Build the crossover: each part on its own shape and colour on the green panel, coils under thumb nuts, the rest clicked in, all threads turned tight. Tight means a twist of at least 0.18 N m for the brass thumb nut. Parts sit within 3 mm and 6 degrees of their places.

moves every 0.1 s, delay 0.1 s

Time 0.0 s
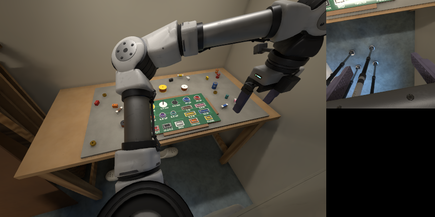C546 R567568317501600500595499532110e481535324

hold
R497505502
R492513504
R486524508
R481532511499500501500
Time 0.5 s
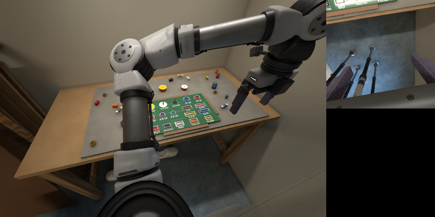C546 R566570317501600500595499532110e479537324

R482532510
R487524507
R493514504
hold
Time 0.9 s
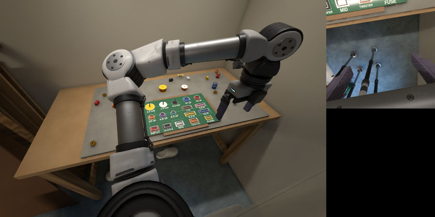C546 R559582321500600500595500532110e472543326

hold
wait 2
B501498500
B502494500
B503489500
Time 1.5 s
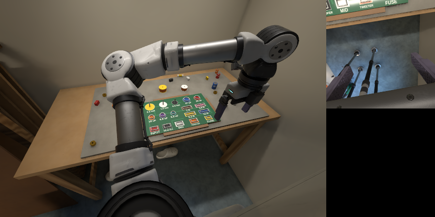C546 R559582322500600500595500532110e471544326

B504484500
B506479500
B507475500
B509472500
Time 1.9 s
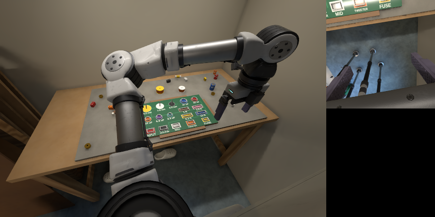C546 R559582322500600500595500532110e470544325

B509469500
B510465500
B511462500
B512459500
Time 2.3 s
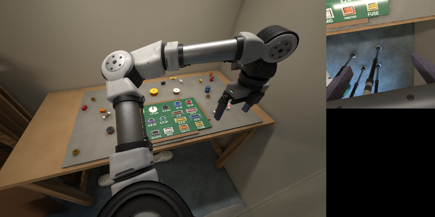C546 R559582322500600500595500532110e470544325

B513457500
B513455500
B514454500
B514453500
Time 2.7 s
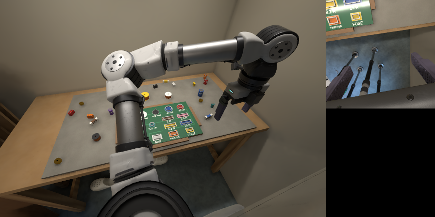C546 R559582322500600500595500532110e469544325

B514452500
B514452500
B514453500
B514454500
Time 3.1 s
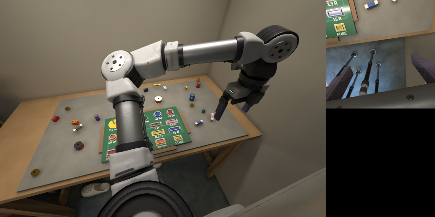C546 R559582322500600500595500532110e471544326

B513455500
B513456500
B512458500
B511460500
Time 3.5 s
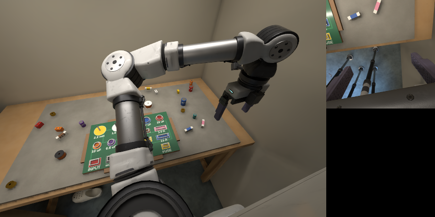C546 R559583322500600500595500532110e469544325

B510463500
B510467500
B509471500
B508474500
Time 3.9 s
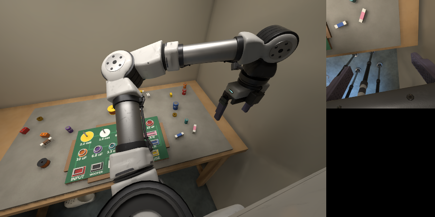C546 R559583322500600500595500532110e470544325

B506478500
B505482500
B504487500
B503491500
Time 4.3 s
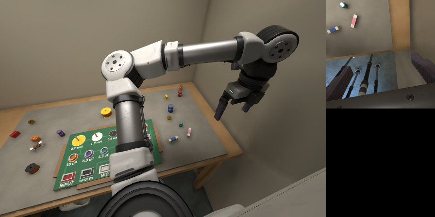C546 R559583322500600500595500532110e470544325

hold
hold
hold
hold
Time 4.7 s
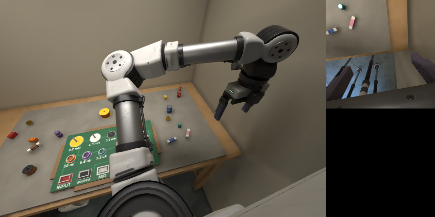C546 R559582322500600500595500532110e471544326

hold
R496506502500504500460
R491514504500508500460
R484526508500512500460
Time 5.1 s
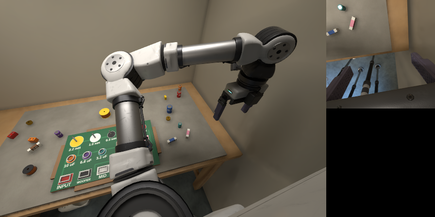C546 R558584322500600500596500529110e471545326

R478535511499515500500
R474542513499517500460
R472545513500517500460
R471546513500517500465
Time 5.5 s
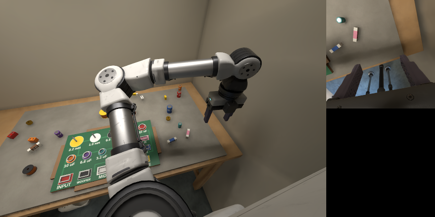C546 R549598327500600499600500508070e462555327

R471545514500517500500
R472545514500517500500
R473544513500516500500
R477539511500515500500
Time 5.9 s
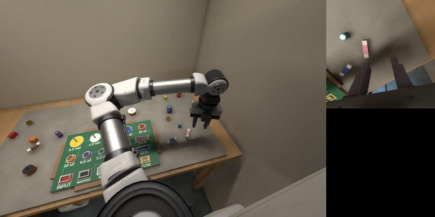C546 R539614332500600500599500488039e450568324

R481532509500513500500
R487524506500509500500
R492516503
R497508502
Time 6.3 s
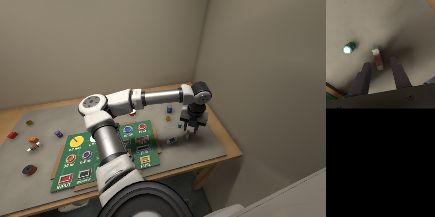C546 R531629336500600500595500470036e443577320

hold
hold
hold
R499506499
R499513499500500500464
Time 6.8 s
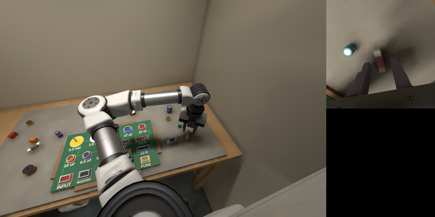C546 R531630336500600500595500470036e442578320

R499515499
R499512500
hold
hold
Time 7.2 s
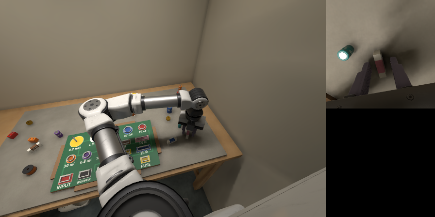C546 R530635336500600500595500470036e442580320

R500500500
hold
hold
hold
hold
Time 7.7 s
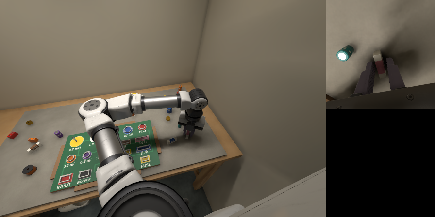C546 R530635336500600500595500470017e442580320

hold
R498494500
R495487500500499500500
R491485499500494500500
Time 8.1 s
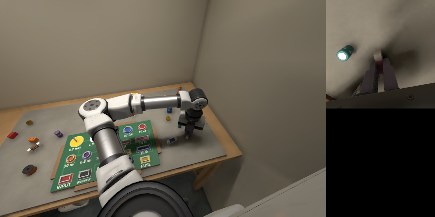C546 R530635336500600500595500470011e441580319

R487487498500488500500
R485490498500483500500
R483492498500480501500e486500490
R483494498500479501500e486500489
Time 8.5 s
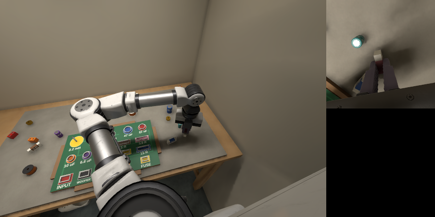C546 R525629335500600500599500484011e437577316

R483496498500479500500
R482497498500479500500
R482497497500480500500
R482497497500480501500
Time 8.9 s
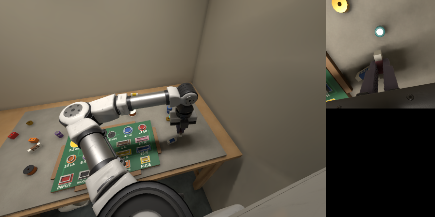C546 R518628334500600500599500513011e431577312

R482498498500480500500
R482499498500479500500
R482499498500479500500
R482499497500479501500
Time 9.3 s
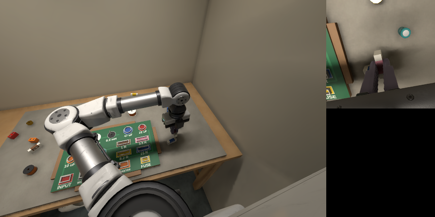C546 R511627333500600500592500540011e425577306

R482499497500480500500
R482500497500480500500
R481500498500480500500
R481500498500479501500
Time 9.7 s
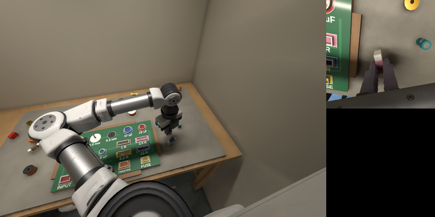C546 R505627332500600500579500562011e420576299

R482500498500479501500e489501484
R482500498500479500500e488503482
R482500498500480500500
R481499498500480500500
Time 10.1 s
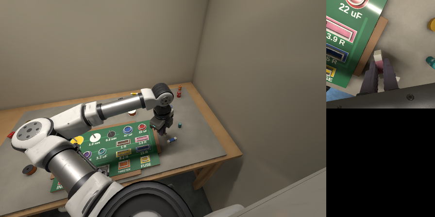C546 R496626331500600500555500584011e415575292

R482501497500480501500
R482501498500479500500
R482501498500479500500
R482501498500479500500
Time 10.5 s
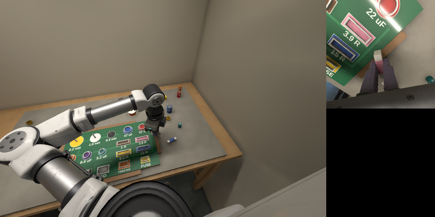C546 R489627331500600500529500596011e411575285

R482501497500480501500
R482501497500480501500
R481502498500480500500
R482503498500480500500e493506482
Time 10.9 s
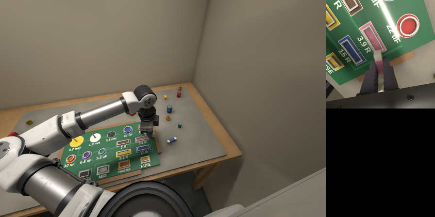C546 R482627330500600500500500600011e408574278

R483504498500483500500e494505483
R485506498500489501500e495504486
R488507498500495501500
R494504499
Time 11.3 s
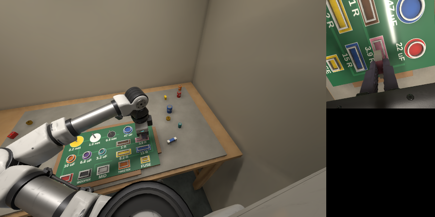C546 R475629329500600500477500597011e406576271

hold
R500500500
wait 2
R499501501500499499500
R498503501
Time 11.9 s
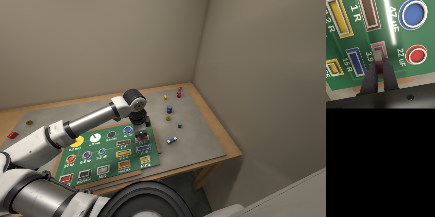C546 R473630329500600500476500597011e405577270

R498505501
R499506500
R500509500
R500512500
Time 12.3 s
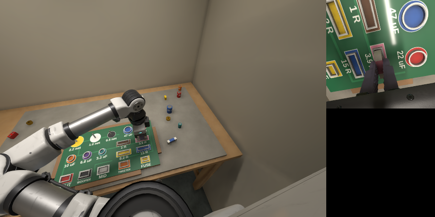C546 R472631329501600500475500597011e405578269

R500516500
R500517500
R500517500
R500515500
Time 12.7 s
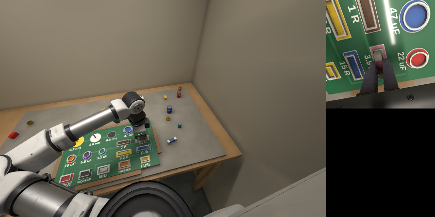C546 R472633330501600501475499597011e405579269

R500508500
R500501500
R500500500
R500499500
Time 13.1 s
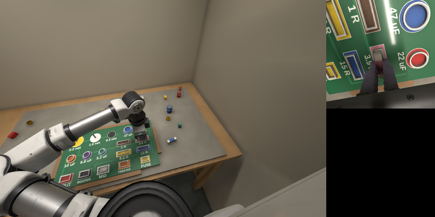C546 R472633329501600501475500597011e405578268

hold
hold
R500500500500500501515
hold
hold
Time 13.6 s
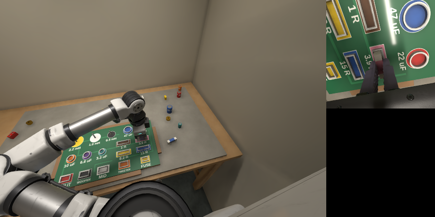C546 R472633329501600500475500597011e405578268

hold
hold
R500499500
R501493501
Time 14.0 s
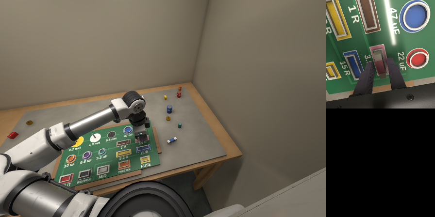C546 R472633329500600500475500597026e405578269

R503484503500500500530
R509474512
R515470522
R523475533
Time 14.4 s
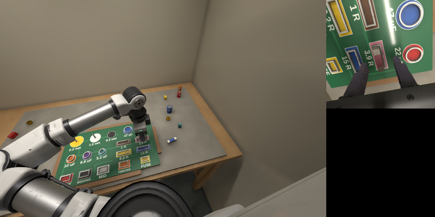C546 R474627331500600500475500597054e406575271

R529484540
R532493544
R532498545
R532500545
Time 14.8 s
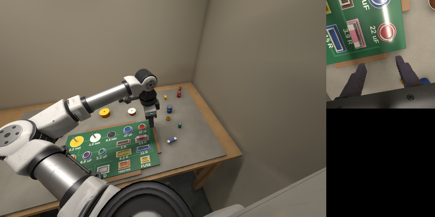C546 R484619345500600500475501597056e414569290

R532500545501500500500
R532501545
R531502544
R528504539
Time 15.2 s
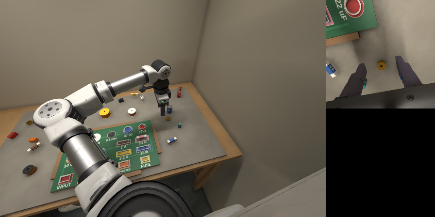C546 R497619363501600499475501597056e428568307

R522506532
R515508521
R508509512501500501500
R503506505
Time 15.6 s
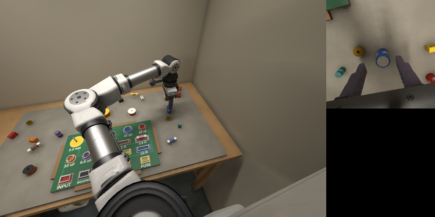C546 R507621376501600499475501597056e439569317

R501503502501500500500
hold
hold
hold
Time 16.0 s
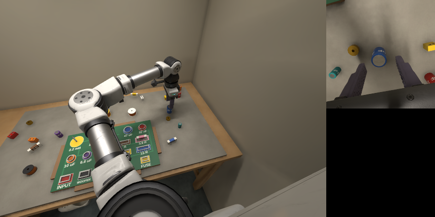C546 R508623377500600500475500597056e440569318

R500507499
R501515498
R501521498
R501520498500500500460
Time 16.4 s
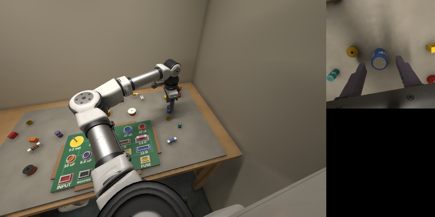C546 R508627377500600500475500597056e440571318

R500516499500500500460
R500511500500500500460
hold
R500502500500500500460
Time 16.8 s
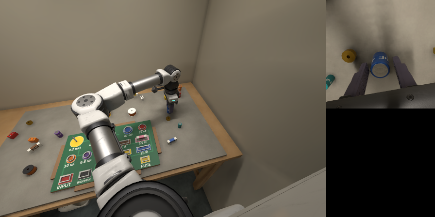C546 R508633377500600500475500597039e440574318

R500500500500500500468
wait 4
R498493499e499500499
R494485496
R482478489
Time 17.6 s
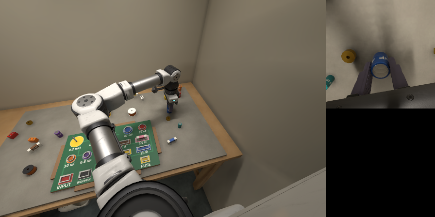C546 R508632377500600500475500597030e440574318

R469476481
R459482474
R454488471
R452495470499500500500
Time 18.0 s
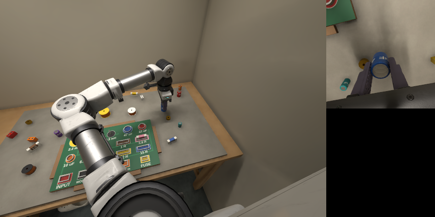C546 R497622370500600501475499597030e430569310

R452498469
R452500469e468507456
R452501469499500500500e471507454
R452501470
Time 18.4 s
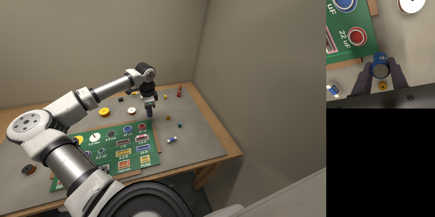C546 R478621358500600501475499597030e416570293

R453503470
R459503474
R466506478
R477507485
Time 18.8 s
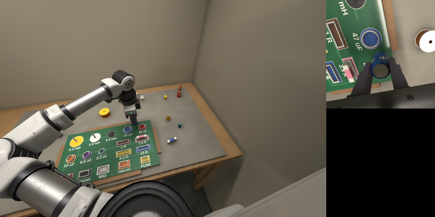C546 R461622347500600500475500597030e407572273

R486507491
R494505497
hold
R500500500
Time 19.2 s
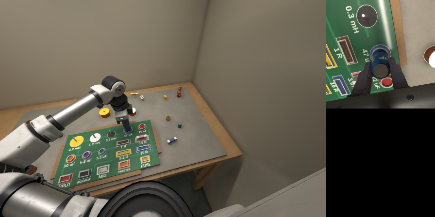C546 R453625342500600500475500597030e405573266

hold
R500499500500500499500
R500500500
hold
R500502500
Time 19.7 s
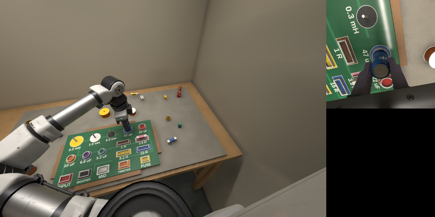C546 R452625342501600500475500597030e404574266

R500504500
R500506500
R500508500
R500509500
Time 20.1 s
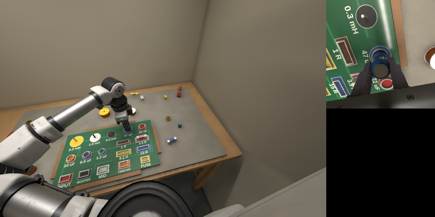C546 R452627342501600500475500597030e404574266

R500510499
R500514500
R500519500
R501519500
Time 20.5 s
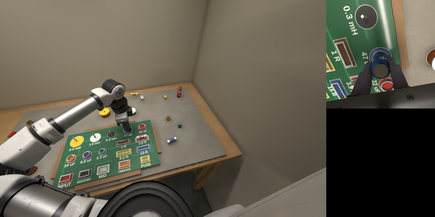C546 R452629342500600501475499597030e404575266

R500516500
R500511500
R500504500
R501500500
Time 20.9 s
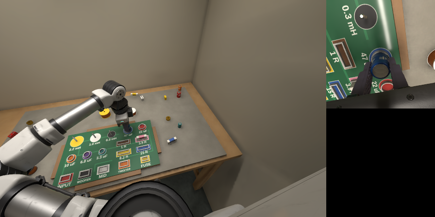C546 R452630343500600501475499597030e404576266

R501499500
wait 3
R500498500
hold
hold
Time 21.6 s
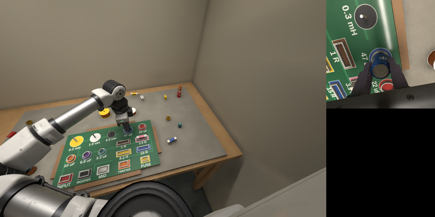C546 R452629342500600500475500597030e404575265

R501499500500500500516
hold
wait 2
R500500500
R499500500
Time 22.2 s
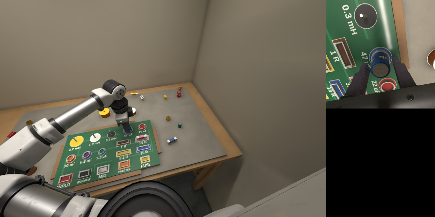C546 R453629342500600500475500597046e404575266

R499492500
R500482502500500500524
R500472512e504488512
R500468525e507488523
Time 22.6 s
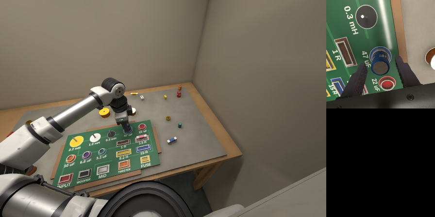C546 R452626342500600500475500597060e404573266

R500476541e512489536
R500490551
R500502555
R499508553
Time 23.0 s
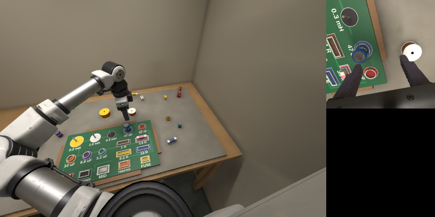C546 R453617356501600500475500597070e409570278

R500518540501500501500
R500527525
R499527512
R499519504
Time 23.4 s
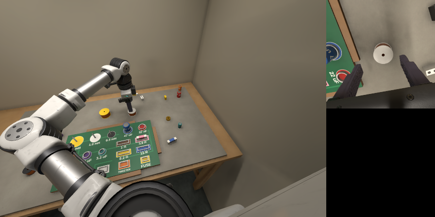C546 R453623372500600500475501597070e415572291

R500510500
hold
hold
hold
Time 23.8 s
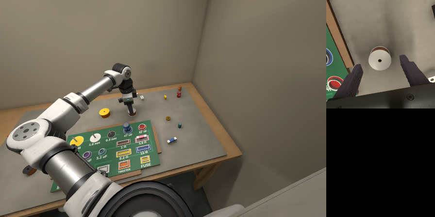C546 R453628374500600500475500597070e415574292

R500507500
R500513499
R500519499
R500518499500500500460
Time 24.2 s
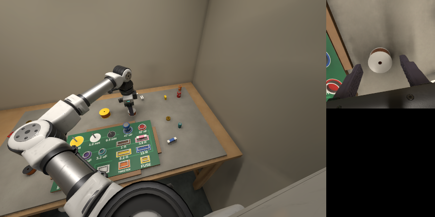C546 R453631373500600500475500597070e415575292

R500515500500500500460
R500510500500500500460
hold
R500502500500500500460
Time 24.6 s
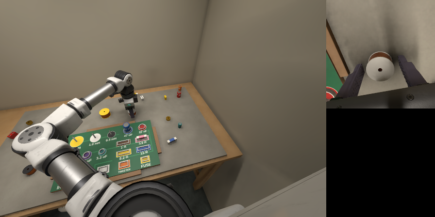C546 R453637373500600500475500597058e415578291

R500500500500500500460
R500500500500500500490
R500500500500500500490
R500500500500500500490
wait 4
R500493499
R498484498
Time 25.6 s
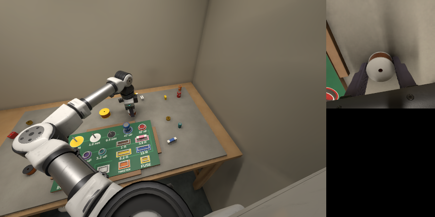C546 R453637373500600500475500597045e415579292

R493471492
R486464485
R477466474
R470474467
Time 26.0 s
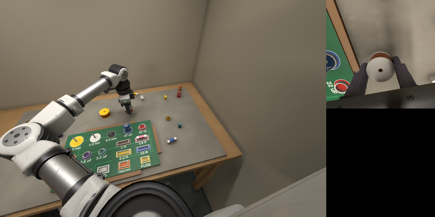C546 R449626369500600500475500597045e413574288

R465485461e482498456
R464491460
R464497459
R464499459
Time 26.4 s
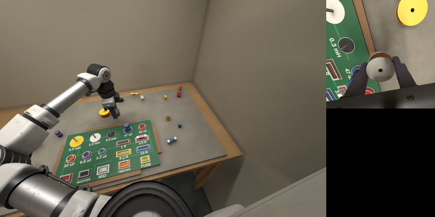C546 R435619354500600501475499597045e406571271

R464501459
R465502460499500499500
R469504465
R475505472
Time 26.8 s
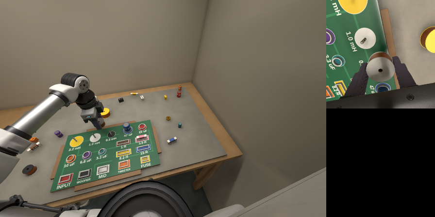C546 R421620338501600500475500597045e402572252

R483506481
R490507489
R495505495
hold
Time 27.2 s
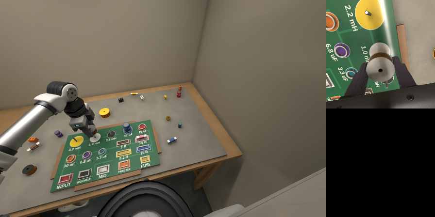C546 R414623331500600500475500597045e402574242

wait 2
R500500500
R500502500
R500503500
R500505500
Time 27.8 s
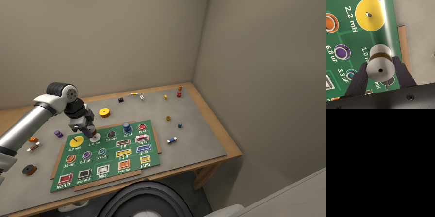C546 R414624331500600500475500597045e402574242

R500505499
R500506499
R500506500
R500506500
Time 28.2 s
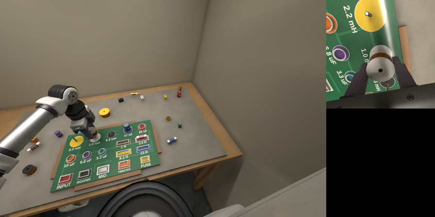C546 R414626330500600500475500597045e402575242

R500506500
R500506500
R500506500
R500505500
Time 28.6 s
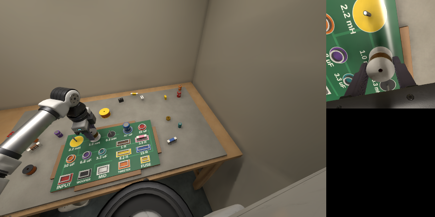C546 R414628330500600500475500597045e402576242

R500505500
R500506500
R500506500
R500506500
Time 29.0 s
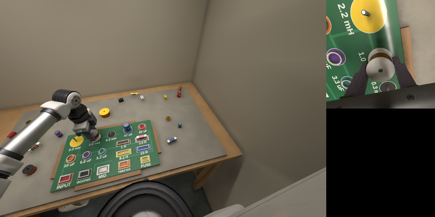C546 R414631331500600500475500597045e402577242

R500506500
R500505500
R500504500
R500503500
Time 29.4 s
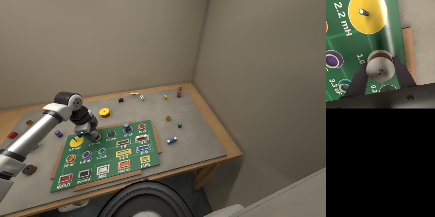C546 R414633331501600500475500597045e402579242

hold
hold
R500500500
hold
hold
hold
R500500500500500500515
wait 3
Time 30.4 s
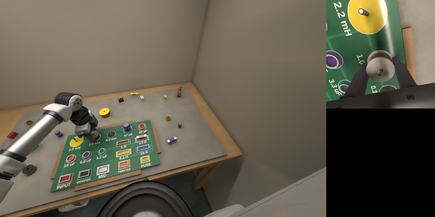C546 R414634331500600500475500597045e402579241

hold
hold
R500499500
R500492500
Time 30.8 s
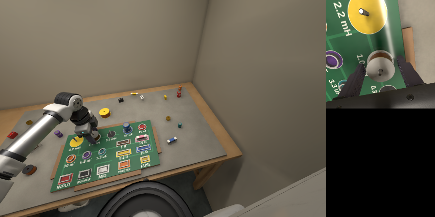C546 R414634331500600500475500597060e402579241

R500482501500500500480
R501468508
R503461518
R508469536500499500500
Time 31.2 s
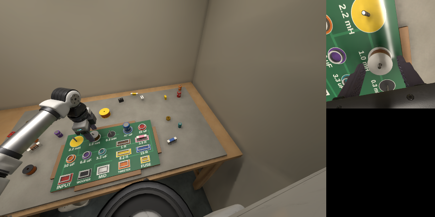C546 R414627331500600500475500597060e402575243

R511484551500497500500
R513496559500496501500
R513499560501494501500
R513500560501493501500
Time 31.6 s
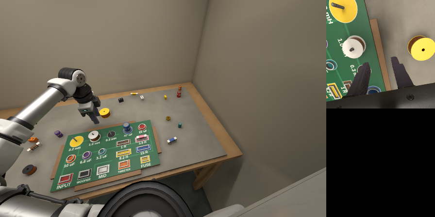C546 R418618349501600499472501596040e404570261

R512500561501491501500
R512500561501491501500
R512500561501490501500
R513500560501492501500
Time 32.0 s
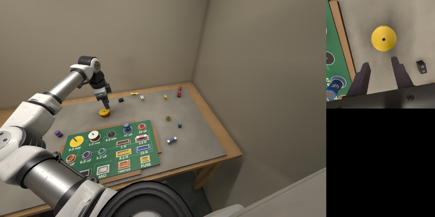C546 R423618373501600499462501592040e412569284

R512503558501493501500
R509513547501495501500
R506523534501496501500
R502525519
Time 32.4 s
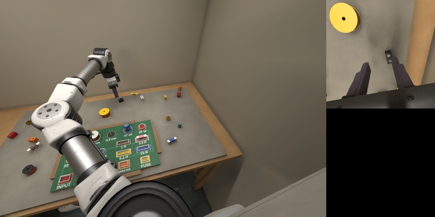C546 R428620395501600499453501588040e426569306

R500520508
R500510501
R500504500
hold
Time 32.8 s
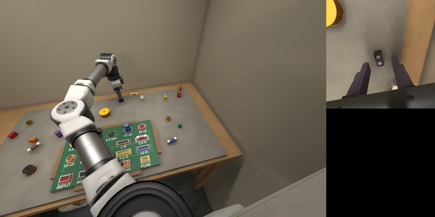C546 R429628400500600500451500587040e430573310

hold
hold
R501506499
R502512498
R502517498
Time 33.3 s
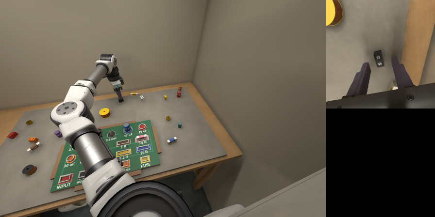C546 R430630400500600500451500587040e430573310

R501517499500501500460
R501514500
R501509500
R500504500
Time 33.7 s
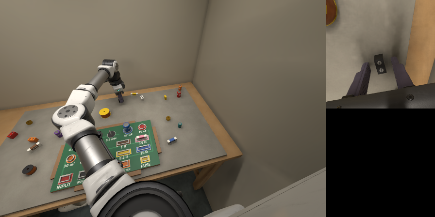C546 R430636400500600500452500588038e429577309

hold
hold
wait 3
R500491499
R500481496
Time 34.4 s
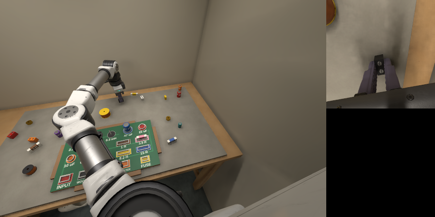C546 R430636400500600500452500588015e429577310

R499469485
R498464472
R496468457500501499500
R495477447499502499500e466492452
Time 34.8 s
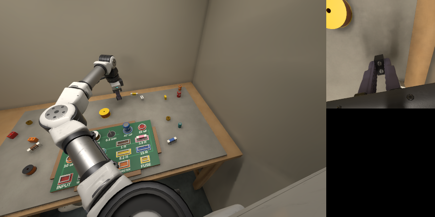C546 R430626394499600501452499588015e424572304

R494489441499502499500
R495495439499503499500
R495500438499504499500
R495500438498504499500
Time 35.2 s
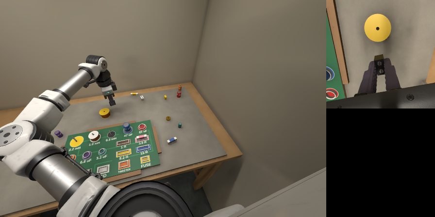C546 R427619372500600501455499589015e411569284

R495501439498505499500
R495501439499506499500
R494501438499507499500
R494501438499507499500e494507441
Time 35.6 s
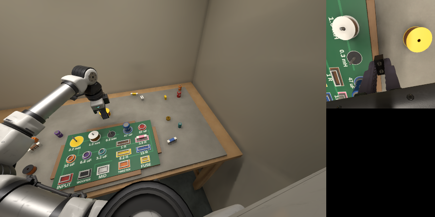C546 R425619351500600500460499592015e404570261

R495501438499506499500
R495501439499505499500
R495500439500505499500
R494501439500505499500
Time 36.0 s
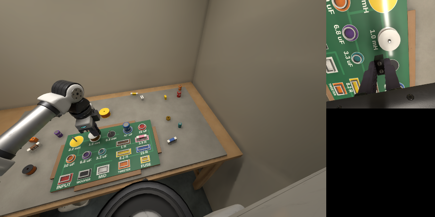C546 R423619324500600500469500595015e402571237

R494505439499504499500
R495509441499503499500
R496516450
R497520461500501500500
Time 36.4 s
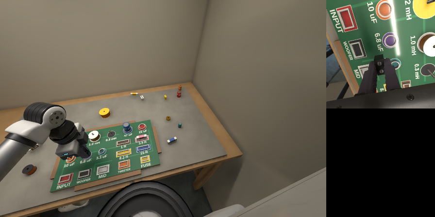C546 R420621300500600500475500597015e408575211

R498521477e513517476
R499517489
R499510497
hold
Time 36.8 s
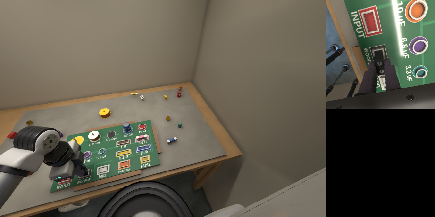C546 R419629289500600500475500597015e414581199

R500500500
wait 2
R499502500
R499504500
R499506500
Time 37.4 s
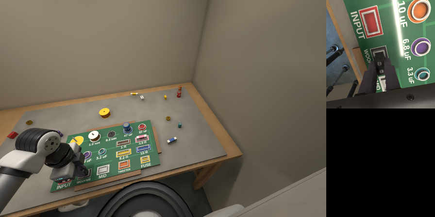C546 R419630288500600500475500597015e414582199

R499507500
R500508500
R500510500
R501512500
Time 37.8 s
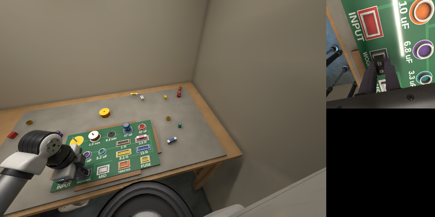C546 R419632288500600500475500597015e414583199

R501517500
hold
R500515500
R500508500
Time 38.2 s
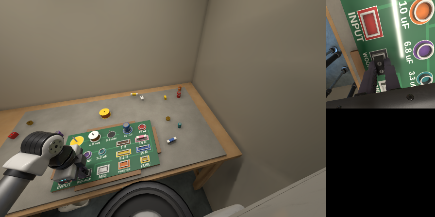C546 R418633289499600501475499597015e414583199

R500500500
R500499500
hold
hold
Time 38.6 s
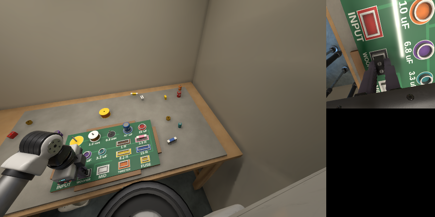C546 R419632288499600501476499597015e415582198

R500499500499499498515
hold
R500500500
R500500500500500499500
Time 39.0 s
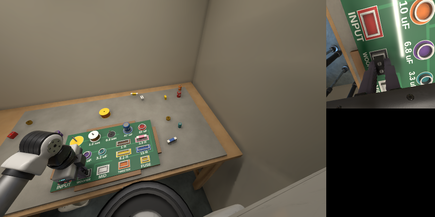C546 R419633288500600500475500597015e414583199

hold
R500499500
R500492500
R497483500500500500530
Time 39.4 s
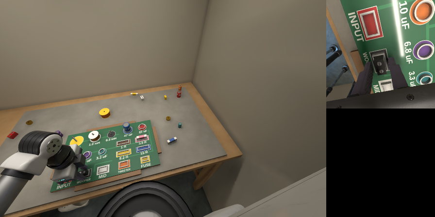C546 R419632289500600500475500597030e415583199

R485476501
R471474502
R457482503
R448492504500501500500
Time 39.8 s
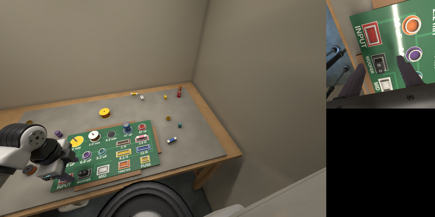C546 R413624289500600500475500597060e414578199

R444500504500503500500
R443501504500503501500
R443501504500503501500
R443500504500503501500
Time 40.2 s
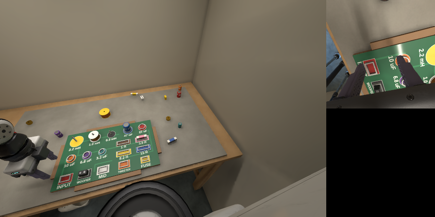C546 R389622291501600500478500598060e412577204

R444501504500504501500e490501522
R446502503500503501500
R454508503500502501500
R464513502
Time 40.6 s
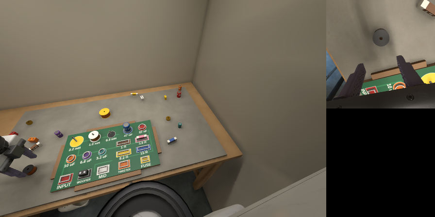C546 R367623292501600500483500598060e408577212

R479516502500501501500
R490515501
R497509500
hold
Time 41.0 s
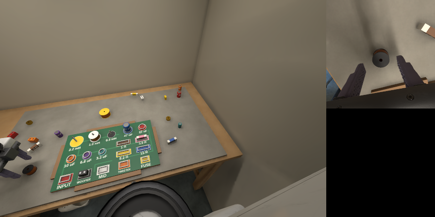C546 R360629293501600500484500599060e406578216

hold
hold
R501507500
R502513500
R502518500
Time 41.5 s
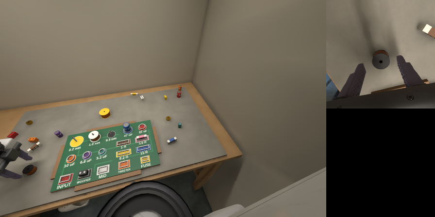C546 R360630293500600500484500599060e406579216

R501518500500500500460
R501515501500500500460
R500510501500500500460
R500505500
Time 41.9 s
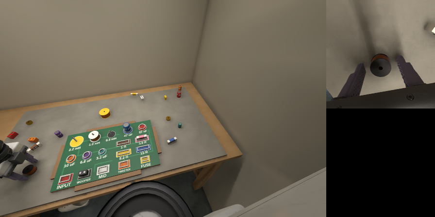C546 R360637293500600500484500599060e407582216

hold
R500500500500500500460
R500500500500500500465
hold
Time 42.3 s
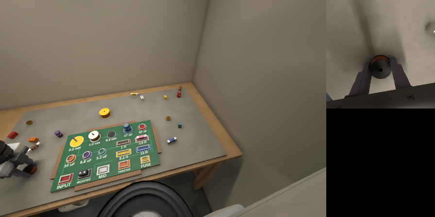C546 R360637293501600500484500599034e407583216

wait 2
R501492500
R503482502
R510469506
R519462512
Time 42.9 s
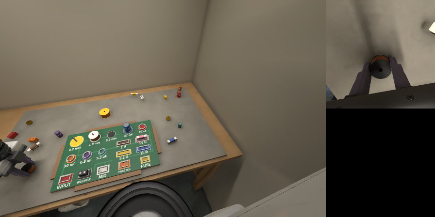C546 R361633293500600500484500599034e407581216

R531464519
R540473525
R546485528e497496510
R548492529e496501513
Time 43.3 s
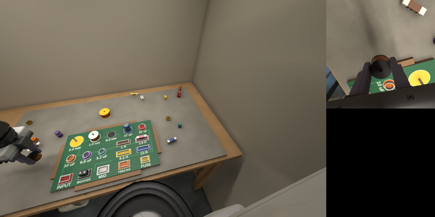C546 R374620301500600500484500599034e406575217

R550497529e496500514
R550499529e495500519
R550500529e495498521
R550500530e495498524
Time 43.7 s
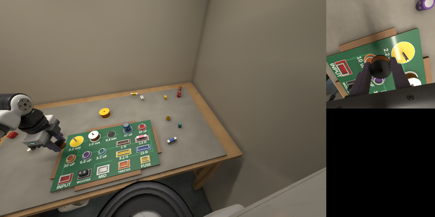C546 R394619313500600500484500599034e404575223

R549500529e495499528
R549500530
R549501529
R548504528
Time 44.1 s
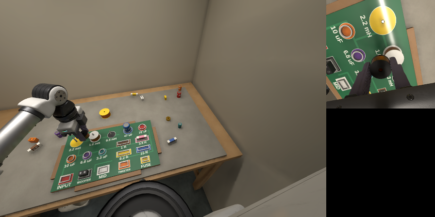C546 R414619324500600500484500599034e402574234

R542506525
R534508521
R523510513
R513509508
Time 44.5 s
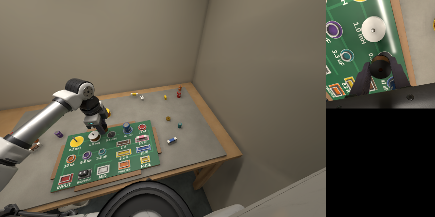C546 R430622334500600500484500599034e402574248

R505506503
R502502501
hold
hold
hold
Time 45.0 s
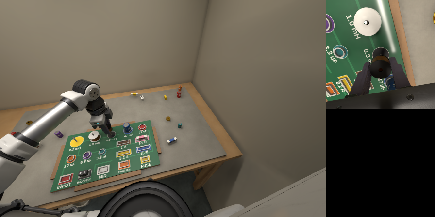C546 R432624335501600500484500599034e402575250

R500500500
R501502500
R501504500
R501505500
R500505500
R500506500
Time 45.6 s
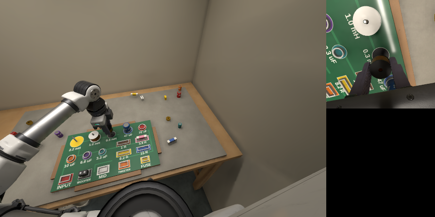C546 R432626335501600500484500599034e402576251

R500506500
R500506500
R500506499
R500506499
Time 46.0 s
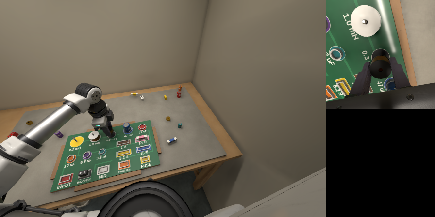C546 R432628335500600500484500599034e402577251

R500506500
R500506500
R500506500
R500506500
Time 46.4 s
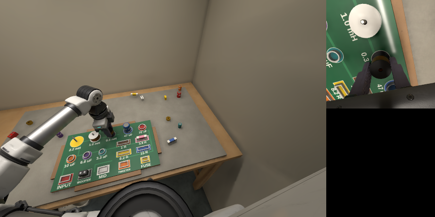C546 R432630335501600500484500599034e402578250

R500506500
R500506500
R500506500
R500505500
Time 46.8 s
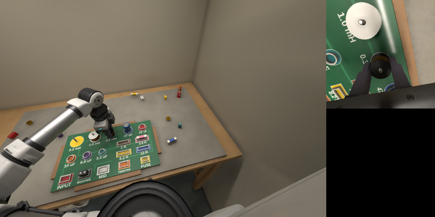C546 R432633335501600500484500599034e402579250

R500505500
hold
hold
R500502500499500500516
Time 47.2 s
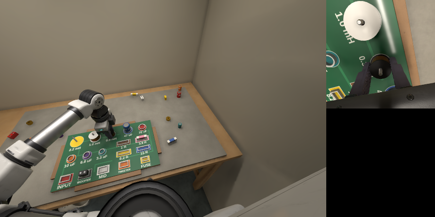C546 R432635335501600500484500599034e402580250

hold
hold
hold
R500499500
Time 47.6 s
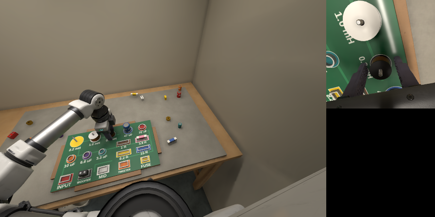C546 R432635335501600500484500599050e402580250

R500492500
R500483501500500500486
R502470507
R504461517
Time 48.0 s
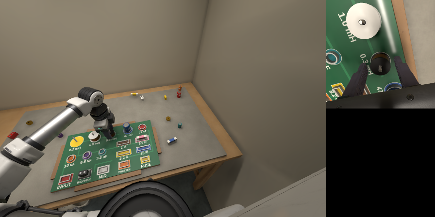C546 R432631335501600500484500599050e402579251

R507468533500501500500
R509483547
R511495556501502501500
R512499559501503501500
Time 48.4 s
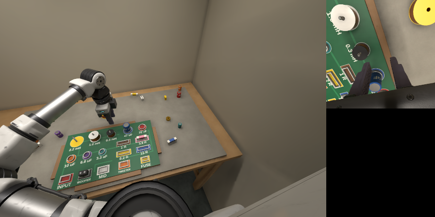C546 R435620350501600499485501599036e404572263

R512500559501504501500
R511500559501504500500
R511500559501505500500
R511500559501506501500
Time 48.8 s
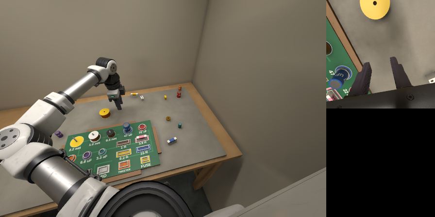C546 R440620373501600500490500599036e412570285

R512500559501506501500
R511499559501505501500
R511499559501504501500
R510501557501503501500
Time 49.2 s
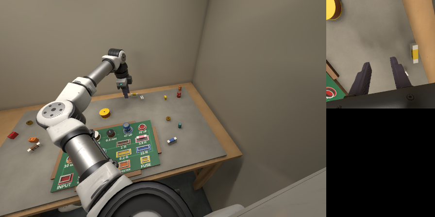C546 R445620396501600499497501600036e426570306

R509510548501503501500
R506519536
R503522521
R500518509
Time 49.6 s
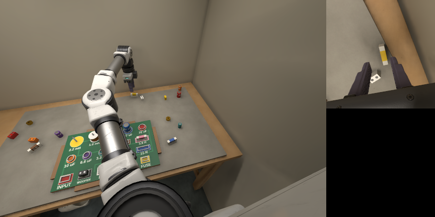C546 R449625413501600499501501600036e447571323

R499511502
R499505500501501500500
hold
hold
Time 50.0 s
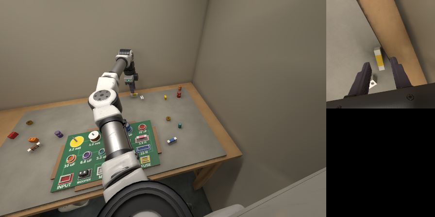C546 R449629414500600500501500600036e450574324

hold
R501506499
R503512498
R503517498500499500500
R502516499500499500464
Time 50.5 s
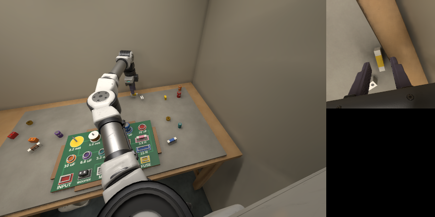C546 R450631414500600500501500600036e449575324

R501513499
R500509499
hold
R500502500
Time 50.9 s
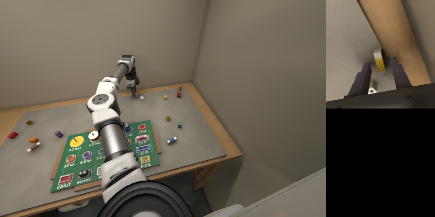C546 R450636414500600500501500600034e448577323

hold
hold
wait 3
R500492499
R500483497
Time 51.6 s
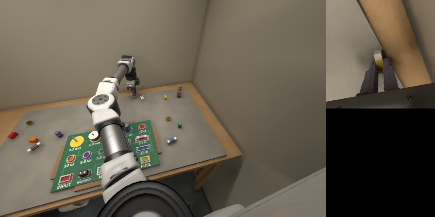C546 R450637414500600500500500600011e448578323

R500469489
R501462479
R501464464499499500500
R502473453499498499500e456491463
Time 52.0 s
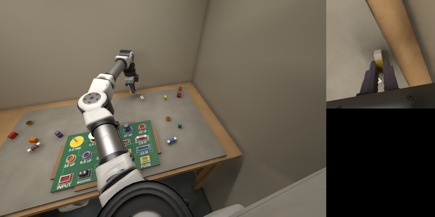C546 R450626410500600501501499600011e442572319

R502484445499497499500
R503492442499497499500
R503497441498497499500
R503500441498496499500
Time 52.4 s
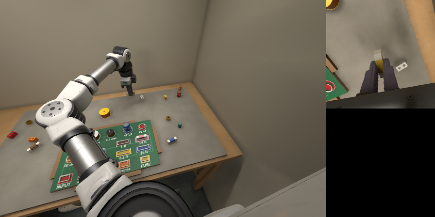C546 R451617390500600501497499600011e424568304

R503502441499494499500
R503502441499494499500
R503501440499494499500
R503500441499494499500e480504454
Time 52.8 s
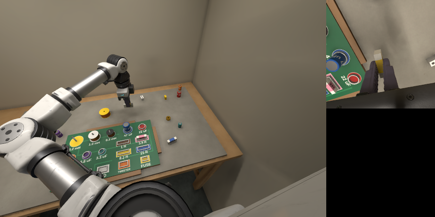C546 R452617366500600501490499600011e412568286

R503501441499493499500e483505454
R503501441499494499500e486506454
R503502441499495499500
R503503441499496499500
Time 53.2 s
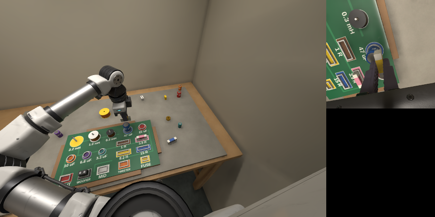C546 R453617343500600501482499598011e405570267

R503507442499496499500
R502512445499497500500
R502520455499498500500
R502525467
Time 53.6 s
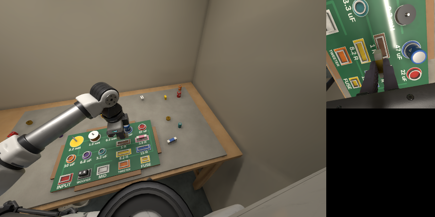C546 R453619323500600501477499597011e402573247

R502523482
R501517492
R500509498
hold
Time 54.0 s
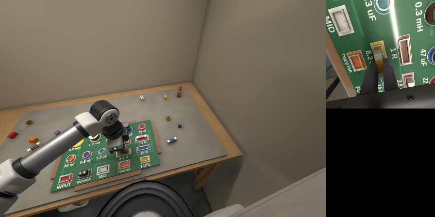C546 R454628311500600500476500597011e402577238

hold
R500500500
hold
R500501500
R499502500500499500500
R499504501
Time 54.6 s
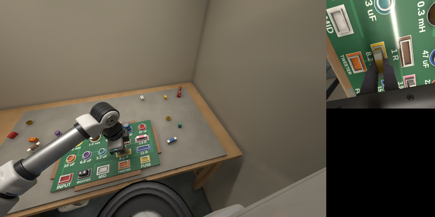C546 R454629311500600500476500597011e402578237

R499505500
R500507500
R500510500
R500514500
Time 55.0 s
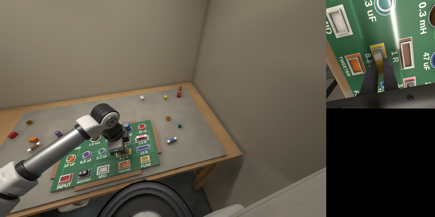C546 R453631311500600500475500597011e402578237

R500517500
R500517500e500511499
Re500513499
R500512500
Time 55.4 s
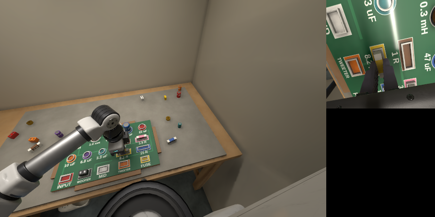C546 R453632312500600501475499597011e402579238

R500504500
R500500500
R500499500
hold
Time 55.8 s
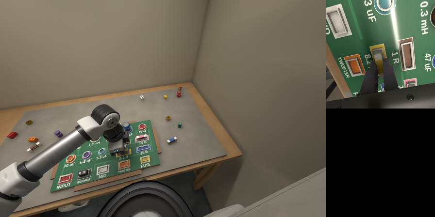C546 R453632311500600500475500597011e402580237

hold
R500499500500500500515
R500500500
hold
hold
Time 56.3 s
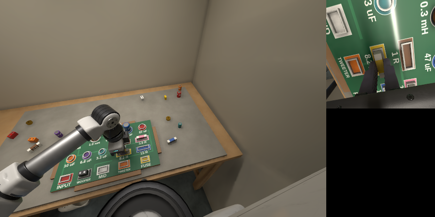C546 R453632311500600500475500597020e402580237

hold
R501499500
R502491502
R505483505500499500524
R515480516500495500500
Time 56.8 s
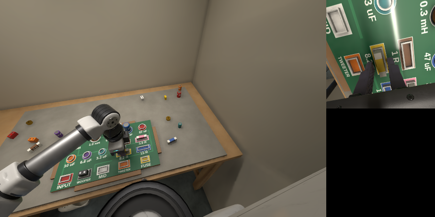C546 R454631311500600500475500597026e402579238

R526484526500490500500
R534491534500484500500
R537497537500481501500
R538500538500479501500
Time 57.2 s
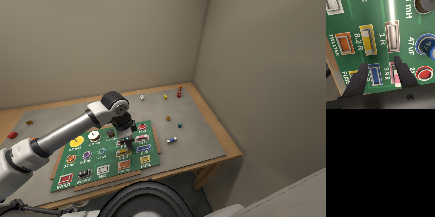C546 R463624320500600500463500593050e402574254

R538500539501479500500
R537500538501479500500
R538500538501479500500
R538500538501479501500
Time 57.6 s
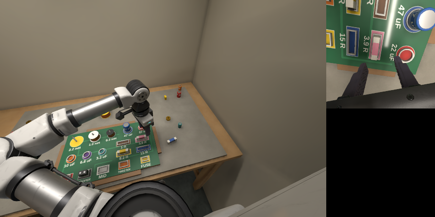C546 R476624333500600500441500581050e409570278

R538500538501479501500
R538500539501479500500
R537501538501479500500
R533507534501480500500
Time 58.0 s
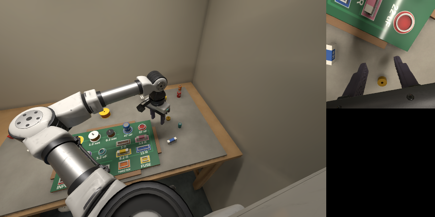C546 R494624351500600500418500558050e420567298

R527513527501483500500
R516516517501489500500
R507515507501495500500
R501510502
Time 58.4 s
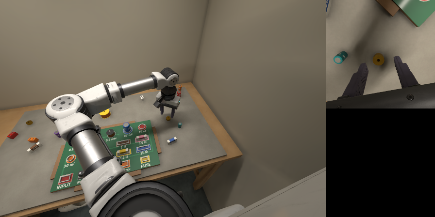C546 R505628361500600500407500537050e431568310

R500504500
R500500500500500500500
hold
R500500500
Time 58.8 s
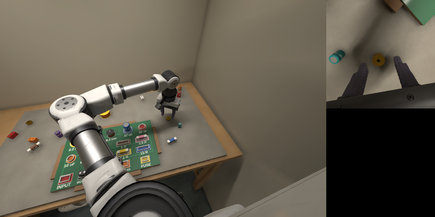C546 R505631362500600500407500536050e431569311

R501503500500501500500
R502507499500503500500
R503511498500504500500
R502513498500504500500e500510501
R501512499500503500460
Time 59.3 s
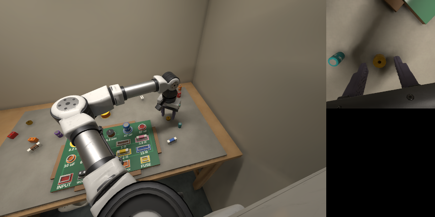C546 R506633362500600500408500538050e431570311

R500509500500501500460
R500505500500500500460
R500502500500500500460
R500500500500500500470
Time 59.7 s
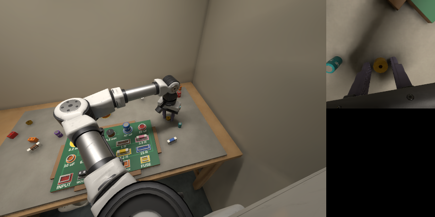C546 R506637362500600500409500541030e431573311

R500500500
hold
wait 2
R499491500
R497480499
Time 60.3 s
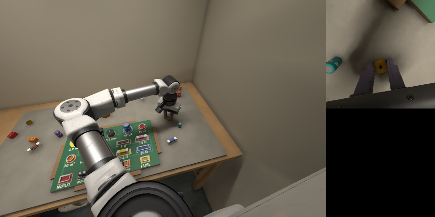C546 R506637361500600500409500541024e431573311

R487467495500496500500
R475461491500491500500
R461464486500485500500
R452474482499481500500
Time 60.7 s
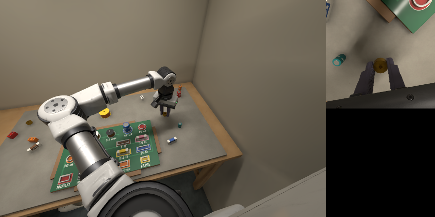C546 R499624359500600501406500533024e428567307

R445486480499479500500e467496455
R443494480500479500500
R442499479500479500500
R442499479499479500500
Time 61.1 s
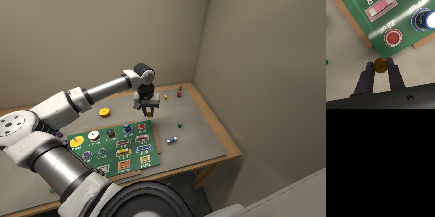C546 R478618351500600501400500505024e415564290

R442499479499479500500
R442500479500479500500
R442502479500479501500
R443504480500479501500e490504455
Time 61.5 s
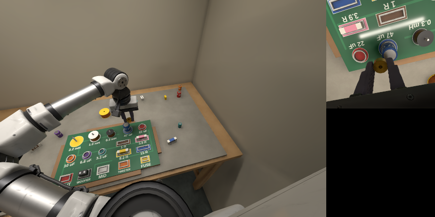C546 R454618343501600501403501476024e406564269

R449507482500480501500e493507462
R457509485500482500500
R472511490500488500500
R484512494499494500500
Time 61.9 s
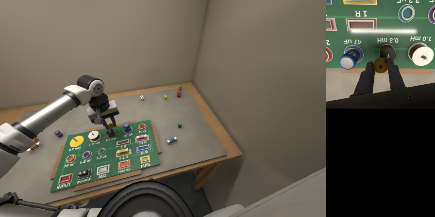C546 R435621336500600501413500451024e403566253

R494508498
hold
hold
hold
R501501500
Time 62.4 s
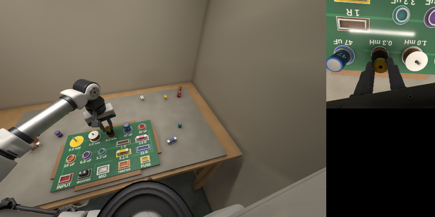C546 R432624335500600500414500449024e403567250

R502503499
R502506499
R501508500
R500508500
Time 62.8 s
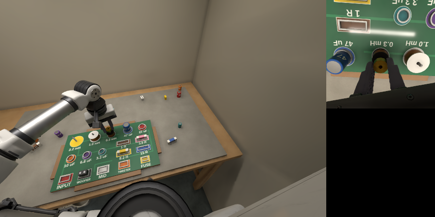C546 R433625335500600500414500449024e403568250

R500507500
R500504500
R500503500
hold
hold
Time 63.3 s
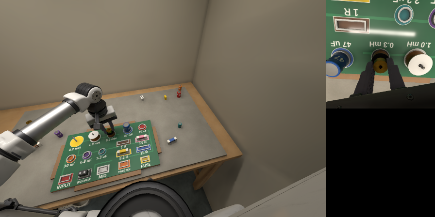C546 R432627335500600500414500449024e402569251

R500503500500522500500
R500503500500543500500
R500503500500556499500
R500503500500557499500
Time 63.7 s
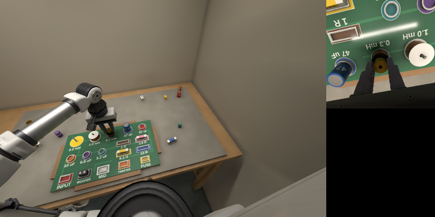C546 R432627335500600500402500483024e402570251

R500503500500557499500
R500503500500557499500
R500503500500557498500
R500503500500557498500
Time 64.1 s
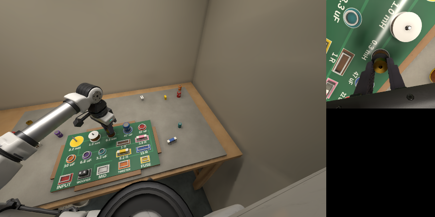C546 R432627335499600500418499557024e402571251

R500503500500557498500e500509501
R500503500500557499500
R500503500499557499500
R500503500499557499500
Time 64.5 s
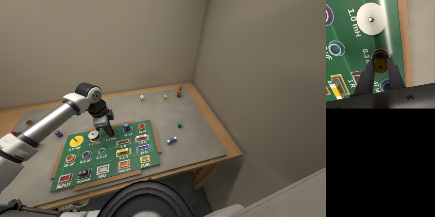C546 R433627335500600501481499598024e402573250

R500503500499557499500
R500503500499558499500
R500503500499558499500
R500503500499557499500
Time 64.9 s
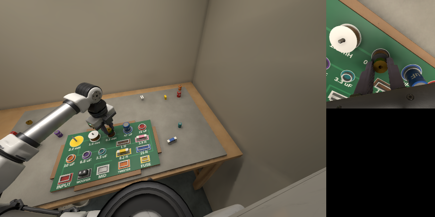C546 R432627335500600500547500588024e402574251

R500503501500557499500
R500503501500557499500
R500503501500557499500
R501503501499554499500e499508501
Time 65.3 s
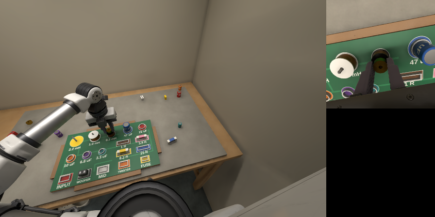C546 R432627335500600500598500520024e402575251

R501503501500536499500
hold
R501503501500503499500
hold
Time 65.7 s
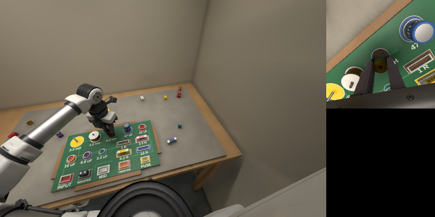C546 R432628335499600500598501479024e402578251

hold
R500500500500500500500
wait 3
R500500501500500500512
hold
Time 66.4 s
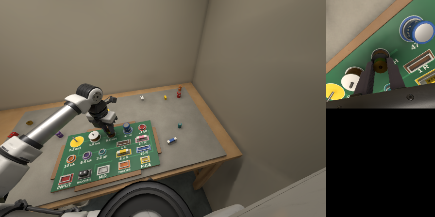C546 R432628335499600500598501479024e402577251

hold
hold
R500501500500492500500
R501502500500471500500
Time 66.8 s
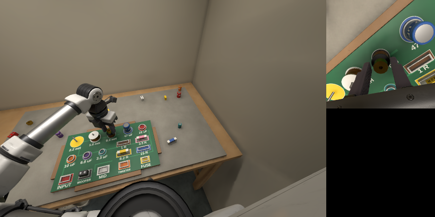C546 R432628335499600500598501479036e402577251

R501502500500452500500
R501501500500442500500
R500500500500441501500
R500499500500440501500e500499500
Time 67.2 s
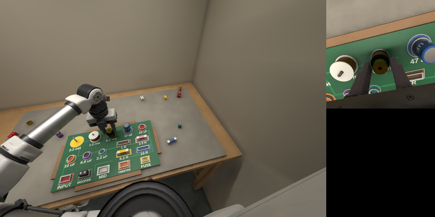C546 R433629335500600500594500534036e402577251

R500499500500440501500
R500500500500440500500
R500499500500441500500
R500499500500441501500e500498500
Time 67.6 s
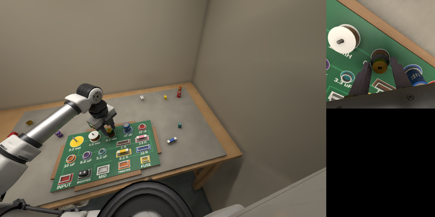C546 R433628335500600500539500592036e402575251

R500500500500441501500
R500500500500440501500
R499500500500440501500
R500500500500440501500e500498500
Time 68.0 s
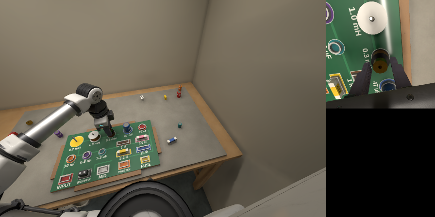C546 R433628335500600500460500591036e402574251

R500500500500441501500
R500500500500441501500
R500500500500441501500
R500500500500440501500e500498500
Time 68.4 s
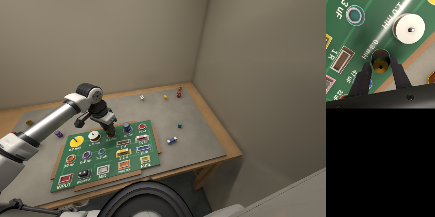C546 R433628335500600500406500533036e402572251

R500500500501440501500
R500500500501440501500
R500500499500441500500
R500500500500441500500
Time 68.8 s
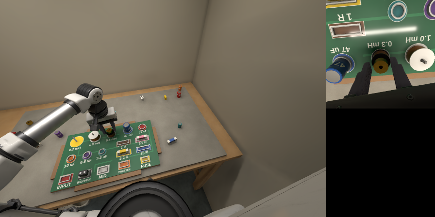C546 R433628335499600500412500453036e402571250

R499500500500440501500e500497500
R499500500500440501500
R500500500500440501500
R500500499500441501500
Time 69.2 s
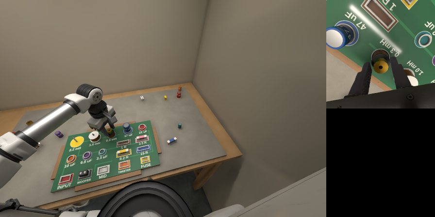C546 R433629335500600500475500403036e402570250

R500500500500441501500
R500500500500440500500e501495501
R500500500500449500500
R500500500500470500500
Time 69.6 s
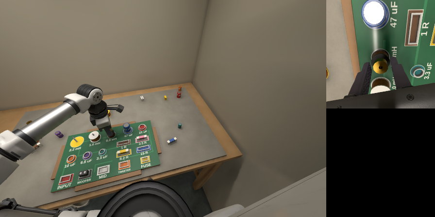C546 R433629335500600500554500416036e403567250

hold
hold
R500500500500500500464
hold
hold
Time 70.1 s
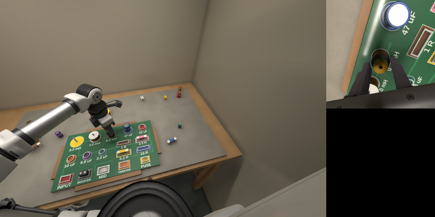C546 R433629335500600500574500433036e403566250

hold
hold
hold
R500500500500509500500
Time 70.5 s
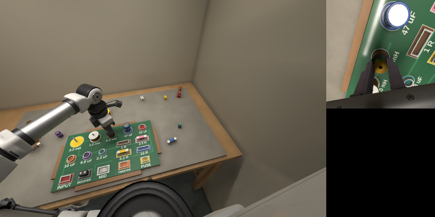C546 R433629335500600500574500433024e403566250

R500500500500530500500
R500500500500549500500
R500500500500557499500e499509500
R500500500500559499500
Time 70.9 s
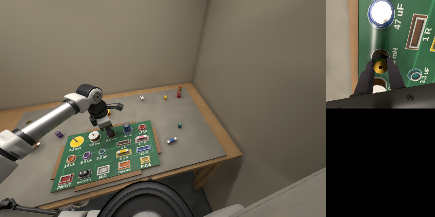C546 R433629335500600500546500411024e403567250

R500500500500559499500
R501500500500559499500
R501500500499559499500
R501500500499560499500
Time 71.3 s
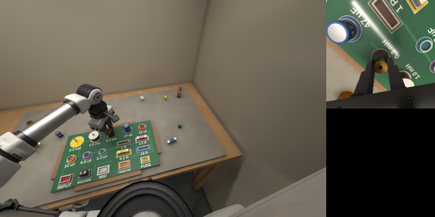C546 R432629335499600501467500405024e402570250

R501500500499560499500e499509500
R500500500500560499500
R501500500499559498500
R501500500499559499500
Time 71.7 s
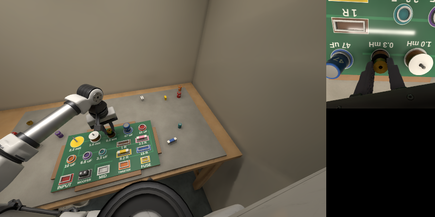C546 R433629335499600501408500460024e402573250

R501501500500559499500
R501501500500560499500
R501500500500560498500
R501500500499560498500
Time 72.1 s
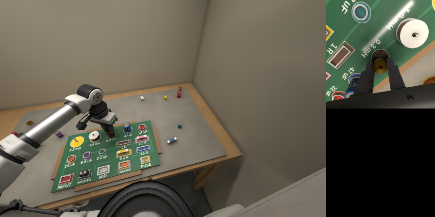C546 R433629335499600501404499529024e402574250

R501500500499559498500
R501501500499559499500
R501501500499559498500e500506502
R501501500499560498500
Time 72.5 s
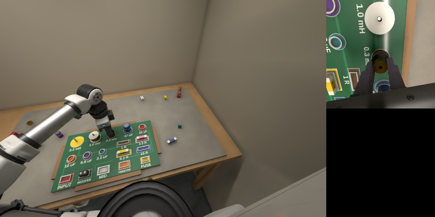C546 R433629335499600501466499594024e402574250

R501501500499559499500
R501500500500559499500
R501501500499559499500
R501501500499560499500
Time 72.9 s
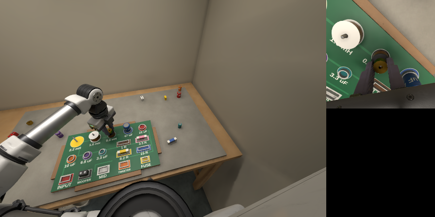C546 R433629335500600500536500593024e402576250

R501501500499560499500e500507503
R501501500499560499500
R501501500500559499500
R501500500500551499500
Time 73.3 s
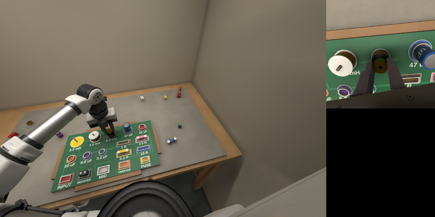C546 R432629335499600500596501528024e402578251

R501500500500530499500
hold
hold
R501500500499500499512
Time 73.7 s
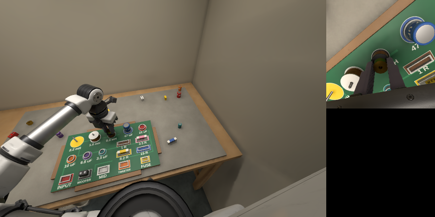C546 R432629335499600500598501481024e402578251

hold
hold
hold
hold
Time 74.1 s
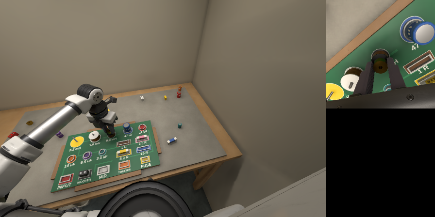C546 R433629335499600500598500481032e402578251

hold
R500500500500498500500
R500500500500481500500
R500500500500460501500
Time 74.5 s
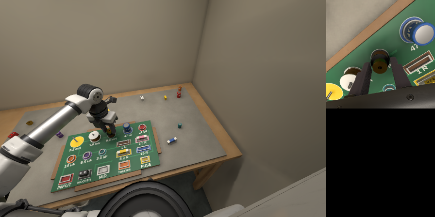C546 R433629335500600499599500483036e402578251

R500500500500445501500
R500500500500441501500
R500500500500440501500e500500500
R500500500500440501500
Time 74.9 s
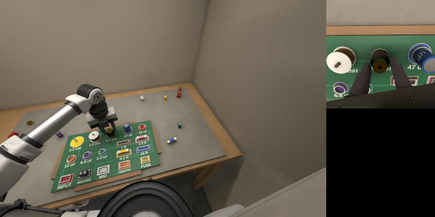C546 R433629335500600499584500554036e402576251

R500500501501441501500
R500500501501441501500
R500500500500440500500e500499499
R500500499500440500500
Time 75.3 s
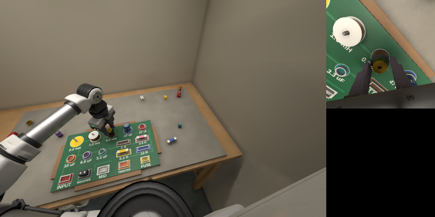C546 R433628335500600500528500596036e402575251

R499500500500440501500
R500500500500441501500e500499500
R500500500500441501500
R500501500500441501500
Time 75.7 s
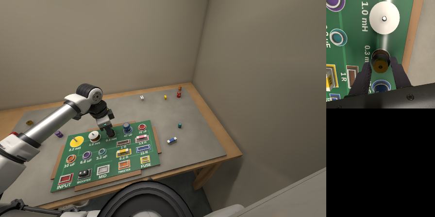C546 R433629335500600500440500580036e402575251

R500501500500440501500
R500500500500440500500
R500499500500440501500e500499500
R499499500500441501500
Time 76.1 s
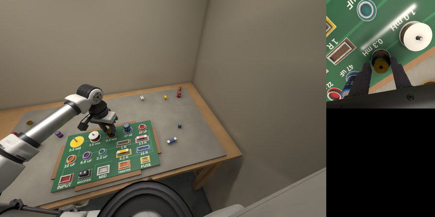C546 R433629335500600500400500510036e402573250

R500500500500441501500
R500500500500440501500
R500500500500440501500
R500500500500441501500
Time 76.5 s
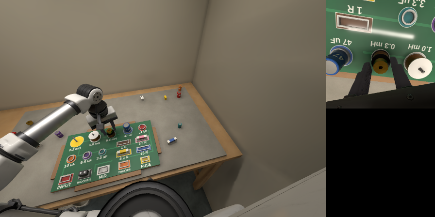C546 R433629335500600500425500434036e402572250

R500500500500441501500e500498500
R500500500500440501500
R500500500500440501500
R500500499500440501500
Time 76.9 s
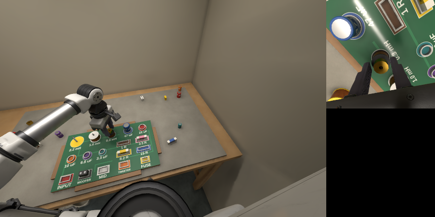C546 R433629335500600500498500400036e402571251

R500500500500441501500
R500500500500442501500
R500500500500459500500
R500500500500481500500
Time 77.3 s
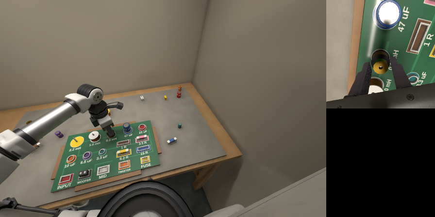C546 R433629335500600500570500429036e403567251

hold
R500500500500500500464
hold
hold
hold
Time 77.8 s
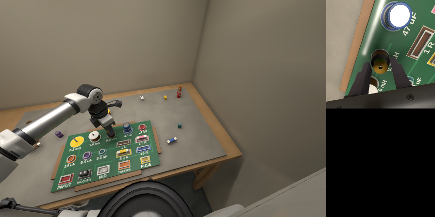C546 R433629335500600500576500434036e403567250

hold
hold
R500500500500501500500
R500500500500518500500e499506499
R500500500500540500500
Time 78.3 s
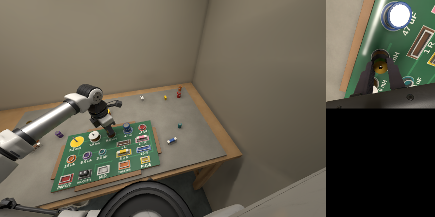C546 R433629335500600500575500434024e403567250

R500500500500555499500
R500500500500559499500
R500500500500560499500
R500500500500560499500
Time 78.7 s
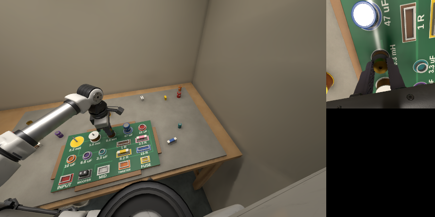C546 R433629335499600500520500402024e402569250

R500500500500560498500
R500500500499559498500e499508499
R500500500499559499500
R500500500500560499500
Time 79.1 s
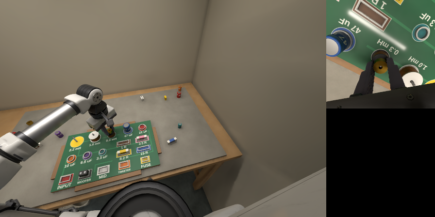C546 R432629335500600500442500419024e402571250

R501500500500560499500
R501500500500560499500
R501500500500560499500
R500500500500560499500
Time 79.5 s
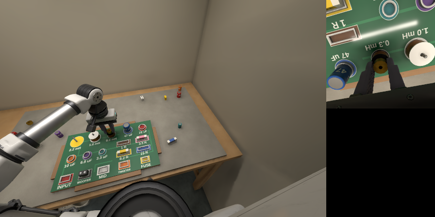C546 R433629335499600500401500488024e402572250

R500500500500559498500
R501500500499559498500e500506502
R501500500499559499500
R501500500499560499500
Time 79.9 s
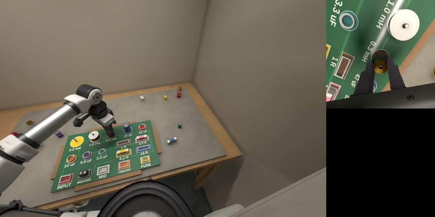C546 R432629335500600501423499564024e402574250

R501500500499560498500
R501500500499560498500
R501500500499560498500
R501500500499560499500
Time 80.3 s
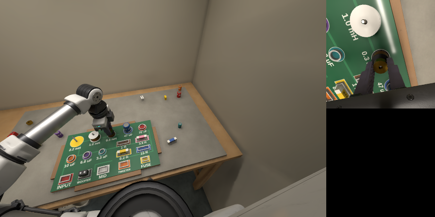C546 R433628335500600500495500600024e402575250

R501500500500559499500
R501500500500559499500
R501500500499560499500
R501500500499560499500
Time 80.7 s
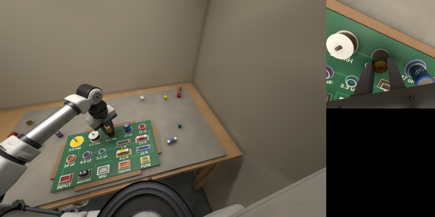C546 R433628335500600500569500572024e402576250

R501500500499560499500
R501500500500558499500e500506501
R501500500500541499500
R501500500500519499500
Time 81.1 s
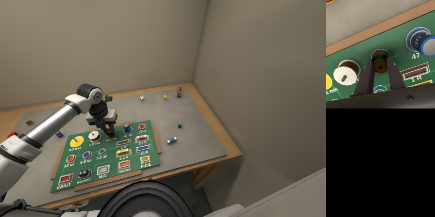C546 R432629335499600500600501498024e402577251

hold
hold
R501500500500500499512
hold
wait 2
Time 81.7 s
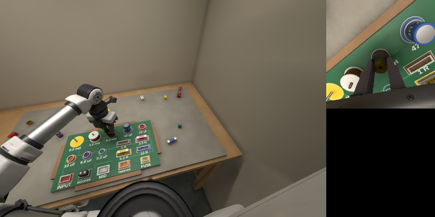C546 R432629335499600500598501481024e402577251

hold
hold
R499500500500498500500
R500500500500482500500
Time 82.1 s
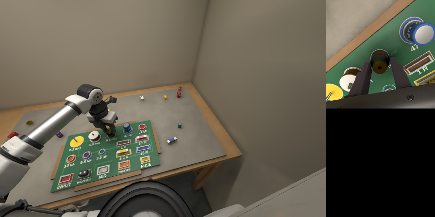C546 R433629335500600500598500481036e402578251

R500500500500460500500
R500500500500445501500
R500500500500441501500
R500500500500440501500e500501501
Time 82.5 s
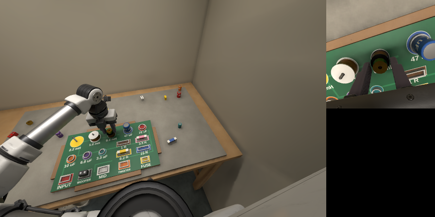C546 R433629335500600500596500526036e402577251

R500500500500440500500
R500500500500440500500
R500501500500441500500
R500500500500441501500
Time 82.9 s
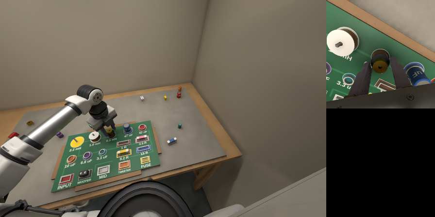C546 R433629335500600500546500589036e402577251

R500500500500440501500
R500500500500440501500
R500500500500440500500e500499499
R500500500500441500500
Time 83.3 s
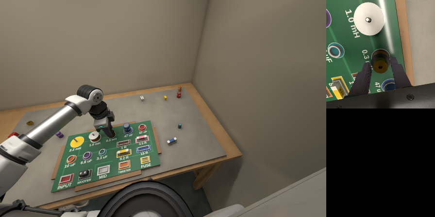C546 R433629335500600500466500594036e402575250

R500500500500441501500
R499500500500441501500
R500500500500440501500e500499500
R500500500500440501500
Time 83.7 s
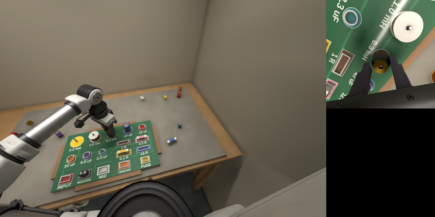C546 R433629335500600500408500540036e402574250

R500500500500440501500
R500500500500441501500
R500499500500441501500
R500500500500440501500e500498500
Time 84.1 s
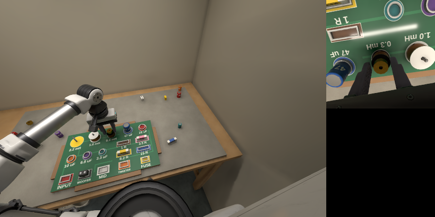C546 R433629335500600500409500459036e402572250

R500500500500440500500
R500500500500440500500
R500500500500441501500
R500500500500441501500
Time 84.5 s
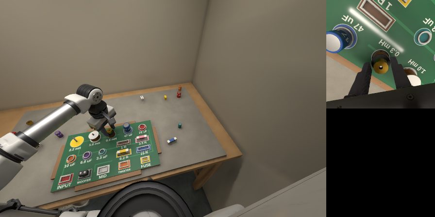C546 R433629335500600500468500405036e402571250

R500500500500441501500e500496499
R499500500500440501500
R500500500500442501500
R500500500500459501500
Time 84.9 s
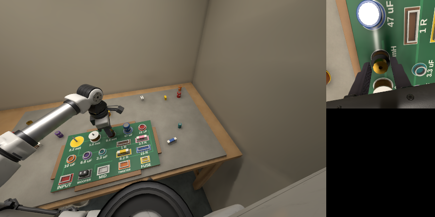C546 R433629335500600500547500412036e402569250

R500500500500481500500
hold
R500500500500499500464
R500500500500500500500
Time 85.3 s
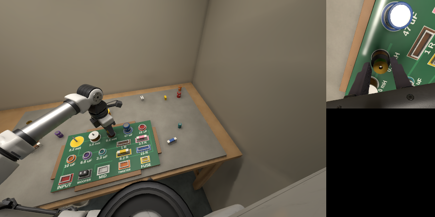C546 R433629335500600500576500435036e403567250

hold
R500500500
R500500500500502500500
R500500500500519500500
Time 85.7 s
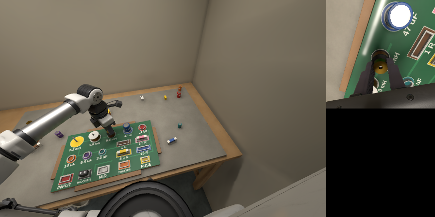C546 R433629335500600500576500435024e403567250

R500500500500540499500e499507499
R500500500500555499500
R500500500500559499500
R500500500500560499500
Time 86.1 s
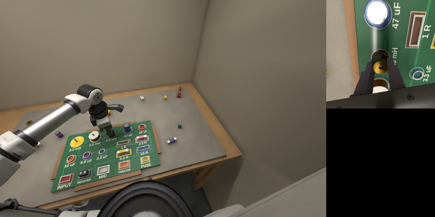C546 R433629335499600500540500408024e402569250

R500500500499560499500
R500500500499560499500e499509500
R500500500499559499500
R500500500499559499500
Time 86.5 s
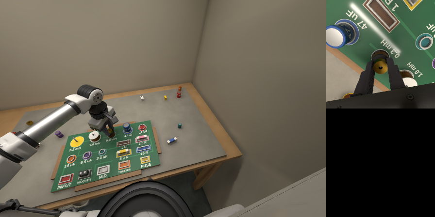C546 R433629335499600501459500409024e402571250

R500500500499560499500
R500500500500560499500
R500500500500560499500
R500500500500559499500
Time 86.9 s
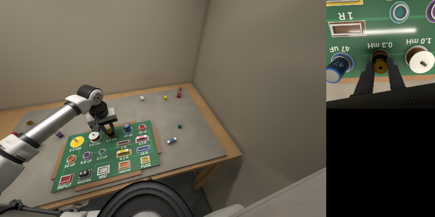C546 R433629335499600500405500468024e402573250

R501500500500560499500
R501500500499560498500e500507502
R501500500499560498500
R501500500499559498500
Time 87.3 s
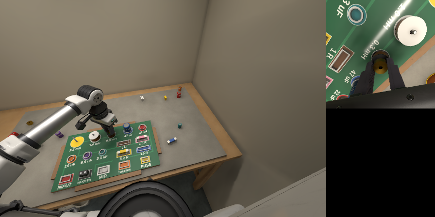C546 R433629335499600501412499547024e402574250

R501500500500559498500
R501500500500560498500
R501500500499560499500
R501500500499560499500
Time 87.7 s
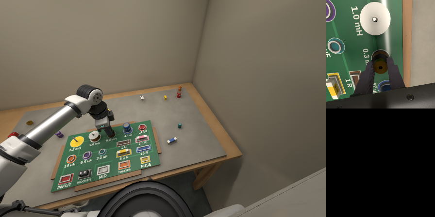C546 R432629335500600501474499597024e402576250

R501500500499560499500
R501500500499560499500
R501500500499559499500e500504502
R501500500499559499500
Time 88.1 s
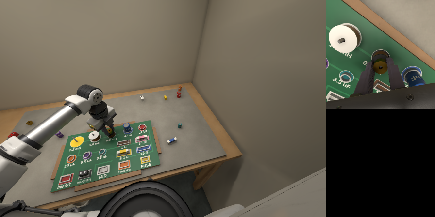C546 R432629335500600501554500584024e402576250

R501500500499560499500
R501500500499560499500
R501500500499558499500
R501500500500541499500
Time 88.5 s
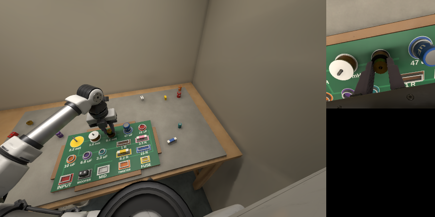C546 R432629335500600500596500528024e402577251

R501500500500520499500
hold
hold
R501500500500499499512
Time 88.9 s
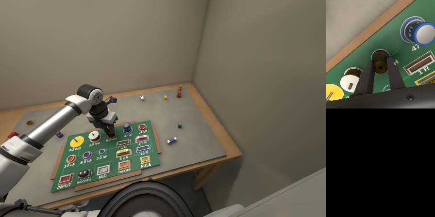C546 R432629335499600500598501481024e402577251

hold
hold
hold
hold
hold
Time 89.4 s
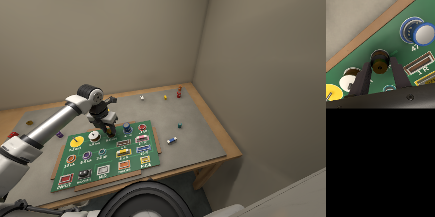C546 R433629335500600500598500481036e402577251

R500500500500499500500
R500500500500482500500
R500500500500460501500e500502501
R499500500500445501500
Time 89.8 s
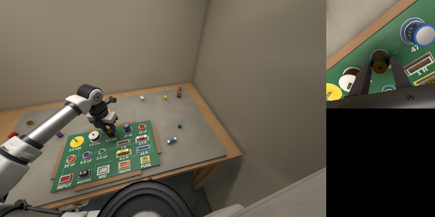C546 R433629335500600500599500489036e402577251

R500500500500441501500
R500500500500440500500
R500500500500440500500
R500500500500440501500
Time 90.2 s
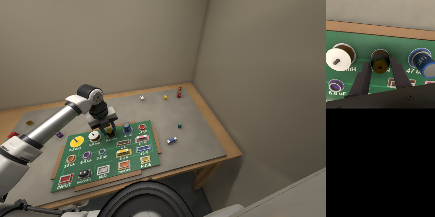C546 R433629335500600500578500563036e402577251

R500500500500440501500e500499500
R500500500500441501500
R500500500500441500500
R500500500500441500500
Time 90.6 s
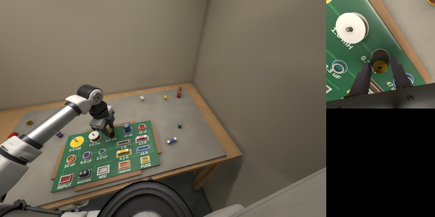C546 R433629335500600500507500600036e402576251

R500500500500440500500e500499499
R500500500500440501500
R500500500500440501500
R500500500500441501500
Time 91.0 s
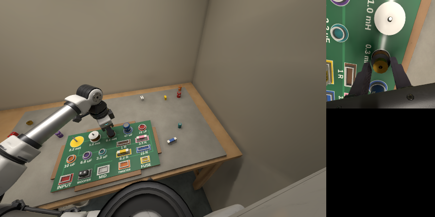C546 R433629335500600500432500573036e402575250

R500500500500441501500e500498500
R499500500500440501500
R500500500500440501500
R500500500500440501500
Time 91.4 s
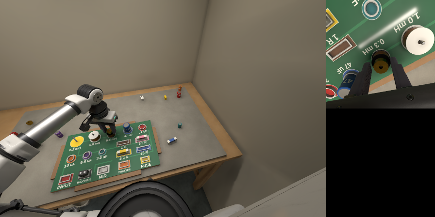C546 R433629335500600500400500500036e402573250

R500500500500441501500e500498500
R500500500500441500500
R500500500500441500500
R500500500500440501500
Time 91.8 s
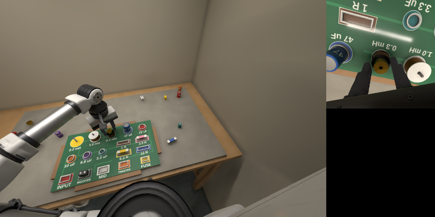C546 R433629335500600500432500427036e402572250

R500500500500440501500e500498500
R500500499500440501500
R499500499500441501500
R500500500500441501500
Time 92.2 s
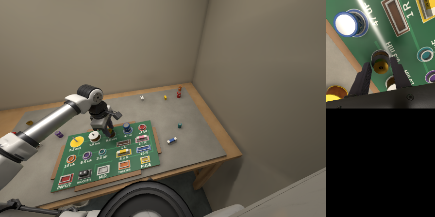C546 R433629335500600500508500400036e402571250

R500500500500442501500
R500500500500458500500
hold
R500499500500496500500
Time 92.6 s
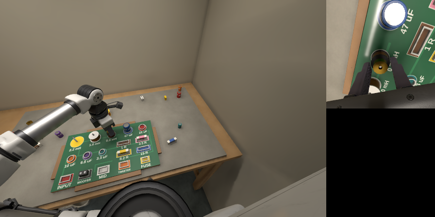C546 R433629335500600500573500432036e402568250

R500500500500500500464
hold
hold
hold
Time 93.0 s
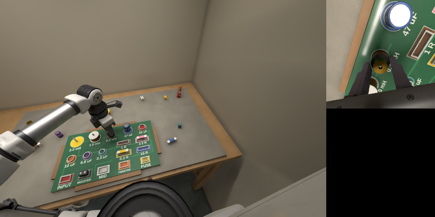C546 R433629335500600500576500435029e402568250

R500500500500501500500
R500500500500517500500
R500500500500538500500e500506502
R500500500500552500500
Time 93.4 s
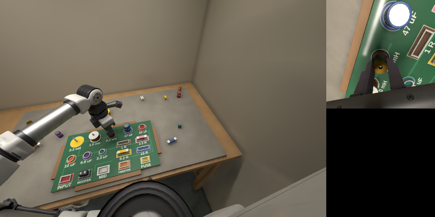C546 R433629335500600500571500429024e402568250

R500500500500555499500
R500500500500555499500
R500500500500555499500
R501500500500555499500
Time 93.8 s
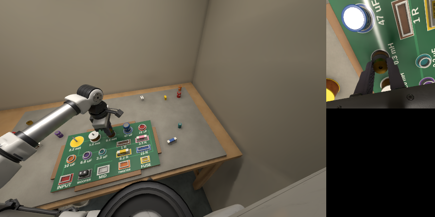C546 R432629335499600500515500401024e402570250

R501500500499555499500
R501500500499555499500e499507500
R501500500499555499500
R500500500499555499500
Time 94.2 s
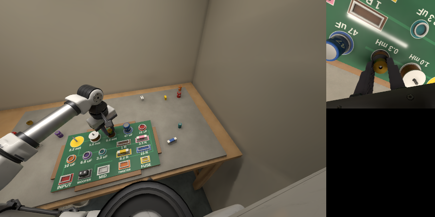C546 R433629335499600501443500418024e402572250

R501500500499555499500
R501500500500555499500
R501500500500555499500
R501500500500555499500e500505500
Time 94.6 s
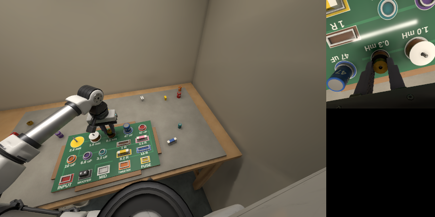C546 R433630335499600501401499489024e402574250

R501500500499556498500
R500500500499556498500
R500500500499554498500
R500500500500543499500
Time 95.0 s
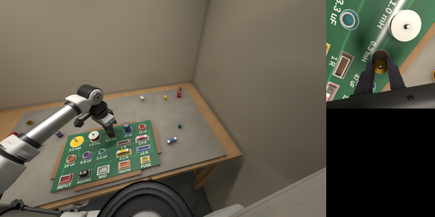C546 R433629335499600500421499561024e402574250

R501500500500530499500
R501500500500521499500
R500500500500518499500
R500500500500517499500
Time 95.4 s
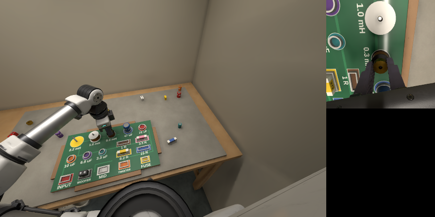C546 R433629335499600501458499591024e402575250

R500500500499517499500
R500500500499517499500
R500500500499517499500
R500500500500518499500
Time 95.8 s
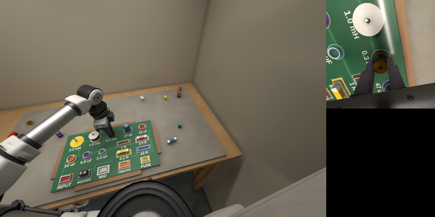C546 R433629335500600500481499598024e402575250

R500500500500517499500
R500500500499512500500e500503502
R500500500499506500500
hold
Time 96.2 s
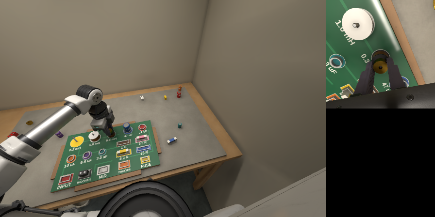C546 R433629335500600500502500600024e402576250

hold
R500500500500506500500
R500500500500513500500
R500500500500516500500
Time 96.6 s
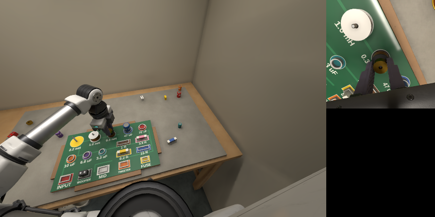C546 R433629335500600500506500600024e402576250

R500500500500516500500
R500500500499511500500
hold
hold
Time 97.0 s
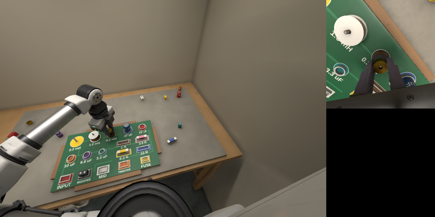C546 R433629335500600500524500597024e402576250

R500500500500501500516
hold
hold
hold
hold
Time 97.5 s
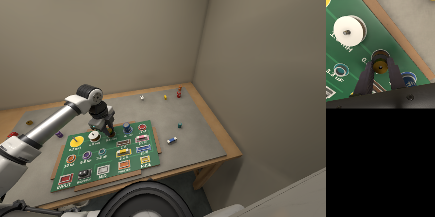C546 R433629335500600500525500597032e402576250

hold
R500498500
R501491501
R502482505500501500500
R508475518500504500500
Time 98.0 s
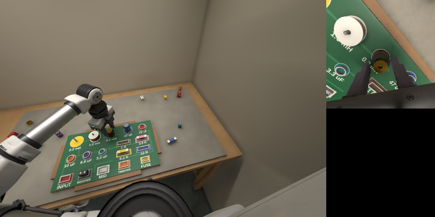C546 R433628335500600500525500597040e402575251

R514474533500508500500
R520482546500513500500
R523493553500517500500
R525499557500520500500
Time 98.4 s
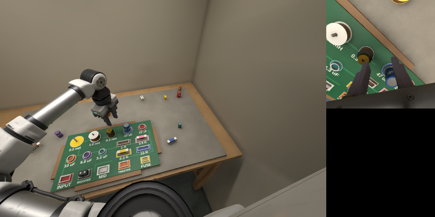C546 R437619346500600500535500594040e404570263

R525500557501520500500
R525500557501520500500
R524500557501520500500
R524500558501520500500
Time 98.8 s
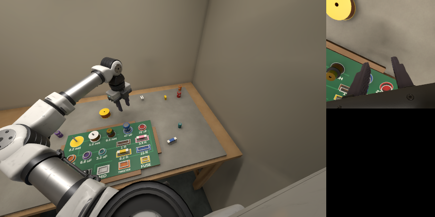C546 R448618369501600499559500581040e413570287

R524500557501520501500
R525501557501520501500
R524504555501520501500
R518515545501519500500
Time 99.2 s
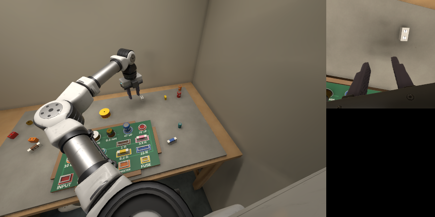C546 R458618391500600499579500561040e428569307

R512525531501517500500
R505527516501512500500
R502520506
R499511501
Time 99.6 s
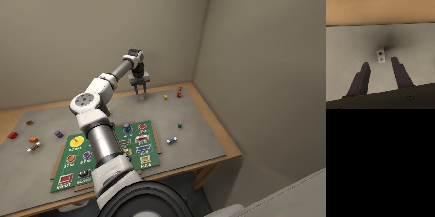C546 R464626405501600499591500542040e440573318

hold
hold
hold
R500506499
R501512498
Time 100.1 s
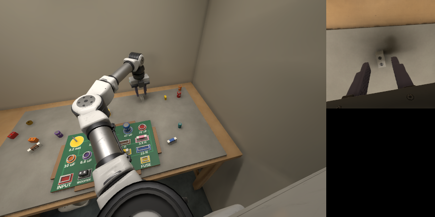C546 R464629405500600500591500541040e440574318

R501516498
R501515499500501500460
R500512499
R500508500
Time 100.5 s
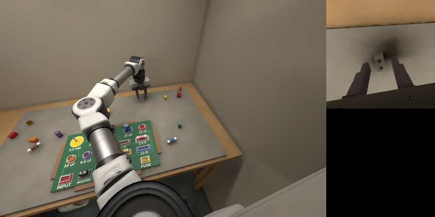C546 R464634404500600500591500540040e439577318

R500504500
R500502500
hold
hold
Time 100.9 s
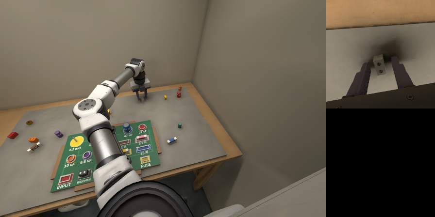C546 R464637404500600500592500540040e439578318

hold
hold
hold
R500492499
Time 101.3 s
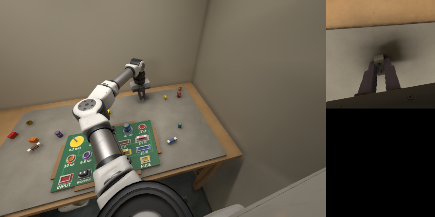C546 R464637404500600500592500540015e439578318

R499482497500499500500
R497468489500497500500
R495461479500494500500
R492464465499488500500
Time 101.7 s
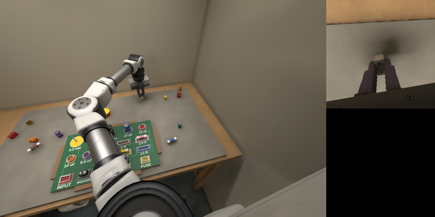C546 R463628402500600500591500542015e437575316

R489473455499483500500
R487484447499481499500e462496460
R487492444499481499500
R487498442499480499500
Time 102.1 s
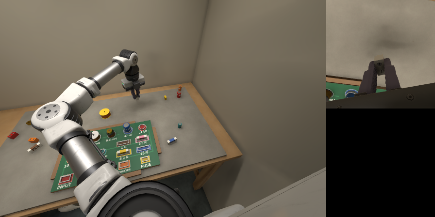C546 R460618386500600500581500559015e424569304

R487500442499480500500
R486501442499480500500
R486501443499480499500
R486501443499480499500
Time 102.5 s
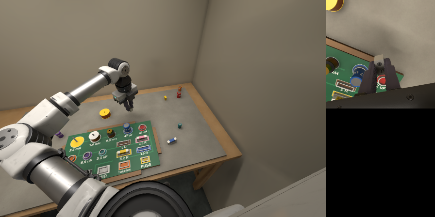C546 R453618361500600501559500580015e412570285

R487500443499480499500
R487500442499480500500
R486500442499480500500
R486501443499481500500e492505440
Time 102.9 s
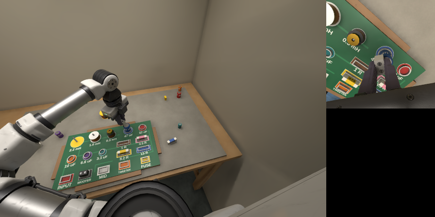C546 R448618338500600501535500594015e404570263

R486501443499481499500
R487501443499480499500
R487502443499480499500
R487507444500480500500
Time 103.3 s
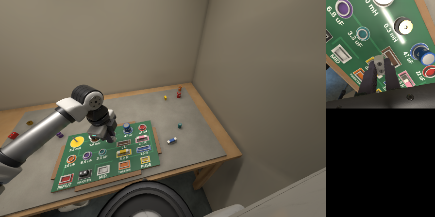C546 R442618315500600500509500600015e402571238

R487513447500481500500
R490520457499482500500
R493524469499484500500
R496523482499489500500
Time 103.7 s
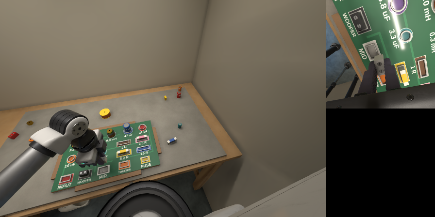C546 R437624296500600500483500599015e408575213

R498517492500495500500
R500509498
R500504500
hold
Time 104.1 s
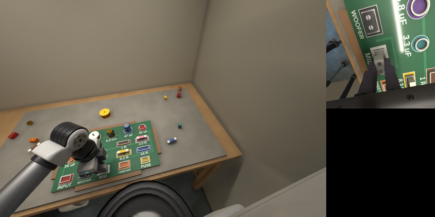C546 R437630293500600500476500597015e410578207

hold
hold
R498502500
R497504500500499500500
R498506500
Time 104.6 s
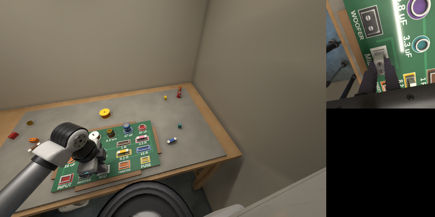C546 R436631293500600500476500597015e410579207

R499507500
R500509500
R500510499
R500512500e501510501
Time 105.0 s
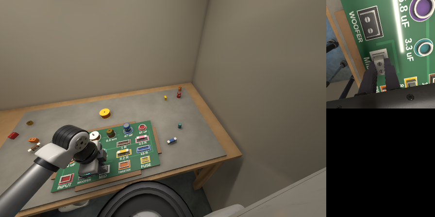C546 R436633293500600500475500597015e410580206

R500517499
hold
R501515500
R501508500
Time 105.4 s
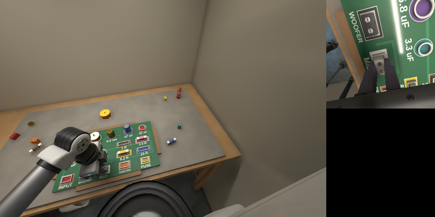C546 R435635293499600501475498597015e410583207

R501501500
R500499500
hold
hold
R500499500499500499515
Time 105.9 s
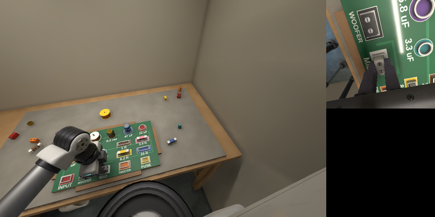C546 R436635293499600501475499597015e411582206

hold
hold
R500500500
hold
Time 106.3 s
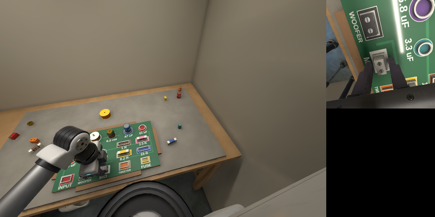C546 R436634293500600500475500597030e411582206

R501499500
R501491500
R500482500
R499471500
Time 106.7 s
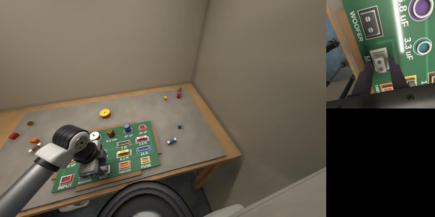C546 R436632293500600500475500597030e410581206

R500466501
R500470501
R500480500
R500491500
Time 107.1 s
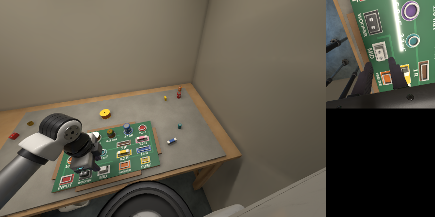C546 R436620293500600500475500597030e410575207

R500497500
hold
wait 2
B504499500
B516495500
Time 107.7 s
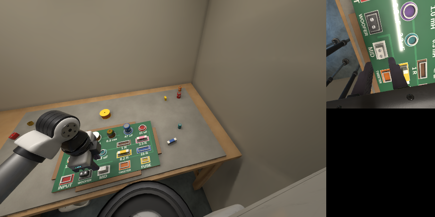C546 R436619293500600500475500597030e410573207

B530490500
B537488500
B533489500
B519494500
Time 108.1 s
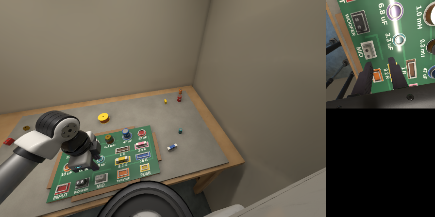C546 R436619293500600500476500597030e410573207

hold
hold
hold
hold
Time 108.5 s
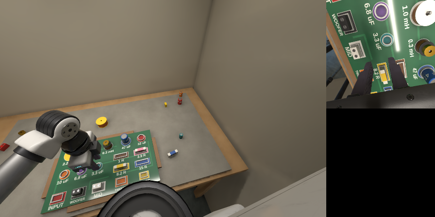C546 R436619293500600500475500597030e410573208

hold
hold
R505500506500500500516
R511500515500499500500
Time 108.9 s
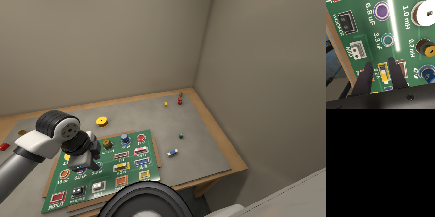C546 R436619293500600500476500597030e410573208

R520501528500498500500
R528501538500497500500
R533501544500496501500
R534501546500496501500
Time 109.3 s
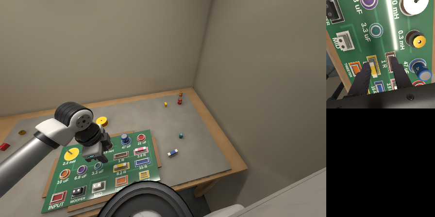C546 R443619303501600500473500596045e405571221

R534501547500495500500
R535501548500493500500
R535501548501492500500
R535501548501492501500
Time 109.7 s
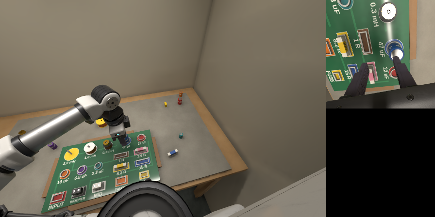C546 R457619321500600499466501594046e403566250

R534501547501491500500
R535501547501490500500
R535501547501488500500
R535501548501488501500
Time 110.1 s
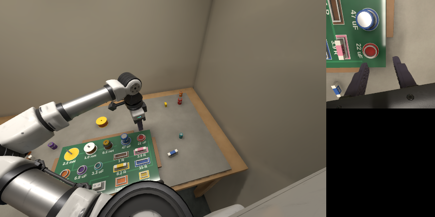C546 R471620340500600500455500589046e409563276

R534501548501487501500
R534501548501487500500
R534501548501488500500
R534500548501489500500
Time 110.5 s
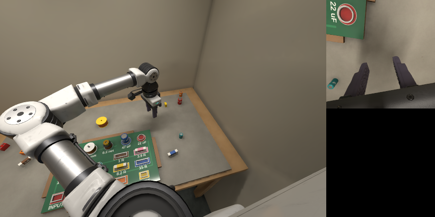C546 R484620357500600500441500581046e421561297

R535500548501489500500
R534500548501490500500
R534501548501491500500
R534501548502492500500
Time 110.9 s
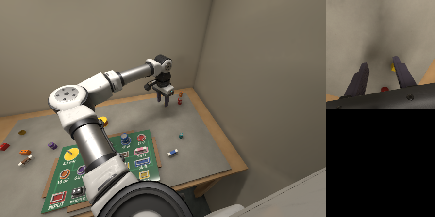C546 R498620376500600499429501571046e437562314

R535500548502494500500
R534500548501495500500
R534501548501496500500
R533503548501496500500
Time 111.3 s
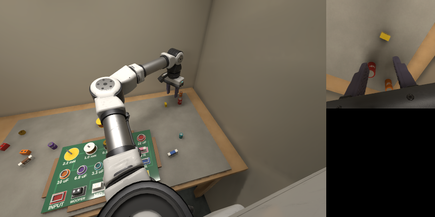C546 R513621395500600500422500563046e458564327

R529506542502497500500
R523509535
R514511523
R507512512
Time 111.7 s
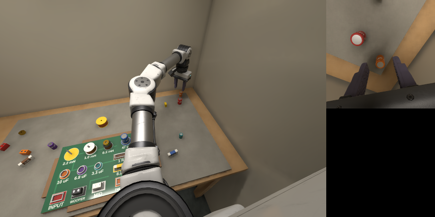C546 R525623412500600500419501559046e483568334

R501509505
hold
hold
hold
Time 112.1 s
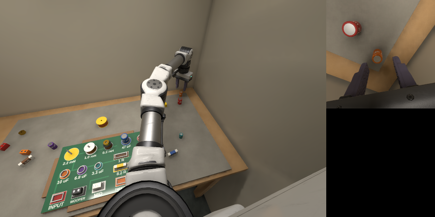C546 R529627417500600500419500559046e490570335

R502507499
R504515497
R504522497
R502522499500500500460
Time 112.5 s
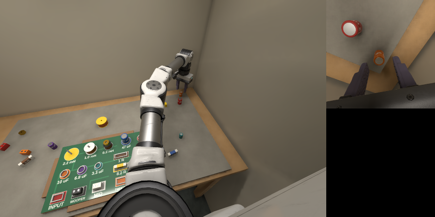C546 R530630416500600500419500559046e489571335

R501517500500500500460
R501512500500500500460
hold
R500502500
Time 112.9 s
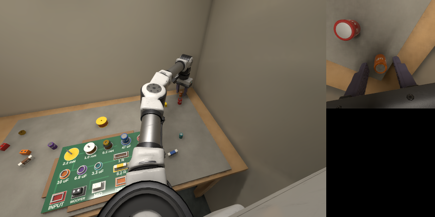C546 R530637416500600500419500559046e489575335

hold
hold
R500500500500500500463
hold
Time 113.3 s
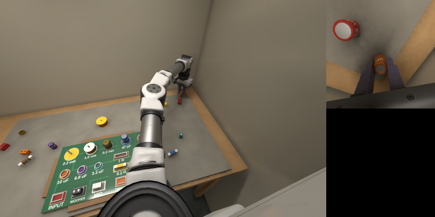C546 R530637416500600500419500559021e489575335

hold
R499491499
R497480497
R491467491
R483461483
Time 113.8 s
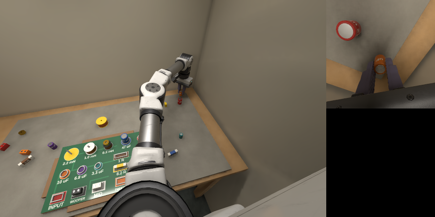C546 R530634415500600501419500559020e488573335

R471464473499500500500
R463474465
R458486459
R456494457
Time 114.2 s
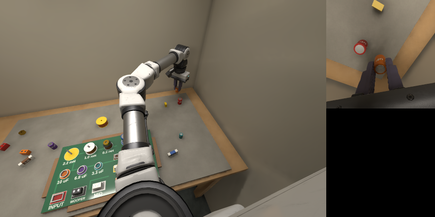C546 R520620406500600501419499559020e469564331

R456499456
R456500456498499500500
R456501457e449501466
R455501457e452501463
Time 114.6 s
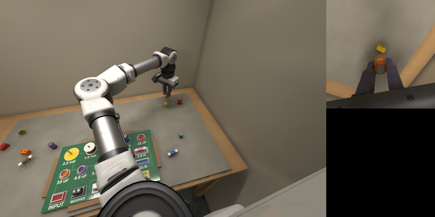C546 R502618389500600501419499559020e444560319

R455502457
R455501457
R456500457499500499500
R456501457
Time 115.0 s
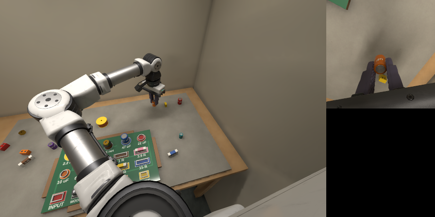C546 R487618374500600501419499559020e426560303

R456501457
R456501458499500500500
R456500458
R456500457
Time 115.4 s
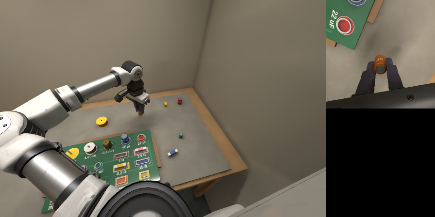C546 R467618355500600501419499559020e412560283

R456500457
R456500458499500499500e486507442
R456500458e490508442
R456500458e494507441
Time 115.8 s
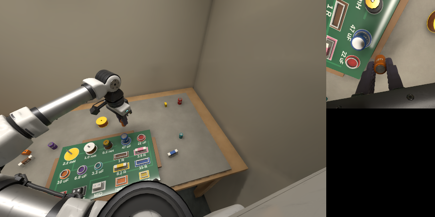C546 R449618339500600501419500559020e405561259

R456500458e498506441
R457501458
R456500458
R456500458
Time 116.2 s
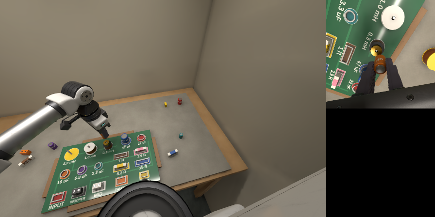C546 R431618322501600501419500559020e403564236

R456500458
R456502459
R456506459
R458511460
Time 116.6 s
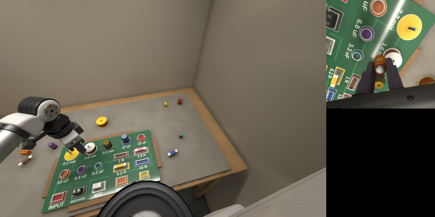C546 R413618305500600501419500559020e408567215

R466519466
R474524475
R485523486500501500500
R493518494
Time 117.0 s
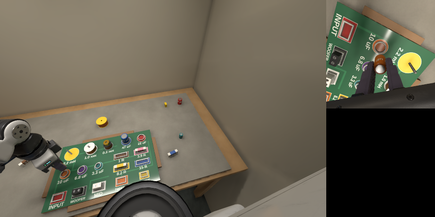C546 R399625291500600500419500558020e413571202

R498510498
hold
hold
hold
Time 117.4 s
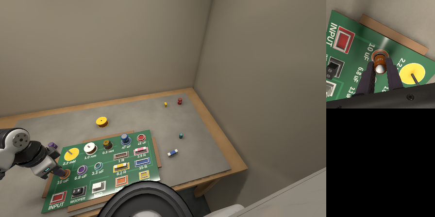C546 R397630289500600500419500559020e413574201

R501501501
R502503501
R502506501
R501507500
R500509500
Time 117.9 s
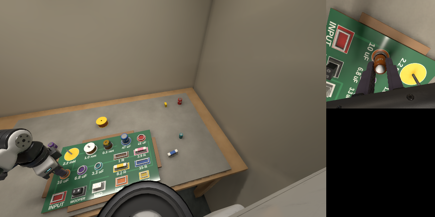C546 R397631290500600500419500559020e413574201

R500510500
R500513500e499511500
R500517500
hold
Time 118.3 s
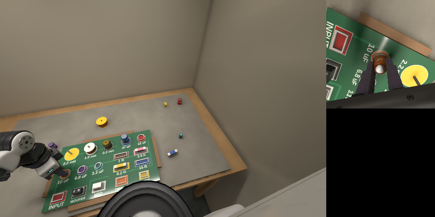C546 R397633290500600501419499559020e413576201

R500514500
R500508500
R500501500
R500499500
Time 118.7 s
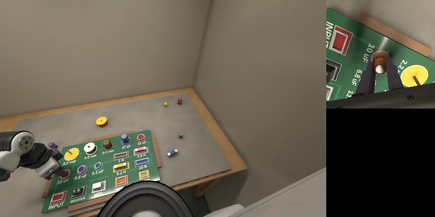C546 R397633290500600501419499559020e413577201

hold
hold
R500500500499500499516
hold
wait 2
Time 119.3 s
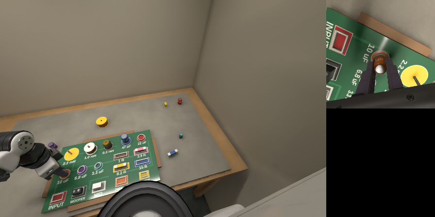C546 R397633290500600501419499559020e413576201

hold
R500499500
R500491500
R497481501
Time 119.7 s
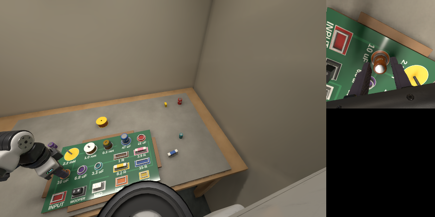C546 R397633290500600500419500559036e413576201

R485472504
R470469508
R454479512500499500500
R445491514500497501500
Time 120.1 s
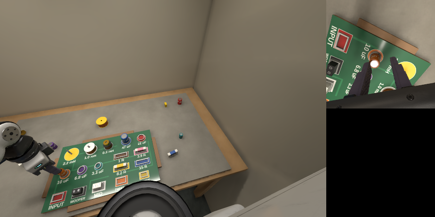C546 R392623291500600500419500559036e412571204

R441499516500496501500
R440500516500496501500
R439501515500496501500
R441503514500496501500
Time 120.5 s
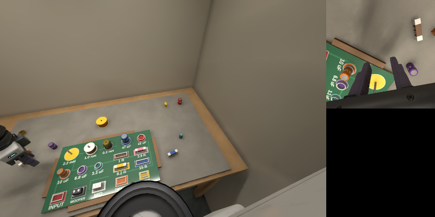C546 R369621297501600500417501555036e407570216

R452512512500496502500
R465522509
R480525505
R491520502
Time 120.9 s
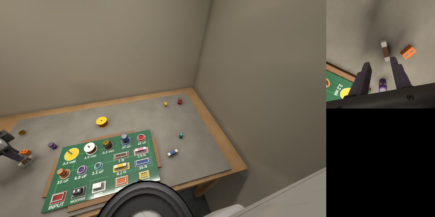C546 R350625302501600500414501551036e403572230

R498512500
hold
hold
hold
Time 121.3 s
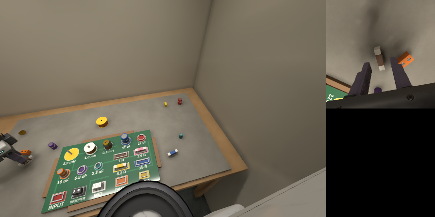C546 R348631303500600500414500551036e403574231

R501506500
R502511500
R502516500
R501515500500499500464
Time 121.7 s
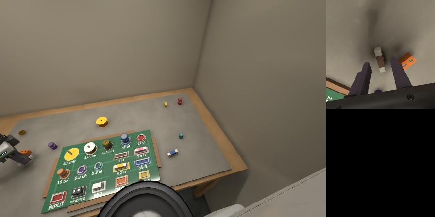C546 R349633303500600500414500551036e403575231

R500512500
R500508500
hold
hold
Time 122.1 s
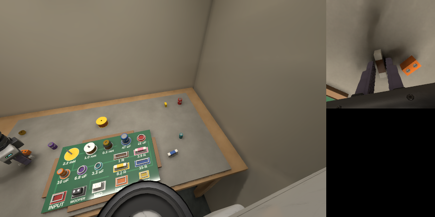C546 R349638303500600500414500550014e403578231

hold
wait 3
R501492500
R503483500
R511470500500501500500
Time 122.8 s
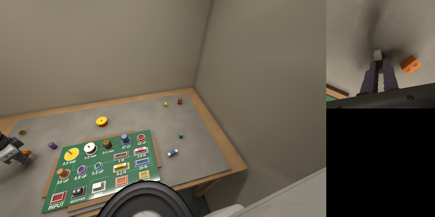C546 R349636303500600500414500550011e403577231

R522463501500502499500
R536465503500504499500
R547474504500505499500
R554485503500508499500e506496478
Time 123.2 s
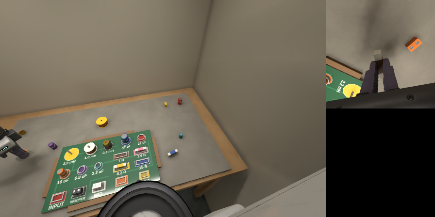C546 R359623303500600500416500554011e404571227

R557492503500510499500
R558498503500513499500
R558499504500515499500
R558501504500517499500
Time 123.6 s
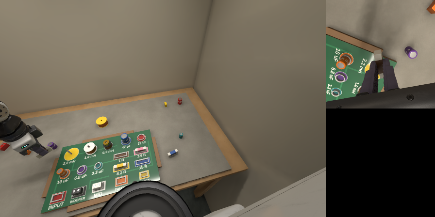C546 R379619304499600500423499564011e406569219

R558501504500517498500
R558501504500517498500
R558500504500518499500
R559500504500518499500
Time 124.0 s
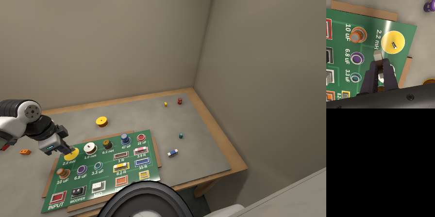C546 R404619306500600500442500581011e407569216

R559500504500517499500
R558501504500516499500
R557503504500515499500e494504518
R556507503499512499500
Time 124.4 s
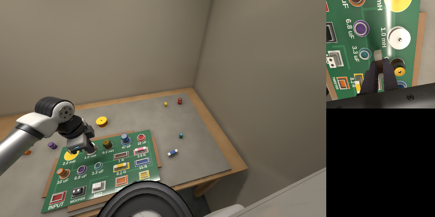C546 R428619307500600500462499593011e406568219

R554512503500510499500
R544519502500507500500
R532522502500505500500
R518521501
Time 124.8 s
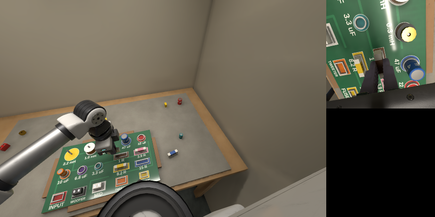C546 R447626308500600500474500597011e404570229

R508516500
R503509500
hold
R500500500
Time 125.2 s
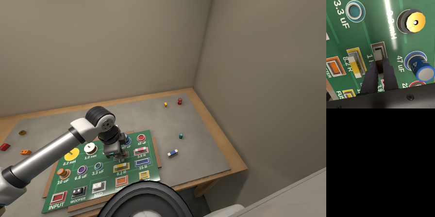C546 R451631308500600500476500597011e403573232

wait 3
R500503500
R499506501
R500507501
R500507500
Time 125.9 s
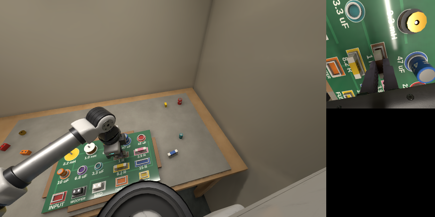C546 R451632309500600500476500597011e403574232

R500509500
R500511500
R500515500
R500517500
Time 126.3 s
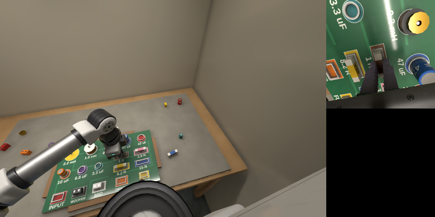C546 R450635309500600500476500597011e403575232

R500517500
R500515500
R500508500
R500501500
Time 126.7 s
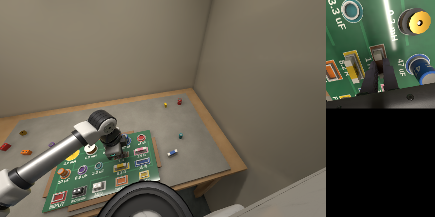C546 R450635309500600501476499597011e402575233

R500499500
hold
hold
R500498500
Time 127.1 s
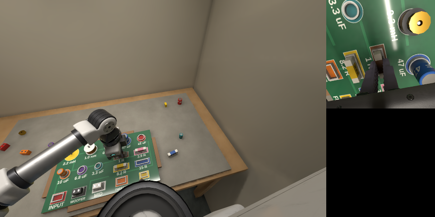C546 R451635309500600500476500597011e403574232

hold
hold
R500499500500500500515
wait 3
R500500500
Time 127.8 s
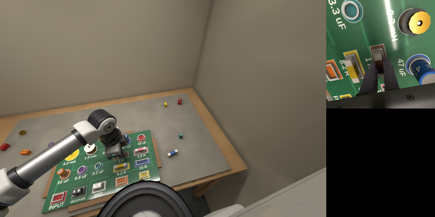C546 R451635309500600500476500597019e403574232

R500499500
R500492501
R502482502500500500525
R508471509500502500500
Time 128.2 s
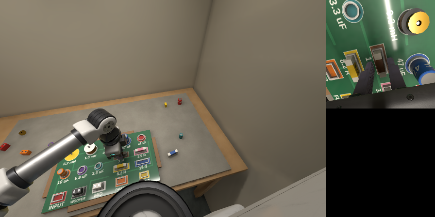C546 R451633309500600500476500597026e403574232

R515466518500506500500
R524473530500512500500
R531485539500516500500
R536495543500519500500
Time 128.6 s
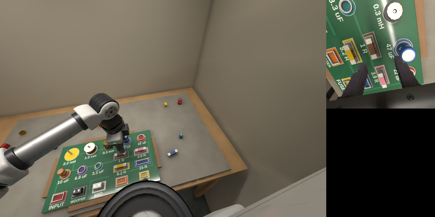C546 R456622315500600500484500599051e402567243

R536499544500520500500
R536501544500520500500
R536500544501519499500
R536500544501519499500
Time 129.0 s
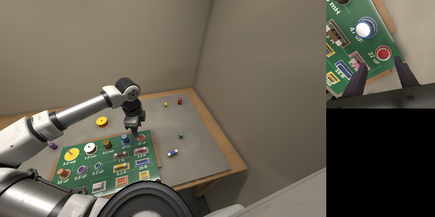C546 R471620333500600499511501599051e406565270

R536500544501519500500
R536501544500520500500
R536500544500520500500
R536500544501519500500
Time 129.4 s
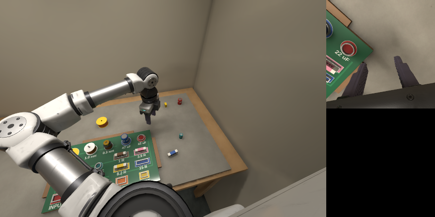C546 R485620350500600499537501593051e417566293

R536500544501519500500
R536500544501519500500
R536500545501520500500
R537500545501520499500
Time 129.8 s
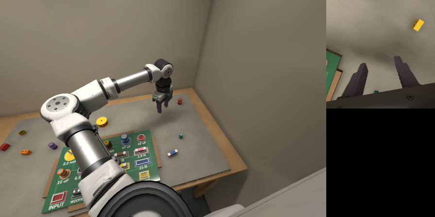C546 R500620368500600499560501580051e431566310

R536500544501520499500
R535500544501519500500
R534501543501519500500
R530505538501518500500
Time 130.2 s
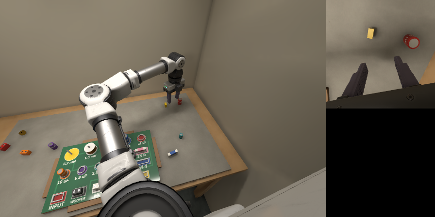C546 R515621385500600499580501560051e450567324

R523511530501516500500
R514513519501510500500
R506513509501505500500
R501508503
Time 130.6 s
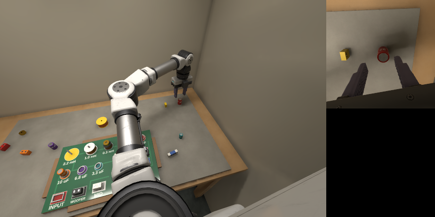C546 R525624397500600499591501542051e465570331

hold
hold
hold
R501507498
R502515496
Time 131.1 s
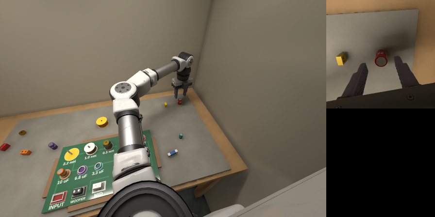C546 R526626398500600499591500541051e466571331

R502521496
R501520498500500500460
R500516500500500500460
R500511500500500500460
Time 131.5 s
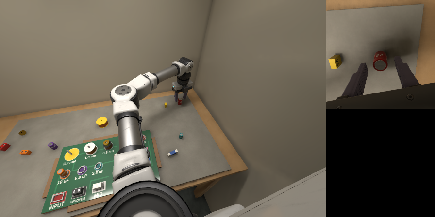C546 R526632397500600500591500541051e465574331

hold
R500502500500500500460
R500500500500500500472
hold
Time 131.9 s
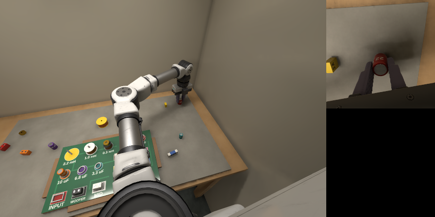C546 R526636397500600499591500541026e465576331

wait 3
R498492498
R494483493
R484477481
R473477468
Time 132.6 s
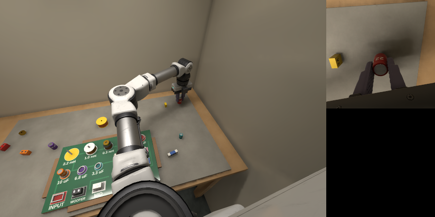C546 R525632395500600500591500541025e463574330

R464483458499501500500
R461490454499502500500e448498471
R460497452
R460500451499502499500
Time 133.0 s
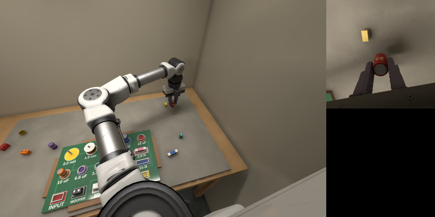C546 R511625379500600501592500539025e445570321

R459500451498503500500
R459500451498503500500
R460500452499503500500
R460501452499503500500
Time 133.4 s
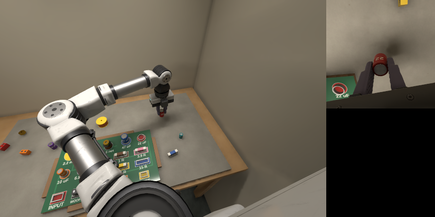C546 R495625360500600500593500536025e426570306

R459501452
R460502453499502500500
R464503457
R470505463499501499500e481509454
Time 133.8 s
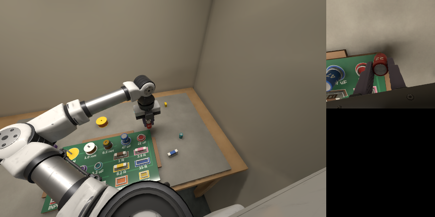C546 R479626341500600501594500533025e412570285

R479507474
R487508485
R494506493
hold
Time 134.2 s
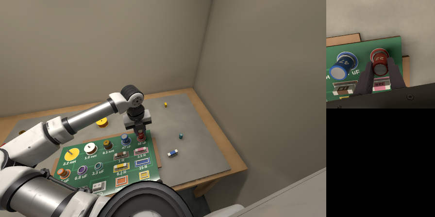C546 R471629332501600500595500533025e406574270

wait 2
R500502500
R501505499
R501507499
R500508500
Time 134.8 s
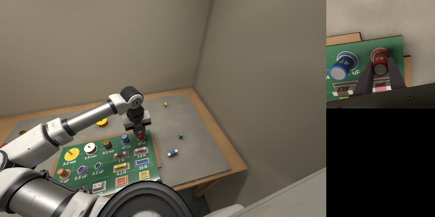C546 R471630331500600500595500533025e405575269

R500509500
R500511500
R500512500
R500517500
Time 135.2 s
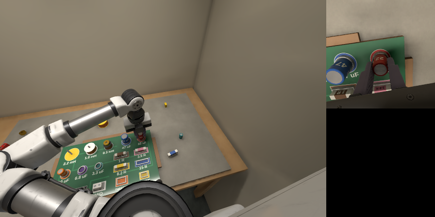C546 R471633332500600500595500533025e405576270

R500518500
R500515500
R500508500
R500502500
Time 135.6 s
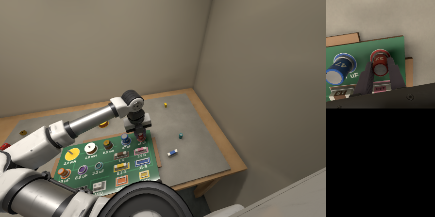C546 R471633332500600501595500532025e405576270

R500500501
hold
hold
R500499501
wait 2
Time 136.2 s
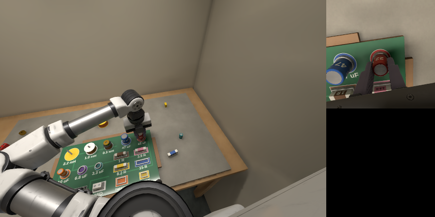C546 R471633331500600501595500532025e405576269

R500499500499500500516
hold
hold
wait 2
R500499500
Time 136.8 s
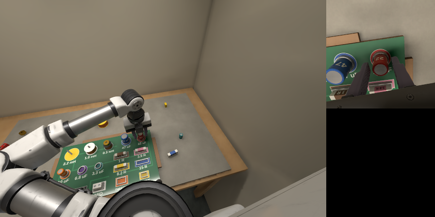C546 R471632331500600500595500532041e405576269

R500492500
R501483503500500500495
R506474512
R512470523
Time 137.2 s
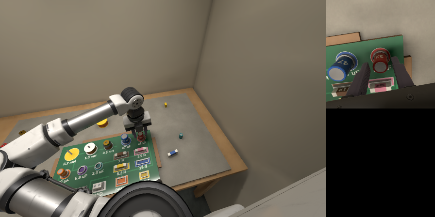C546 R471629332500600500595500532041e405574270

R519478536
R524490546500501500500
R526499550500502501500
R526501551
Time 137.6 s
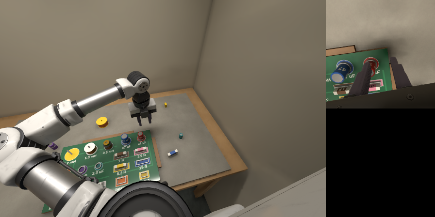C546 R478621344501600499595500532036e411569284

R526501551501503500500
R526500551501503500500
R526500551501503500500
R526500551501503500500
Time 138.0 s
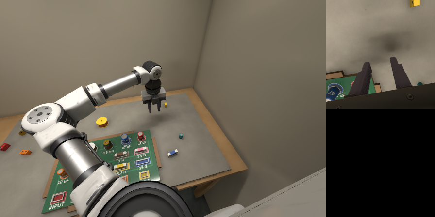C546 R488621364500600499596500528036e424568303

R526501551501503500500
R524505549
R519514539501501500500
R513522526502501500500
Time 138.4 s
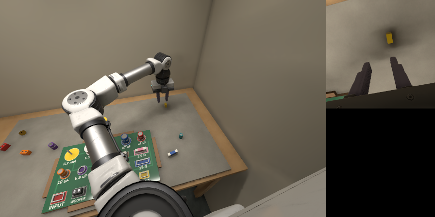C546 R498621382500600499597500525036e440568318

R506523513
R502518506
R500509502
R500504500
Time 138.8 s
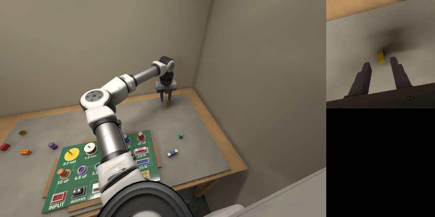C546 R503629391500600500597500524036e446572322

hold
hold
hold
R500506499
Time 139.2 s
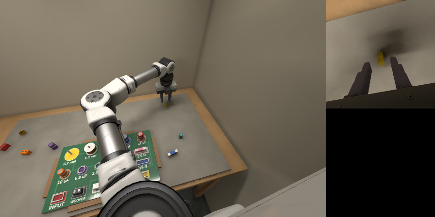C546 R503630391500600500597500524036e445573322

R501512498
R501517498
R501516499500500500464
R500513499
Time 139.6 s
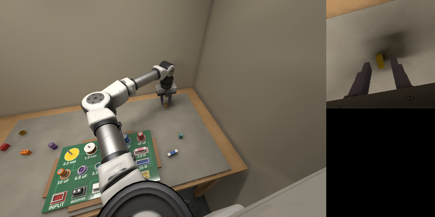C546 R503635391500600500597500524036e445575322

R500509500
hold
hold
hold
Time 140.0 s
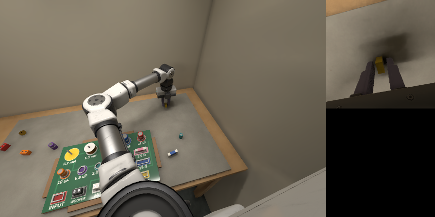C546 R503638391500600500597500524016e445577322

R500500499
hold
hold
hold
R500493500
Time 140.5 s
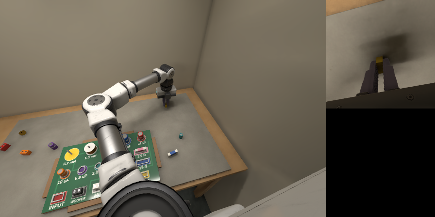C546 R503638391500600500597500524011e445577322

R500485500
R500473501
R501465501
R501463501
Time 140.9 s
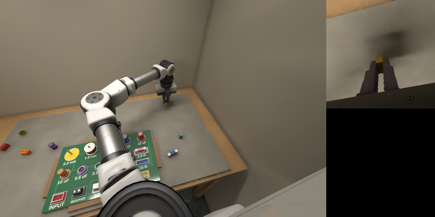C546 R503631391500600500597500524011e445574322

R500467500
R500476500
R500484500
hold
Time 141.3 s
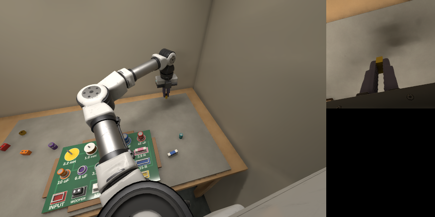C546 R503619391500600500597500524011e446567321

R500497500
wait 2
B499501500
B499504500
B498509500
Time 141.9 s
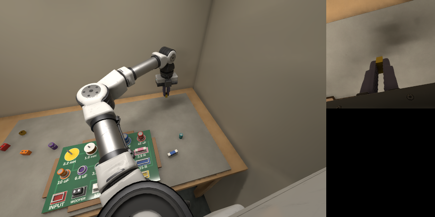C546 R503618391500600500597500524011e446566321

B497514500
B495519500
B494524500
B493529500
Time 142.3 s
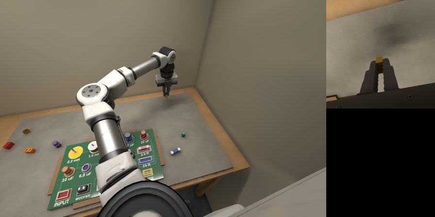C546 R503618391500600500597500524011e446566321

B493532500
B492536500
B491538500
B490541500
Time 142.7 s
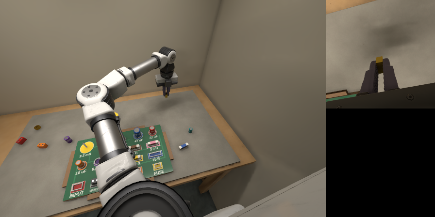C546 R503618391500600500597500524011e446566321

B489543500
B489546500
B489547500
B489547500
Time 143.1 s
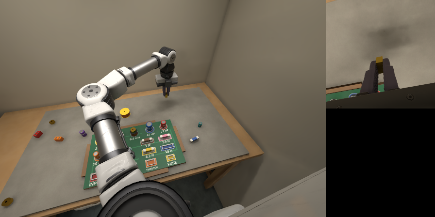C546 R503618391500600500597500524011e446566321

B489547500
B489546500
B489546501
B489544501
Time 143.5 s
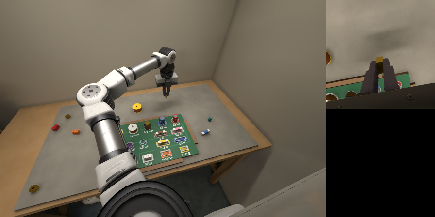C546 R503618391500600500597500524011e446566321

B490542500
B491539500
B492536500
B492532500
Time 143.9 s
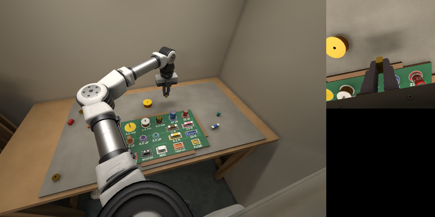C546 R503618391500600500597500524011e446566322

B493529500
B494524500
B495520500
B496515500
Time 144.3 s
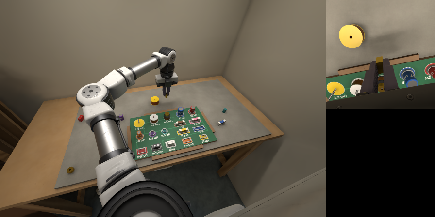C546 R503618391500600500597500524011e446566322

B498510500
B499505500
hold
hold
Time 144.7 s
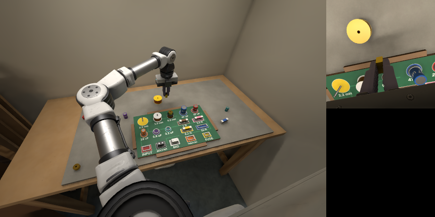C546 R503618391500600500597499524011e446566322

hold
hold
R506500494500495500500
R513501486500490500500
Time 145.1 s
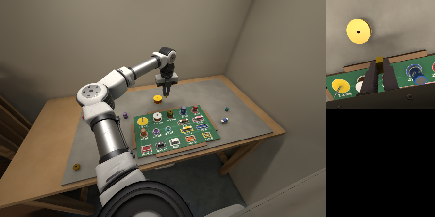C546 R503618391500600500597500525011e446566321

R520501479500484500500
R523501475500481500500
R525501473500479500500
R526501473500479500500
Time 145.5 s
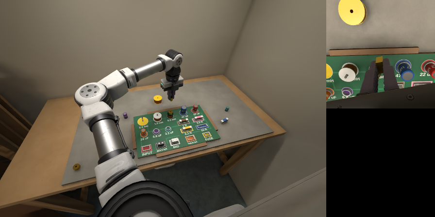C546 R511618382500600500589500546011e445565321

R526501473500478500500
R526501473500478500500
R526501473500479500500
R526501473499479499500
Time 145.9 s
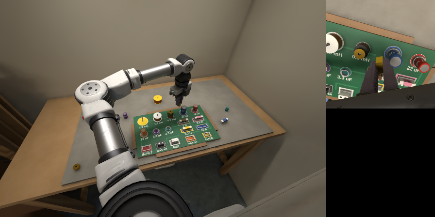C546 R522618371500600501571500570011e446564321

R526501473500479499500
R526501474500478500500
R526501473500478500500
R525501473500478500500
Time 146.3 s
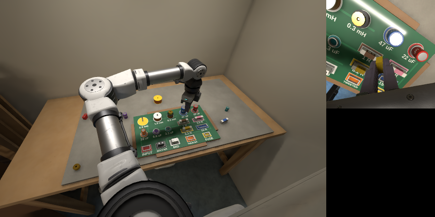C546 R532619361500600501548499588011e449562323

R525501473500479500500
R526501474500479500500
R526502474500479500500
R525505473500478500500
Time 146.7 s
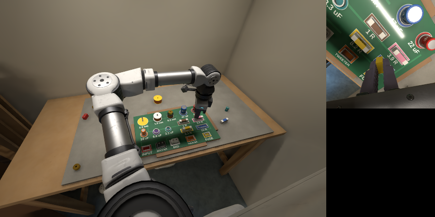C546 R542619350500600501520499598011e455559325

R524509474500478500500
R523513476500479500500
R520519479500480500500
R516524483500482500500
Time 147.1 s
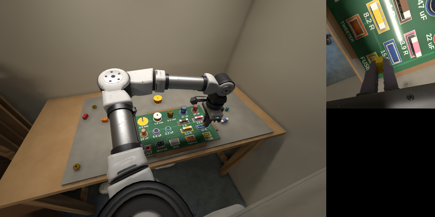C546 R552623340500600501491499600011e462557327

R509523489500488500500
R504518495500494499500
R501510498
hold
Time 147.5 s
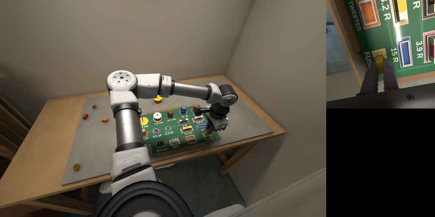C546 R555632335500600500476500597011e466560329

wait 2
R500501500
R500503500
R501505500
R500506500
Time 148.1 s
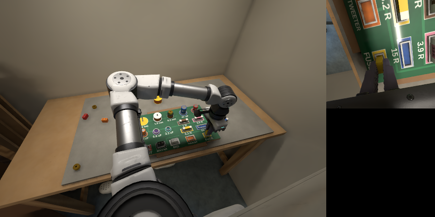C546 R555632336500600500476500597011e466561330

R500508500
R500512500e502510502
R500516500
R500519500
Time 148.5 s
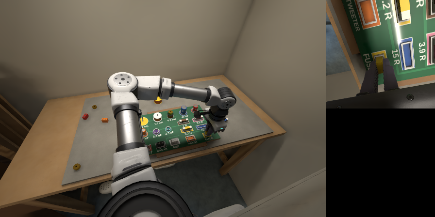C546 R556634336500600500476500597011e467562330

hold
R500514500
R500507500
R500500500
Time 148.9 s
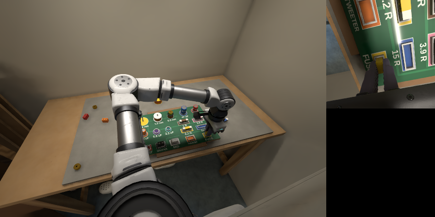C546 R556635336501600501476499597011e466564331

R500498500
hold
hold
R501499500500499500515
hold
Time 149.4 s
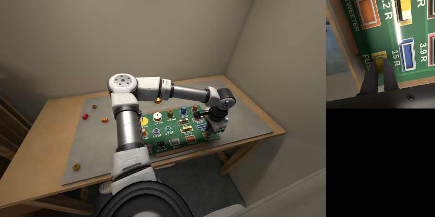C546 R555635335500600500476500597011e466563330

hold
R500500500
hold
R500499500
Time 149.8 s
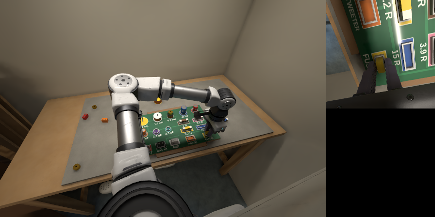C546 R556635336500600500475500597025e466563330

R501491501
R504483503500500500510
R514476510
R526475519500498500500
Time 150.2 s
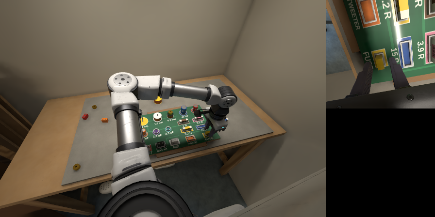C546 R556632336500600500475500597036e467561330

R536483528501495500500
R543493532501492500500
R545500534501490500500
R545502534501489500500
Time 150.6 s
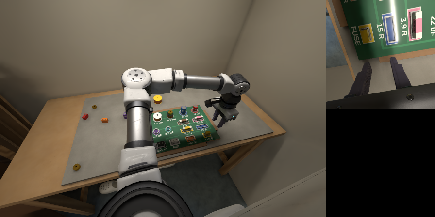C546 R569625345500600500469500595036e480559332

R538508529501490500500
R529514522501493500500
R516517513501496500500
R507516506
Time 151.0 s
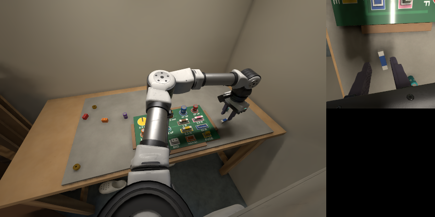C546 R583626356499600500458500591036e498563334

R502509502
R500504500500500499500
R500501500
hold
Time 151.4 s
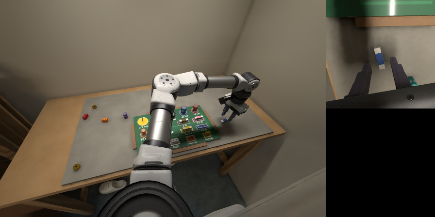C546 R586632358500600500456500590036e500565334

hold
R500505500
R499510499
R499514499
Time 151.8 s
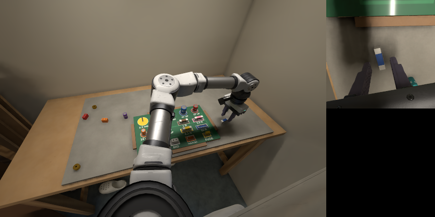C546 R586632358500600500456500590036e500565334

R499513499500499500464
R500510500
R500507500
R500504500
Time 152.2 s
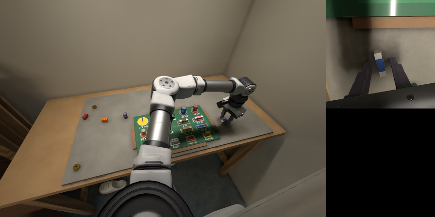C546 R586637358500600500455500589036e499568334

hold
hold
hold
hold
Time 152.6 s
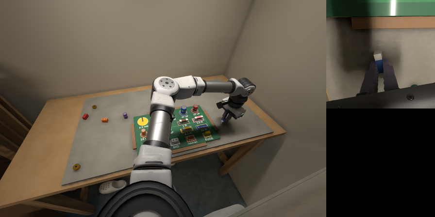C546 R586638358500600500455500589011e499568334

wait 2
R500492500
R499482499
R492468497
R482462495500501500500
R466471491500504500500
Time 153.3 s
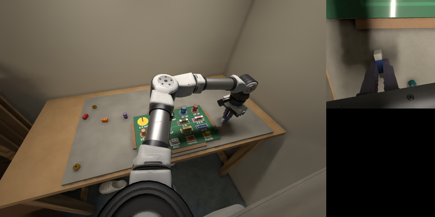C546 R585632357500600500455500589011e498565334

R453486486499508501500
R445497484499511501500
R445501484499512500500
R453509486499510500500
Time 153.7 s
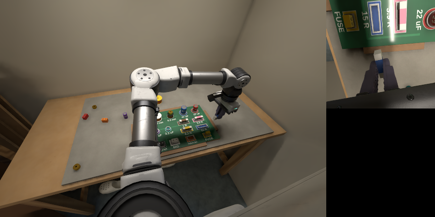C546 R568624353500600501464499593011e481559332

R464517489499508500500
R479519494499505501500
R490516497
R498509499500501500500
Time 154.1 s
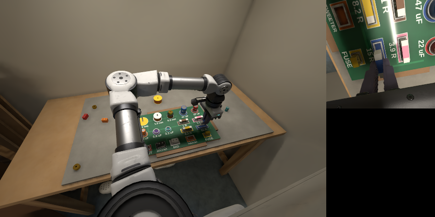C546 R553629349500600500475500597011e465561329

R500504500
hold
hold
R500503500
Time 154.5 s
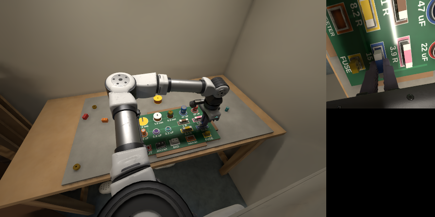C546 R553631348500600501476500597011e465562329

R500506500
R500508500
R500508500
R500509500
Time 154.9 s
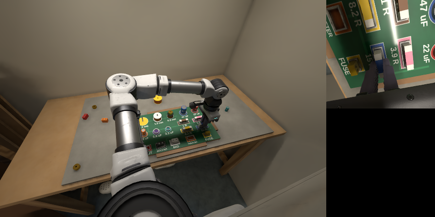C546 R553633348500600500476500597011e465563330

R500511500
R500516500
R499519500
hold
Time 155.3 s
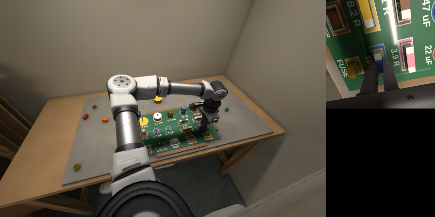C546 R553635349500600501476499597011e465564330

R499514500
R500507500
R500500500
R500499500
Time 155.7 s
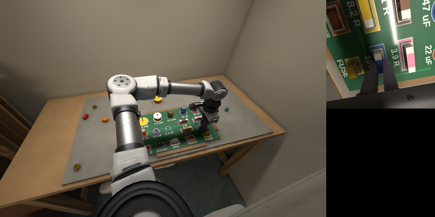C546 R553635349500600501476499597011e465564330

R500498500
hold
hold
R500499500500500500515
R500500500
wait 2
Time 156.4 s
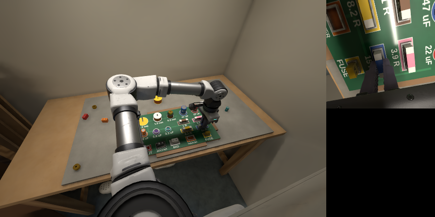C546 R553635348500600500476500597011e465564330

hold
R500499500
R501491501
R505482504500499500516
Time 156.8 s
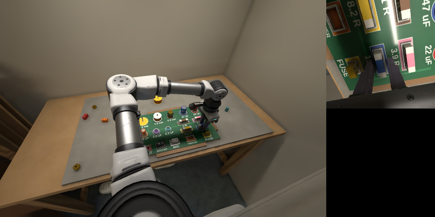C546 R553635348500600500476500597026e465564330

R517475512
R531476521500498500500
R542483530500495500500
R547493534501493500500
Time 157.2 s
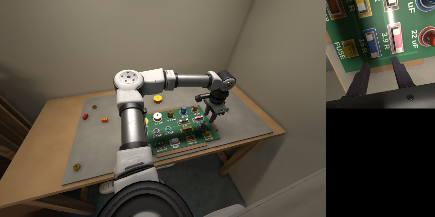C546 R561625354500600500474500596042e471560331

R549499535501490500500
R550500535501489500500
R549499536501489500500
R548500535501490500500
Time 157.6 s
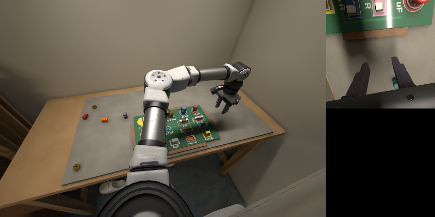C546 R580624368500600500461500592042e494562334

R543504532501492499500
R536507526502495499500
R523511518502497500500
R512512510
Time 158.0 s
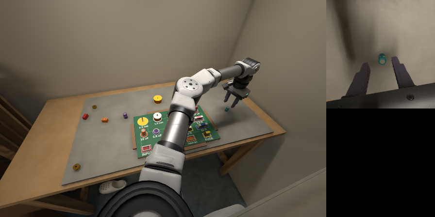C546 R596627379500600500452500588042e518567330

R504509504
hold
hold
hold
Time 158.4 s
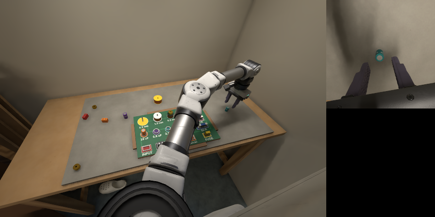C546 R598629381500600500451500587042e524569329

R499507500
R498515499
R498520498
R499519498500500500460
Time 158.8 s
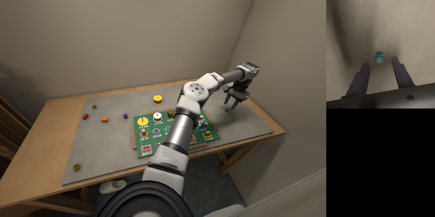C546 R598633380500600501451499587042e523570329

R500515499500500500460
R500511500500500500460
R500505501
hold
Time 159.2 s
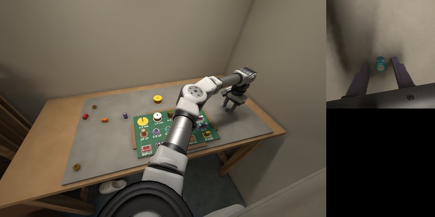C546 R598639380500600500451499587042e523573330

hold
hold
R500500500500500500464
hold
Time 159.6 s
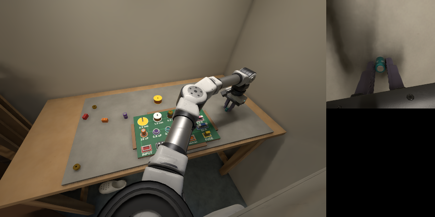C546 R598639380500600501451499587017e523573330

hold
R499492499
R495484498
R484474493500499500500
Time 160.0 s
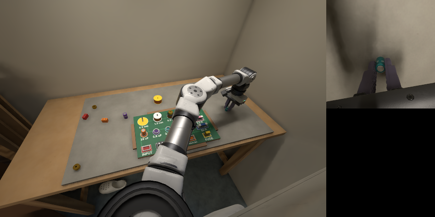C546 R597637380500600501451499587016e523573330

R470471488499497500500
R457476484499494500500
R450485481499492500500
R446493478499489500500
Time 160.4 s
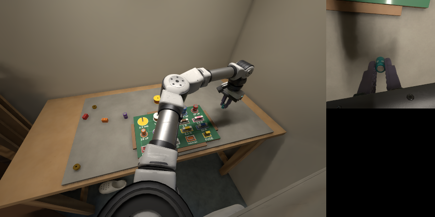C546 R585627375500600501447499585016e508565333

R445497477499486500500
R445499478499484500500
R445501478499483501500
R445501478498482501500e445495488
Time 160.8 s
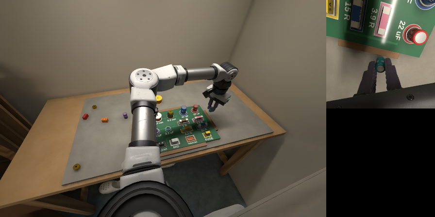C546 R563625367500600501432499573016e483560333

R445501477499482500500
R445501478499482500500
R445500478499482500500
R446500478499482500500
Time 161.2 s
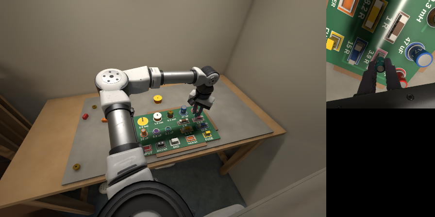C546 R541625358500600501416500554016e460557327

R446501478499483500500
R446503479499485500500
R447505479499488501500
R454508481499491501500
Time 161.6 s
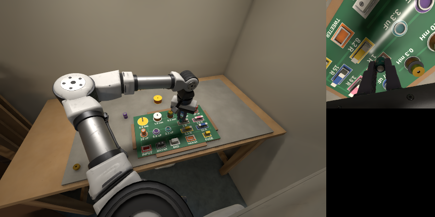C546 R520625350500600500406500534016e440554315

R463511485500494500500
R476513491500497500500
R487512495
R496508498
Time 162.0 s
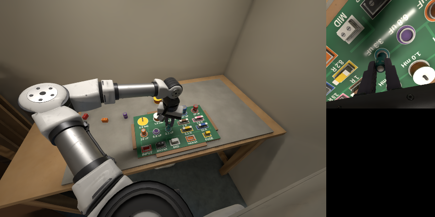C546 R507629345500600501404500527016e428554304

hold
R500500500
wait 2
R500501501
R501503502
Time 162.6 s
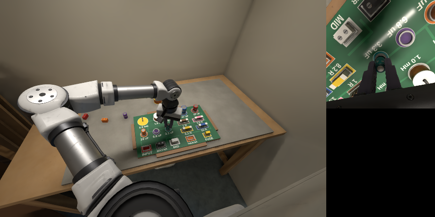C546 R506631344500600500404500527016e427555303

R501505502
R500505501
R499507500
R500509500
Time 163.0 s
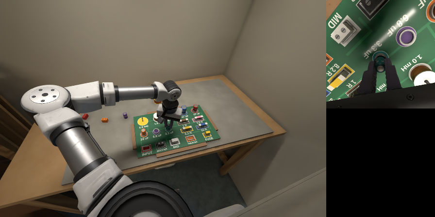C546 R506633345500600500404500527016e428556304

R500515500
R500518500
hold
R500512501
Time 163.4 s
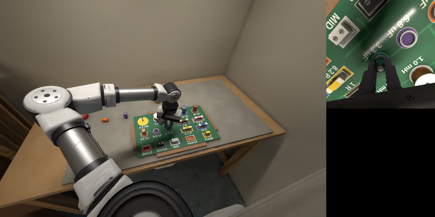C546 R506635346500600501404499527016e428557305

R500505501
R500499501
R500497501
hold
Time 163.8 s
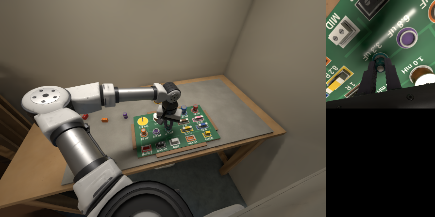C546 R506634345500600500404500527016e428556304

R501497501
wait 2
R501498501500500500516
R500499501
hold
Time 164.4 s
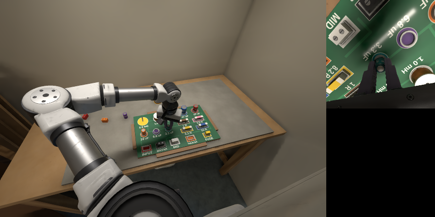C546 R506634345500600501404500527017e428556304

hold
hold
R500498500
R500490500
R498480501500500500518
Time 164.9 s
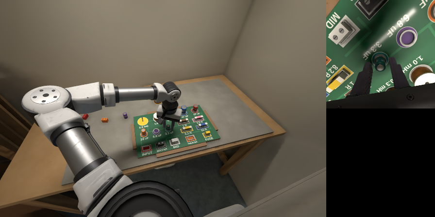C546 R506634345500600500404500527032e428556304

R486471505e492491487
R471469511500501500500
R455479516500502500500
R447492519500504500500
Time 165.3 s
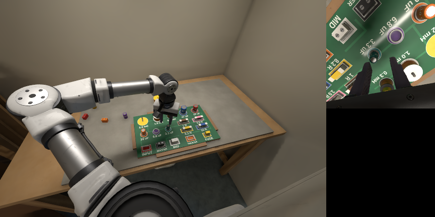C546 R500624347500600501404500528042e425553300

R443500521500505500500
R442501521500507500500
R442500521500508501500
R442500521501510501500
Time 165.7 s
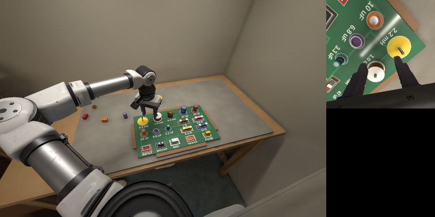C546 R478622355500600501406500534050e417555289

R442500522501512501500
R442500522501513501500
R442500522501515501500
R442500521501516502500
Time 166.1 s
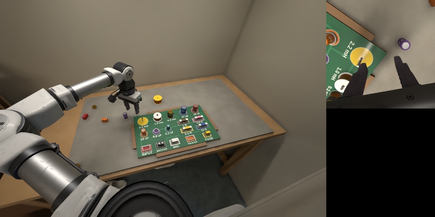C546 R455622364499600501412499548050e413558284

R442500521501517502500
R442499521501516502500
R442499522501515501500
R442499522501513501500
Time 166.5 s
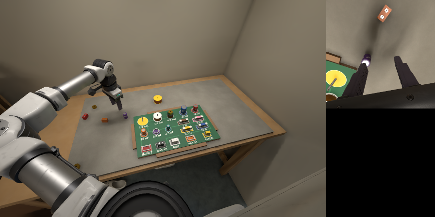C546 R432622373498600503425497566050e412561283

R443499522501512502500
R442499522501510502500
R443501523501509502500
R445505522501507501500
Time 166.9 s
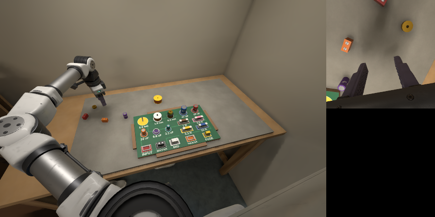C546 R409622381498600504437496578050e415564289

R459517516501505501500
R474528510501503501500
R488529505500502502500
R496520503
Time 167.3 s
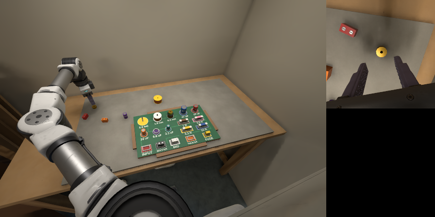C546 R391628387498600504443495582050e420570299

R500510501
hold
hold
hold
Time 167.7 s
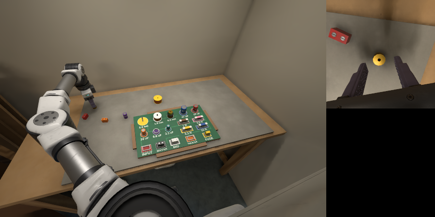C546 R390634388497600504444495583050e421573300

R500504500500505500500
R500509499500509500500
R501513498500511500500
R501513499500510500460
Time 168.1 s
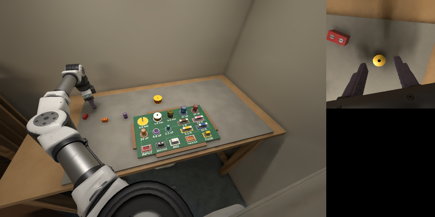C546 R390635388497600505449494586050e420574300

R500511500500507500460
R500509500500503500460
R500506500
R500503500500500500460
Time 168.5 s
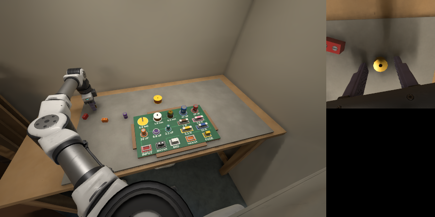C546 R390640388497600505458494590042e420576299

R500500500500500500472
hold
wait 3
R501492500
R503483500500499500500
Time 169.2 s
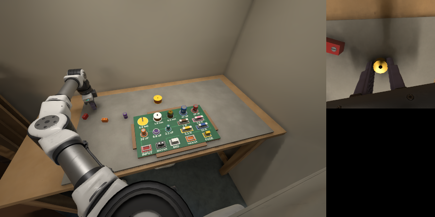C546 R390641387497600505457494590024e420576299

R511470498500497500500
R520464495500494499500
R533465491500489499500
R543473489500484499500
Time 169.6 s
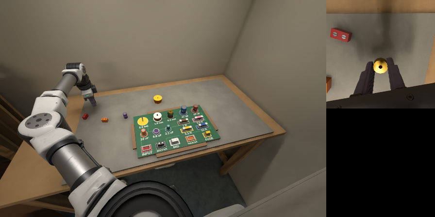C546 R395630387497600505454494589024e418571296

R550484488500482499500
R553491487500481498500
R555497487500481498500
R555500487499481498500
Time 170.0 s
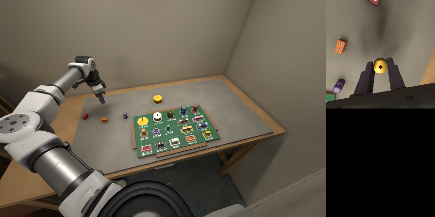C546 R413622382497600505435494576024e415564289

R555501487499481499500
R555501487499480499500
R555501487500480499500
R554501487500481498500
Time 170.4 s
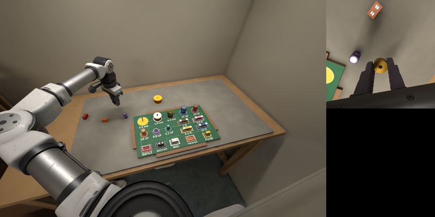C546 R435622377497600503417495556024e415560288

R554500487500481498500
R555500487499481498500
R555500488499481499500
R554500488499481499500e511496516
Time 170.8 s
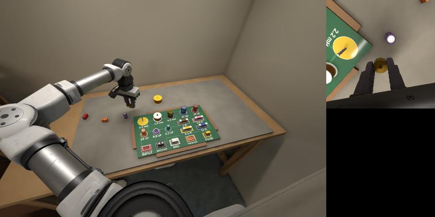C546 R457622371498600502405497532024e417557290

R554501487499481499500
R553503487500481499500
R547504489500482499500
R539505491499484499500
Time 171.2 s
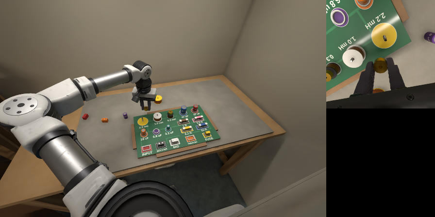C546 R478623366498600501400498506024e422556297

R527507494499489499500
R516507496
R507505498
hold
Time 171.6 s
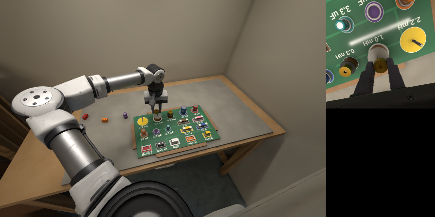C546 R490625363499600500400499491024e426555302

hold
hold
R499501500
R499503500
R500506500
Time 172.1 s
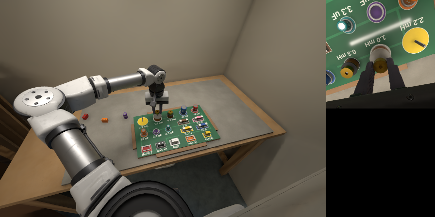C546 R491626363500600500400500491024e426556302

R500507500
R500507500
R500506500
R500505500
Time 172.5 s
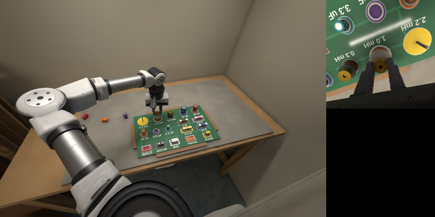C546 R491628363500600500400500491024e426557302

R500503500
R500501500
hold
hold
R500502500500521500500
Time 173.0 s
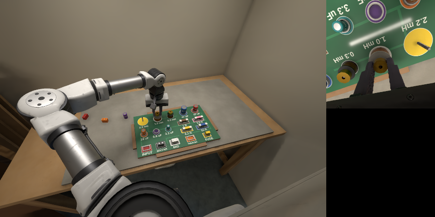C546 R491629363500600500400500491024e426557303

R500502500500543500500
R500502500500556500500
R500502500500558499500
R500502500499558499500
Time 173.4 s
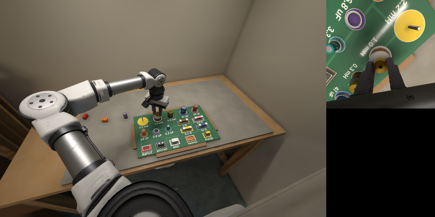C546 R491629363499600501411499545024e425559303

R500502500499558499500
R500502500499557499500
R500502500499557499500
R500502500499558499500
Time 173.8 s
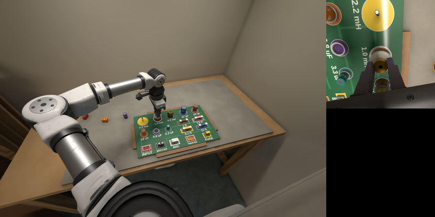C546 R491629363500600501469499595024e424563303

R500502500499558500500
R501502500499558500500
R501502500499558499500
R501502500499558499500
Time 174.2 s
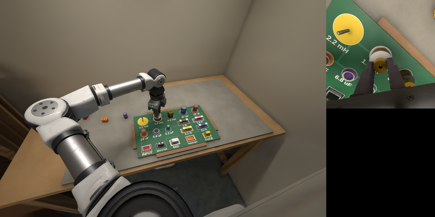C546 R491629363500600501545499589024e424565303

R501502500499557500500
R501502500499557500500
R501502500499558500500
R501502500499558500500
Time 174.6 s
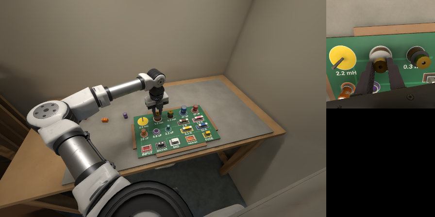C546 R491629363500600501595499531024e424567303

R501502500499558500500
R501502500499558500500
R501502500499554500500
R501502500499536500500
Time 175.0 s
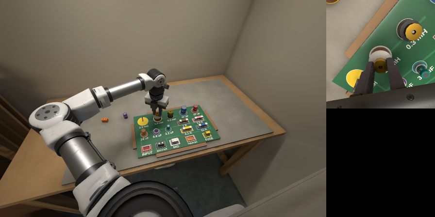C546 R491629363500600501589500455024e424569303

R502502500499516500500
hold
hold
R500500500500500500500
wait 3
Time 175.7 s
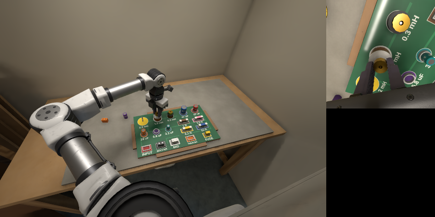C546 R490629363500600500577500436024e424570303

R500500500500500500512
hold
hold
hold
R500500500500499500500
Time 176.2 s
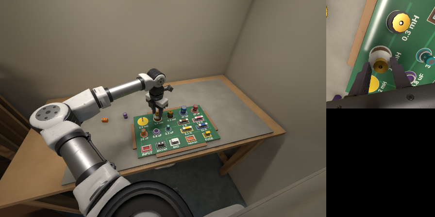C546 R490629363500600500577500436036e424570303

R501501500499482500500
R502501500500460500500
R501501500500445500500
R500500500501441500500
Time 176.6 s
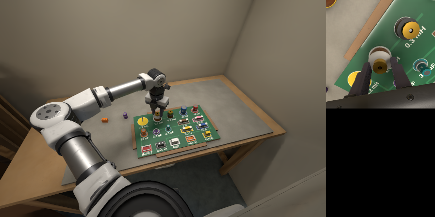C546 R491630363500600500594500466036e424569303

R499500500500440500500
R500499500500440501500
R500499500500440501500
R501499500501440501500
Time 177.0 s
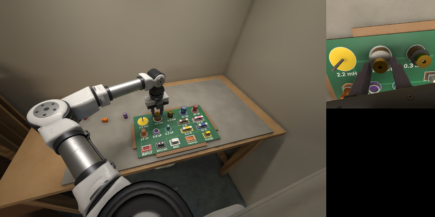C546 R491630363500600500589500546036e424567303

R500500500501441500500e500496499
R500500500501441500500
R499500500500440500500
R499500500500440501500
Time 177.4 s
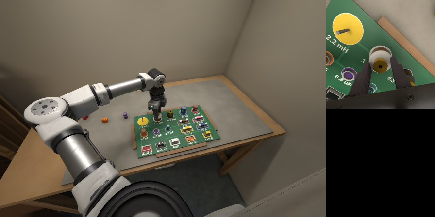C546 R491629363500600501526499596036e424564303

R500500500500440501500
R500500500501441501500
R500500501501441500500
R499499500501441500500e501494499
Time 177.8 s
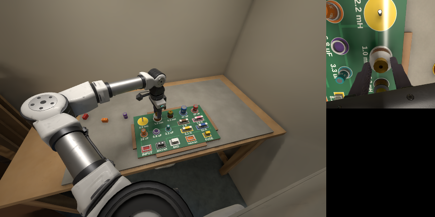C546 R491630363499600500447500585036e425561303

R500499500501440500500
R500500500501440500500
R500500500500440501500
R499500500500440501500
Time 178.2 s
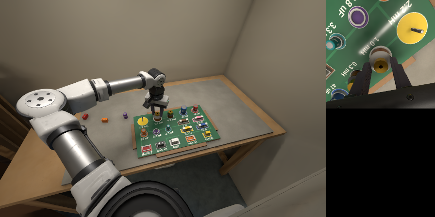C546 R491629363500600501404500529036e426557302

R500500500500441500500
R499500500501441500500
R500500500501440501500
R500499500500440501500e504490500
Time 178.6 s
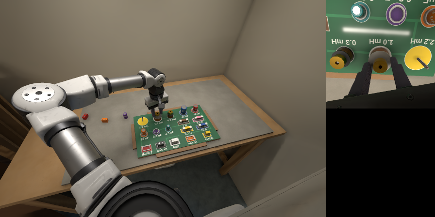C546 R491629363500600500419500441036e427553302

R500500500500440500500
R500500500501441500500e498502499
R500500500501441501500e498504500
R500500500500442500500
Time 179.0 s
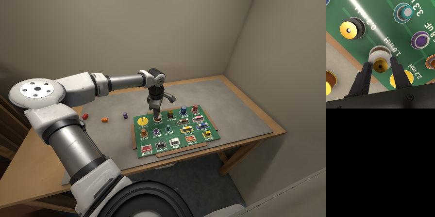C546 R491629363500600500488500401036e428550302

R499500500500459500500
R500500500500481500500
hold
R500500501500500500464
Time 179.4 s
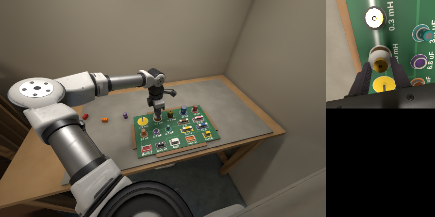C546 R491629363500600500535500406036e428549302

R500500500500500500500
hold
hold
hold
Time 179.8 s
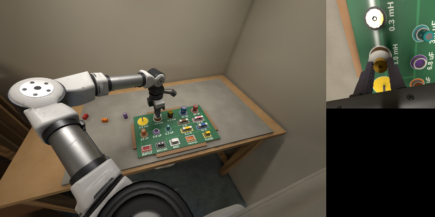C546 R491629363500600500535500406024e428549302

hold
R500500500500502500500
R500500500500519500500
R500500500500540500500
R500500500499555500500
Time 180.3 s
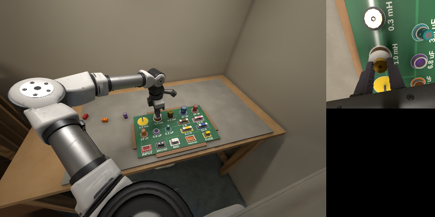C546 R491629363500600500527500404024e428550302

R500500500499559500500
R500500500499559499500
R500500500499559499500
R501500500499560500500
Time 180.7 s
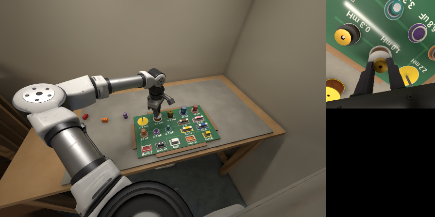C546 R491629363500600500460500408024e427554302

R501500500499560500500
R501500500499560500500
R500500499499559500500
R500500499499559500500
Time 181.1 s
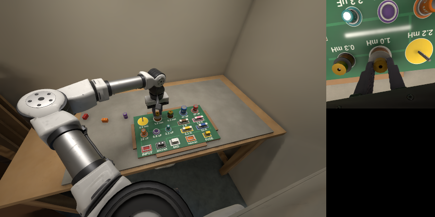C546 R491629363500600501403500476024e426558302

R501500499499559500500
R501501499499560500500
R501501499499560500500
R500501499498560500500
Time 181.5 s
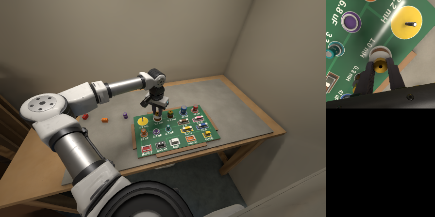C546 R491629363500600501416499554024e425561302

R501501500498560500500
R501501500499560500500
R501501500499559499500
R501501500499559499500
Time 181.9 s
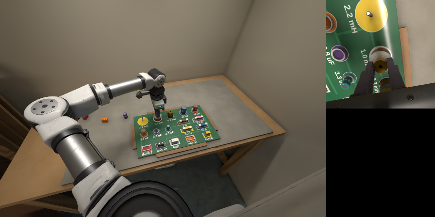C546 R491629363500600501483499599024e424564303

R501501500499559499500
R501501500499560499500
R501501500499560500500
R501501500499560500500
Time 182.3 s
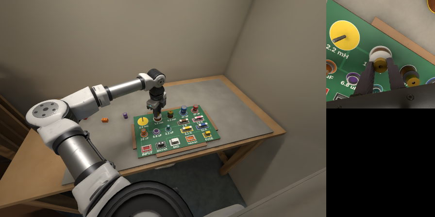C546 R491629363500600501560499580024e424567303

R501501500499560500500e501508502
R501501500499559500500
R501501500499559500500
R501501500499560500500
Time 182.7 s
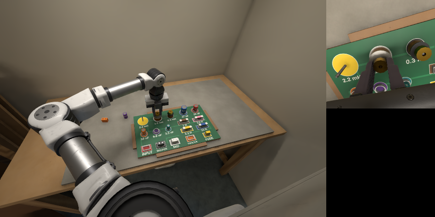C546 R491629363500600501599500510024e423569303

R502501500499558500500
R502501500499541500500
R502501500499519500500
hold
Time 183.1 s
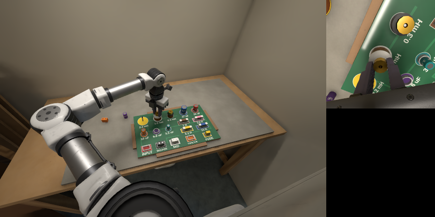C546 R491629363500600500580500441024e424570303

hold
R500500500500500500500
hold
hold
hold
R501500500500500500512
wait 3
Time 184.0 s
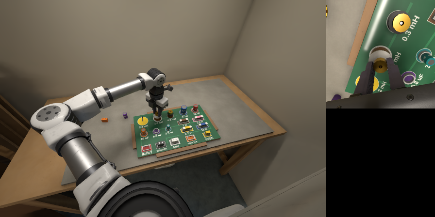C546 R491629363500600500578500437024e424570303

R500500500
hold
R499500500500499500500
R500500500500485500500
R501501500500464500500
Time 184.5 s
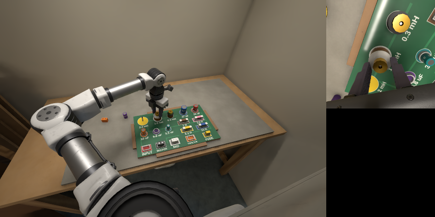C546 R491629363500600500578500437036e424570303

R502501500500447500500
R501500500500441500500
R500500500500441500500
R499500500501441500500
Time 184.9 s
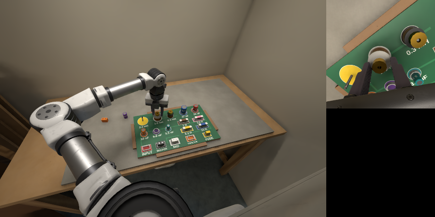C546 R491629363500600500600500494036e424569303

R500500500501440501500
R500500500500440501500e501495500
R500500501500440500500
R500500501501441500500
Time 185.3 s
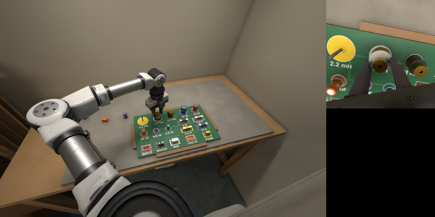C546 R491629363500600500572500569036e424566303

R500499500501441501500
R500500499500441501500
R500500500500440500500e500497500
R499500500501440500500
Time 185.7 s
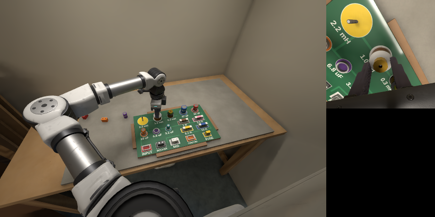C546 R491629363500600500499500600036e425563303

R499500500501440500500
R500500500500440501500
R500500500500441501500
R500500500501441501500
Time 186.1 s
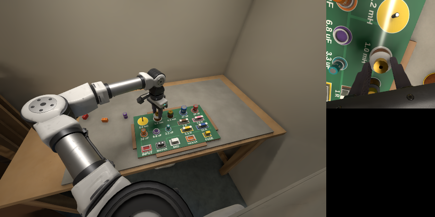C546 R491629363500600500426500567036e425562303

R499500500501440500500
R500499500501440500500
R500500500500440500500
R500500500500441501500
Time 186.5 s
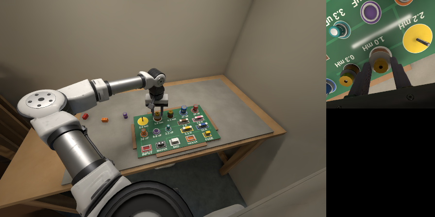C546 R491629363500600500400500491036e426557302

R500500500501441501500
R499500500501441501500
R499500500501440500500
R500499501500440500500e503491499
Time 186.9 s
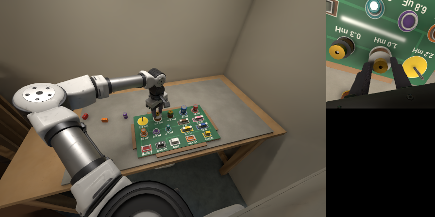C546 R491629363499600500438500421036e427552302

R500499500500440500500
R500500500500441500500
R500500500501455501500
R500500500500477500500
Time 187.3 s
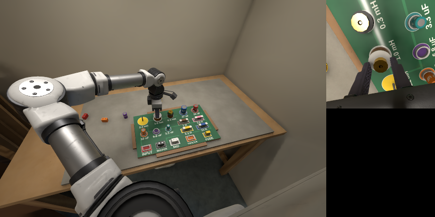C546 R491629363500600500516499401036e429548302

hold
R500500500500499500464
hold
hold
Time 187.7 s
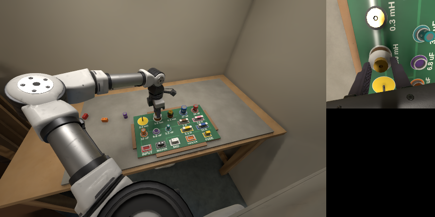C546 R491629363500600499536499407036e430546302

hold
R500500501500501500500
R500500500500515500500
R500500500500537500500
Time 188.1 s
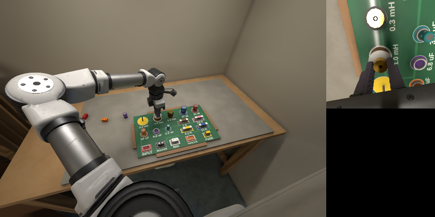C546 R491629363500600500536500407024e430546302

R500500500499553499500
R500500500499559499500
R500500500499559500500
R500501500499559500500
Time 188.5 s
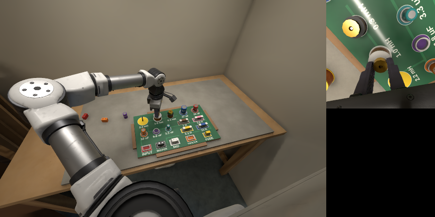C546 R491629363500600500475500403024e428550302

R500501500499560500500
R500501500499560500500
R500501500498560500500
R501501500498559500500
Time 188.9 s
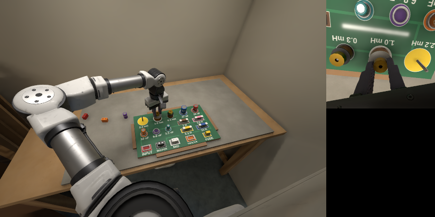C546 R491629363500600501412500452024e426555302

R501501499499560500500
R501501499499560500500
R500501499499560500500
R500501500499559500500
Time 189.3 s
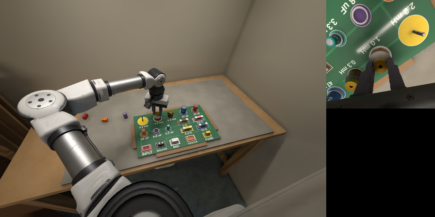C546 R491629363500600501405499532024e425559302

R501501500499560499500
R501501500499560499500
R501501500499560499500
R501501500499559499500
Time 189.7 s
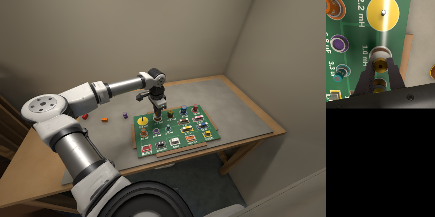C546 R491629363500600501459499591024e425562303

R501501500499559499500
R501501500499560500500
R501501500499560500500
R501501500499560500500
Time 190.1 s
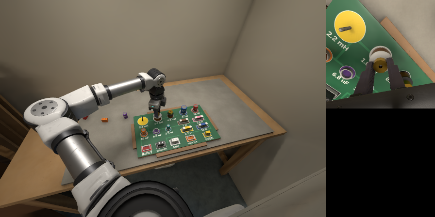C546 R491629363500600501529499596024e424565303

R501501500498560500500
R501501500498560500500
R501501500499560499500
R501501500499559499500
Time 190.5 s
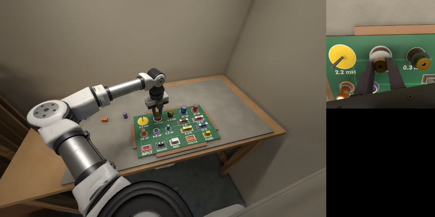C546 R491629363500600500594500534024e424568303

R501501500499559499500
R502501500499560499500
R502501500499546499500
R502501500500524499500
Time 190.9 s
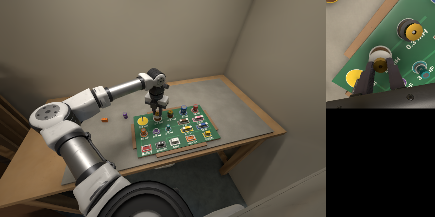C546 R491629363500600500593500464024e424569303

hold
hold
R500500500500500500500
hold
hold
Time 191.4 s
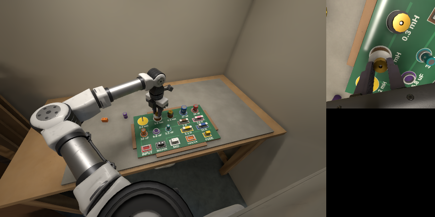C546 R490629363500600500577500436024e424570303

hold
hold
R500500500500500500512
hold
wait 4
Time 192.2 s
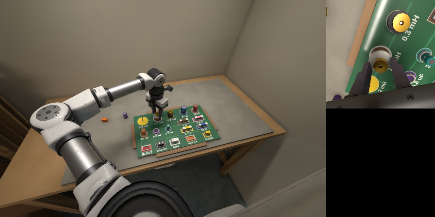C546 R490629363500600500577500436035e424570303

R501500500500489500500
R502501500500467500500
R502501500500449500500
R500501500500442500500
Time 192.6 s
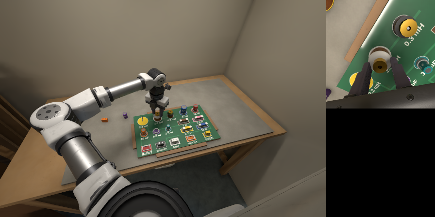C546 R491629363500600500592500460036e424569303

R500500500501441500500
R499500500501440501500
R500499500500440501500
R500500500500440500500
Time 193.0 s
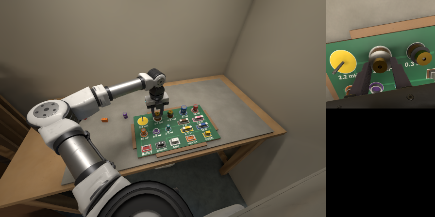C546 R491629363500600500592500540036e424567303

R500500500501440500500e500496499
R499500500501440501500
R500500501500441501500
R500500501500441500500
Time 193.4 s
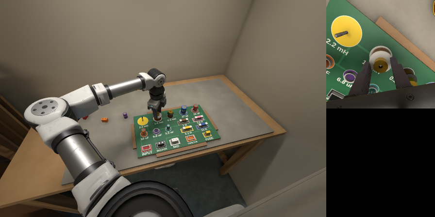C546 R491629363500600500533500595036e424565303

R500500500501441500500
R499499499501440500500
R500500500501440501500
R500500500500440501500e502495501
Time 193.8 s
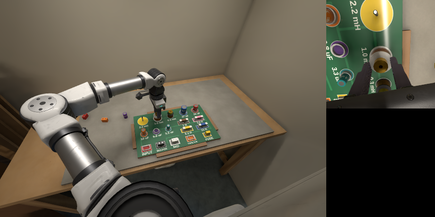C546 R491629363500600501453500588036e425561303

R500500500500441500500
R500500500501441500500
R499500500501440501500
R500500500501440501500
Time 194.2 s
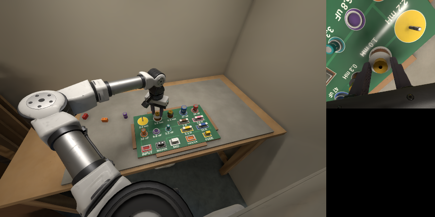C546 R491629363500600500403500526036e425559302

R499500500500440500500
R500500500500441500500
R500499500500440500500
R500499500501440501500
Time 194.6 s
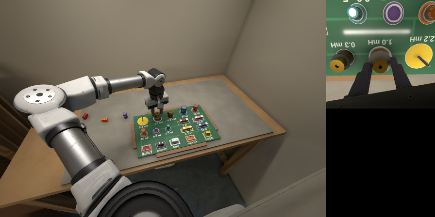C546 R491629363500600500410500456036e427554302

R500500500501440501500
R500500500501441501500e502495500
R500500500500441500500e498505500
R500500500500441500500
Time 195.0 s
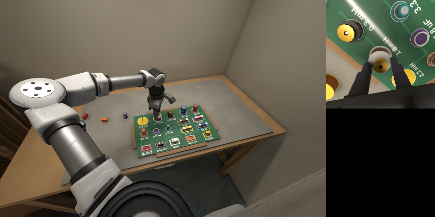C546 R491629363499600500482500402036e428550302

R499500500500451500500
R500500500500472500500e501495499
hold
R500500500500499500500
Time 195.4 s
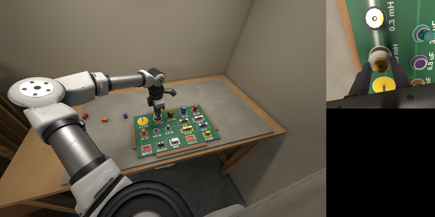C546 R491629363500600499536499407036e428549302

R500500500500500500464
hold
hold
hold
hold
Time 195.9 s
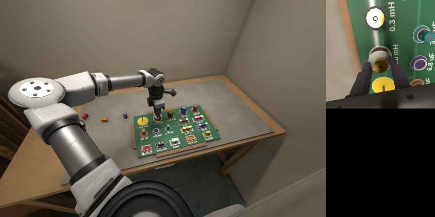C546 R491629363500600499536499407026e428549302

hold
R500500500500511500500
R500500500500532500500
R500500500500550500500
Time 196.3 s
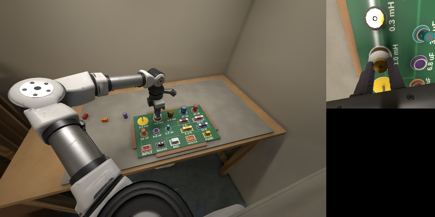C546 R491629363500600499532499405024e428550302

R500500500500558500500
R500500500500560500500
R501500500499560499500
R501500500499559499500
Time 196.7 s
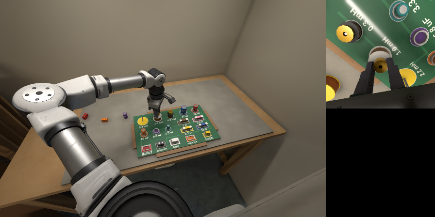C546 R491629363500600500460500408024e427554302

R501500500499559499500
R501500499499560500500
R501500499499560500500
R501500499499560499500
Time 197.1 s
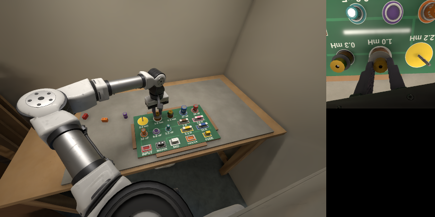C546 R491629363500600500410500457024e426558302

R501500499499559499500
R501501499499560500500
R501501499499560500500
R501501499499560500500
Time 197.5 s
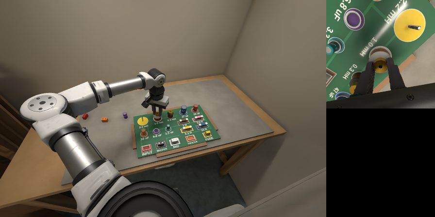C546 R491629363500600501412499547024e425561302

R501501499499559500500e498513501
R501501499498559499500
R501501500498560499500
R501501500499560500500
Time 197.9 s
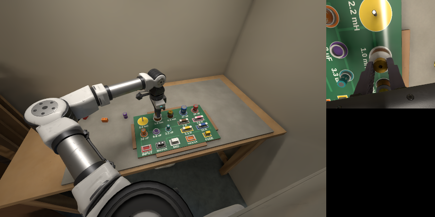C546 R491629363500600501474499596024e424566303

R501501500499560499500
R501501500499559499500
R501501500499559499500
R501501500499560500500
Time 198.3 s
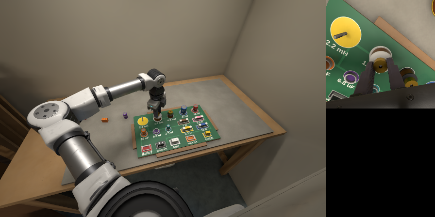C546 R491630363500600501553499585024e424568303

R501501500499560500500
R501501500499560500500
R501501500499559500500
R501501500499559500500
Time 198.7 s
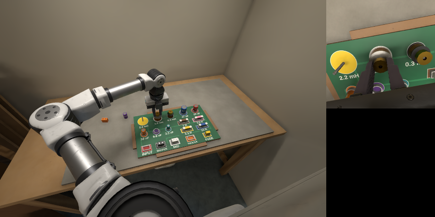C546 R491630363500600501598500519024e423570303

R502501500499560499500
R502501500499550499500
R502501500499528500500
hold
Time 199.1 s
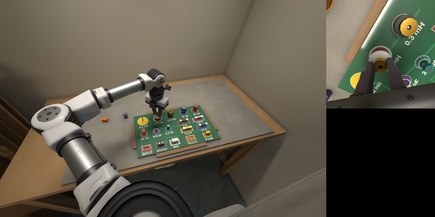C546 R491630363500600500583500444024e424571303

hold
R500500500500500500500
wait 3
R501500500500500500512
hold
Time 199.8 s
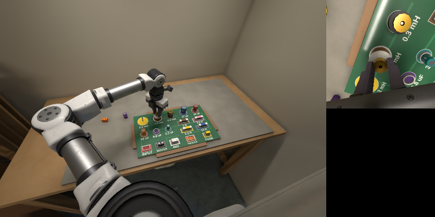C546 R490630363500600500578500438024e424571303

hold
hold
R500500500500499500500
R500500500500483500500
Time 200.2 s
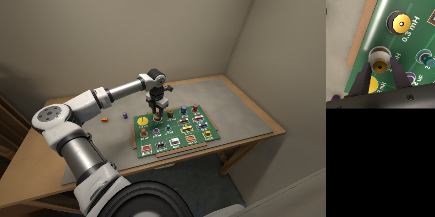C546 R491630363500600500578500438036e424571303

R501500500500461500500
R501500500500446500500
R500500500500441500500
R500500500501440500500
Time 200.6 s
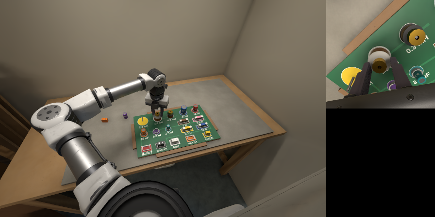C546 R491630363500600500599500486036e424570303

R500501501501440501500
R500501500500441501500
R500500500500441500500e500499500
R500499500501440500500
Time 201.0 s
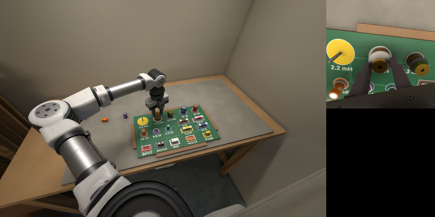C546 R491630363500600500577500563036e424568303

R500500500501440500500
R499500500500441501500
R500500500500441500500
R500500500500440500500
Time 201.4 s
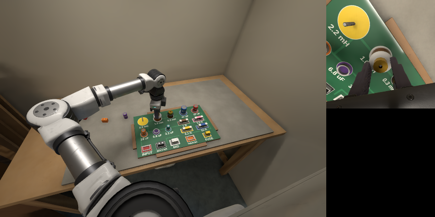C546 R491630363500600500506500600036e424567303

R500500500501440501500
R499500500501440501500
R500500500501441501500
R499500500500441500500
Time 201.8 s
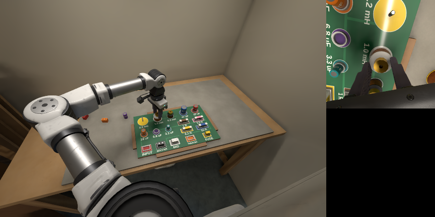C546 R491630363500600501431499572036e425563303

R500500500500440500500
R500500500501440500500e501495499
R500499500501440501500
R500499500500441501500
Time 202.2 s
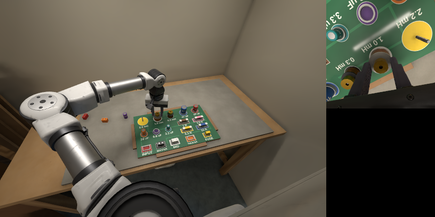C546 R491630363500600500400500498036e425560303

R500499500500441500500
R500501500501440500500
R499500500501440501500
R500500500500440501500
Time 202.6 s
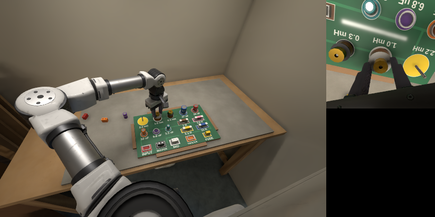C546 R491630363500600500433500425036e426556302

R499500501500441500500
R500500500501441500500e502491499
R499499500501441501500
R500500500500456500500
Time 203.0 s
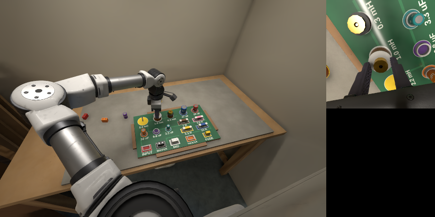C546 R491630363500600500509500400036e428552302

R500500500500479500500
R500500500500495500500
R500500500500500500464
hold
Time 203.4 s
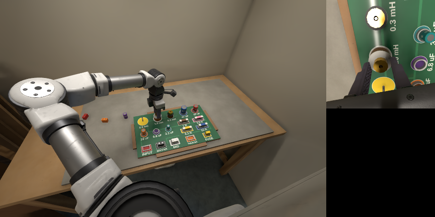C546 R491630363500600500537500407036e428549302

hold
hold
R500500500500501500500
R500500500500515500500
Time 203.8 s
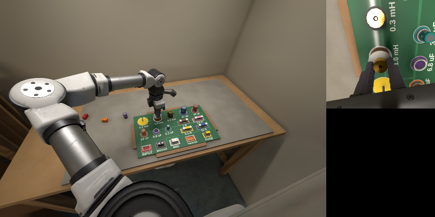C546 R491630363500600499537499407024e428550302

R500500500500535500500
R500500500500550500500
R500500500500554500500
R500500500499554500500
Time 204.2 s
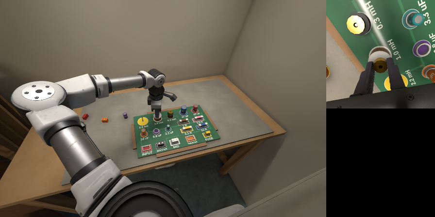C546 R491630363500600500488500401024e428552302

R500500500499554499500
R501500500499555499500
R501500500499555500500
R501500499499555500500
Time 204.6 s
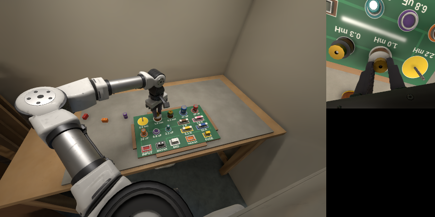C546 R491630363500600500424500435024e426556302

R501500499499554500500
R500501499499554500500
R500501499499555500500
R501501499499555500500
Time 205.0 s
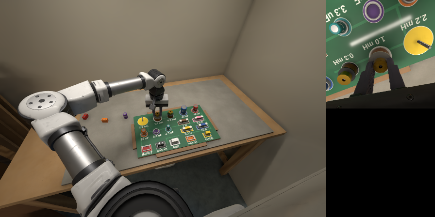C546 R491630363500600501400500504024e425559302

R501501499498555500500
R501501499498555500500e499512502
R501501499499555500500
R501501499499554499500
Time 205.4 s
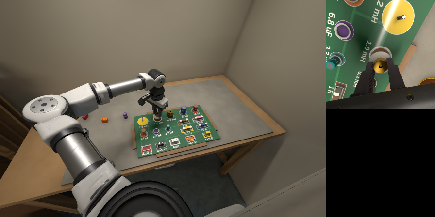C546 R491630363500600501431499572024e425563303

R501501499499554499500
R501501500499544499500
R501501500499531500500
R501501500499521500500
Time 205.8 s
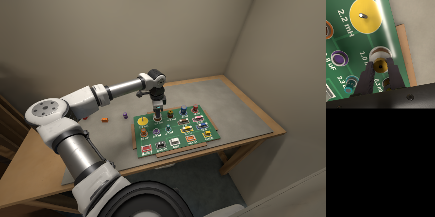C546 R491630363500600501489499599024e424565303

R501501500499518500500
R501501500499517499500
R501501500499517499500
R501501500499518499500
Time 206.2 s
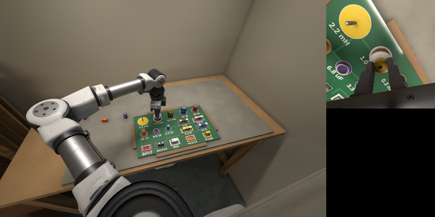C546 R491630363500600501515499599024e424566303

R501501500499518500500
R501501500499517500500
R501501500499517500500
R501501500499513500500
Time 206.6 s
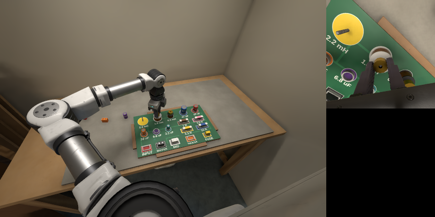C546 R491630363500600501538499592024e424567303

hold
hold
R501501500500506499500
R501501500500511499500
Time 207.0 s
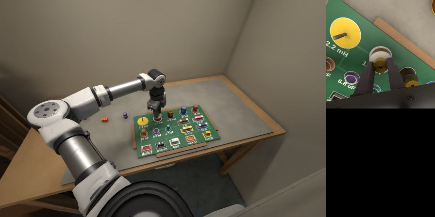C546 R491630363500600501546500589024e424567303

R501501500499513500500
R501501500499513500500
R501500500500509500500
hold
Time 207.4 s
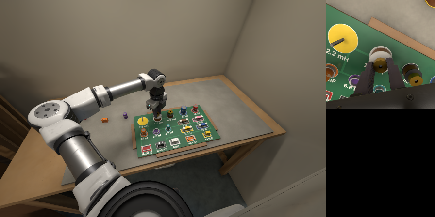C546 R491630363500600500560500580024e424568303

hold
R501500500500501500516
hold
hold
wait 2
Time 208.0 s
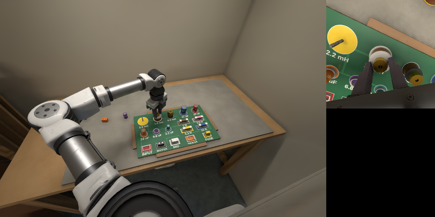C546 R491630363500600501561500579037e424568303

hold
R499499501
R500492502
R500483506500499500540
R500476520500495500500
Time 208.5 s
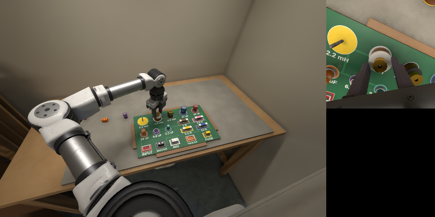C546 R491630363500600500562500579040e424567303

R499476536500491500500
R499484551500485500500
R499494557501481500500
R499500560501479500500
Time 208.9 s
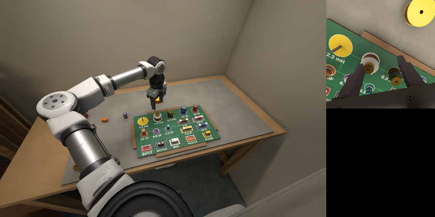C546 R491620376500600500552500585069e430563309

R499502559501479500500
R499512549501479501500
R499521536501481501500
R499524521501488501500
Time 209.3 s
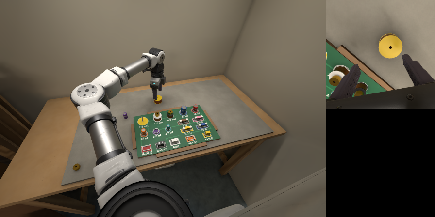C546 R491622398501600499526501597080e445565321

R500519509501494500500
R500511502
hold
R499501500
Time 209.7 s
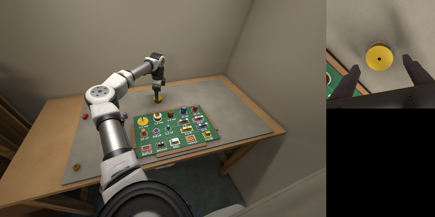C546 R491629403500600500514500599080e449569324

hold
hold
hold
R500507499
R499514499
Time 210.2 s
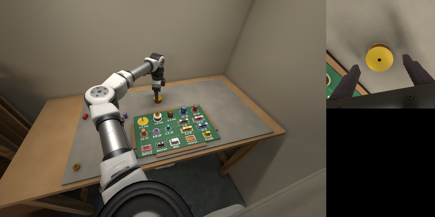C546 R491630403500600500514500599080e449569324

R499519499
R500519499500500500460
R500515499501500500460
R500510500500500500460
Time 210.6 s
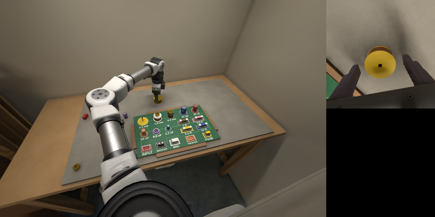C546 R491636403500600500514500599080e448572323

R499505500500500500460
R500502500500500500460
R500502500500500500490
R500502500500500500490
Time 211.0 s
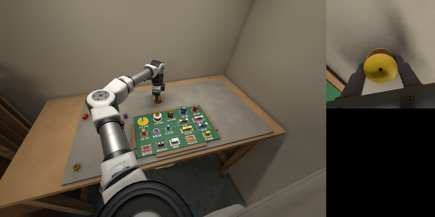C546 R490638403500600500514500599055e448574323

R500502500500500500490
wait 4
R500494499
R499484497
R496468491500497500500
R492458481500493500500
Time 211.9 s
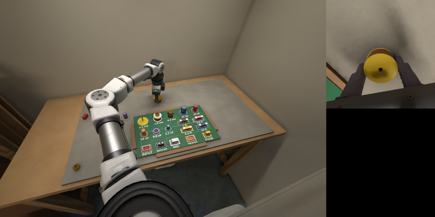C546 R490636402500600500514500599055e447572323

R487460469500488500500
R482471458500483500500
R479483451499480500500
R477491447499479500500
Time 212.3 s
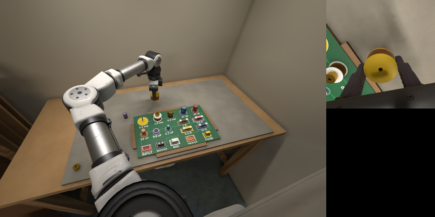C546 R485622392500600501499499600055e437564315

R477497446499479500500e462496459
R477501447499479499500e465499458
R480503453499480499500e471499461
R483504460500483500500e477495464
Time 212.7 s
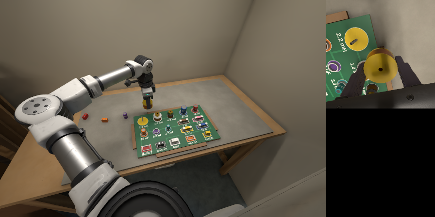C546 R476620371500600501471499596055e422561299

R488505472500489500500
R492506483499495500500
R497504493
hold
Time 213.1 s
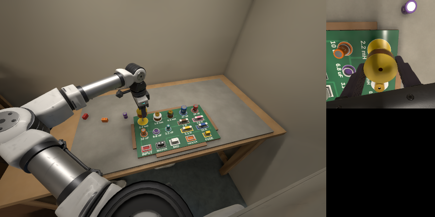C546 R471622359500600501455499589055e415560288

hold
R500499500
hold
R500500500
R499501501
R499503501
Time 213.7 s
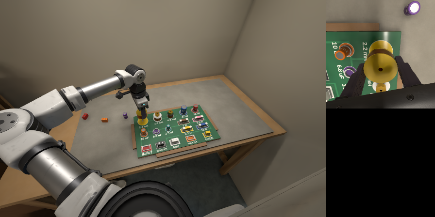C546 R471622358500600500455500589055e415560288

R499505500
R500505499
R500505499
R500505500
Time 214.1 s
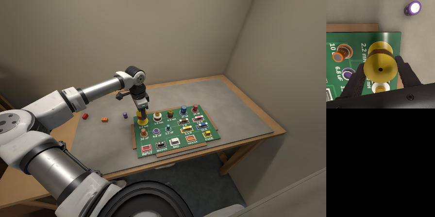C546 R470624358500600500455500589055e415561288

R500506500
R500505500
R500505500
R500505500
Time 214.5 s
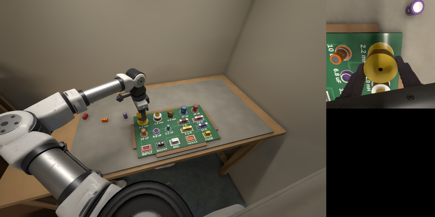C546 R470627358500600500455500589055e414562288

R500505500
R500505500
R500505500
R500506500
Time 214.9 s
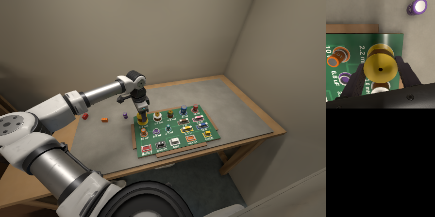C546 R470629358500600500455500589055e414563288

R500505500
R500505500
R500505500
R500506500
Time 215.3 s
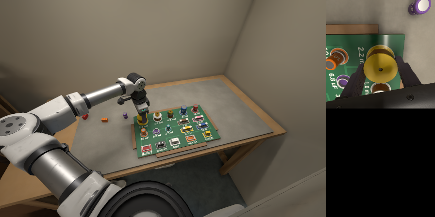C546 R470632358500600500455500589055e414565288

R500505500
R500504500
R500502500
hold
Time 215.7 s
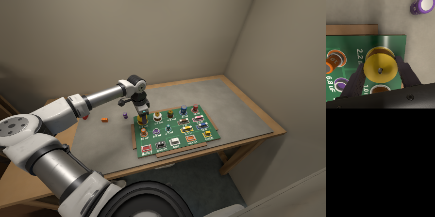C546 R470634358500600500455500589055e414566289

hold
R500501500500500500515
hold
hold
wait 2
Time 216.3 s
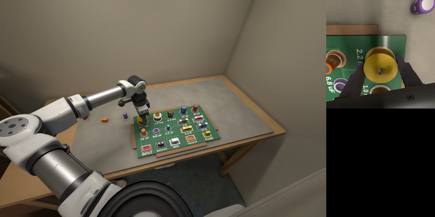C546 R470635359500600500455500589064e414566289

hold
R500496500
R500489500
R498479500500499500470
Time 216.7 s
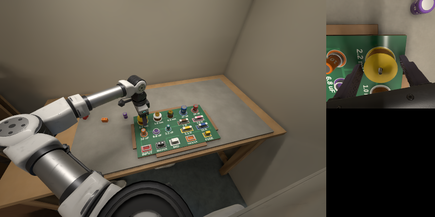C546 R470634359500600500455500589070e414566289

R491467501
R480464503500497500500
R463474504500491500500
R451488505500486500500
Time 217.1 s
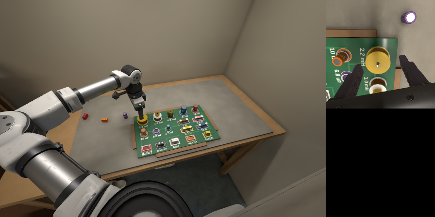C546 R466623359500600500453500589069e414560286

R443496506500483500500
R443499506500482500500
R443500506500482501500
R443500506500482501500
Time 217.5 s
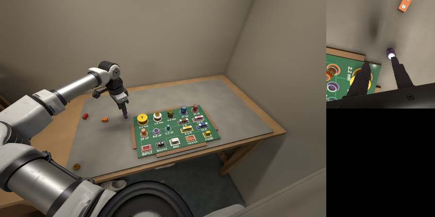C546 R443620362500600500433500574040e410559278

R443500506501482501500
R443500506501482500500
R443500506500482501500
R443499506500482501500
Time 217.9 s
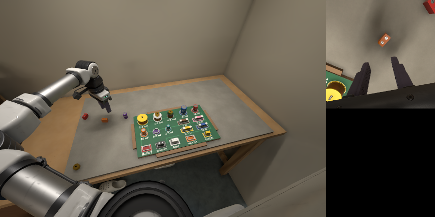C546 R423620364500600500418500558040e409560275

R444499506500482501500
R443500506501482501500
R445505506501482501500
R452512506501483501500
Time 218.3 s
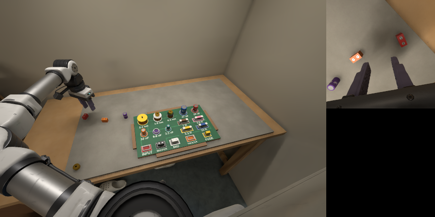C546 R397620366500600500405500533040e409562276

R467522504500484501500
R482527503500487501500
R493525501500492501500
R498516501
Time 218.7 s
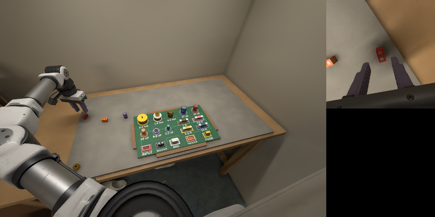C546 R385628368500600500401500514040e410567281

hold
R501502500500500500500
hold
hold
R500505499
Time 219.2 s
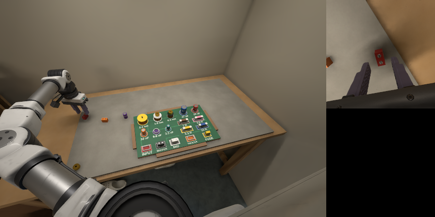C546 R385632368500600500401500511040e410569281

R500510499
R500514499
R500513500500499500460
R501511500
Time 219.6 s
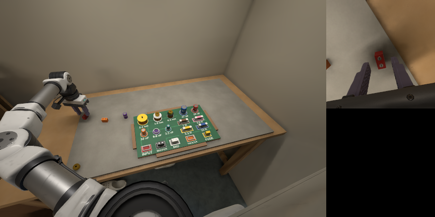C546 R385635367500600500401500511040e410570281

R501508500
hold
hold
hold
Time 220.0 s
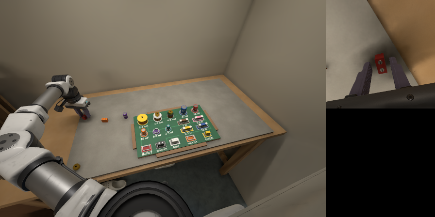C546 R385638367500600500401500510027e410572281

hold
hold
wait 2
R502492499
R507484496500501500500
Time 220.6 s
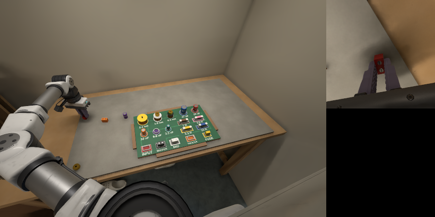C546 R385638367500600500401500510015e410572281

R521478489500506500500
R535478481500512499500
R546483476500516499500
R551490473499519499500
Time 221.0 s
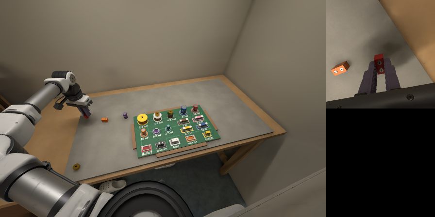C546 R395630362499600500402499521015e408567274

R554497472499520499500e493497470
R554500471499520499500e494500474
R554501471499520499500e496498478
R555500471499521499500
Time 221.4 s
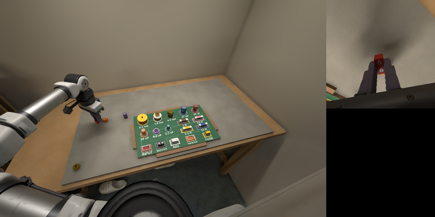C546 R416628351499600501411499546015e405564263

R555500472499521498500
R555500472500520498500
R554501472499520499500
R554501472499521499500
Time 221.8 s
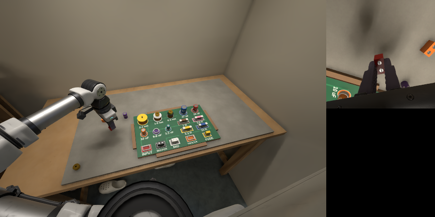C546 R437628340499600501428499569015e404562256

R554500472499521499500
R554500471500520499500
R554501471500520499500
R553502473500520499500
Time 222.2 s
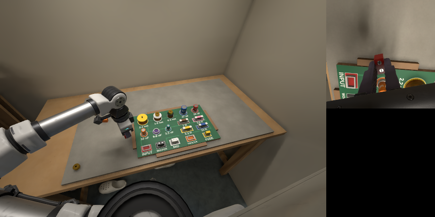C546 R458628328499600501450499587015e404561256

R548504476499519499500
R540505479499517499500
R527507485499512499500
R516508491
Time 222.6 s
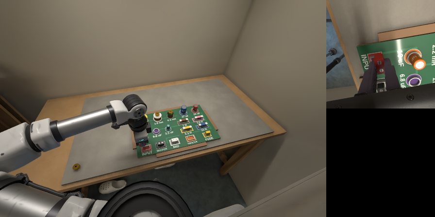C546 R476629319500600500473500596015e405560263

R507505496500501500500
R503502499
hold
hold
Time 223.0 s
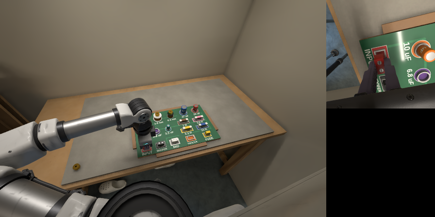C546 R479631317500600500476500597015e406561266

hold
R499502501
R499504501
R499506501
R500507501
R500508500
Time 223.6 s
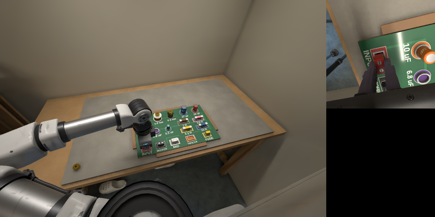C546 R479632318500600500476500597015e406562266

R500510500
R500512500
R500516500
hold
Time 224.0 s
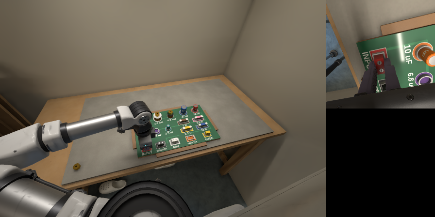C546 R479635318500600501476499597015e406563267

R500514500
R500506500
R500499500
R500498500
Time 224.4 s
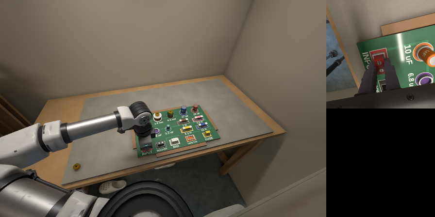C546 R479635318500600501476499597015e406563267

hold
hold
R500499500499500500515
hold
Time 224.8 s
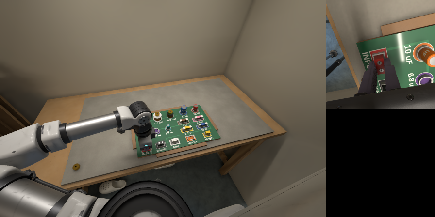C546 R479634318500600501476499597015e406563266

R500500500
hold
hold
R500498500
R499490500
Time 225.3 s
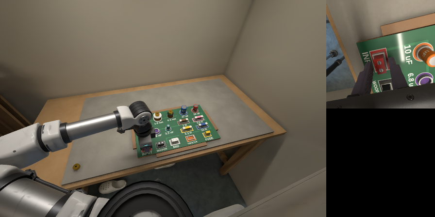C546 R479635318500600501476499597030e406563266

R495481499500499500520
R481477495500495499500e495493470
R465478490500490499500e494496453
R452486486500485500500e494501441
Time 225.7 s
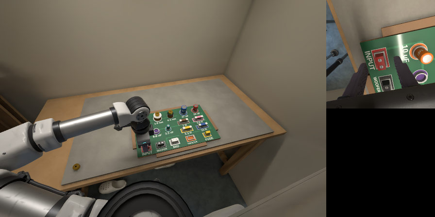C546 R476628317500600500473500596050e405560262

R447494485500481500500e498502439
R444500484500479500500
R443501484500479500500
R443501483500479501500
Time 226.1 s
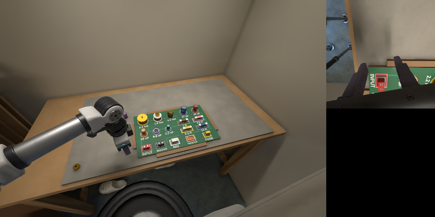C546 R458625312500600500454500589050e404561237

R443500484500479501500
R443500484500479501500
R443500484500479500500
R443501484499479501500
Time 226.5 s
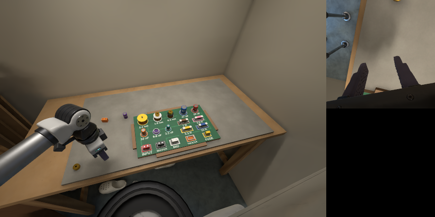C546 R432625305500600501428500569050e407562218

R445503485499479501500
R454511487500480501500
R465519490500483501500
R480521494500489501500
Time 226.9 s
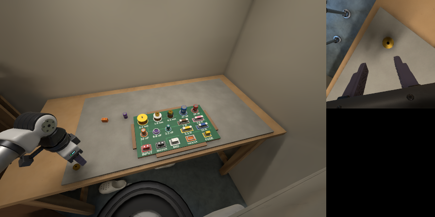C546 R413626299500600500413500548050e411563209

R492517498500495500500
R499510500500498500500
hold
hold
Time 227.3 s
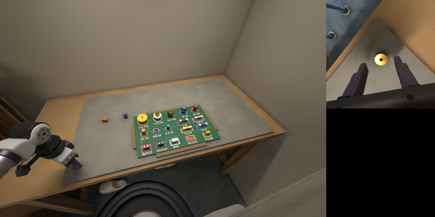C546 R406633297500600500407500536050e411566208

hold
R499503500500496500500
R499507499500491500500
R499510499500489500500
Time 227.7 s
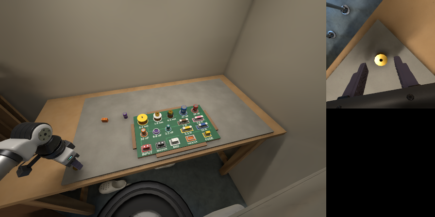C546 R405634297500600500405500532050e411566208

R499511499500490501460e499509501
R499510500500494500460e499508500
R500509500500498500460
R500505500500500500460
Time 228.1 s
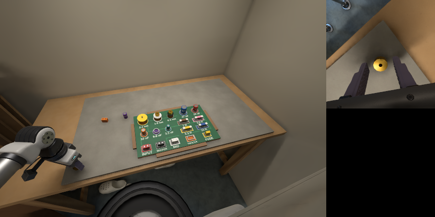C546 R405638297500600500402500521038e410568208

R501502500500500500469
hold
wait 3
R500493500
R502483502
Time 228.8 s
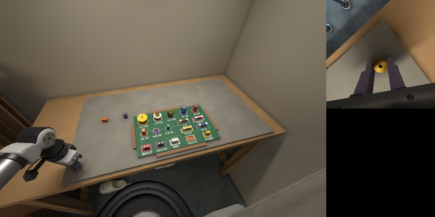C546 R405639297500600500402500521024e410569208

R507470507500497500500
R514463514500494500500
R522464523500488501500
R530471530500484500500
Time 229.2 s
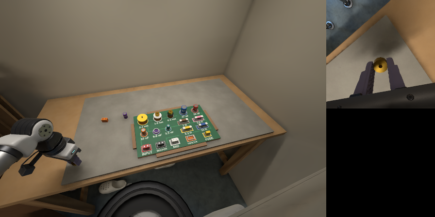C546 R408629300500600500402500517024e410563210

R535481535500481500500
R537489537500480500500
R538496537500480500500
R539499538500480500500
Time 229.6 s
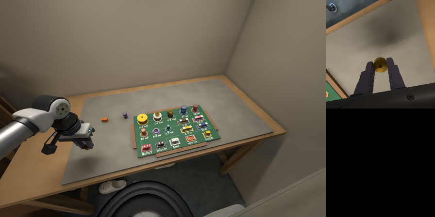C546 R421620312500600500400500493024e407556224

R539500538500480500500
R539500538500480501500
R539500537500480501500
R539500537500480501500
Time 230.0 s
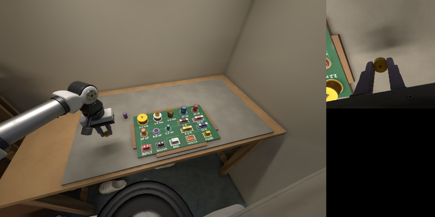C546 R437620328500600500406500466024e406551244

R538500538501480500500e508496551
R538500538501480500500e510499551
R538501538501480500500e514497550
R538501537501480501500e517496549
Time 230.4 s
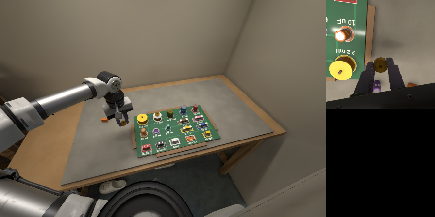C546 R453620343500600499419499442024e409549265

R534503533501482501500e518497543
R528505527501484500500
R519507519500489500500
R512507511
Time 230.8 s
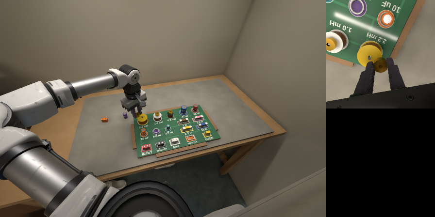C546 R467621356499600500436499423024e416548283

R505505505
hold
hold
hold
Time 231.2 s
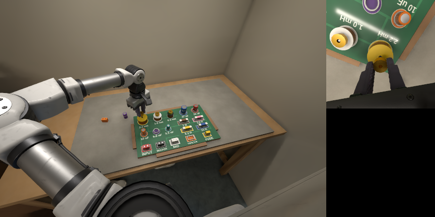C546 R470623359499600499439499420024e418549287

R501501499
R502503498
R502506498
R501508500
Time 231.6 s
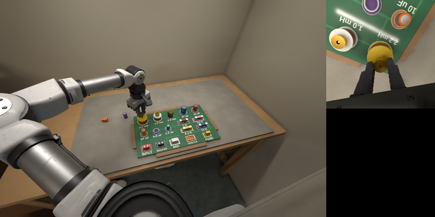C546 R470624358499600499439499421024e418549287

R500508500
R500507500
R500505500
R500503500
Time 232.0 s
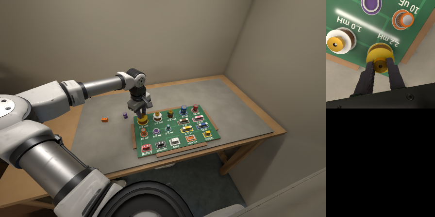C546 R470627358499600500439499421024e418550288

hold
R501501500500499500500
hold
hold
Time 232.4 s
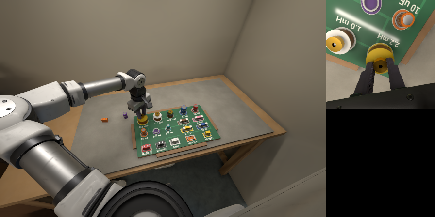C546 R470627358499600500440499420024e418550288

R501501500500522499500
R501501500500543499500
R501501500500555499500
R501501500500556499500
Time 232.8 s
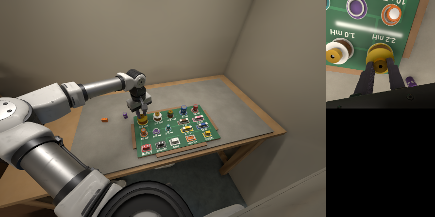C546 R470627358499600500415499447024e417552288

R501501500499556499500
R501501500499556499500
R501501500499556499500
R501501500499556499500
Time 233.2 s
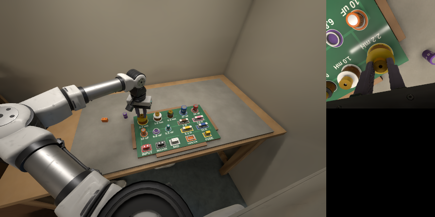C546 R470627358499600500401499511024e416556288

R501501500499556499500
R501502500499556499500
R501502500499556499500
R501502500499556498500
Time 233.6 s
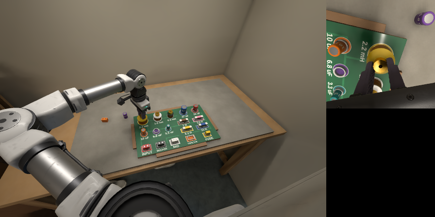C546 R470627358499600501443499582024e415560288

R501502500499556498500
R501502500499556499500
R501502500499556499500
R501502500499556499500
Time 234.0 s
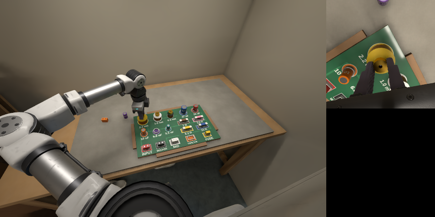C546 R470627358500600501516499599024e414563288

R501502500499556499500
R502502500499556499500
R502502501499556499500
R502502501499556499500
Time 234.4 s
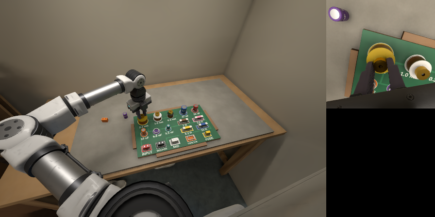C546 R470627358500600501580499560024e414566288

R502502501499556499500
R502502501499556499500
R502502501500556499500
R502502501500552499500
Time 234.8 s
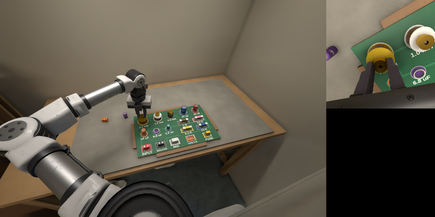C546 R470628358500600500599500488024e414568288

R502502501500535499500
hold
hold
hold
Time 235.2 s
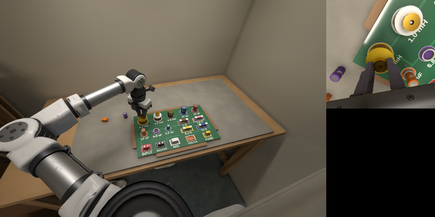C546 R470628358499600500587500450024e414569288

R500500500500500500500
hold
hold
hold
R500500500
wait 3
R500500500500500500512
hold
hold
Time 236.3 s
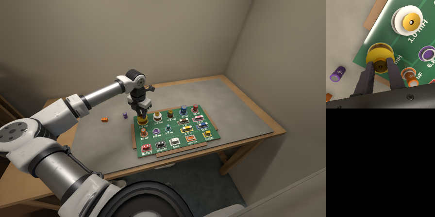C546 R470627358499600500586501450024e413569288

hold
R500500500500495500500
R501501500500475499500
R502501500500454500500
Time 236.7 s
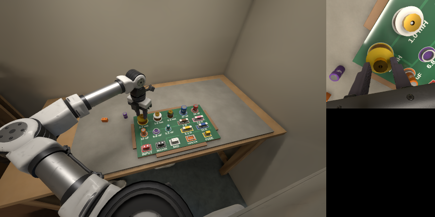C546 R470627358500600500589500454036e413569288

R501501500500443500500
R501500501500441500500
R500499500501440500500
R500499500500440501500
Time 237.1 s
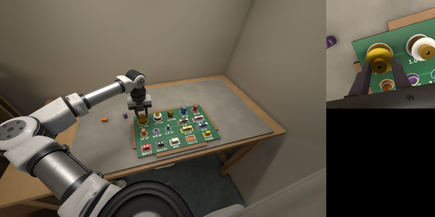C546 R470628358501600500596499529036e414567288

R500500500500441501500
R500500501500441501500
R500499500501440501500
R500499499501440500500e500495498
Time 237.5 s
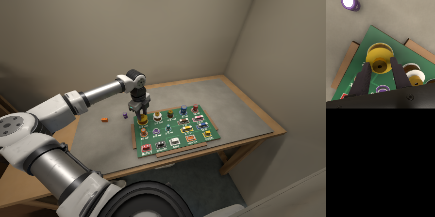C546 R470628358500600500544500590036e414564288

R500500499501440500500
R499500500500441500500
R499500500500441501500
R500500500500440501500
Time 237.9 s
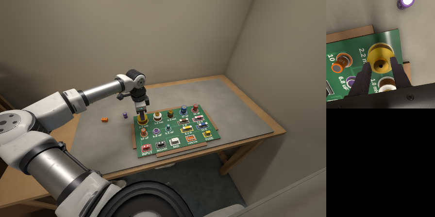C546 R470627358500600500464500593036e414561288

R500500500501440500500
R500500500501440500500
R499500500500441501500
R500499500500441501500
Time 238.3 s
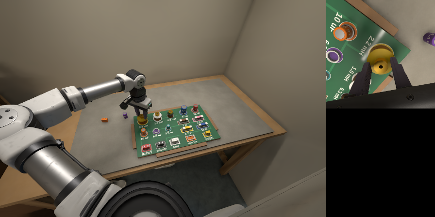C546 R470628358500600500407500537036e415557287

R500499500500440500500
R500500500501440500500e502492499
R499500500501440501500
R500500501500441501500
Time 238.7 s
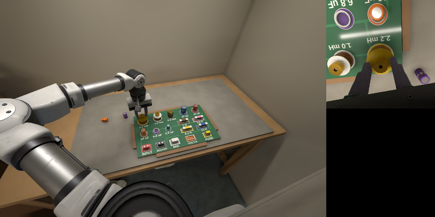C546 R470627358500600500410500457036e417552288

R500500500500441500500e501499501
R500500500500441500500e499503500
R500500500500440501500
R500500500500440501500e504491501
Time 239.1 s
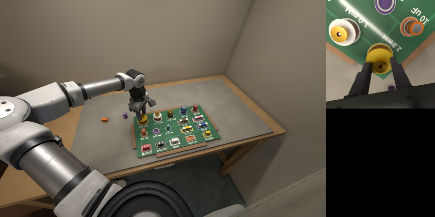C546 R470628358500600500460500408036e417551287

R500500500501440501500
R499500500501446500500
R499499500500466500500
R500499500500486500500
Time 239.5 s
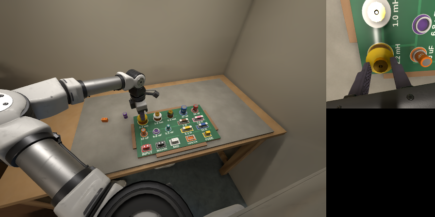C546 R470628358500600500545500411036e419547287

hold
R500501500500500500464
hold
R500500500
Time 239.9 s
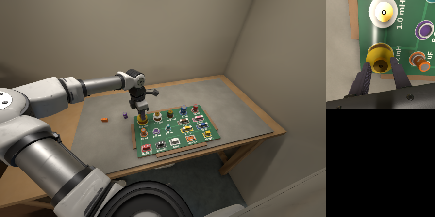C546 R470628358500600500550500413036e419546287

hold
hold
hold
R500500500500505500500
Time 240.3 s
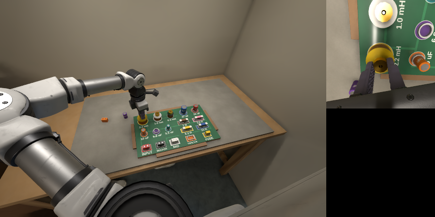C546 R470627358500600500550500413024e419546287

R500500500500525500500
R500500500500546500500
R500500500499557500500
R501500500499559500500
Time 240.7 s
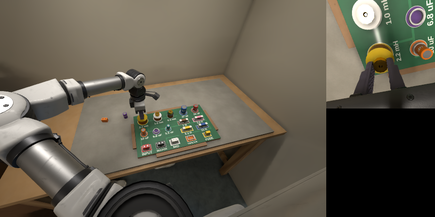C546 R470627358500600500511500401024e419548287

R501500500499560499500
R501501500499560499500
R501501500499560499500
R501501500499560499500
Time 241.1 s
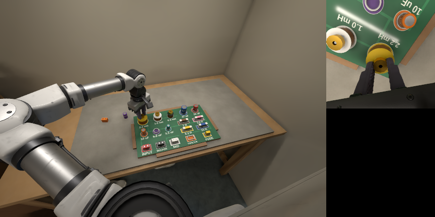C546 R470627358499600500435500424024e417553288

R501501499499560499500
R501501499499559499500
R501501499499559499500
R501501499499560499500
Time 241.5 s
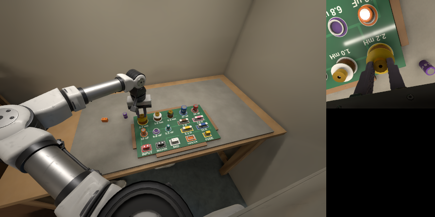C546 R470627358499600501400499496024e415557288

R501501499499560499500
R501501499499559499500
R501501499499559499500
R501501500499560499500
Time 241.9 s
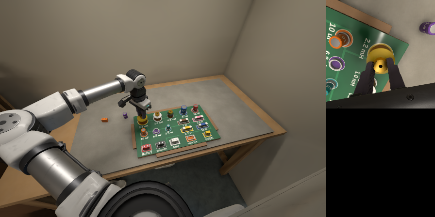C546 R470627358499600501429499571024e415561288

R501501500499560499500
R501501500499560499500
R501501500499559499500
R501501500499559499500
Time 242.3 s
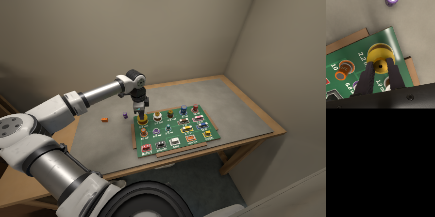C546 R470627358500600501504499600024e414564288

R501501500499560499500
R501501500499560500500
R502501500499560500500e501510504
R502501500499559500500
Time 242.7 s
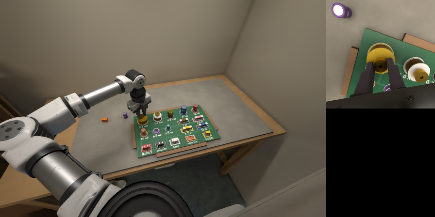C546 R470627358500600501576499565024e413567288

R502501500499560499500
R502501500499560499500
R502501500499560499500
R502501500499554499500
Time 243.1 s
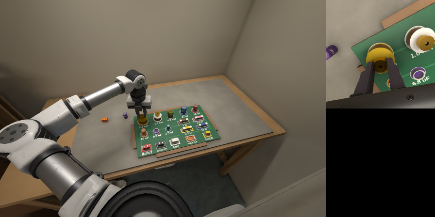C546 R470628358500600500599500489024e413570288

R502501500499535499500
hold
hold
R500500500500500500500
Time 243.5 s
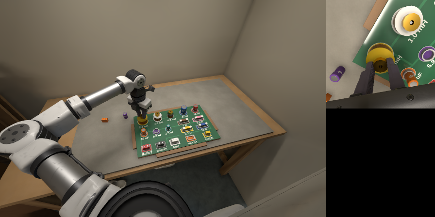C546 R470628358500600500587500450024e413571288

hold
hold
hold
hold
R500500500500500500512
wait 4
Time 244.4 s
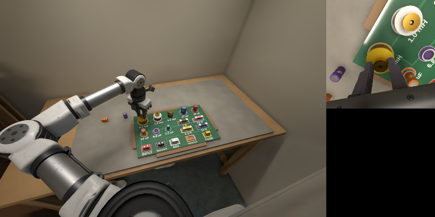C546 R470628358500600500587500450035e413571288

hold
R501500500500489500500
R502501500500468500500
R502501500500449500500
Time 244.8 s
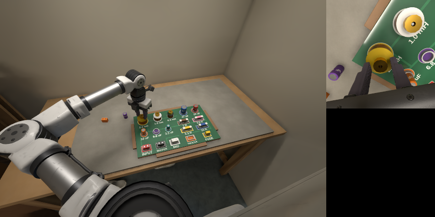C546 R470628358500600500591500459036e413571288

R501500500500442500500
R500500500500441501500
R500500500500440501500
R500500500501440501500e500496499
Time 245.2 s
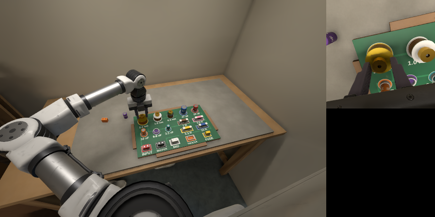C546 R470628358500600500594500535036e414569288

R500500501501440500500
R500500500501441500500
R500500500500441500500
R500500500500440501500
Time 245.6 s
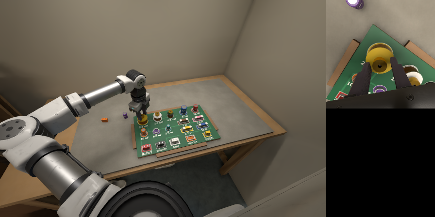C546 R470628358500600501538499593036e414567288

R500500500500440501500
R500500500500440501500
R500500500501441500500e500496499
R499500500501441500500
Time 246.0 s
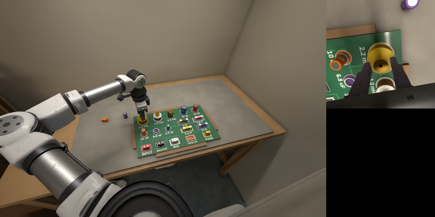C546 R471628358500600500457500590036e414563288

R499500500501440500500
R500500500500440501500
R500500500500440501500
R500499500500441501500
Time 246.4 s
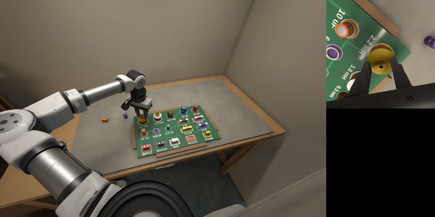C546 R470628358500600500405500530036e415561288

R499499500501441500500
R500500500501441500500
R500500500500440501500e502492500
R500500500500440501500
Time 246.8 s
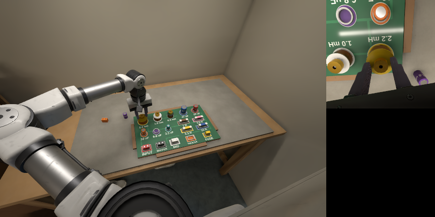C546 R470628358500600500413500451036e416557288

R500500500500440501500
R500500500501440500500
R500499500501441500500
R499500500500441500500
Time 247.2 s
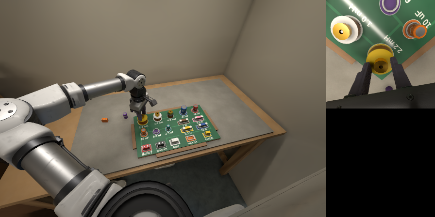C546 R471628358500600500477500403036e417553288

R499500500500440501500
R500500500500450501500
R500500500500472500500
hold
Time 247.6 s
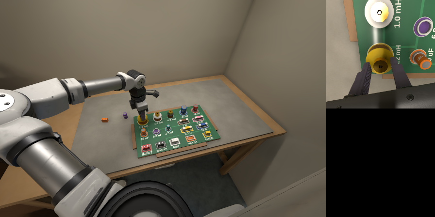C546 R470628358500600500548500412036e419547288

R500500500
R500500500500501500464
hold
R500500500
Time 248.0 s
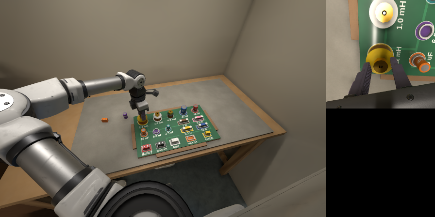C546 R470628358500600500550499414036e419546288

hold
hold
hold
R500500500500510500500e498506500
R500500500500531500500
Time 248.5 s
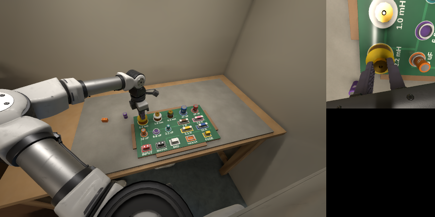C546 R470628358500600500550499413024e419546288

R500500500500550500500
R500500500500559500500
R501500500499560499500
R501500500499559499500
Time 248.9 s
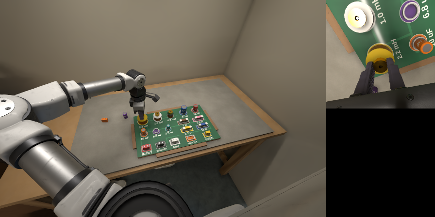C546 R470628358500600500495500400024e417551288

R501500500499559499500
R501500500499560499500
R501500500499560499500
R501500500499560499500
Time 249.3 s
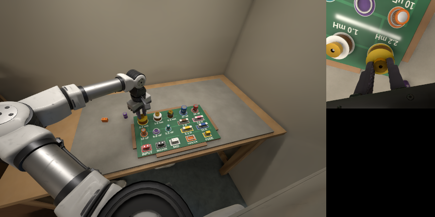C546 R470628358500600500424500436024e416555288

R501500500499560499500
R501500500500560499500
R501500500500559499500
R501500500499559499500
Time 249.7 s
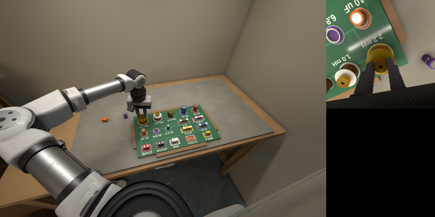C546 R470628358499600500401499513024e415559288

R502501500499560499500
R502501500499560499500
R502501500499560498500
R502501500499559498500
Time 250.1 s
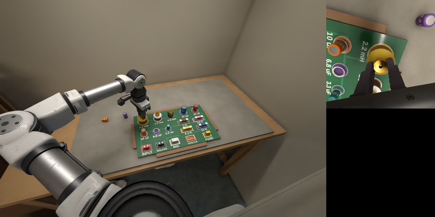C546 R470628358499600501441499581024e414563288

R502501500499560498500
R502501500499560499500
R502501500499560499500
R502501500499559499500
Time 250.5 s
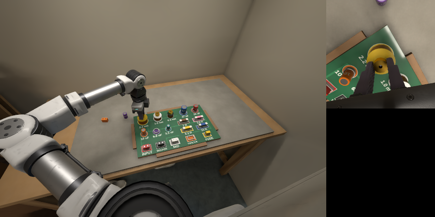C546 R470628358500600501520499598024e414566288

R502501500499560499500
R502501500499560499500
R502501500498560499500
R502501500499559499500
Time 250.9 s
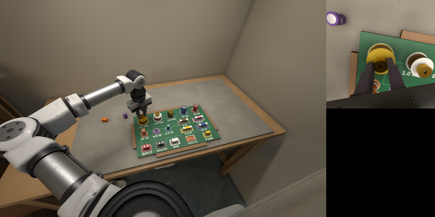C546 R470628358500600501585500552024e413568288

R502501500499560499500
R502501500499560499500
R502501500499549499500
R502501500500528499500
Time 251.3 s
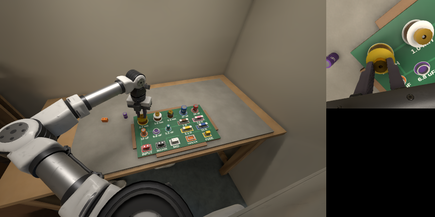C546 R470628358500600500596500473024e414570288

hold
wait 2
R500500500500500500500
hold
hold
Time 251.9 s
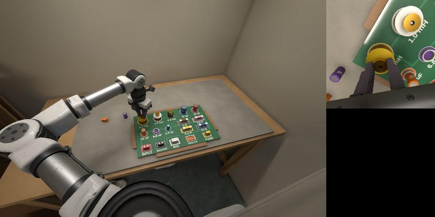C546 R470628358499600500587501450024e413571288

hold
R500500500500499500512
hold
R500500500500500500500
hold
R501500500500493500500
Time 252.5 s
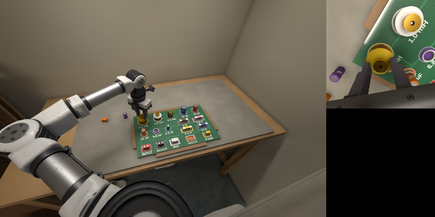C546 R470628358499600500587500451036e413570288

R502500500500472499500
R502500500500452500500
R500501500500442500500
R500500500500441501500
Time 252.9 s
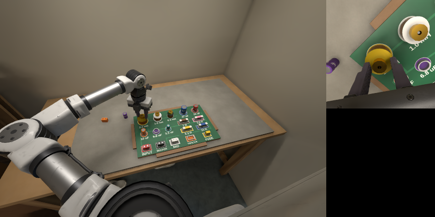C546 R470628358500600500596500472036e413570288

R500500500500441500500
R500500500501441501500e499497498
R500500500501440501500
R500500500500440501500
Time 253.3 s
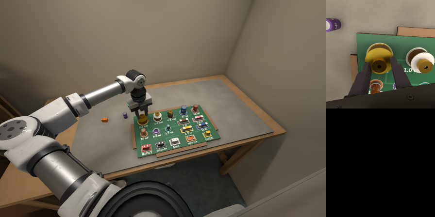C546 R470628358500600500580500559036e414567288

R500500500500440500500
R500500500500440500500
R499500500501441500500
R500500500501441501500
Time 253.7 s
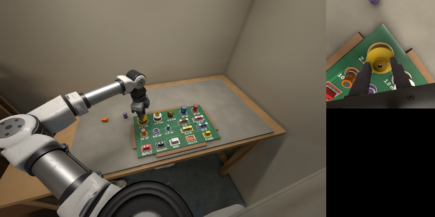C546 R470628358500600500511500599036e414565288

R500500500500440501500
R500500500500440500500
R499500500500440500500
R499500500501441501500
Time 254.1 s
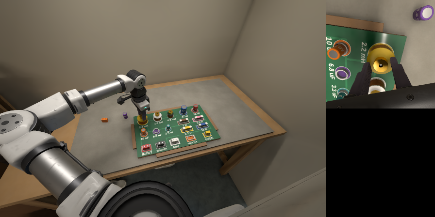C546 R470628358500600500434500575036e415561288

R500499500501441501500e502493500
R500499500500441501500
R500500500500440500500
R500500500500440501500
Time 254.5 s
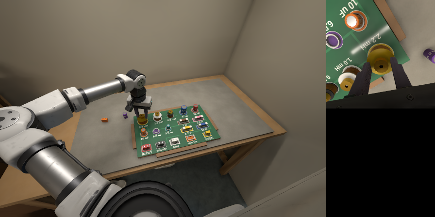C546 R470628358500600500400500504036e415558288

R500500500501440501500
R500500500501441501500
R500500500501441500500
R500500500500440500500
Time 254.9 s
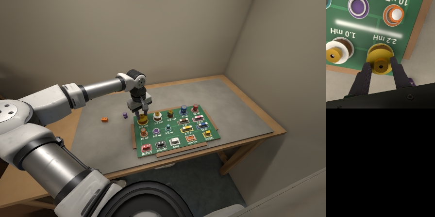C546 R470628358499600500429499429036e417553288

R500499500500440500500
R499500500500440501500e504489500
R500499500501441501500
R499500500500447500500
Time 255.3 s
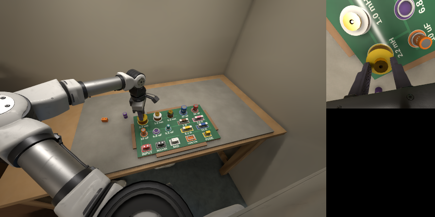C546 R470628358500600500504500400036e419548288

R500500500500468500500
R500500500500488500500
R500500500
R500500500500500500464
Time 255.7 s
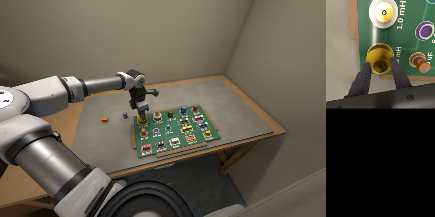C546 R470628358500600499550499414036e420545288

hold
R500500500
hold
hold
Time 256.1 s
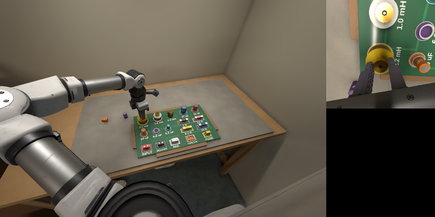C546 R471628358500600499551499414025e420545288

hold
R500500500500507500500
R500500500500527500500
R500500500500547500500
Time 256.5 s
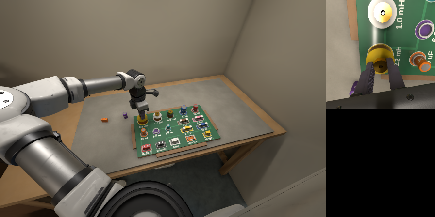C546 R471628358500600500545500411024e420545288

R500500500500558499500
R500500500499560499500
R500500500499560499500
R500500500499559499500
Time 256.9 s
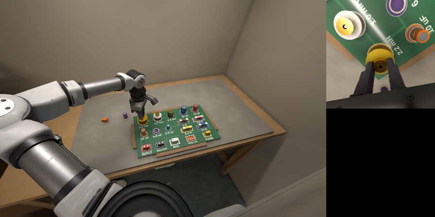C546 R470628358500600500479500402024e418550288

R500500500499559500500
R501500500499560500500
R501500500499560500500
R501501500499560499500
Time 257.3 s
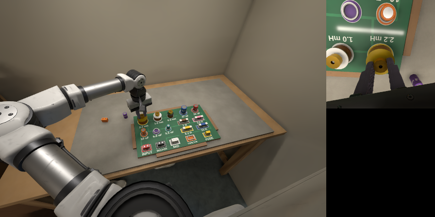C546 R470628358500600500414500449024e416555288

R501501500499560499500
R501501500499560499500
R501501500500560499500
R501501500500559499500
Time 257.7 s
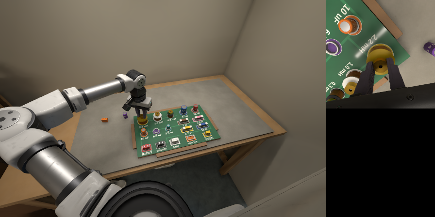C546 R470628358499600500407499538024e415559288

R502501500499559499500
R502501500499560499500
R502501500499560499500
R502501500499560498500
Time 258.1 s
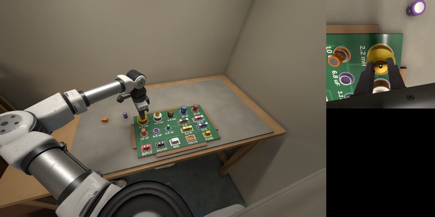C546 R470628358499600501455499589024e414562288

R502501500499560498500
R502501500499560499500
R502501500499560499500
R502501500499560499500
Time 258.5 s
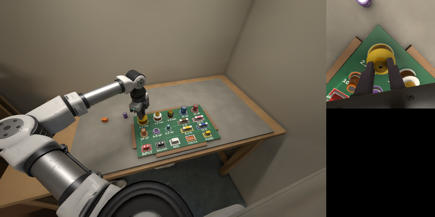C546 R470628358500600501544499590024e414565288

R502501500499560499500
R502501500499560499500
R502501500499560499500
R502501500499559499500
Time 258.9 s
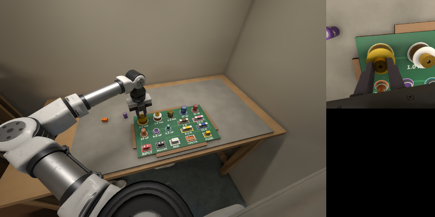C546 R470628358500600501596500528024e413568288

R502501500499559499500
R502501500499553499500
R502501500499533499500
hold
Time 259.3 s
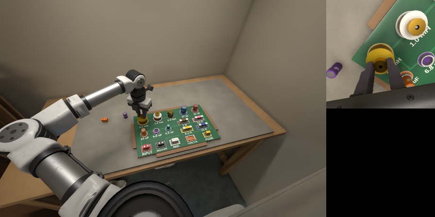C546 R470628358500600500589500455024e413570288

hold
R500500500500500500500
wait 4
R500500500500500500512
hold
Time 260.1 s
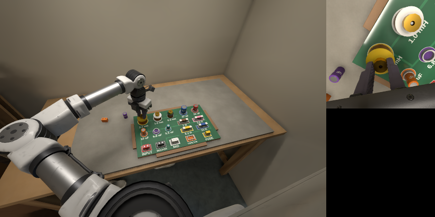C546 R470628358500600500587500451024e413570288

hold
hold
R501500500500488500500
R502501500500466500500
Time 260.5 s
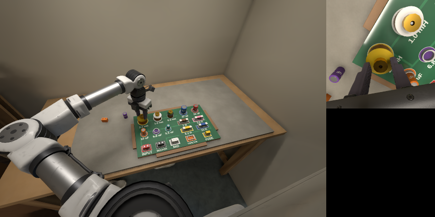C546 R470628358500600500587500451036e413570288

R502501500500449500500
R501500500500443500500
R500500500501442501500
R500500500501441501500
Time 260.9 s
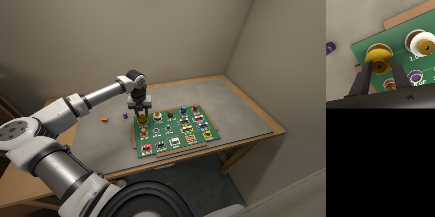C546 R471628358501600500599500517036e414568288

R500500500500441501500
R500500500500442500500e499497498
R500500500500442500500
R499500500501442500500
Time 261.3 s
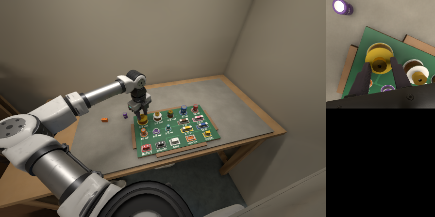C546 R471628358500600500564500577036e414566288

R499499500501442501500
R500500500500442501500
R500500500500441500500
R500500500500441500500
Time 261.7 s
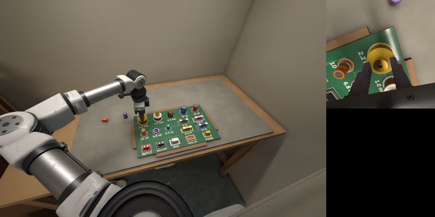C546 R471628358500600500479500598036e414563288

R499500500501442501500
R500500500501442501500
R500500500500442501500e502494501
R500500500500442500500
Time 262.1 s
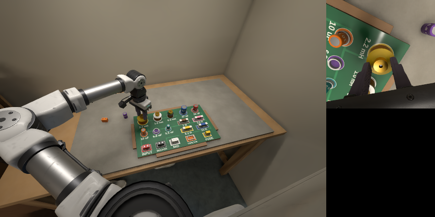C546 R470628358499600501415499553036e415559288

R500500500500442500500
R500499500501441501500
R500499500501441501500
R500500500500442501500
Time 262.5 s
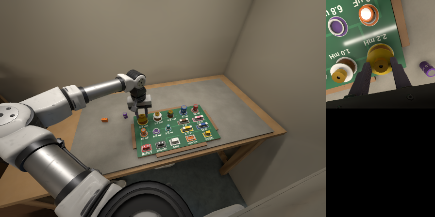C546 R470628358499600500403499475036e416556288

R499500500500442500500
R500500500501442500500
R500500500501441501500
R500500500500442501500e499502500
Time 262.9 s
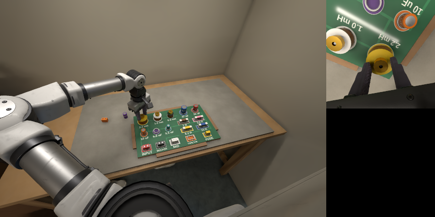C546 R470628358500600500451500413036e417551288

R500499500500454500500e497509500
R500501500500475500500
R500500500
hold
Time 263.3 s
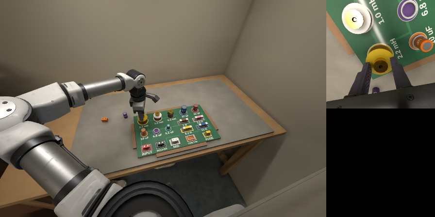C546 R471628358500600500501500400036e417551288

R499500500500500500464
hold
R500500500
hold
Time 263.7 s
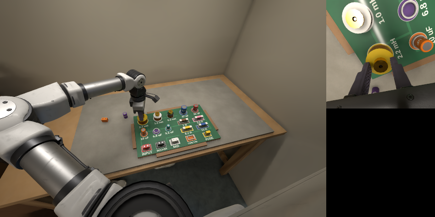C546 R470628358500600500501500400035e417551288

hold
hold
R500500500500512500500
R500500500500533499500
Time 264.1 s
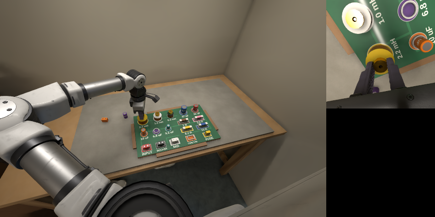C546 R470628358500600500501500400024e417551288

R501500500500549499500
R501500500499555499500
R501500500499556499500
R501500500499556499500
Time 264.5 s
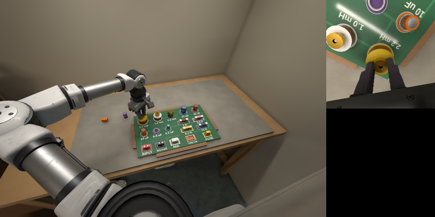C546 R470628358500600500439500420024e416554288

R501500500499556499500
R501500500499556499500
R501500500499557499500
R501501500500557499500
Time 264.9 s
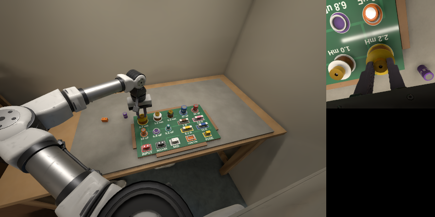C546 R470628358499600500401499485024e415558288

R501501500500556499500
R502501500499556499500
R502501500499556499500
R502501500499556499500
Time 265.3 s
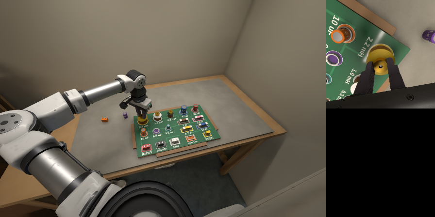C546 R470628358499600500419499559024e415562288

R502501500499548498500
R502501500499535498500
R502501500499523499500
R502501500500518499500
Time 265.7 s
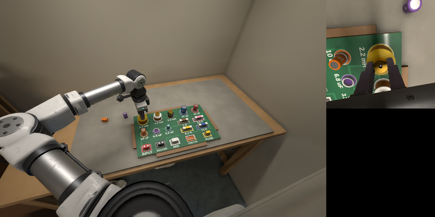C546 R470628358499600501462499593024e414564288

R502501500499517499500
R502501500499518499500
R502501500499518499500
R502501500500518499500
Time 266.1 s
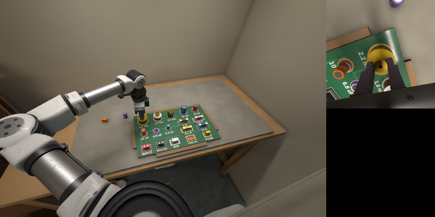C546 R470628358499600501490499599024e414565288

R502501500500517499500
R502501500499517499500
R502501500499518499500
R502500500499518499500
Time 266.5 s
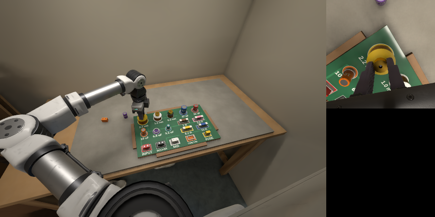C546 R470628358499600501511499599024e414566288

R502500500500515499500
R502500500500511499500
R500500500500499500500
hold
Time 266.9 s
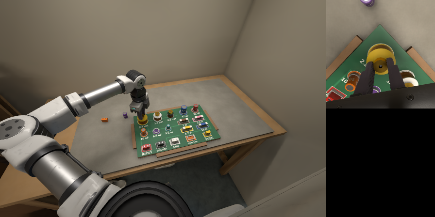C546 R470628358500600501531499595024e414566288

hold
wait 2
R500500500500498500516
hold
R500500500500499500500
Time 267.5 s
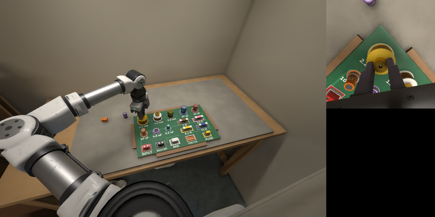C546 R470628358499600501527499596024e414566288

hold
R500499500
R499493501
R495486502500500500506
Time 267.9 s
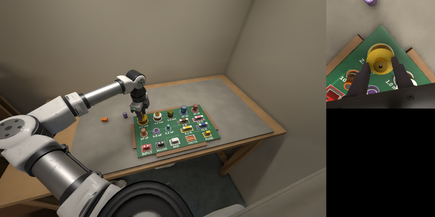C546 R470628358499600501526499596040e414566288

R482481507
R467482512
R455489517
R451497518
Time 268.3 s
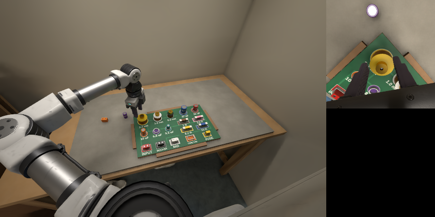C546 R463621361499600501526499596046e413563286

R456508516499500500500
R466516512
R481519507500500500500
R491515503
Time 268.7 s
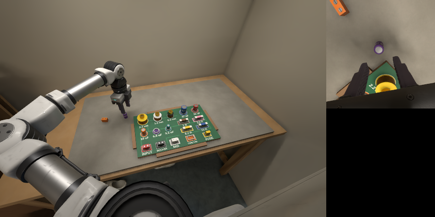C546 R446624367500600499526501596046e412566284

R498509501
R500504500
hold
R500500500
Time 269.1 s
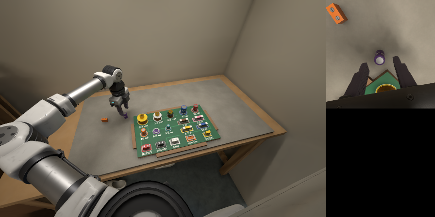C546 R444628368500600500526500597046e411568284

hold
R500503500
R499509499
R498515499500499500500
R499518499
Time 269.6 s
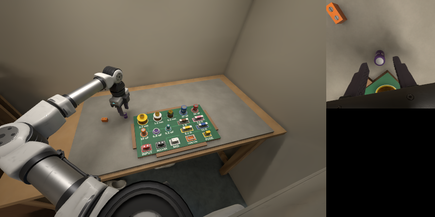C546 R444629368500600500526500597046e411568284

R500518500500499500460
R500514500500499500460
R500508500500500500460
R500503500500500500460
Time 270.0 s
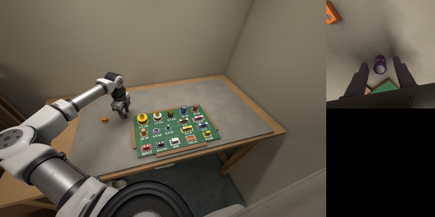C546 R444636368500600500525500597042e411572284

R500501500500500500472
hold
hold
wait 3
R500493499
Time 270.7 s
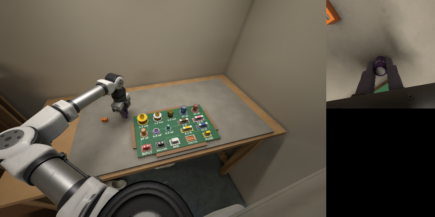C546 R444637368500600500525500597020e411572284

R502483498
R509470495
R518463491
R530465484
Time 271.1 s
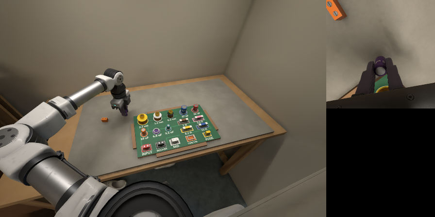C546 R446629366500600500525500597020e411569283

R539473478
R545483474
R547491473
R549498472
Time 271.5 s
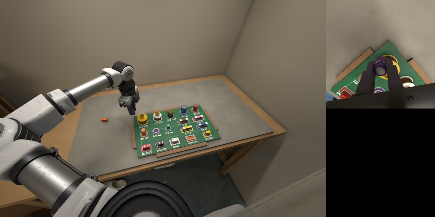C546 R461619357499600500525500597020e412562282

R549503472
R548508473e506503513
R545512475
R536519479
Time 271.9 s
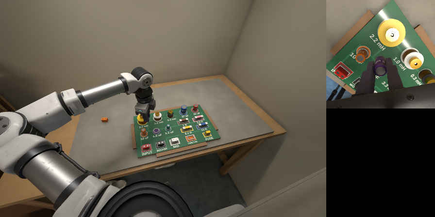C546 R481620346499600500525500597020e413560285

R525523485
R514521491
R506516496
hold
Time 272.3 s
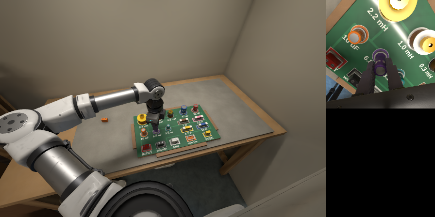C546 R490628341500600500525500597020e415563290

R500503500
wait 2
R499502501499499500500
R499504501
R499507501500499500500
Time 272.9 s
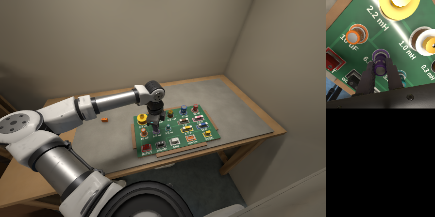C546 R490630341500600500524500597020e415565291

R500508500
R500509499
R500510499
R500513500
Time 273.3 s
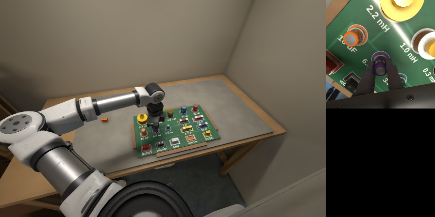C546 R490633341500600500524500597020e415566291

R500516500
R500517500
R500514500
R500507500
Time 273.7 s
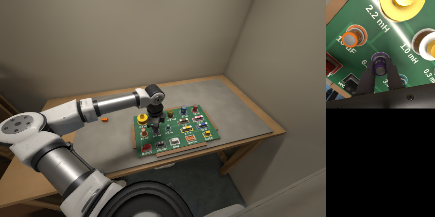C546 R490634342500600501524499597020e415567292

R500501500
R500499500
hold
hold
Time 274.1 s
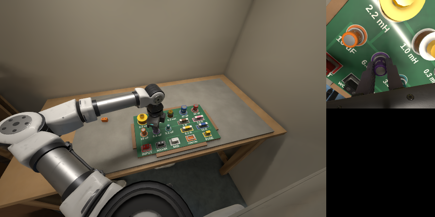C546 R490633341500600501524499597020e415566290

R500498500
hold
hold
R500498500499500500516
R500499500
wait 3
R500499500
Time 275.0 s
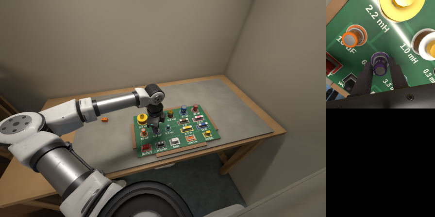C546 R490633341500600501524499597036e415566291

R500492500
R499482500500500500503
R490471502
R479466506
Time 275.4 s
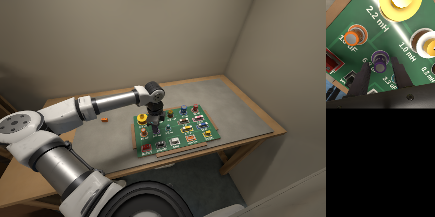C546 R490630341500600500524500597039e415564290

R464475510500499500500
R453488513499498500500
R446498514499496500500
R445500514500495500500
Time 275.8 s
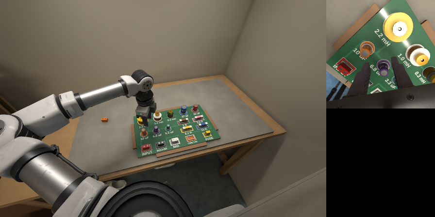C546 R477620345500600500522500597039e412561282

R445500514501494501500
R445500515500494501500
R444500515500493501500
R444501515500492500500
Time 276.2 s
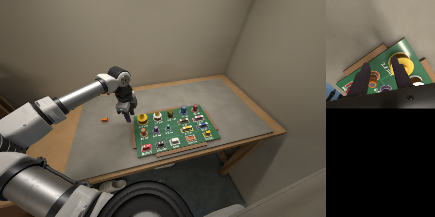C546 R455620351500600500515500599039e408562274

R444500515501492500500
R445500515500493501500
R446503514500494501500
R450508513500496501500
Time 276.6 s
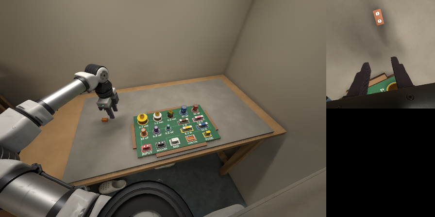C546 R432620356500600500504500600039e407563270

R462518510501497500500
R477525507501498501500
R490525503
R497518501
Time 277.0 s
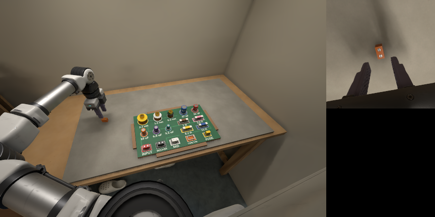C546 R417626361501600500499500600039e406567271

R500509500
R500503500500500500500
hold
R500500500
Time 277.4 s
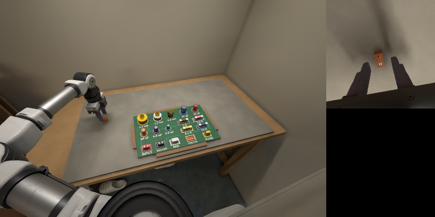C546 R416631361500600500499500600039e406570271

hold
R500503499
R500507499
R500511499
R500513499500499500500
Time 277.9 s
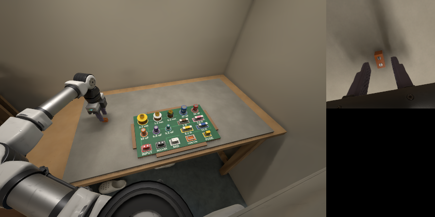C546 R416632361500600500499500600039e406570271

R500512499500499500461
R500509499
R500505500
hold
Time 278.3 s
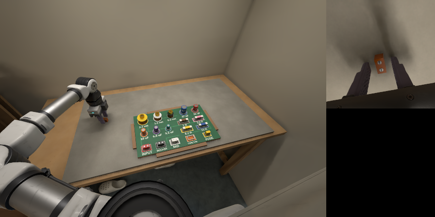C546 R416637360500600500498500600039e406572271

hold
hold
hold
hold
hold
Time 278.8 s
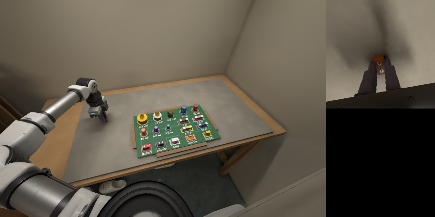C546 R416637360500600500498500600015e406573271

R501491500
R503480499
R511466497
R522459495e501483497
R537463492e502482499
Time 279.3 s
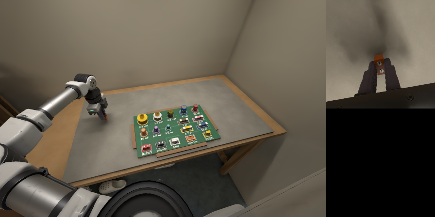C546 R417630360500600500498500600015e406569271

R549475488500499499500e502485499
R556488486500498499500e502490501
R559496485499497499500e502495504
R560500485499497500500
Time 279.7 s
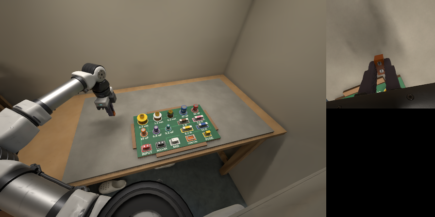C546 R435619356500600500497500600015e407563270

R560500485499497500500
R560500486500496500500
R559500486500495499500
R559500485500495499500
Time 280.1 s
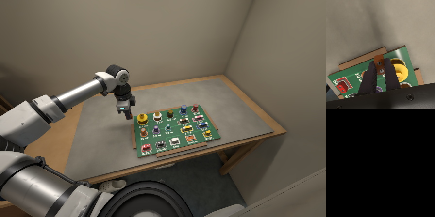C546 R456619350499600500493500600015e409560275

R559500485500495499500
R560500485500494500500
R560500486500494500500
R559500486500495500500
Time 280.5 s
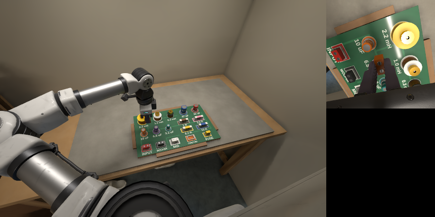C546 R483619344500600500485500599015e414557285

R558500485500496500500
R559500485500496500500
R559501486500497499500
R558504486500497499500
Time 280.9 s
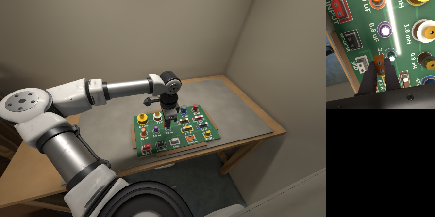C546 R506619337499600500479500598015e425553300

R556509486
R546518489500498500500
R534525492
R518525496
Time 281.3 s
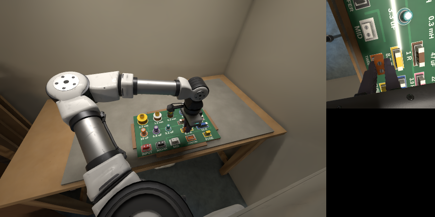C546 R528622332500600500476500597015e441552315

R507519498
R501510500
hold
hold
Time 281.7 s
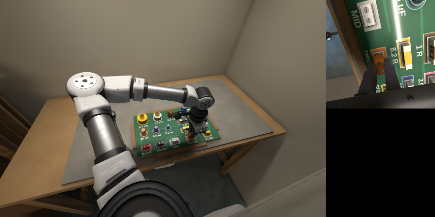C546 R533630331500600500475500597015e446556319

hold
R500503499
R501506499
R501508499500501500500
R501507499
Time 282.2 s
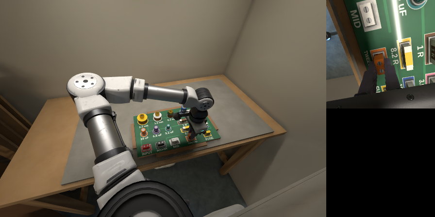C546 R534632331500600500475500597015e446556319

R500508500
R500510500
R500512500
R500517500
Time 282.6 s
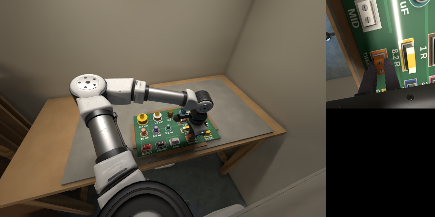C546 R534634331500600500476500597015e446558320

hold
R499514500
R500507500
R500500500
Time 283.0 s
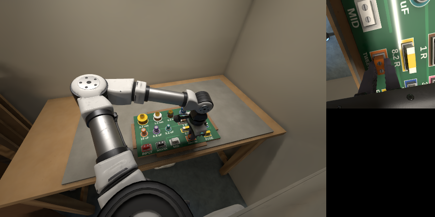C546 R534635331500600501476500597015e446558321

R500499500
hold
R500498500
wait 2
R500499500499500500515
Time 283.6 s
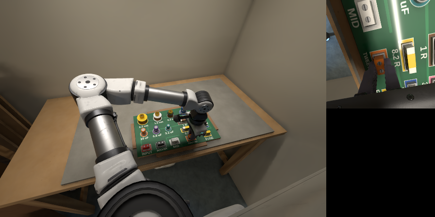C546 R534634330500600500476500597015e446557319

R500500500
hold
hold
hold
R500499500500500500500
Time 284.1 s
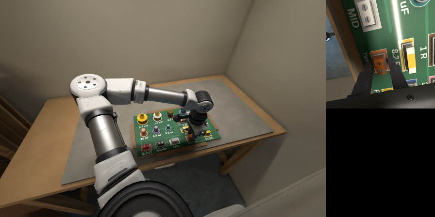C546 R534634330500600500476500597030e446557320

R500493500
R500484500500500500540
R500472500500500500540
R501462500500500500540
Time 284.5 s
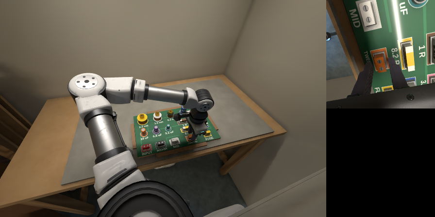C546 R534631330500600500476500597030e446556319

R501455501500500500540
R501454500500500500540
R500459500500500500540e498485493
R500466500500500500540e500496498
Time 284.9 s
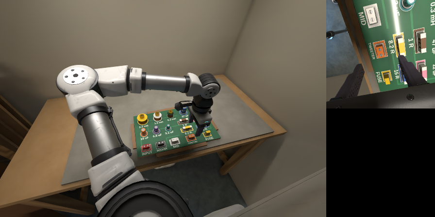C546 R534615330500600500476500597070e445548316

R501476500e500506503
R501485500e502510505
hold
R500498500
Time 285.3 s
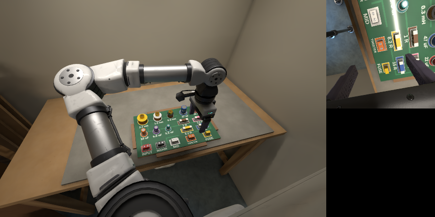C546 R534605330500600500476500597091e445549316

R500500500
hold
hold
hold
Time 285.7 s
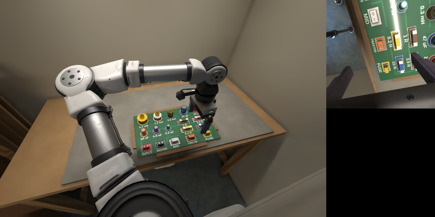C546 R534603330500600500476500597110e445549316

hold
hold
hold
hold
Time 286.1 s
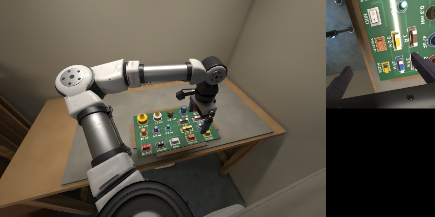C546 R534603330500600500476500597110e445549316

done
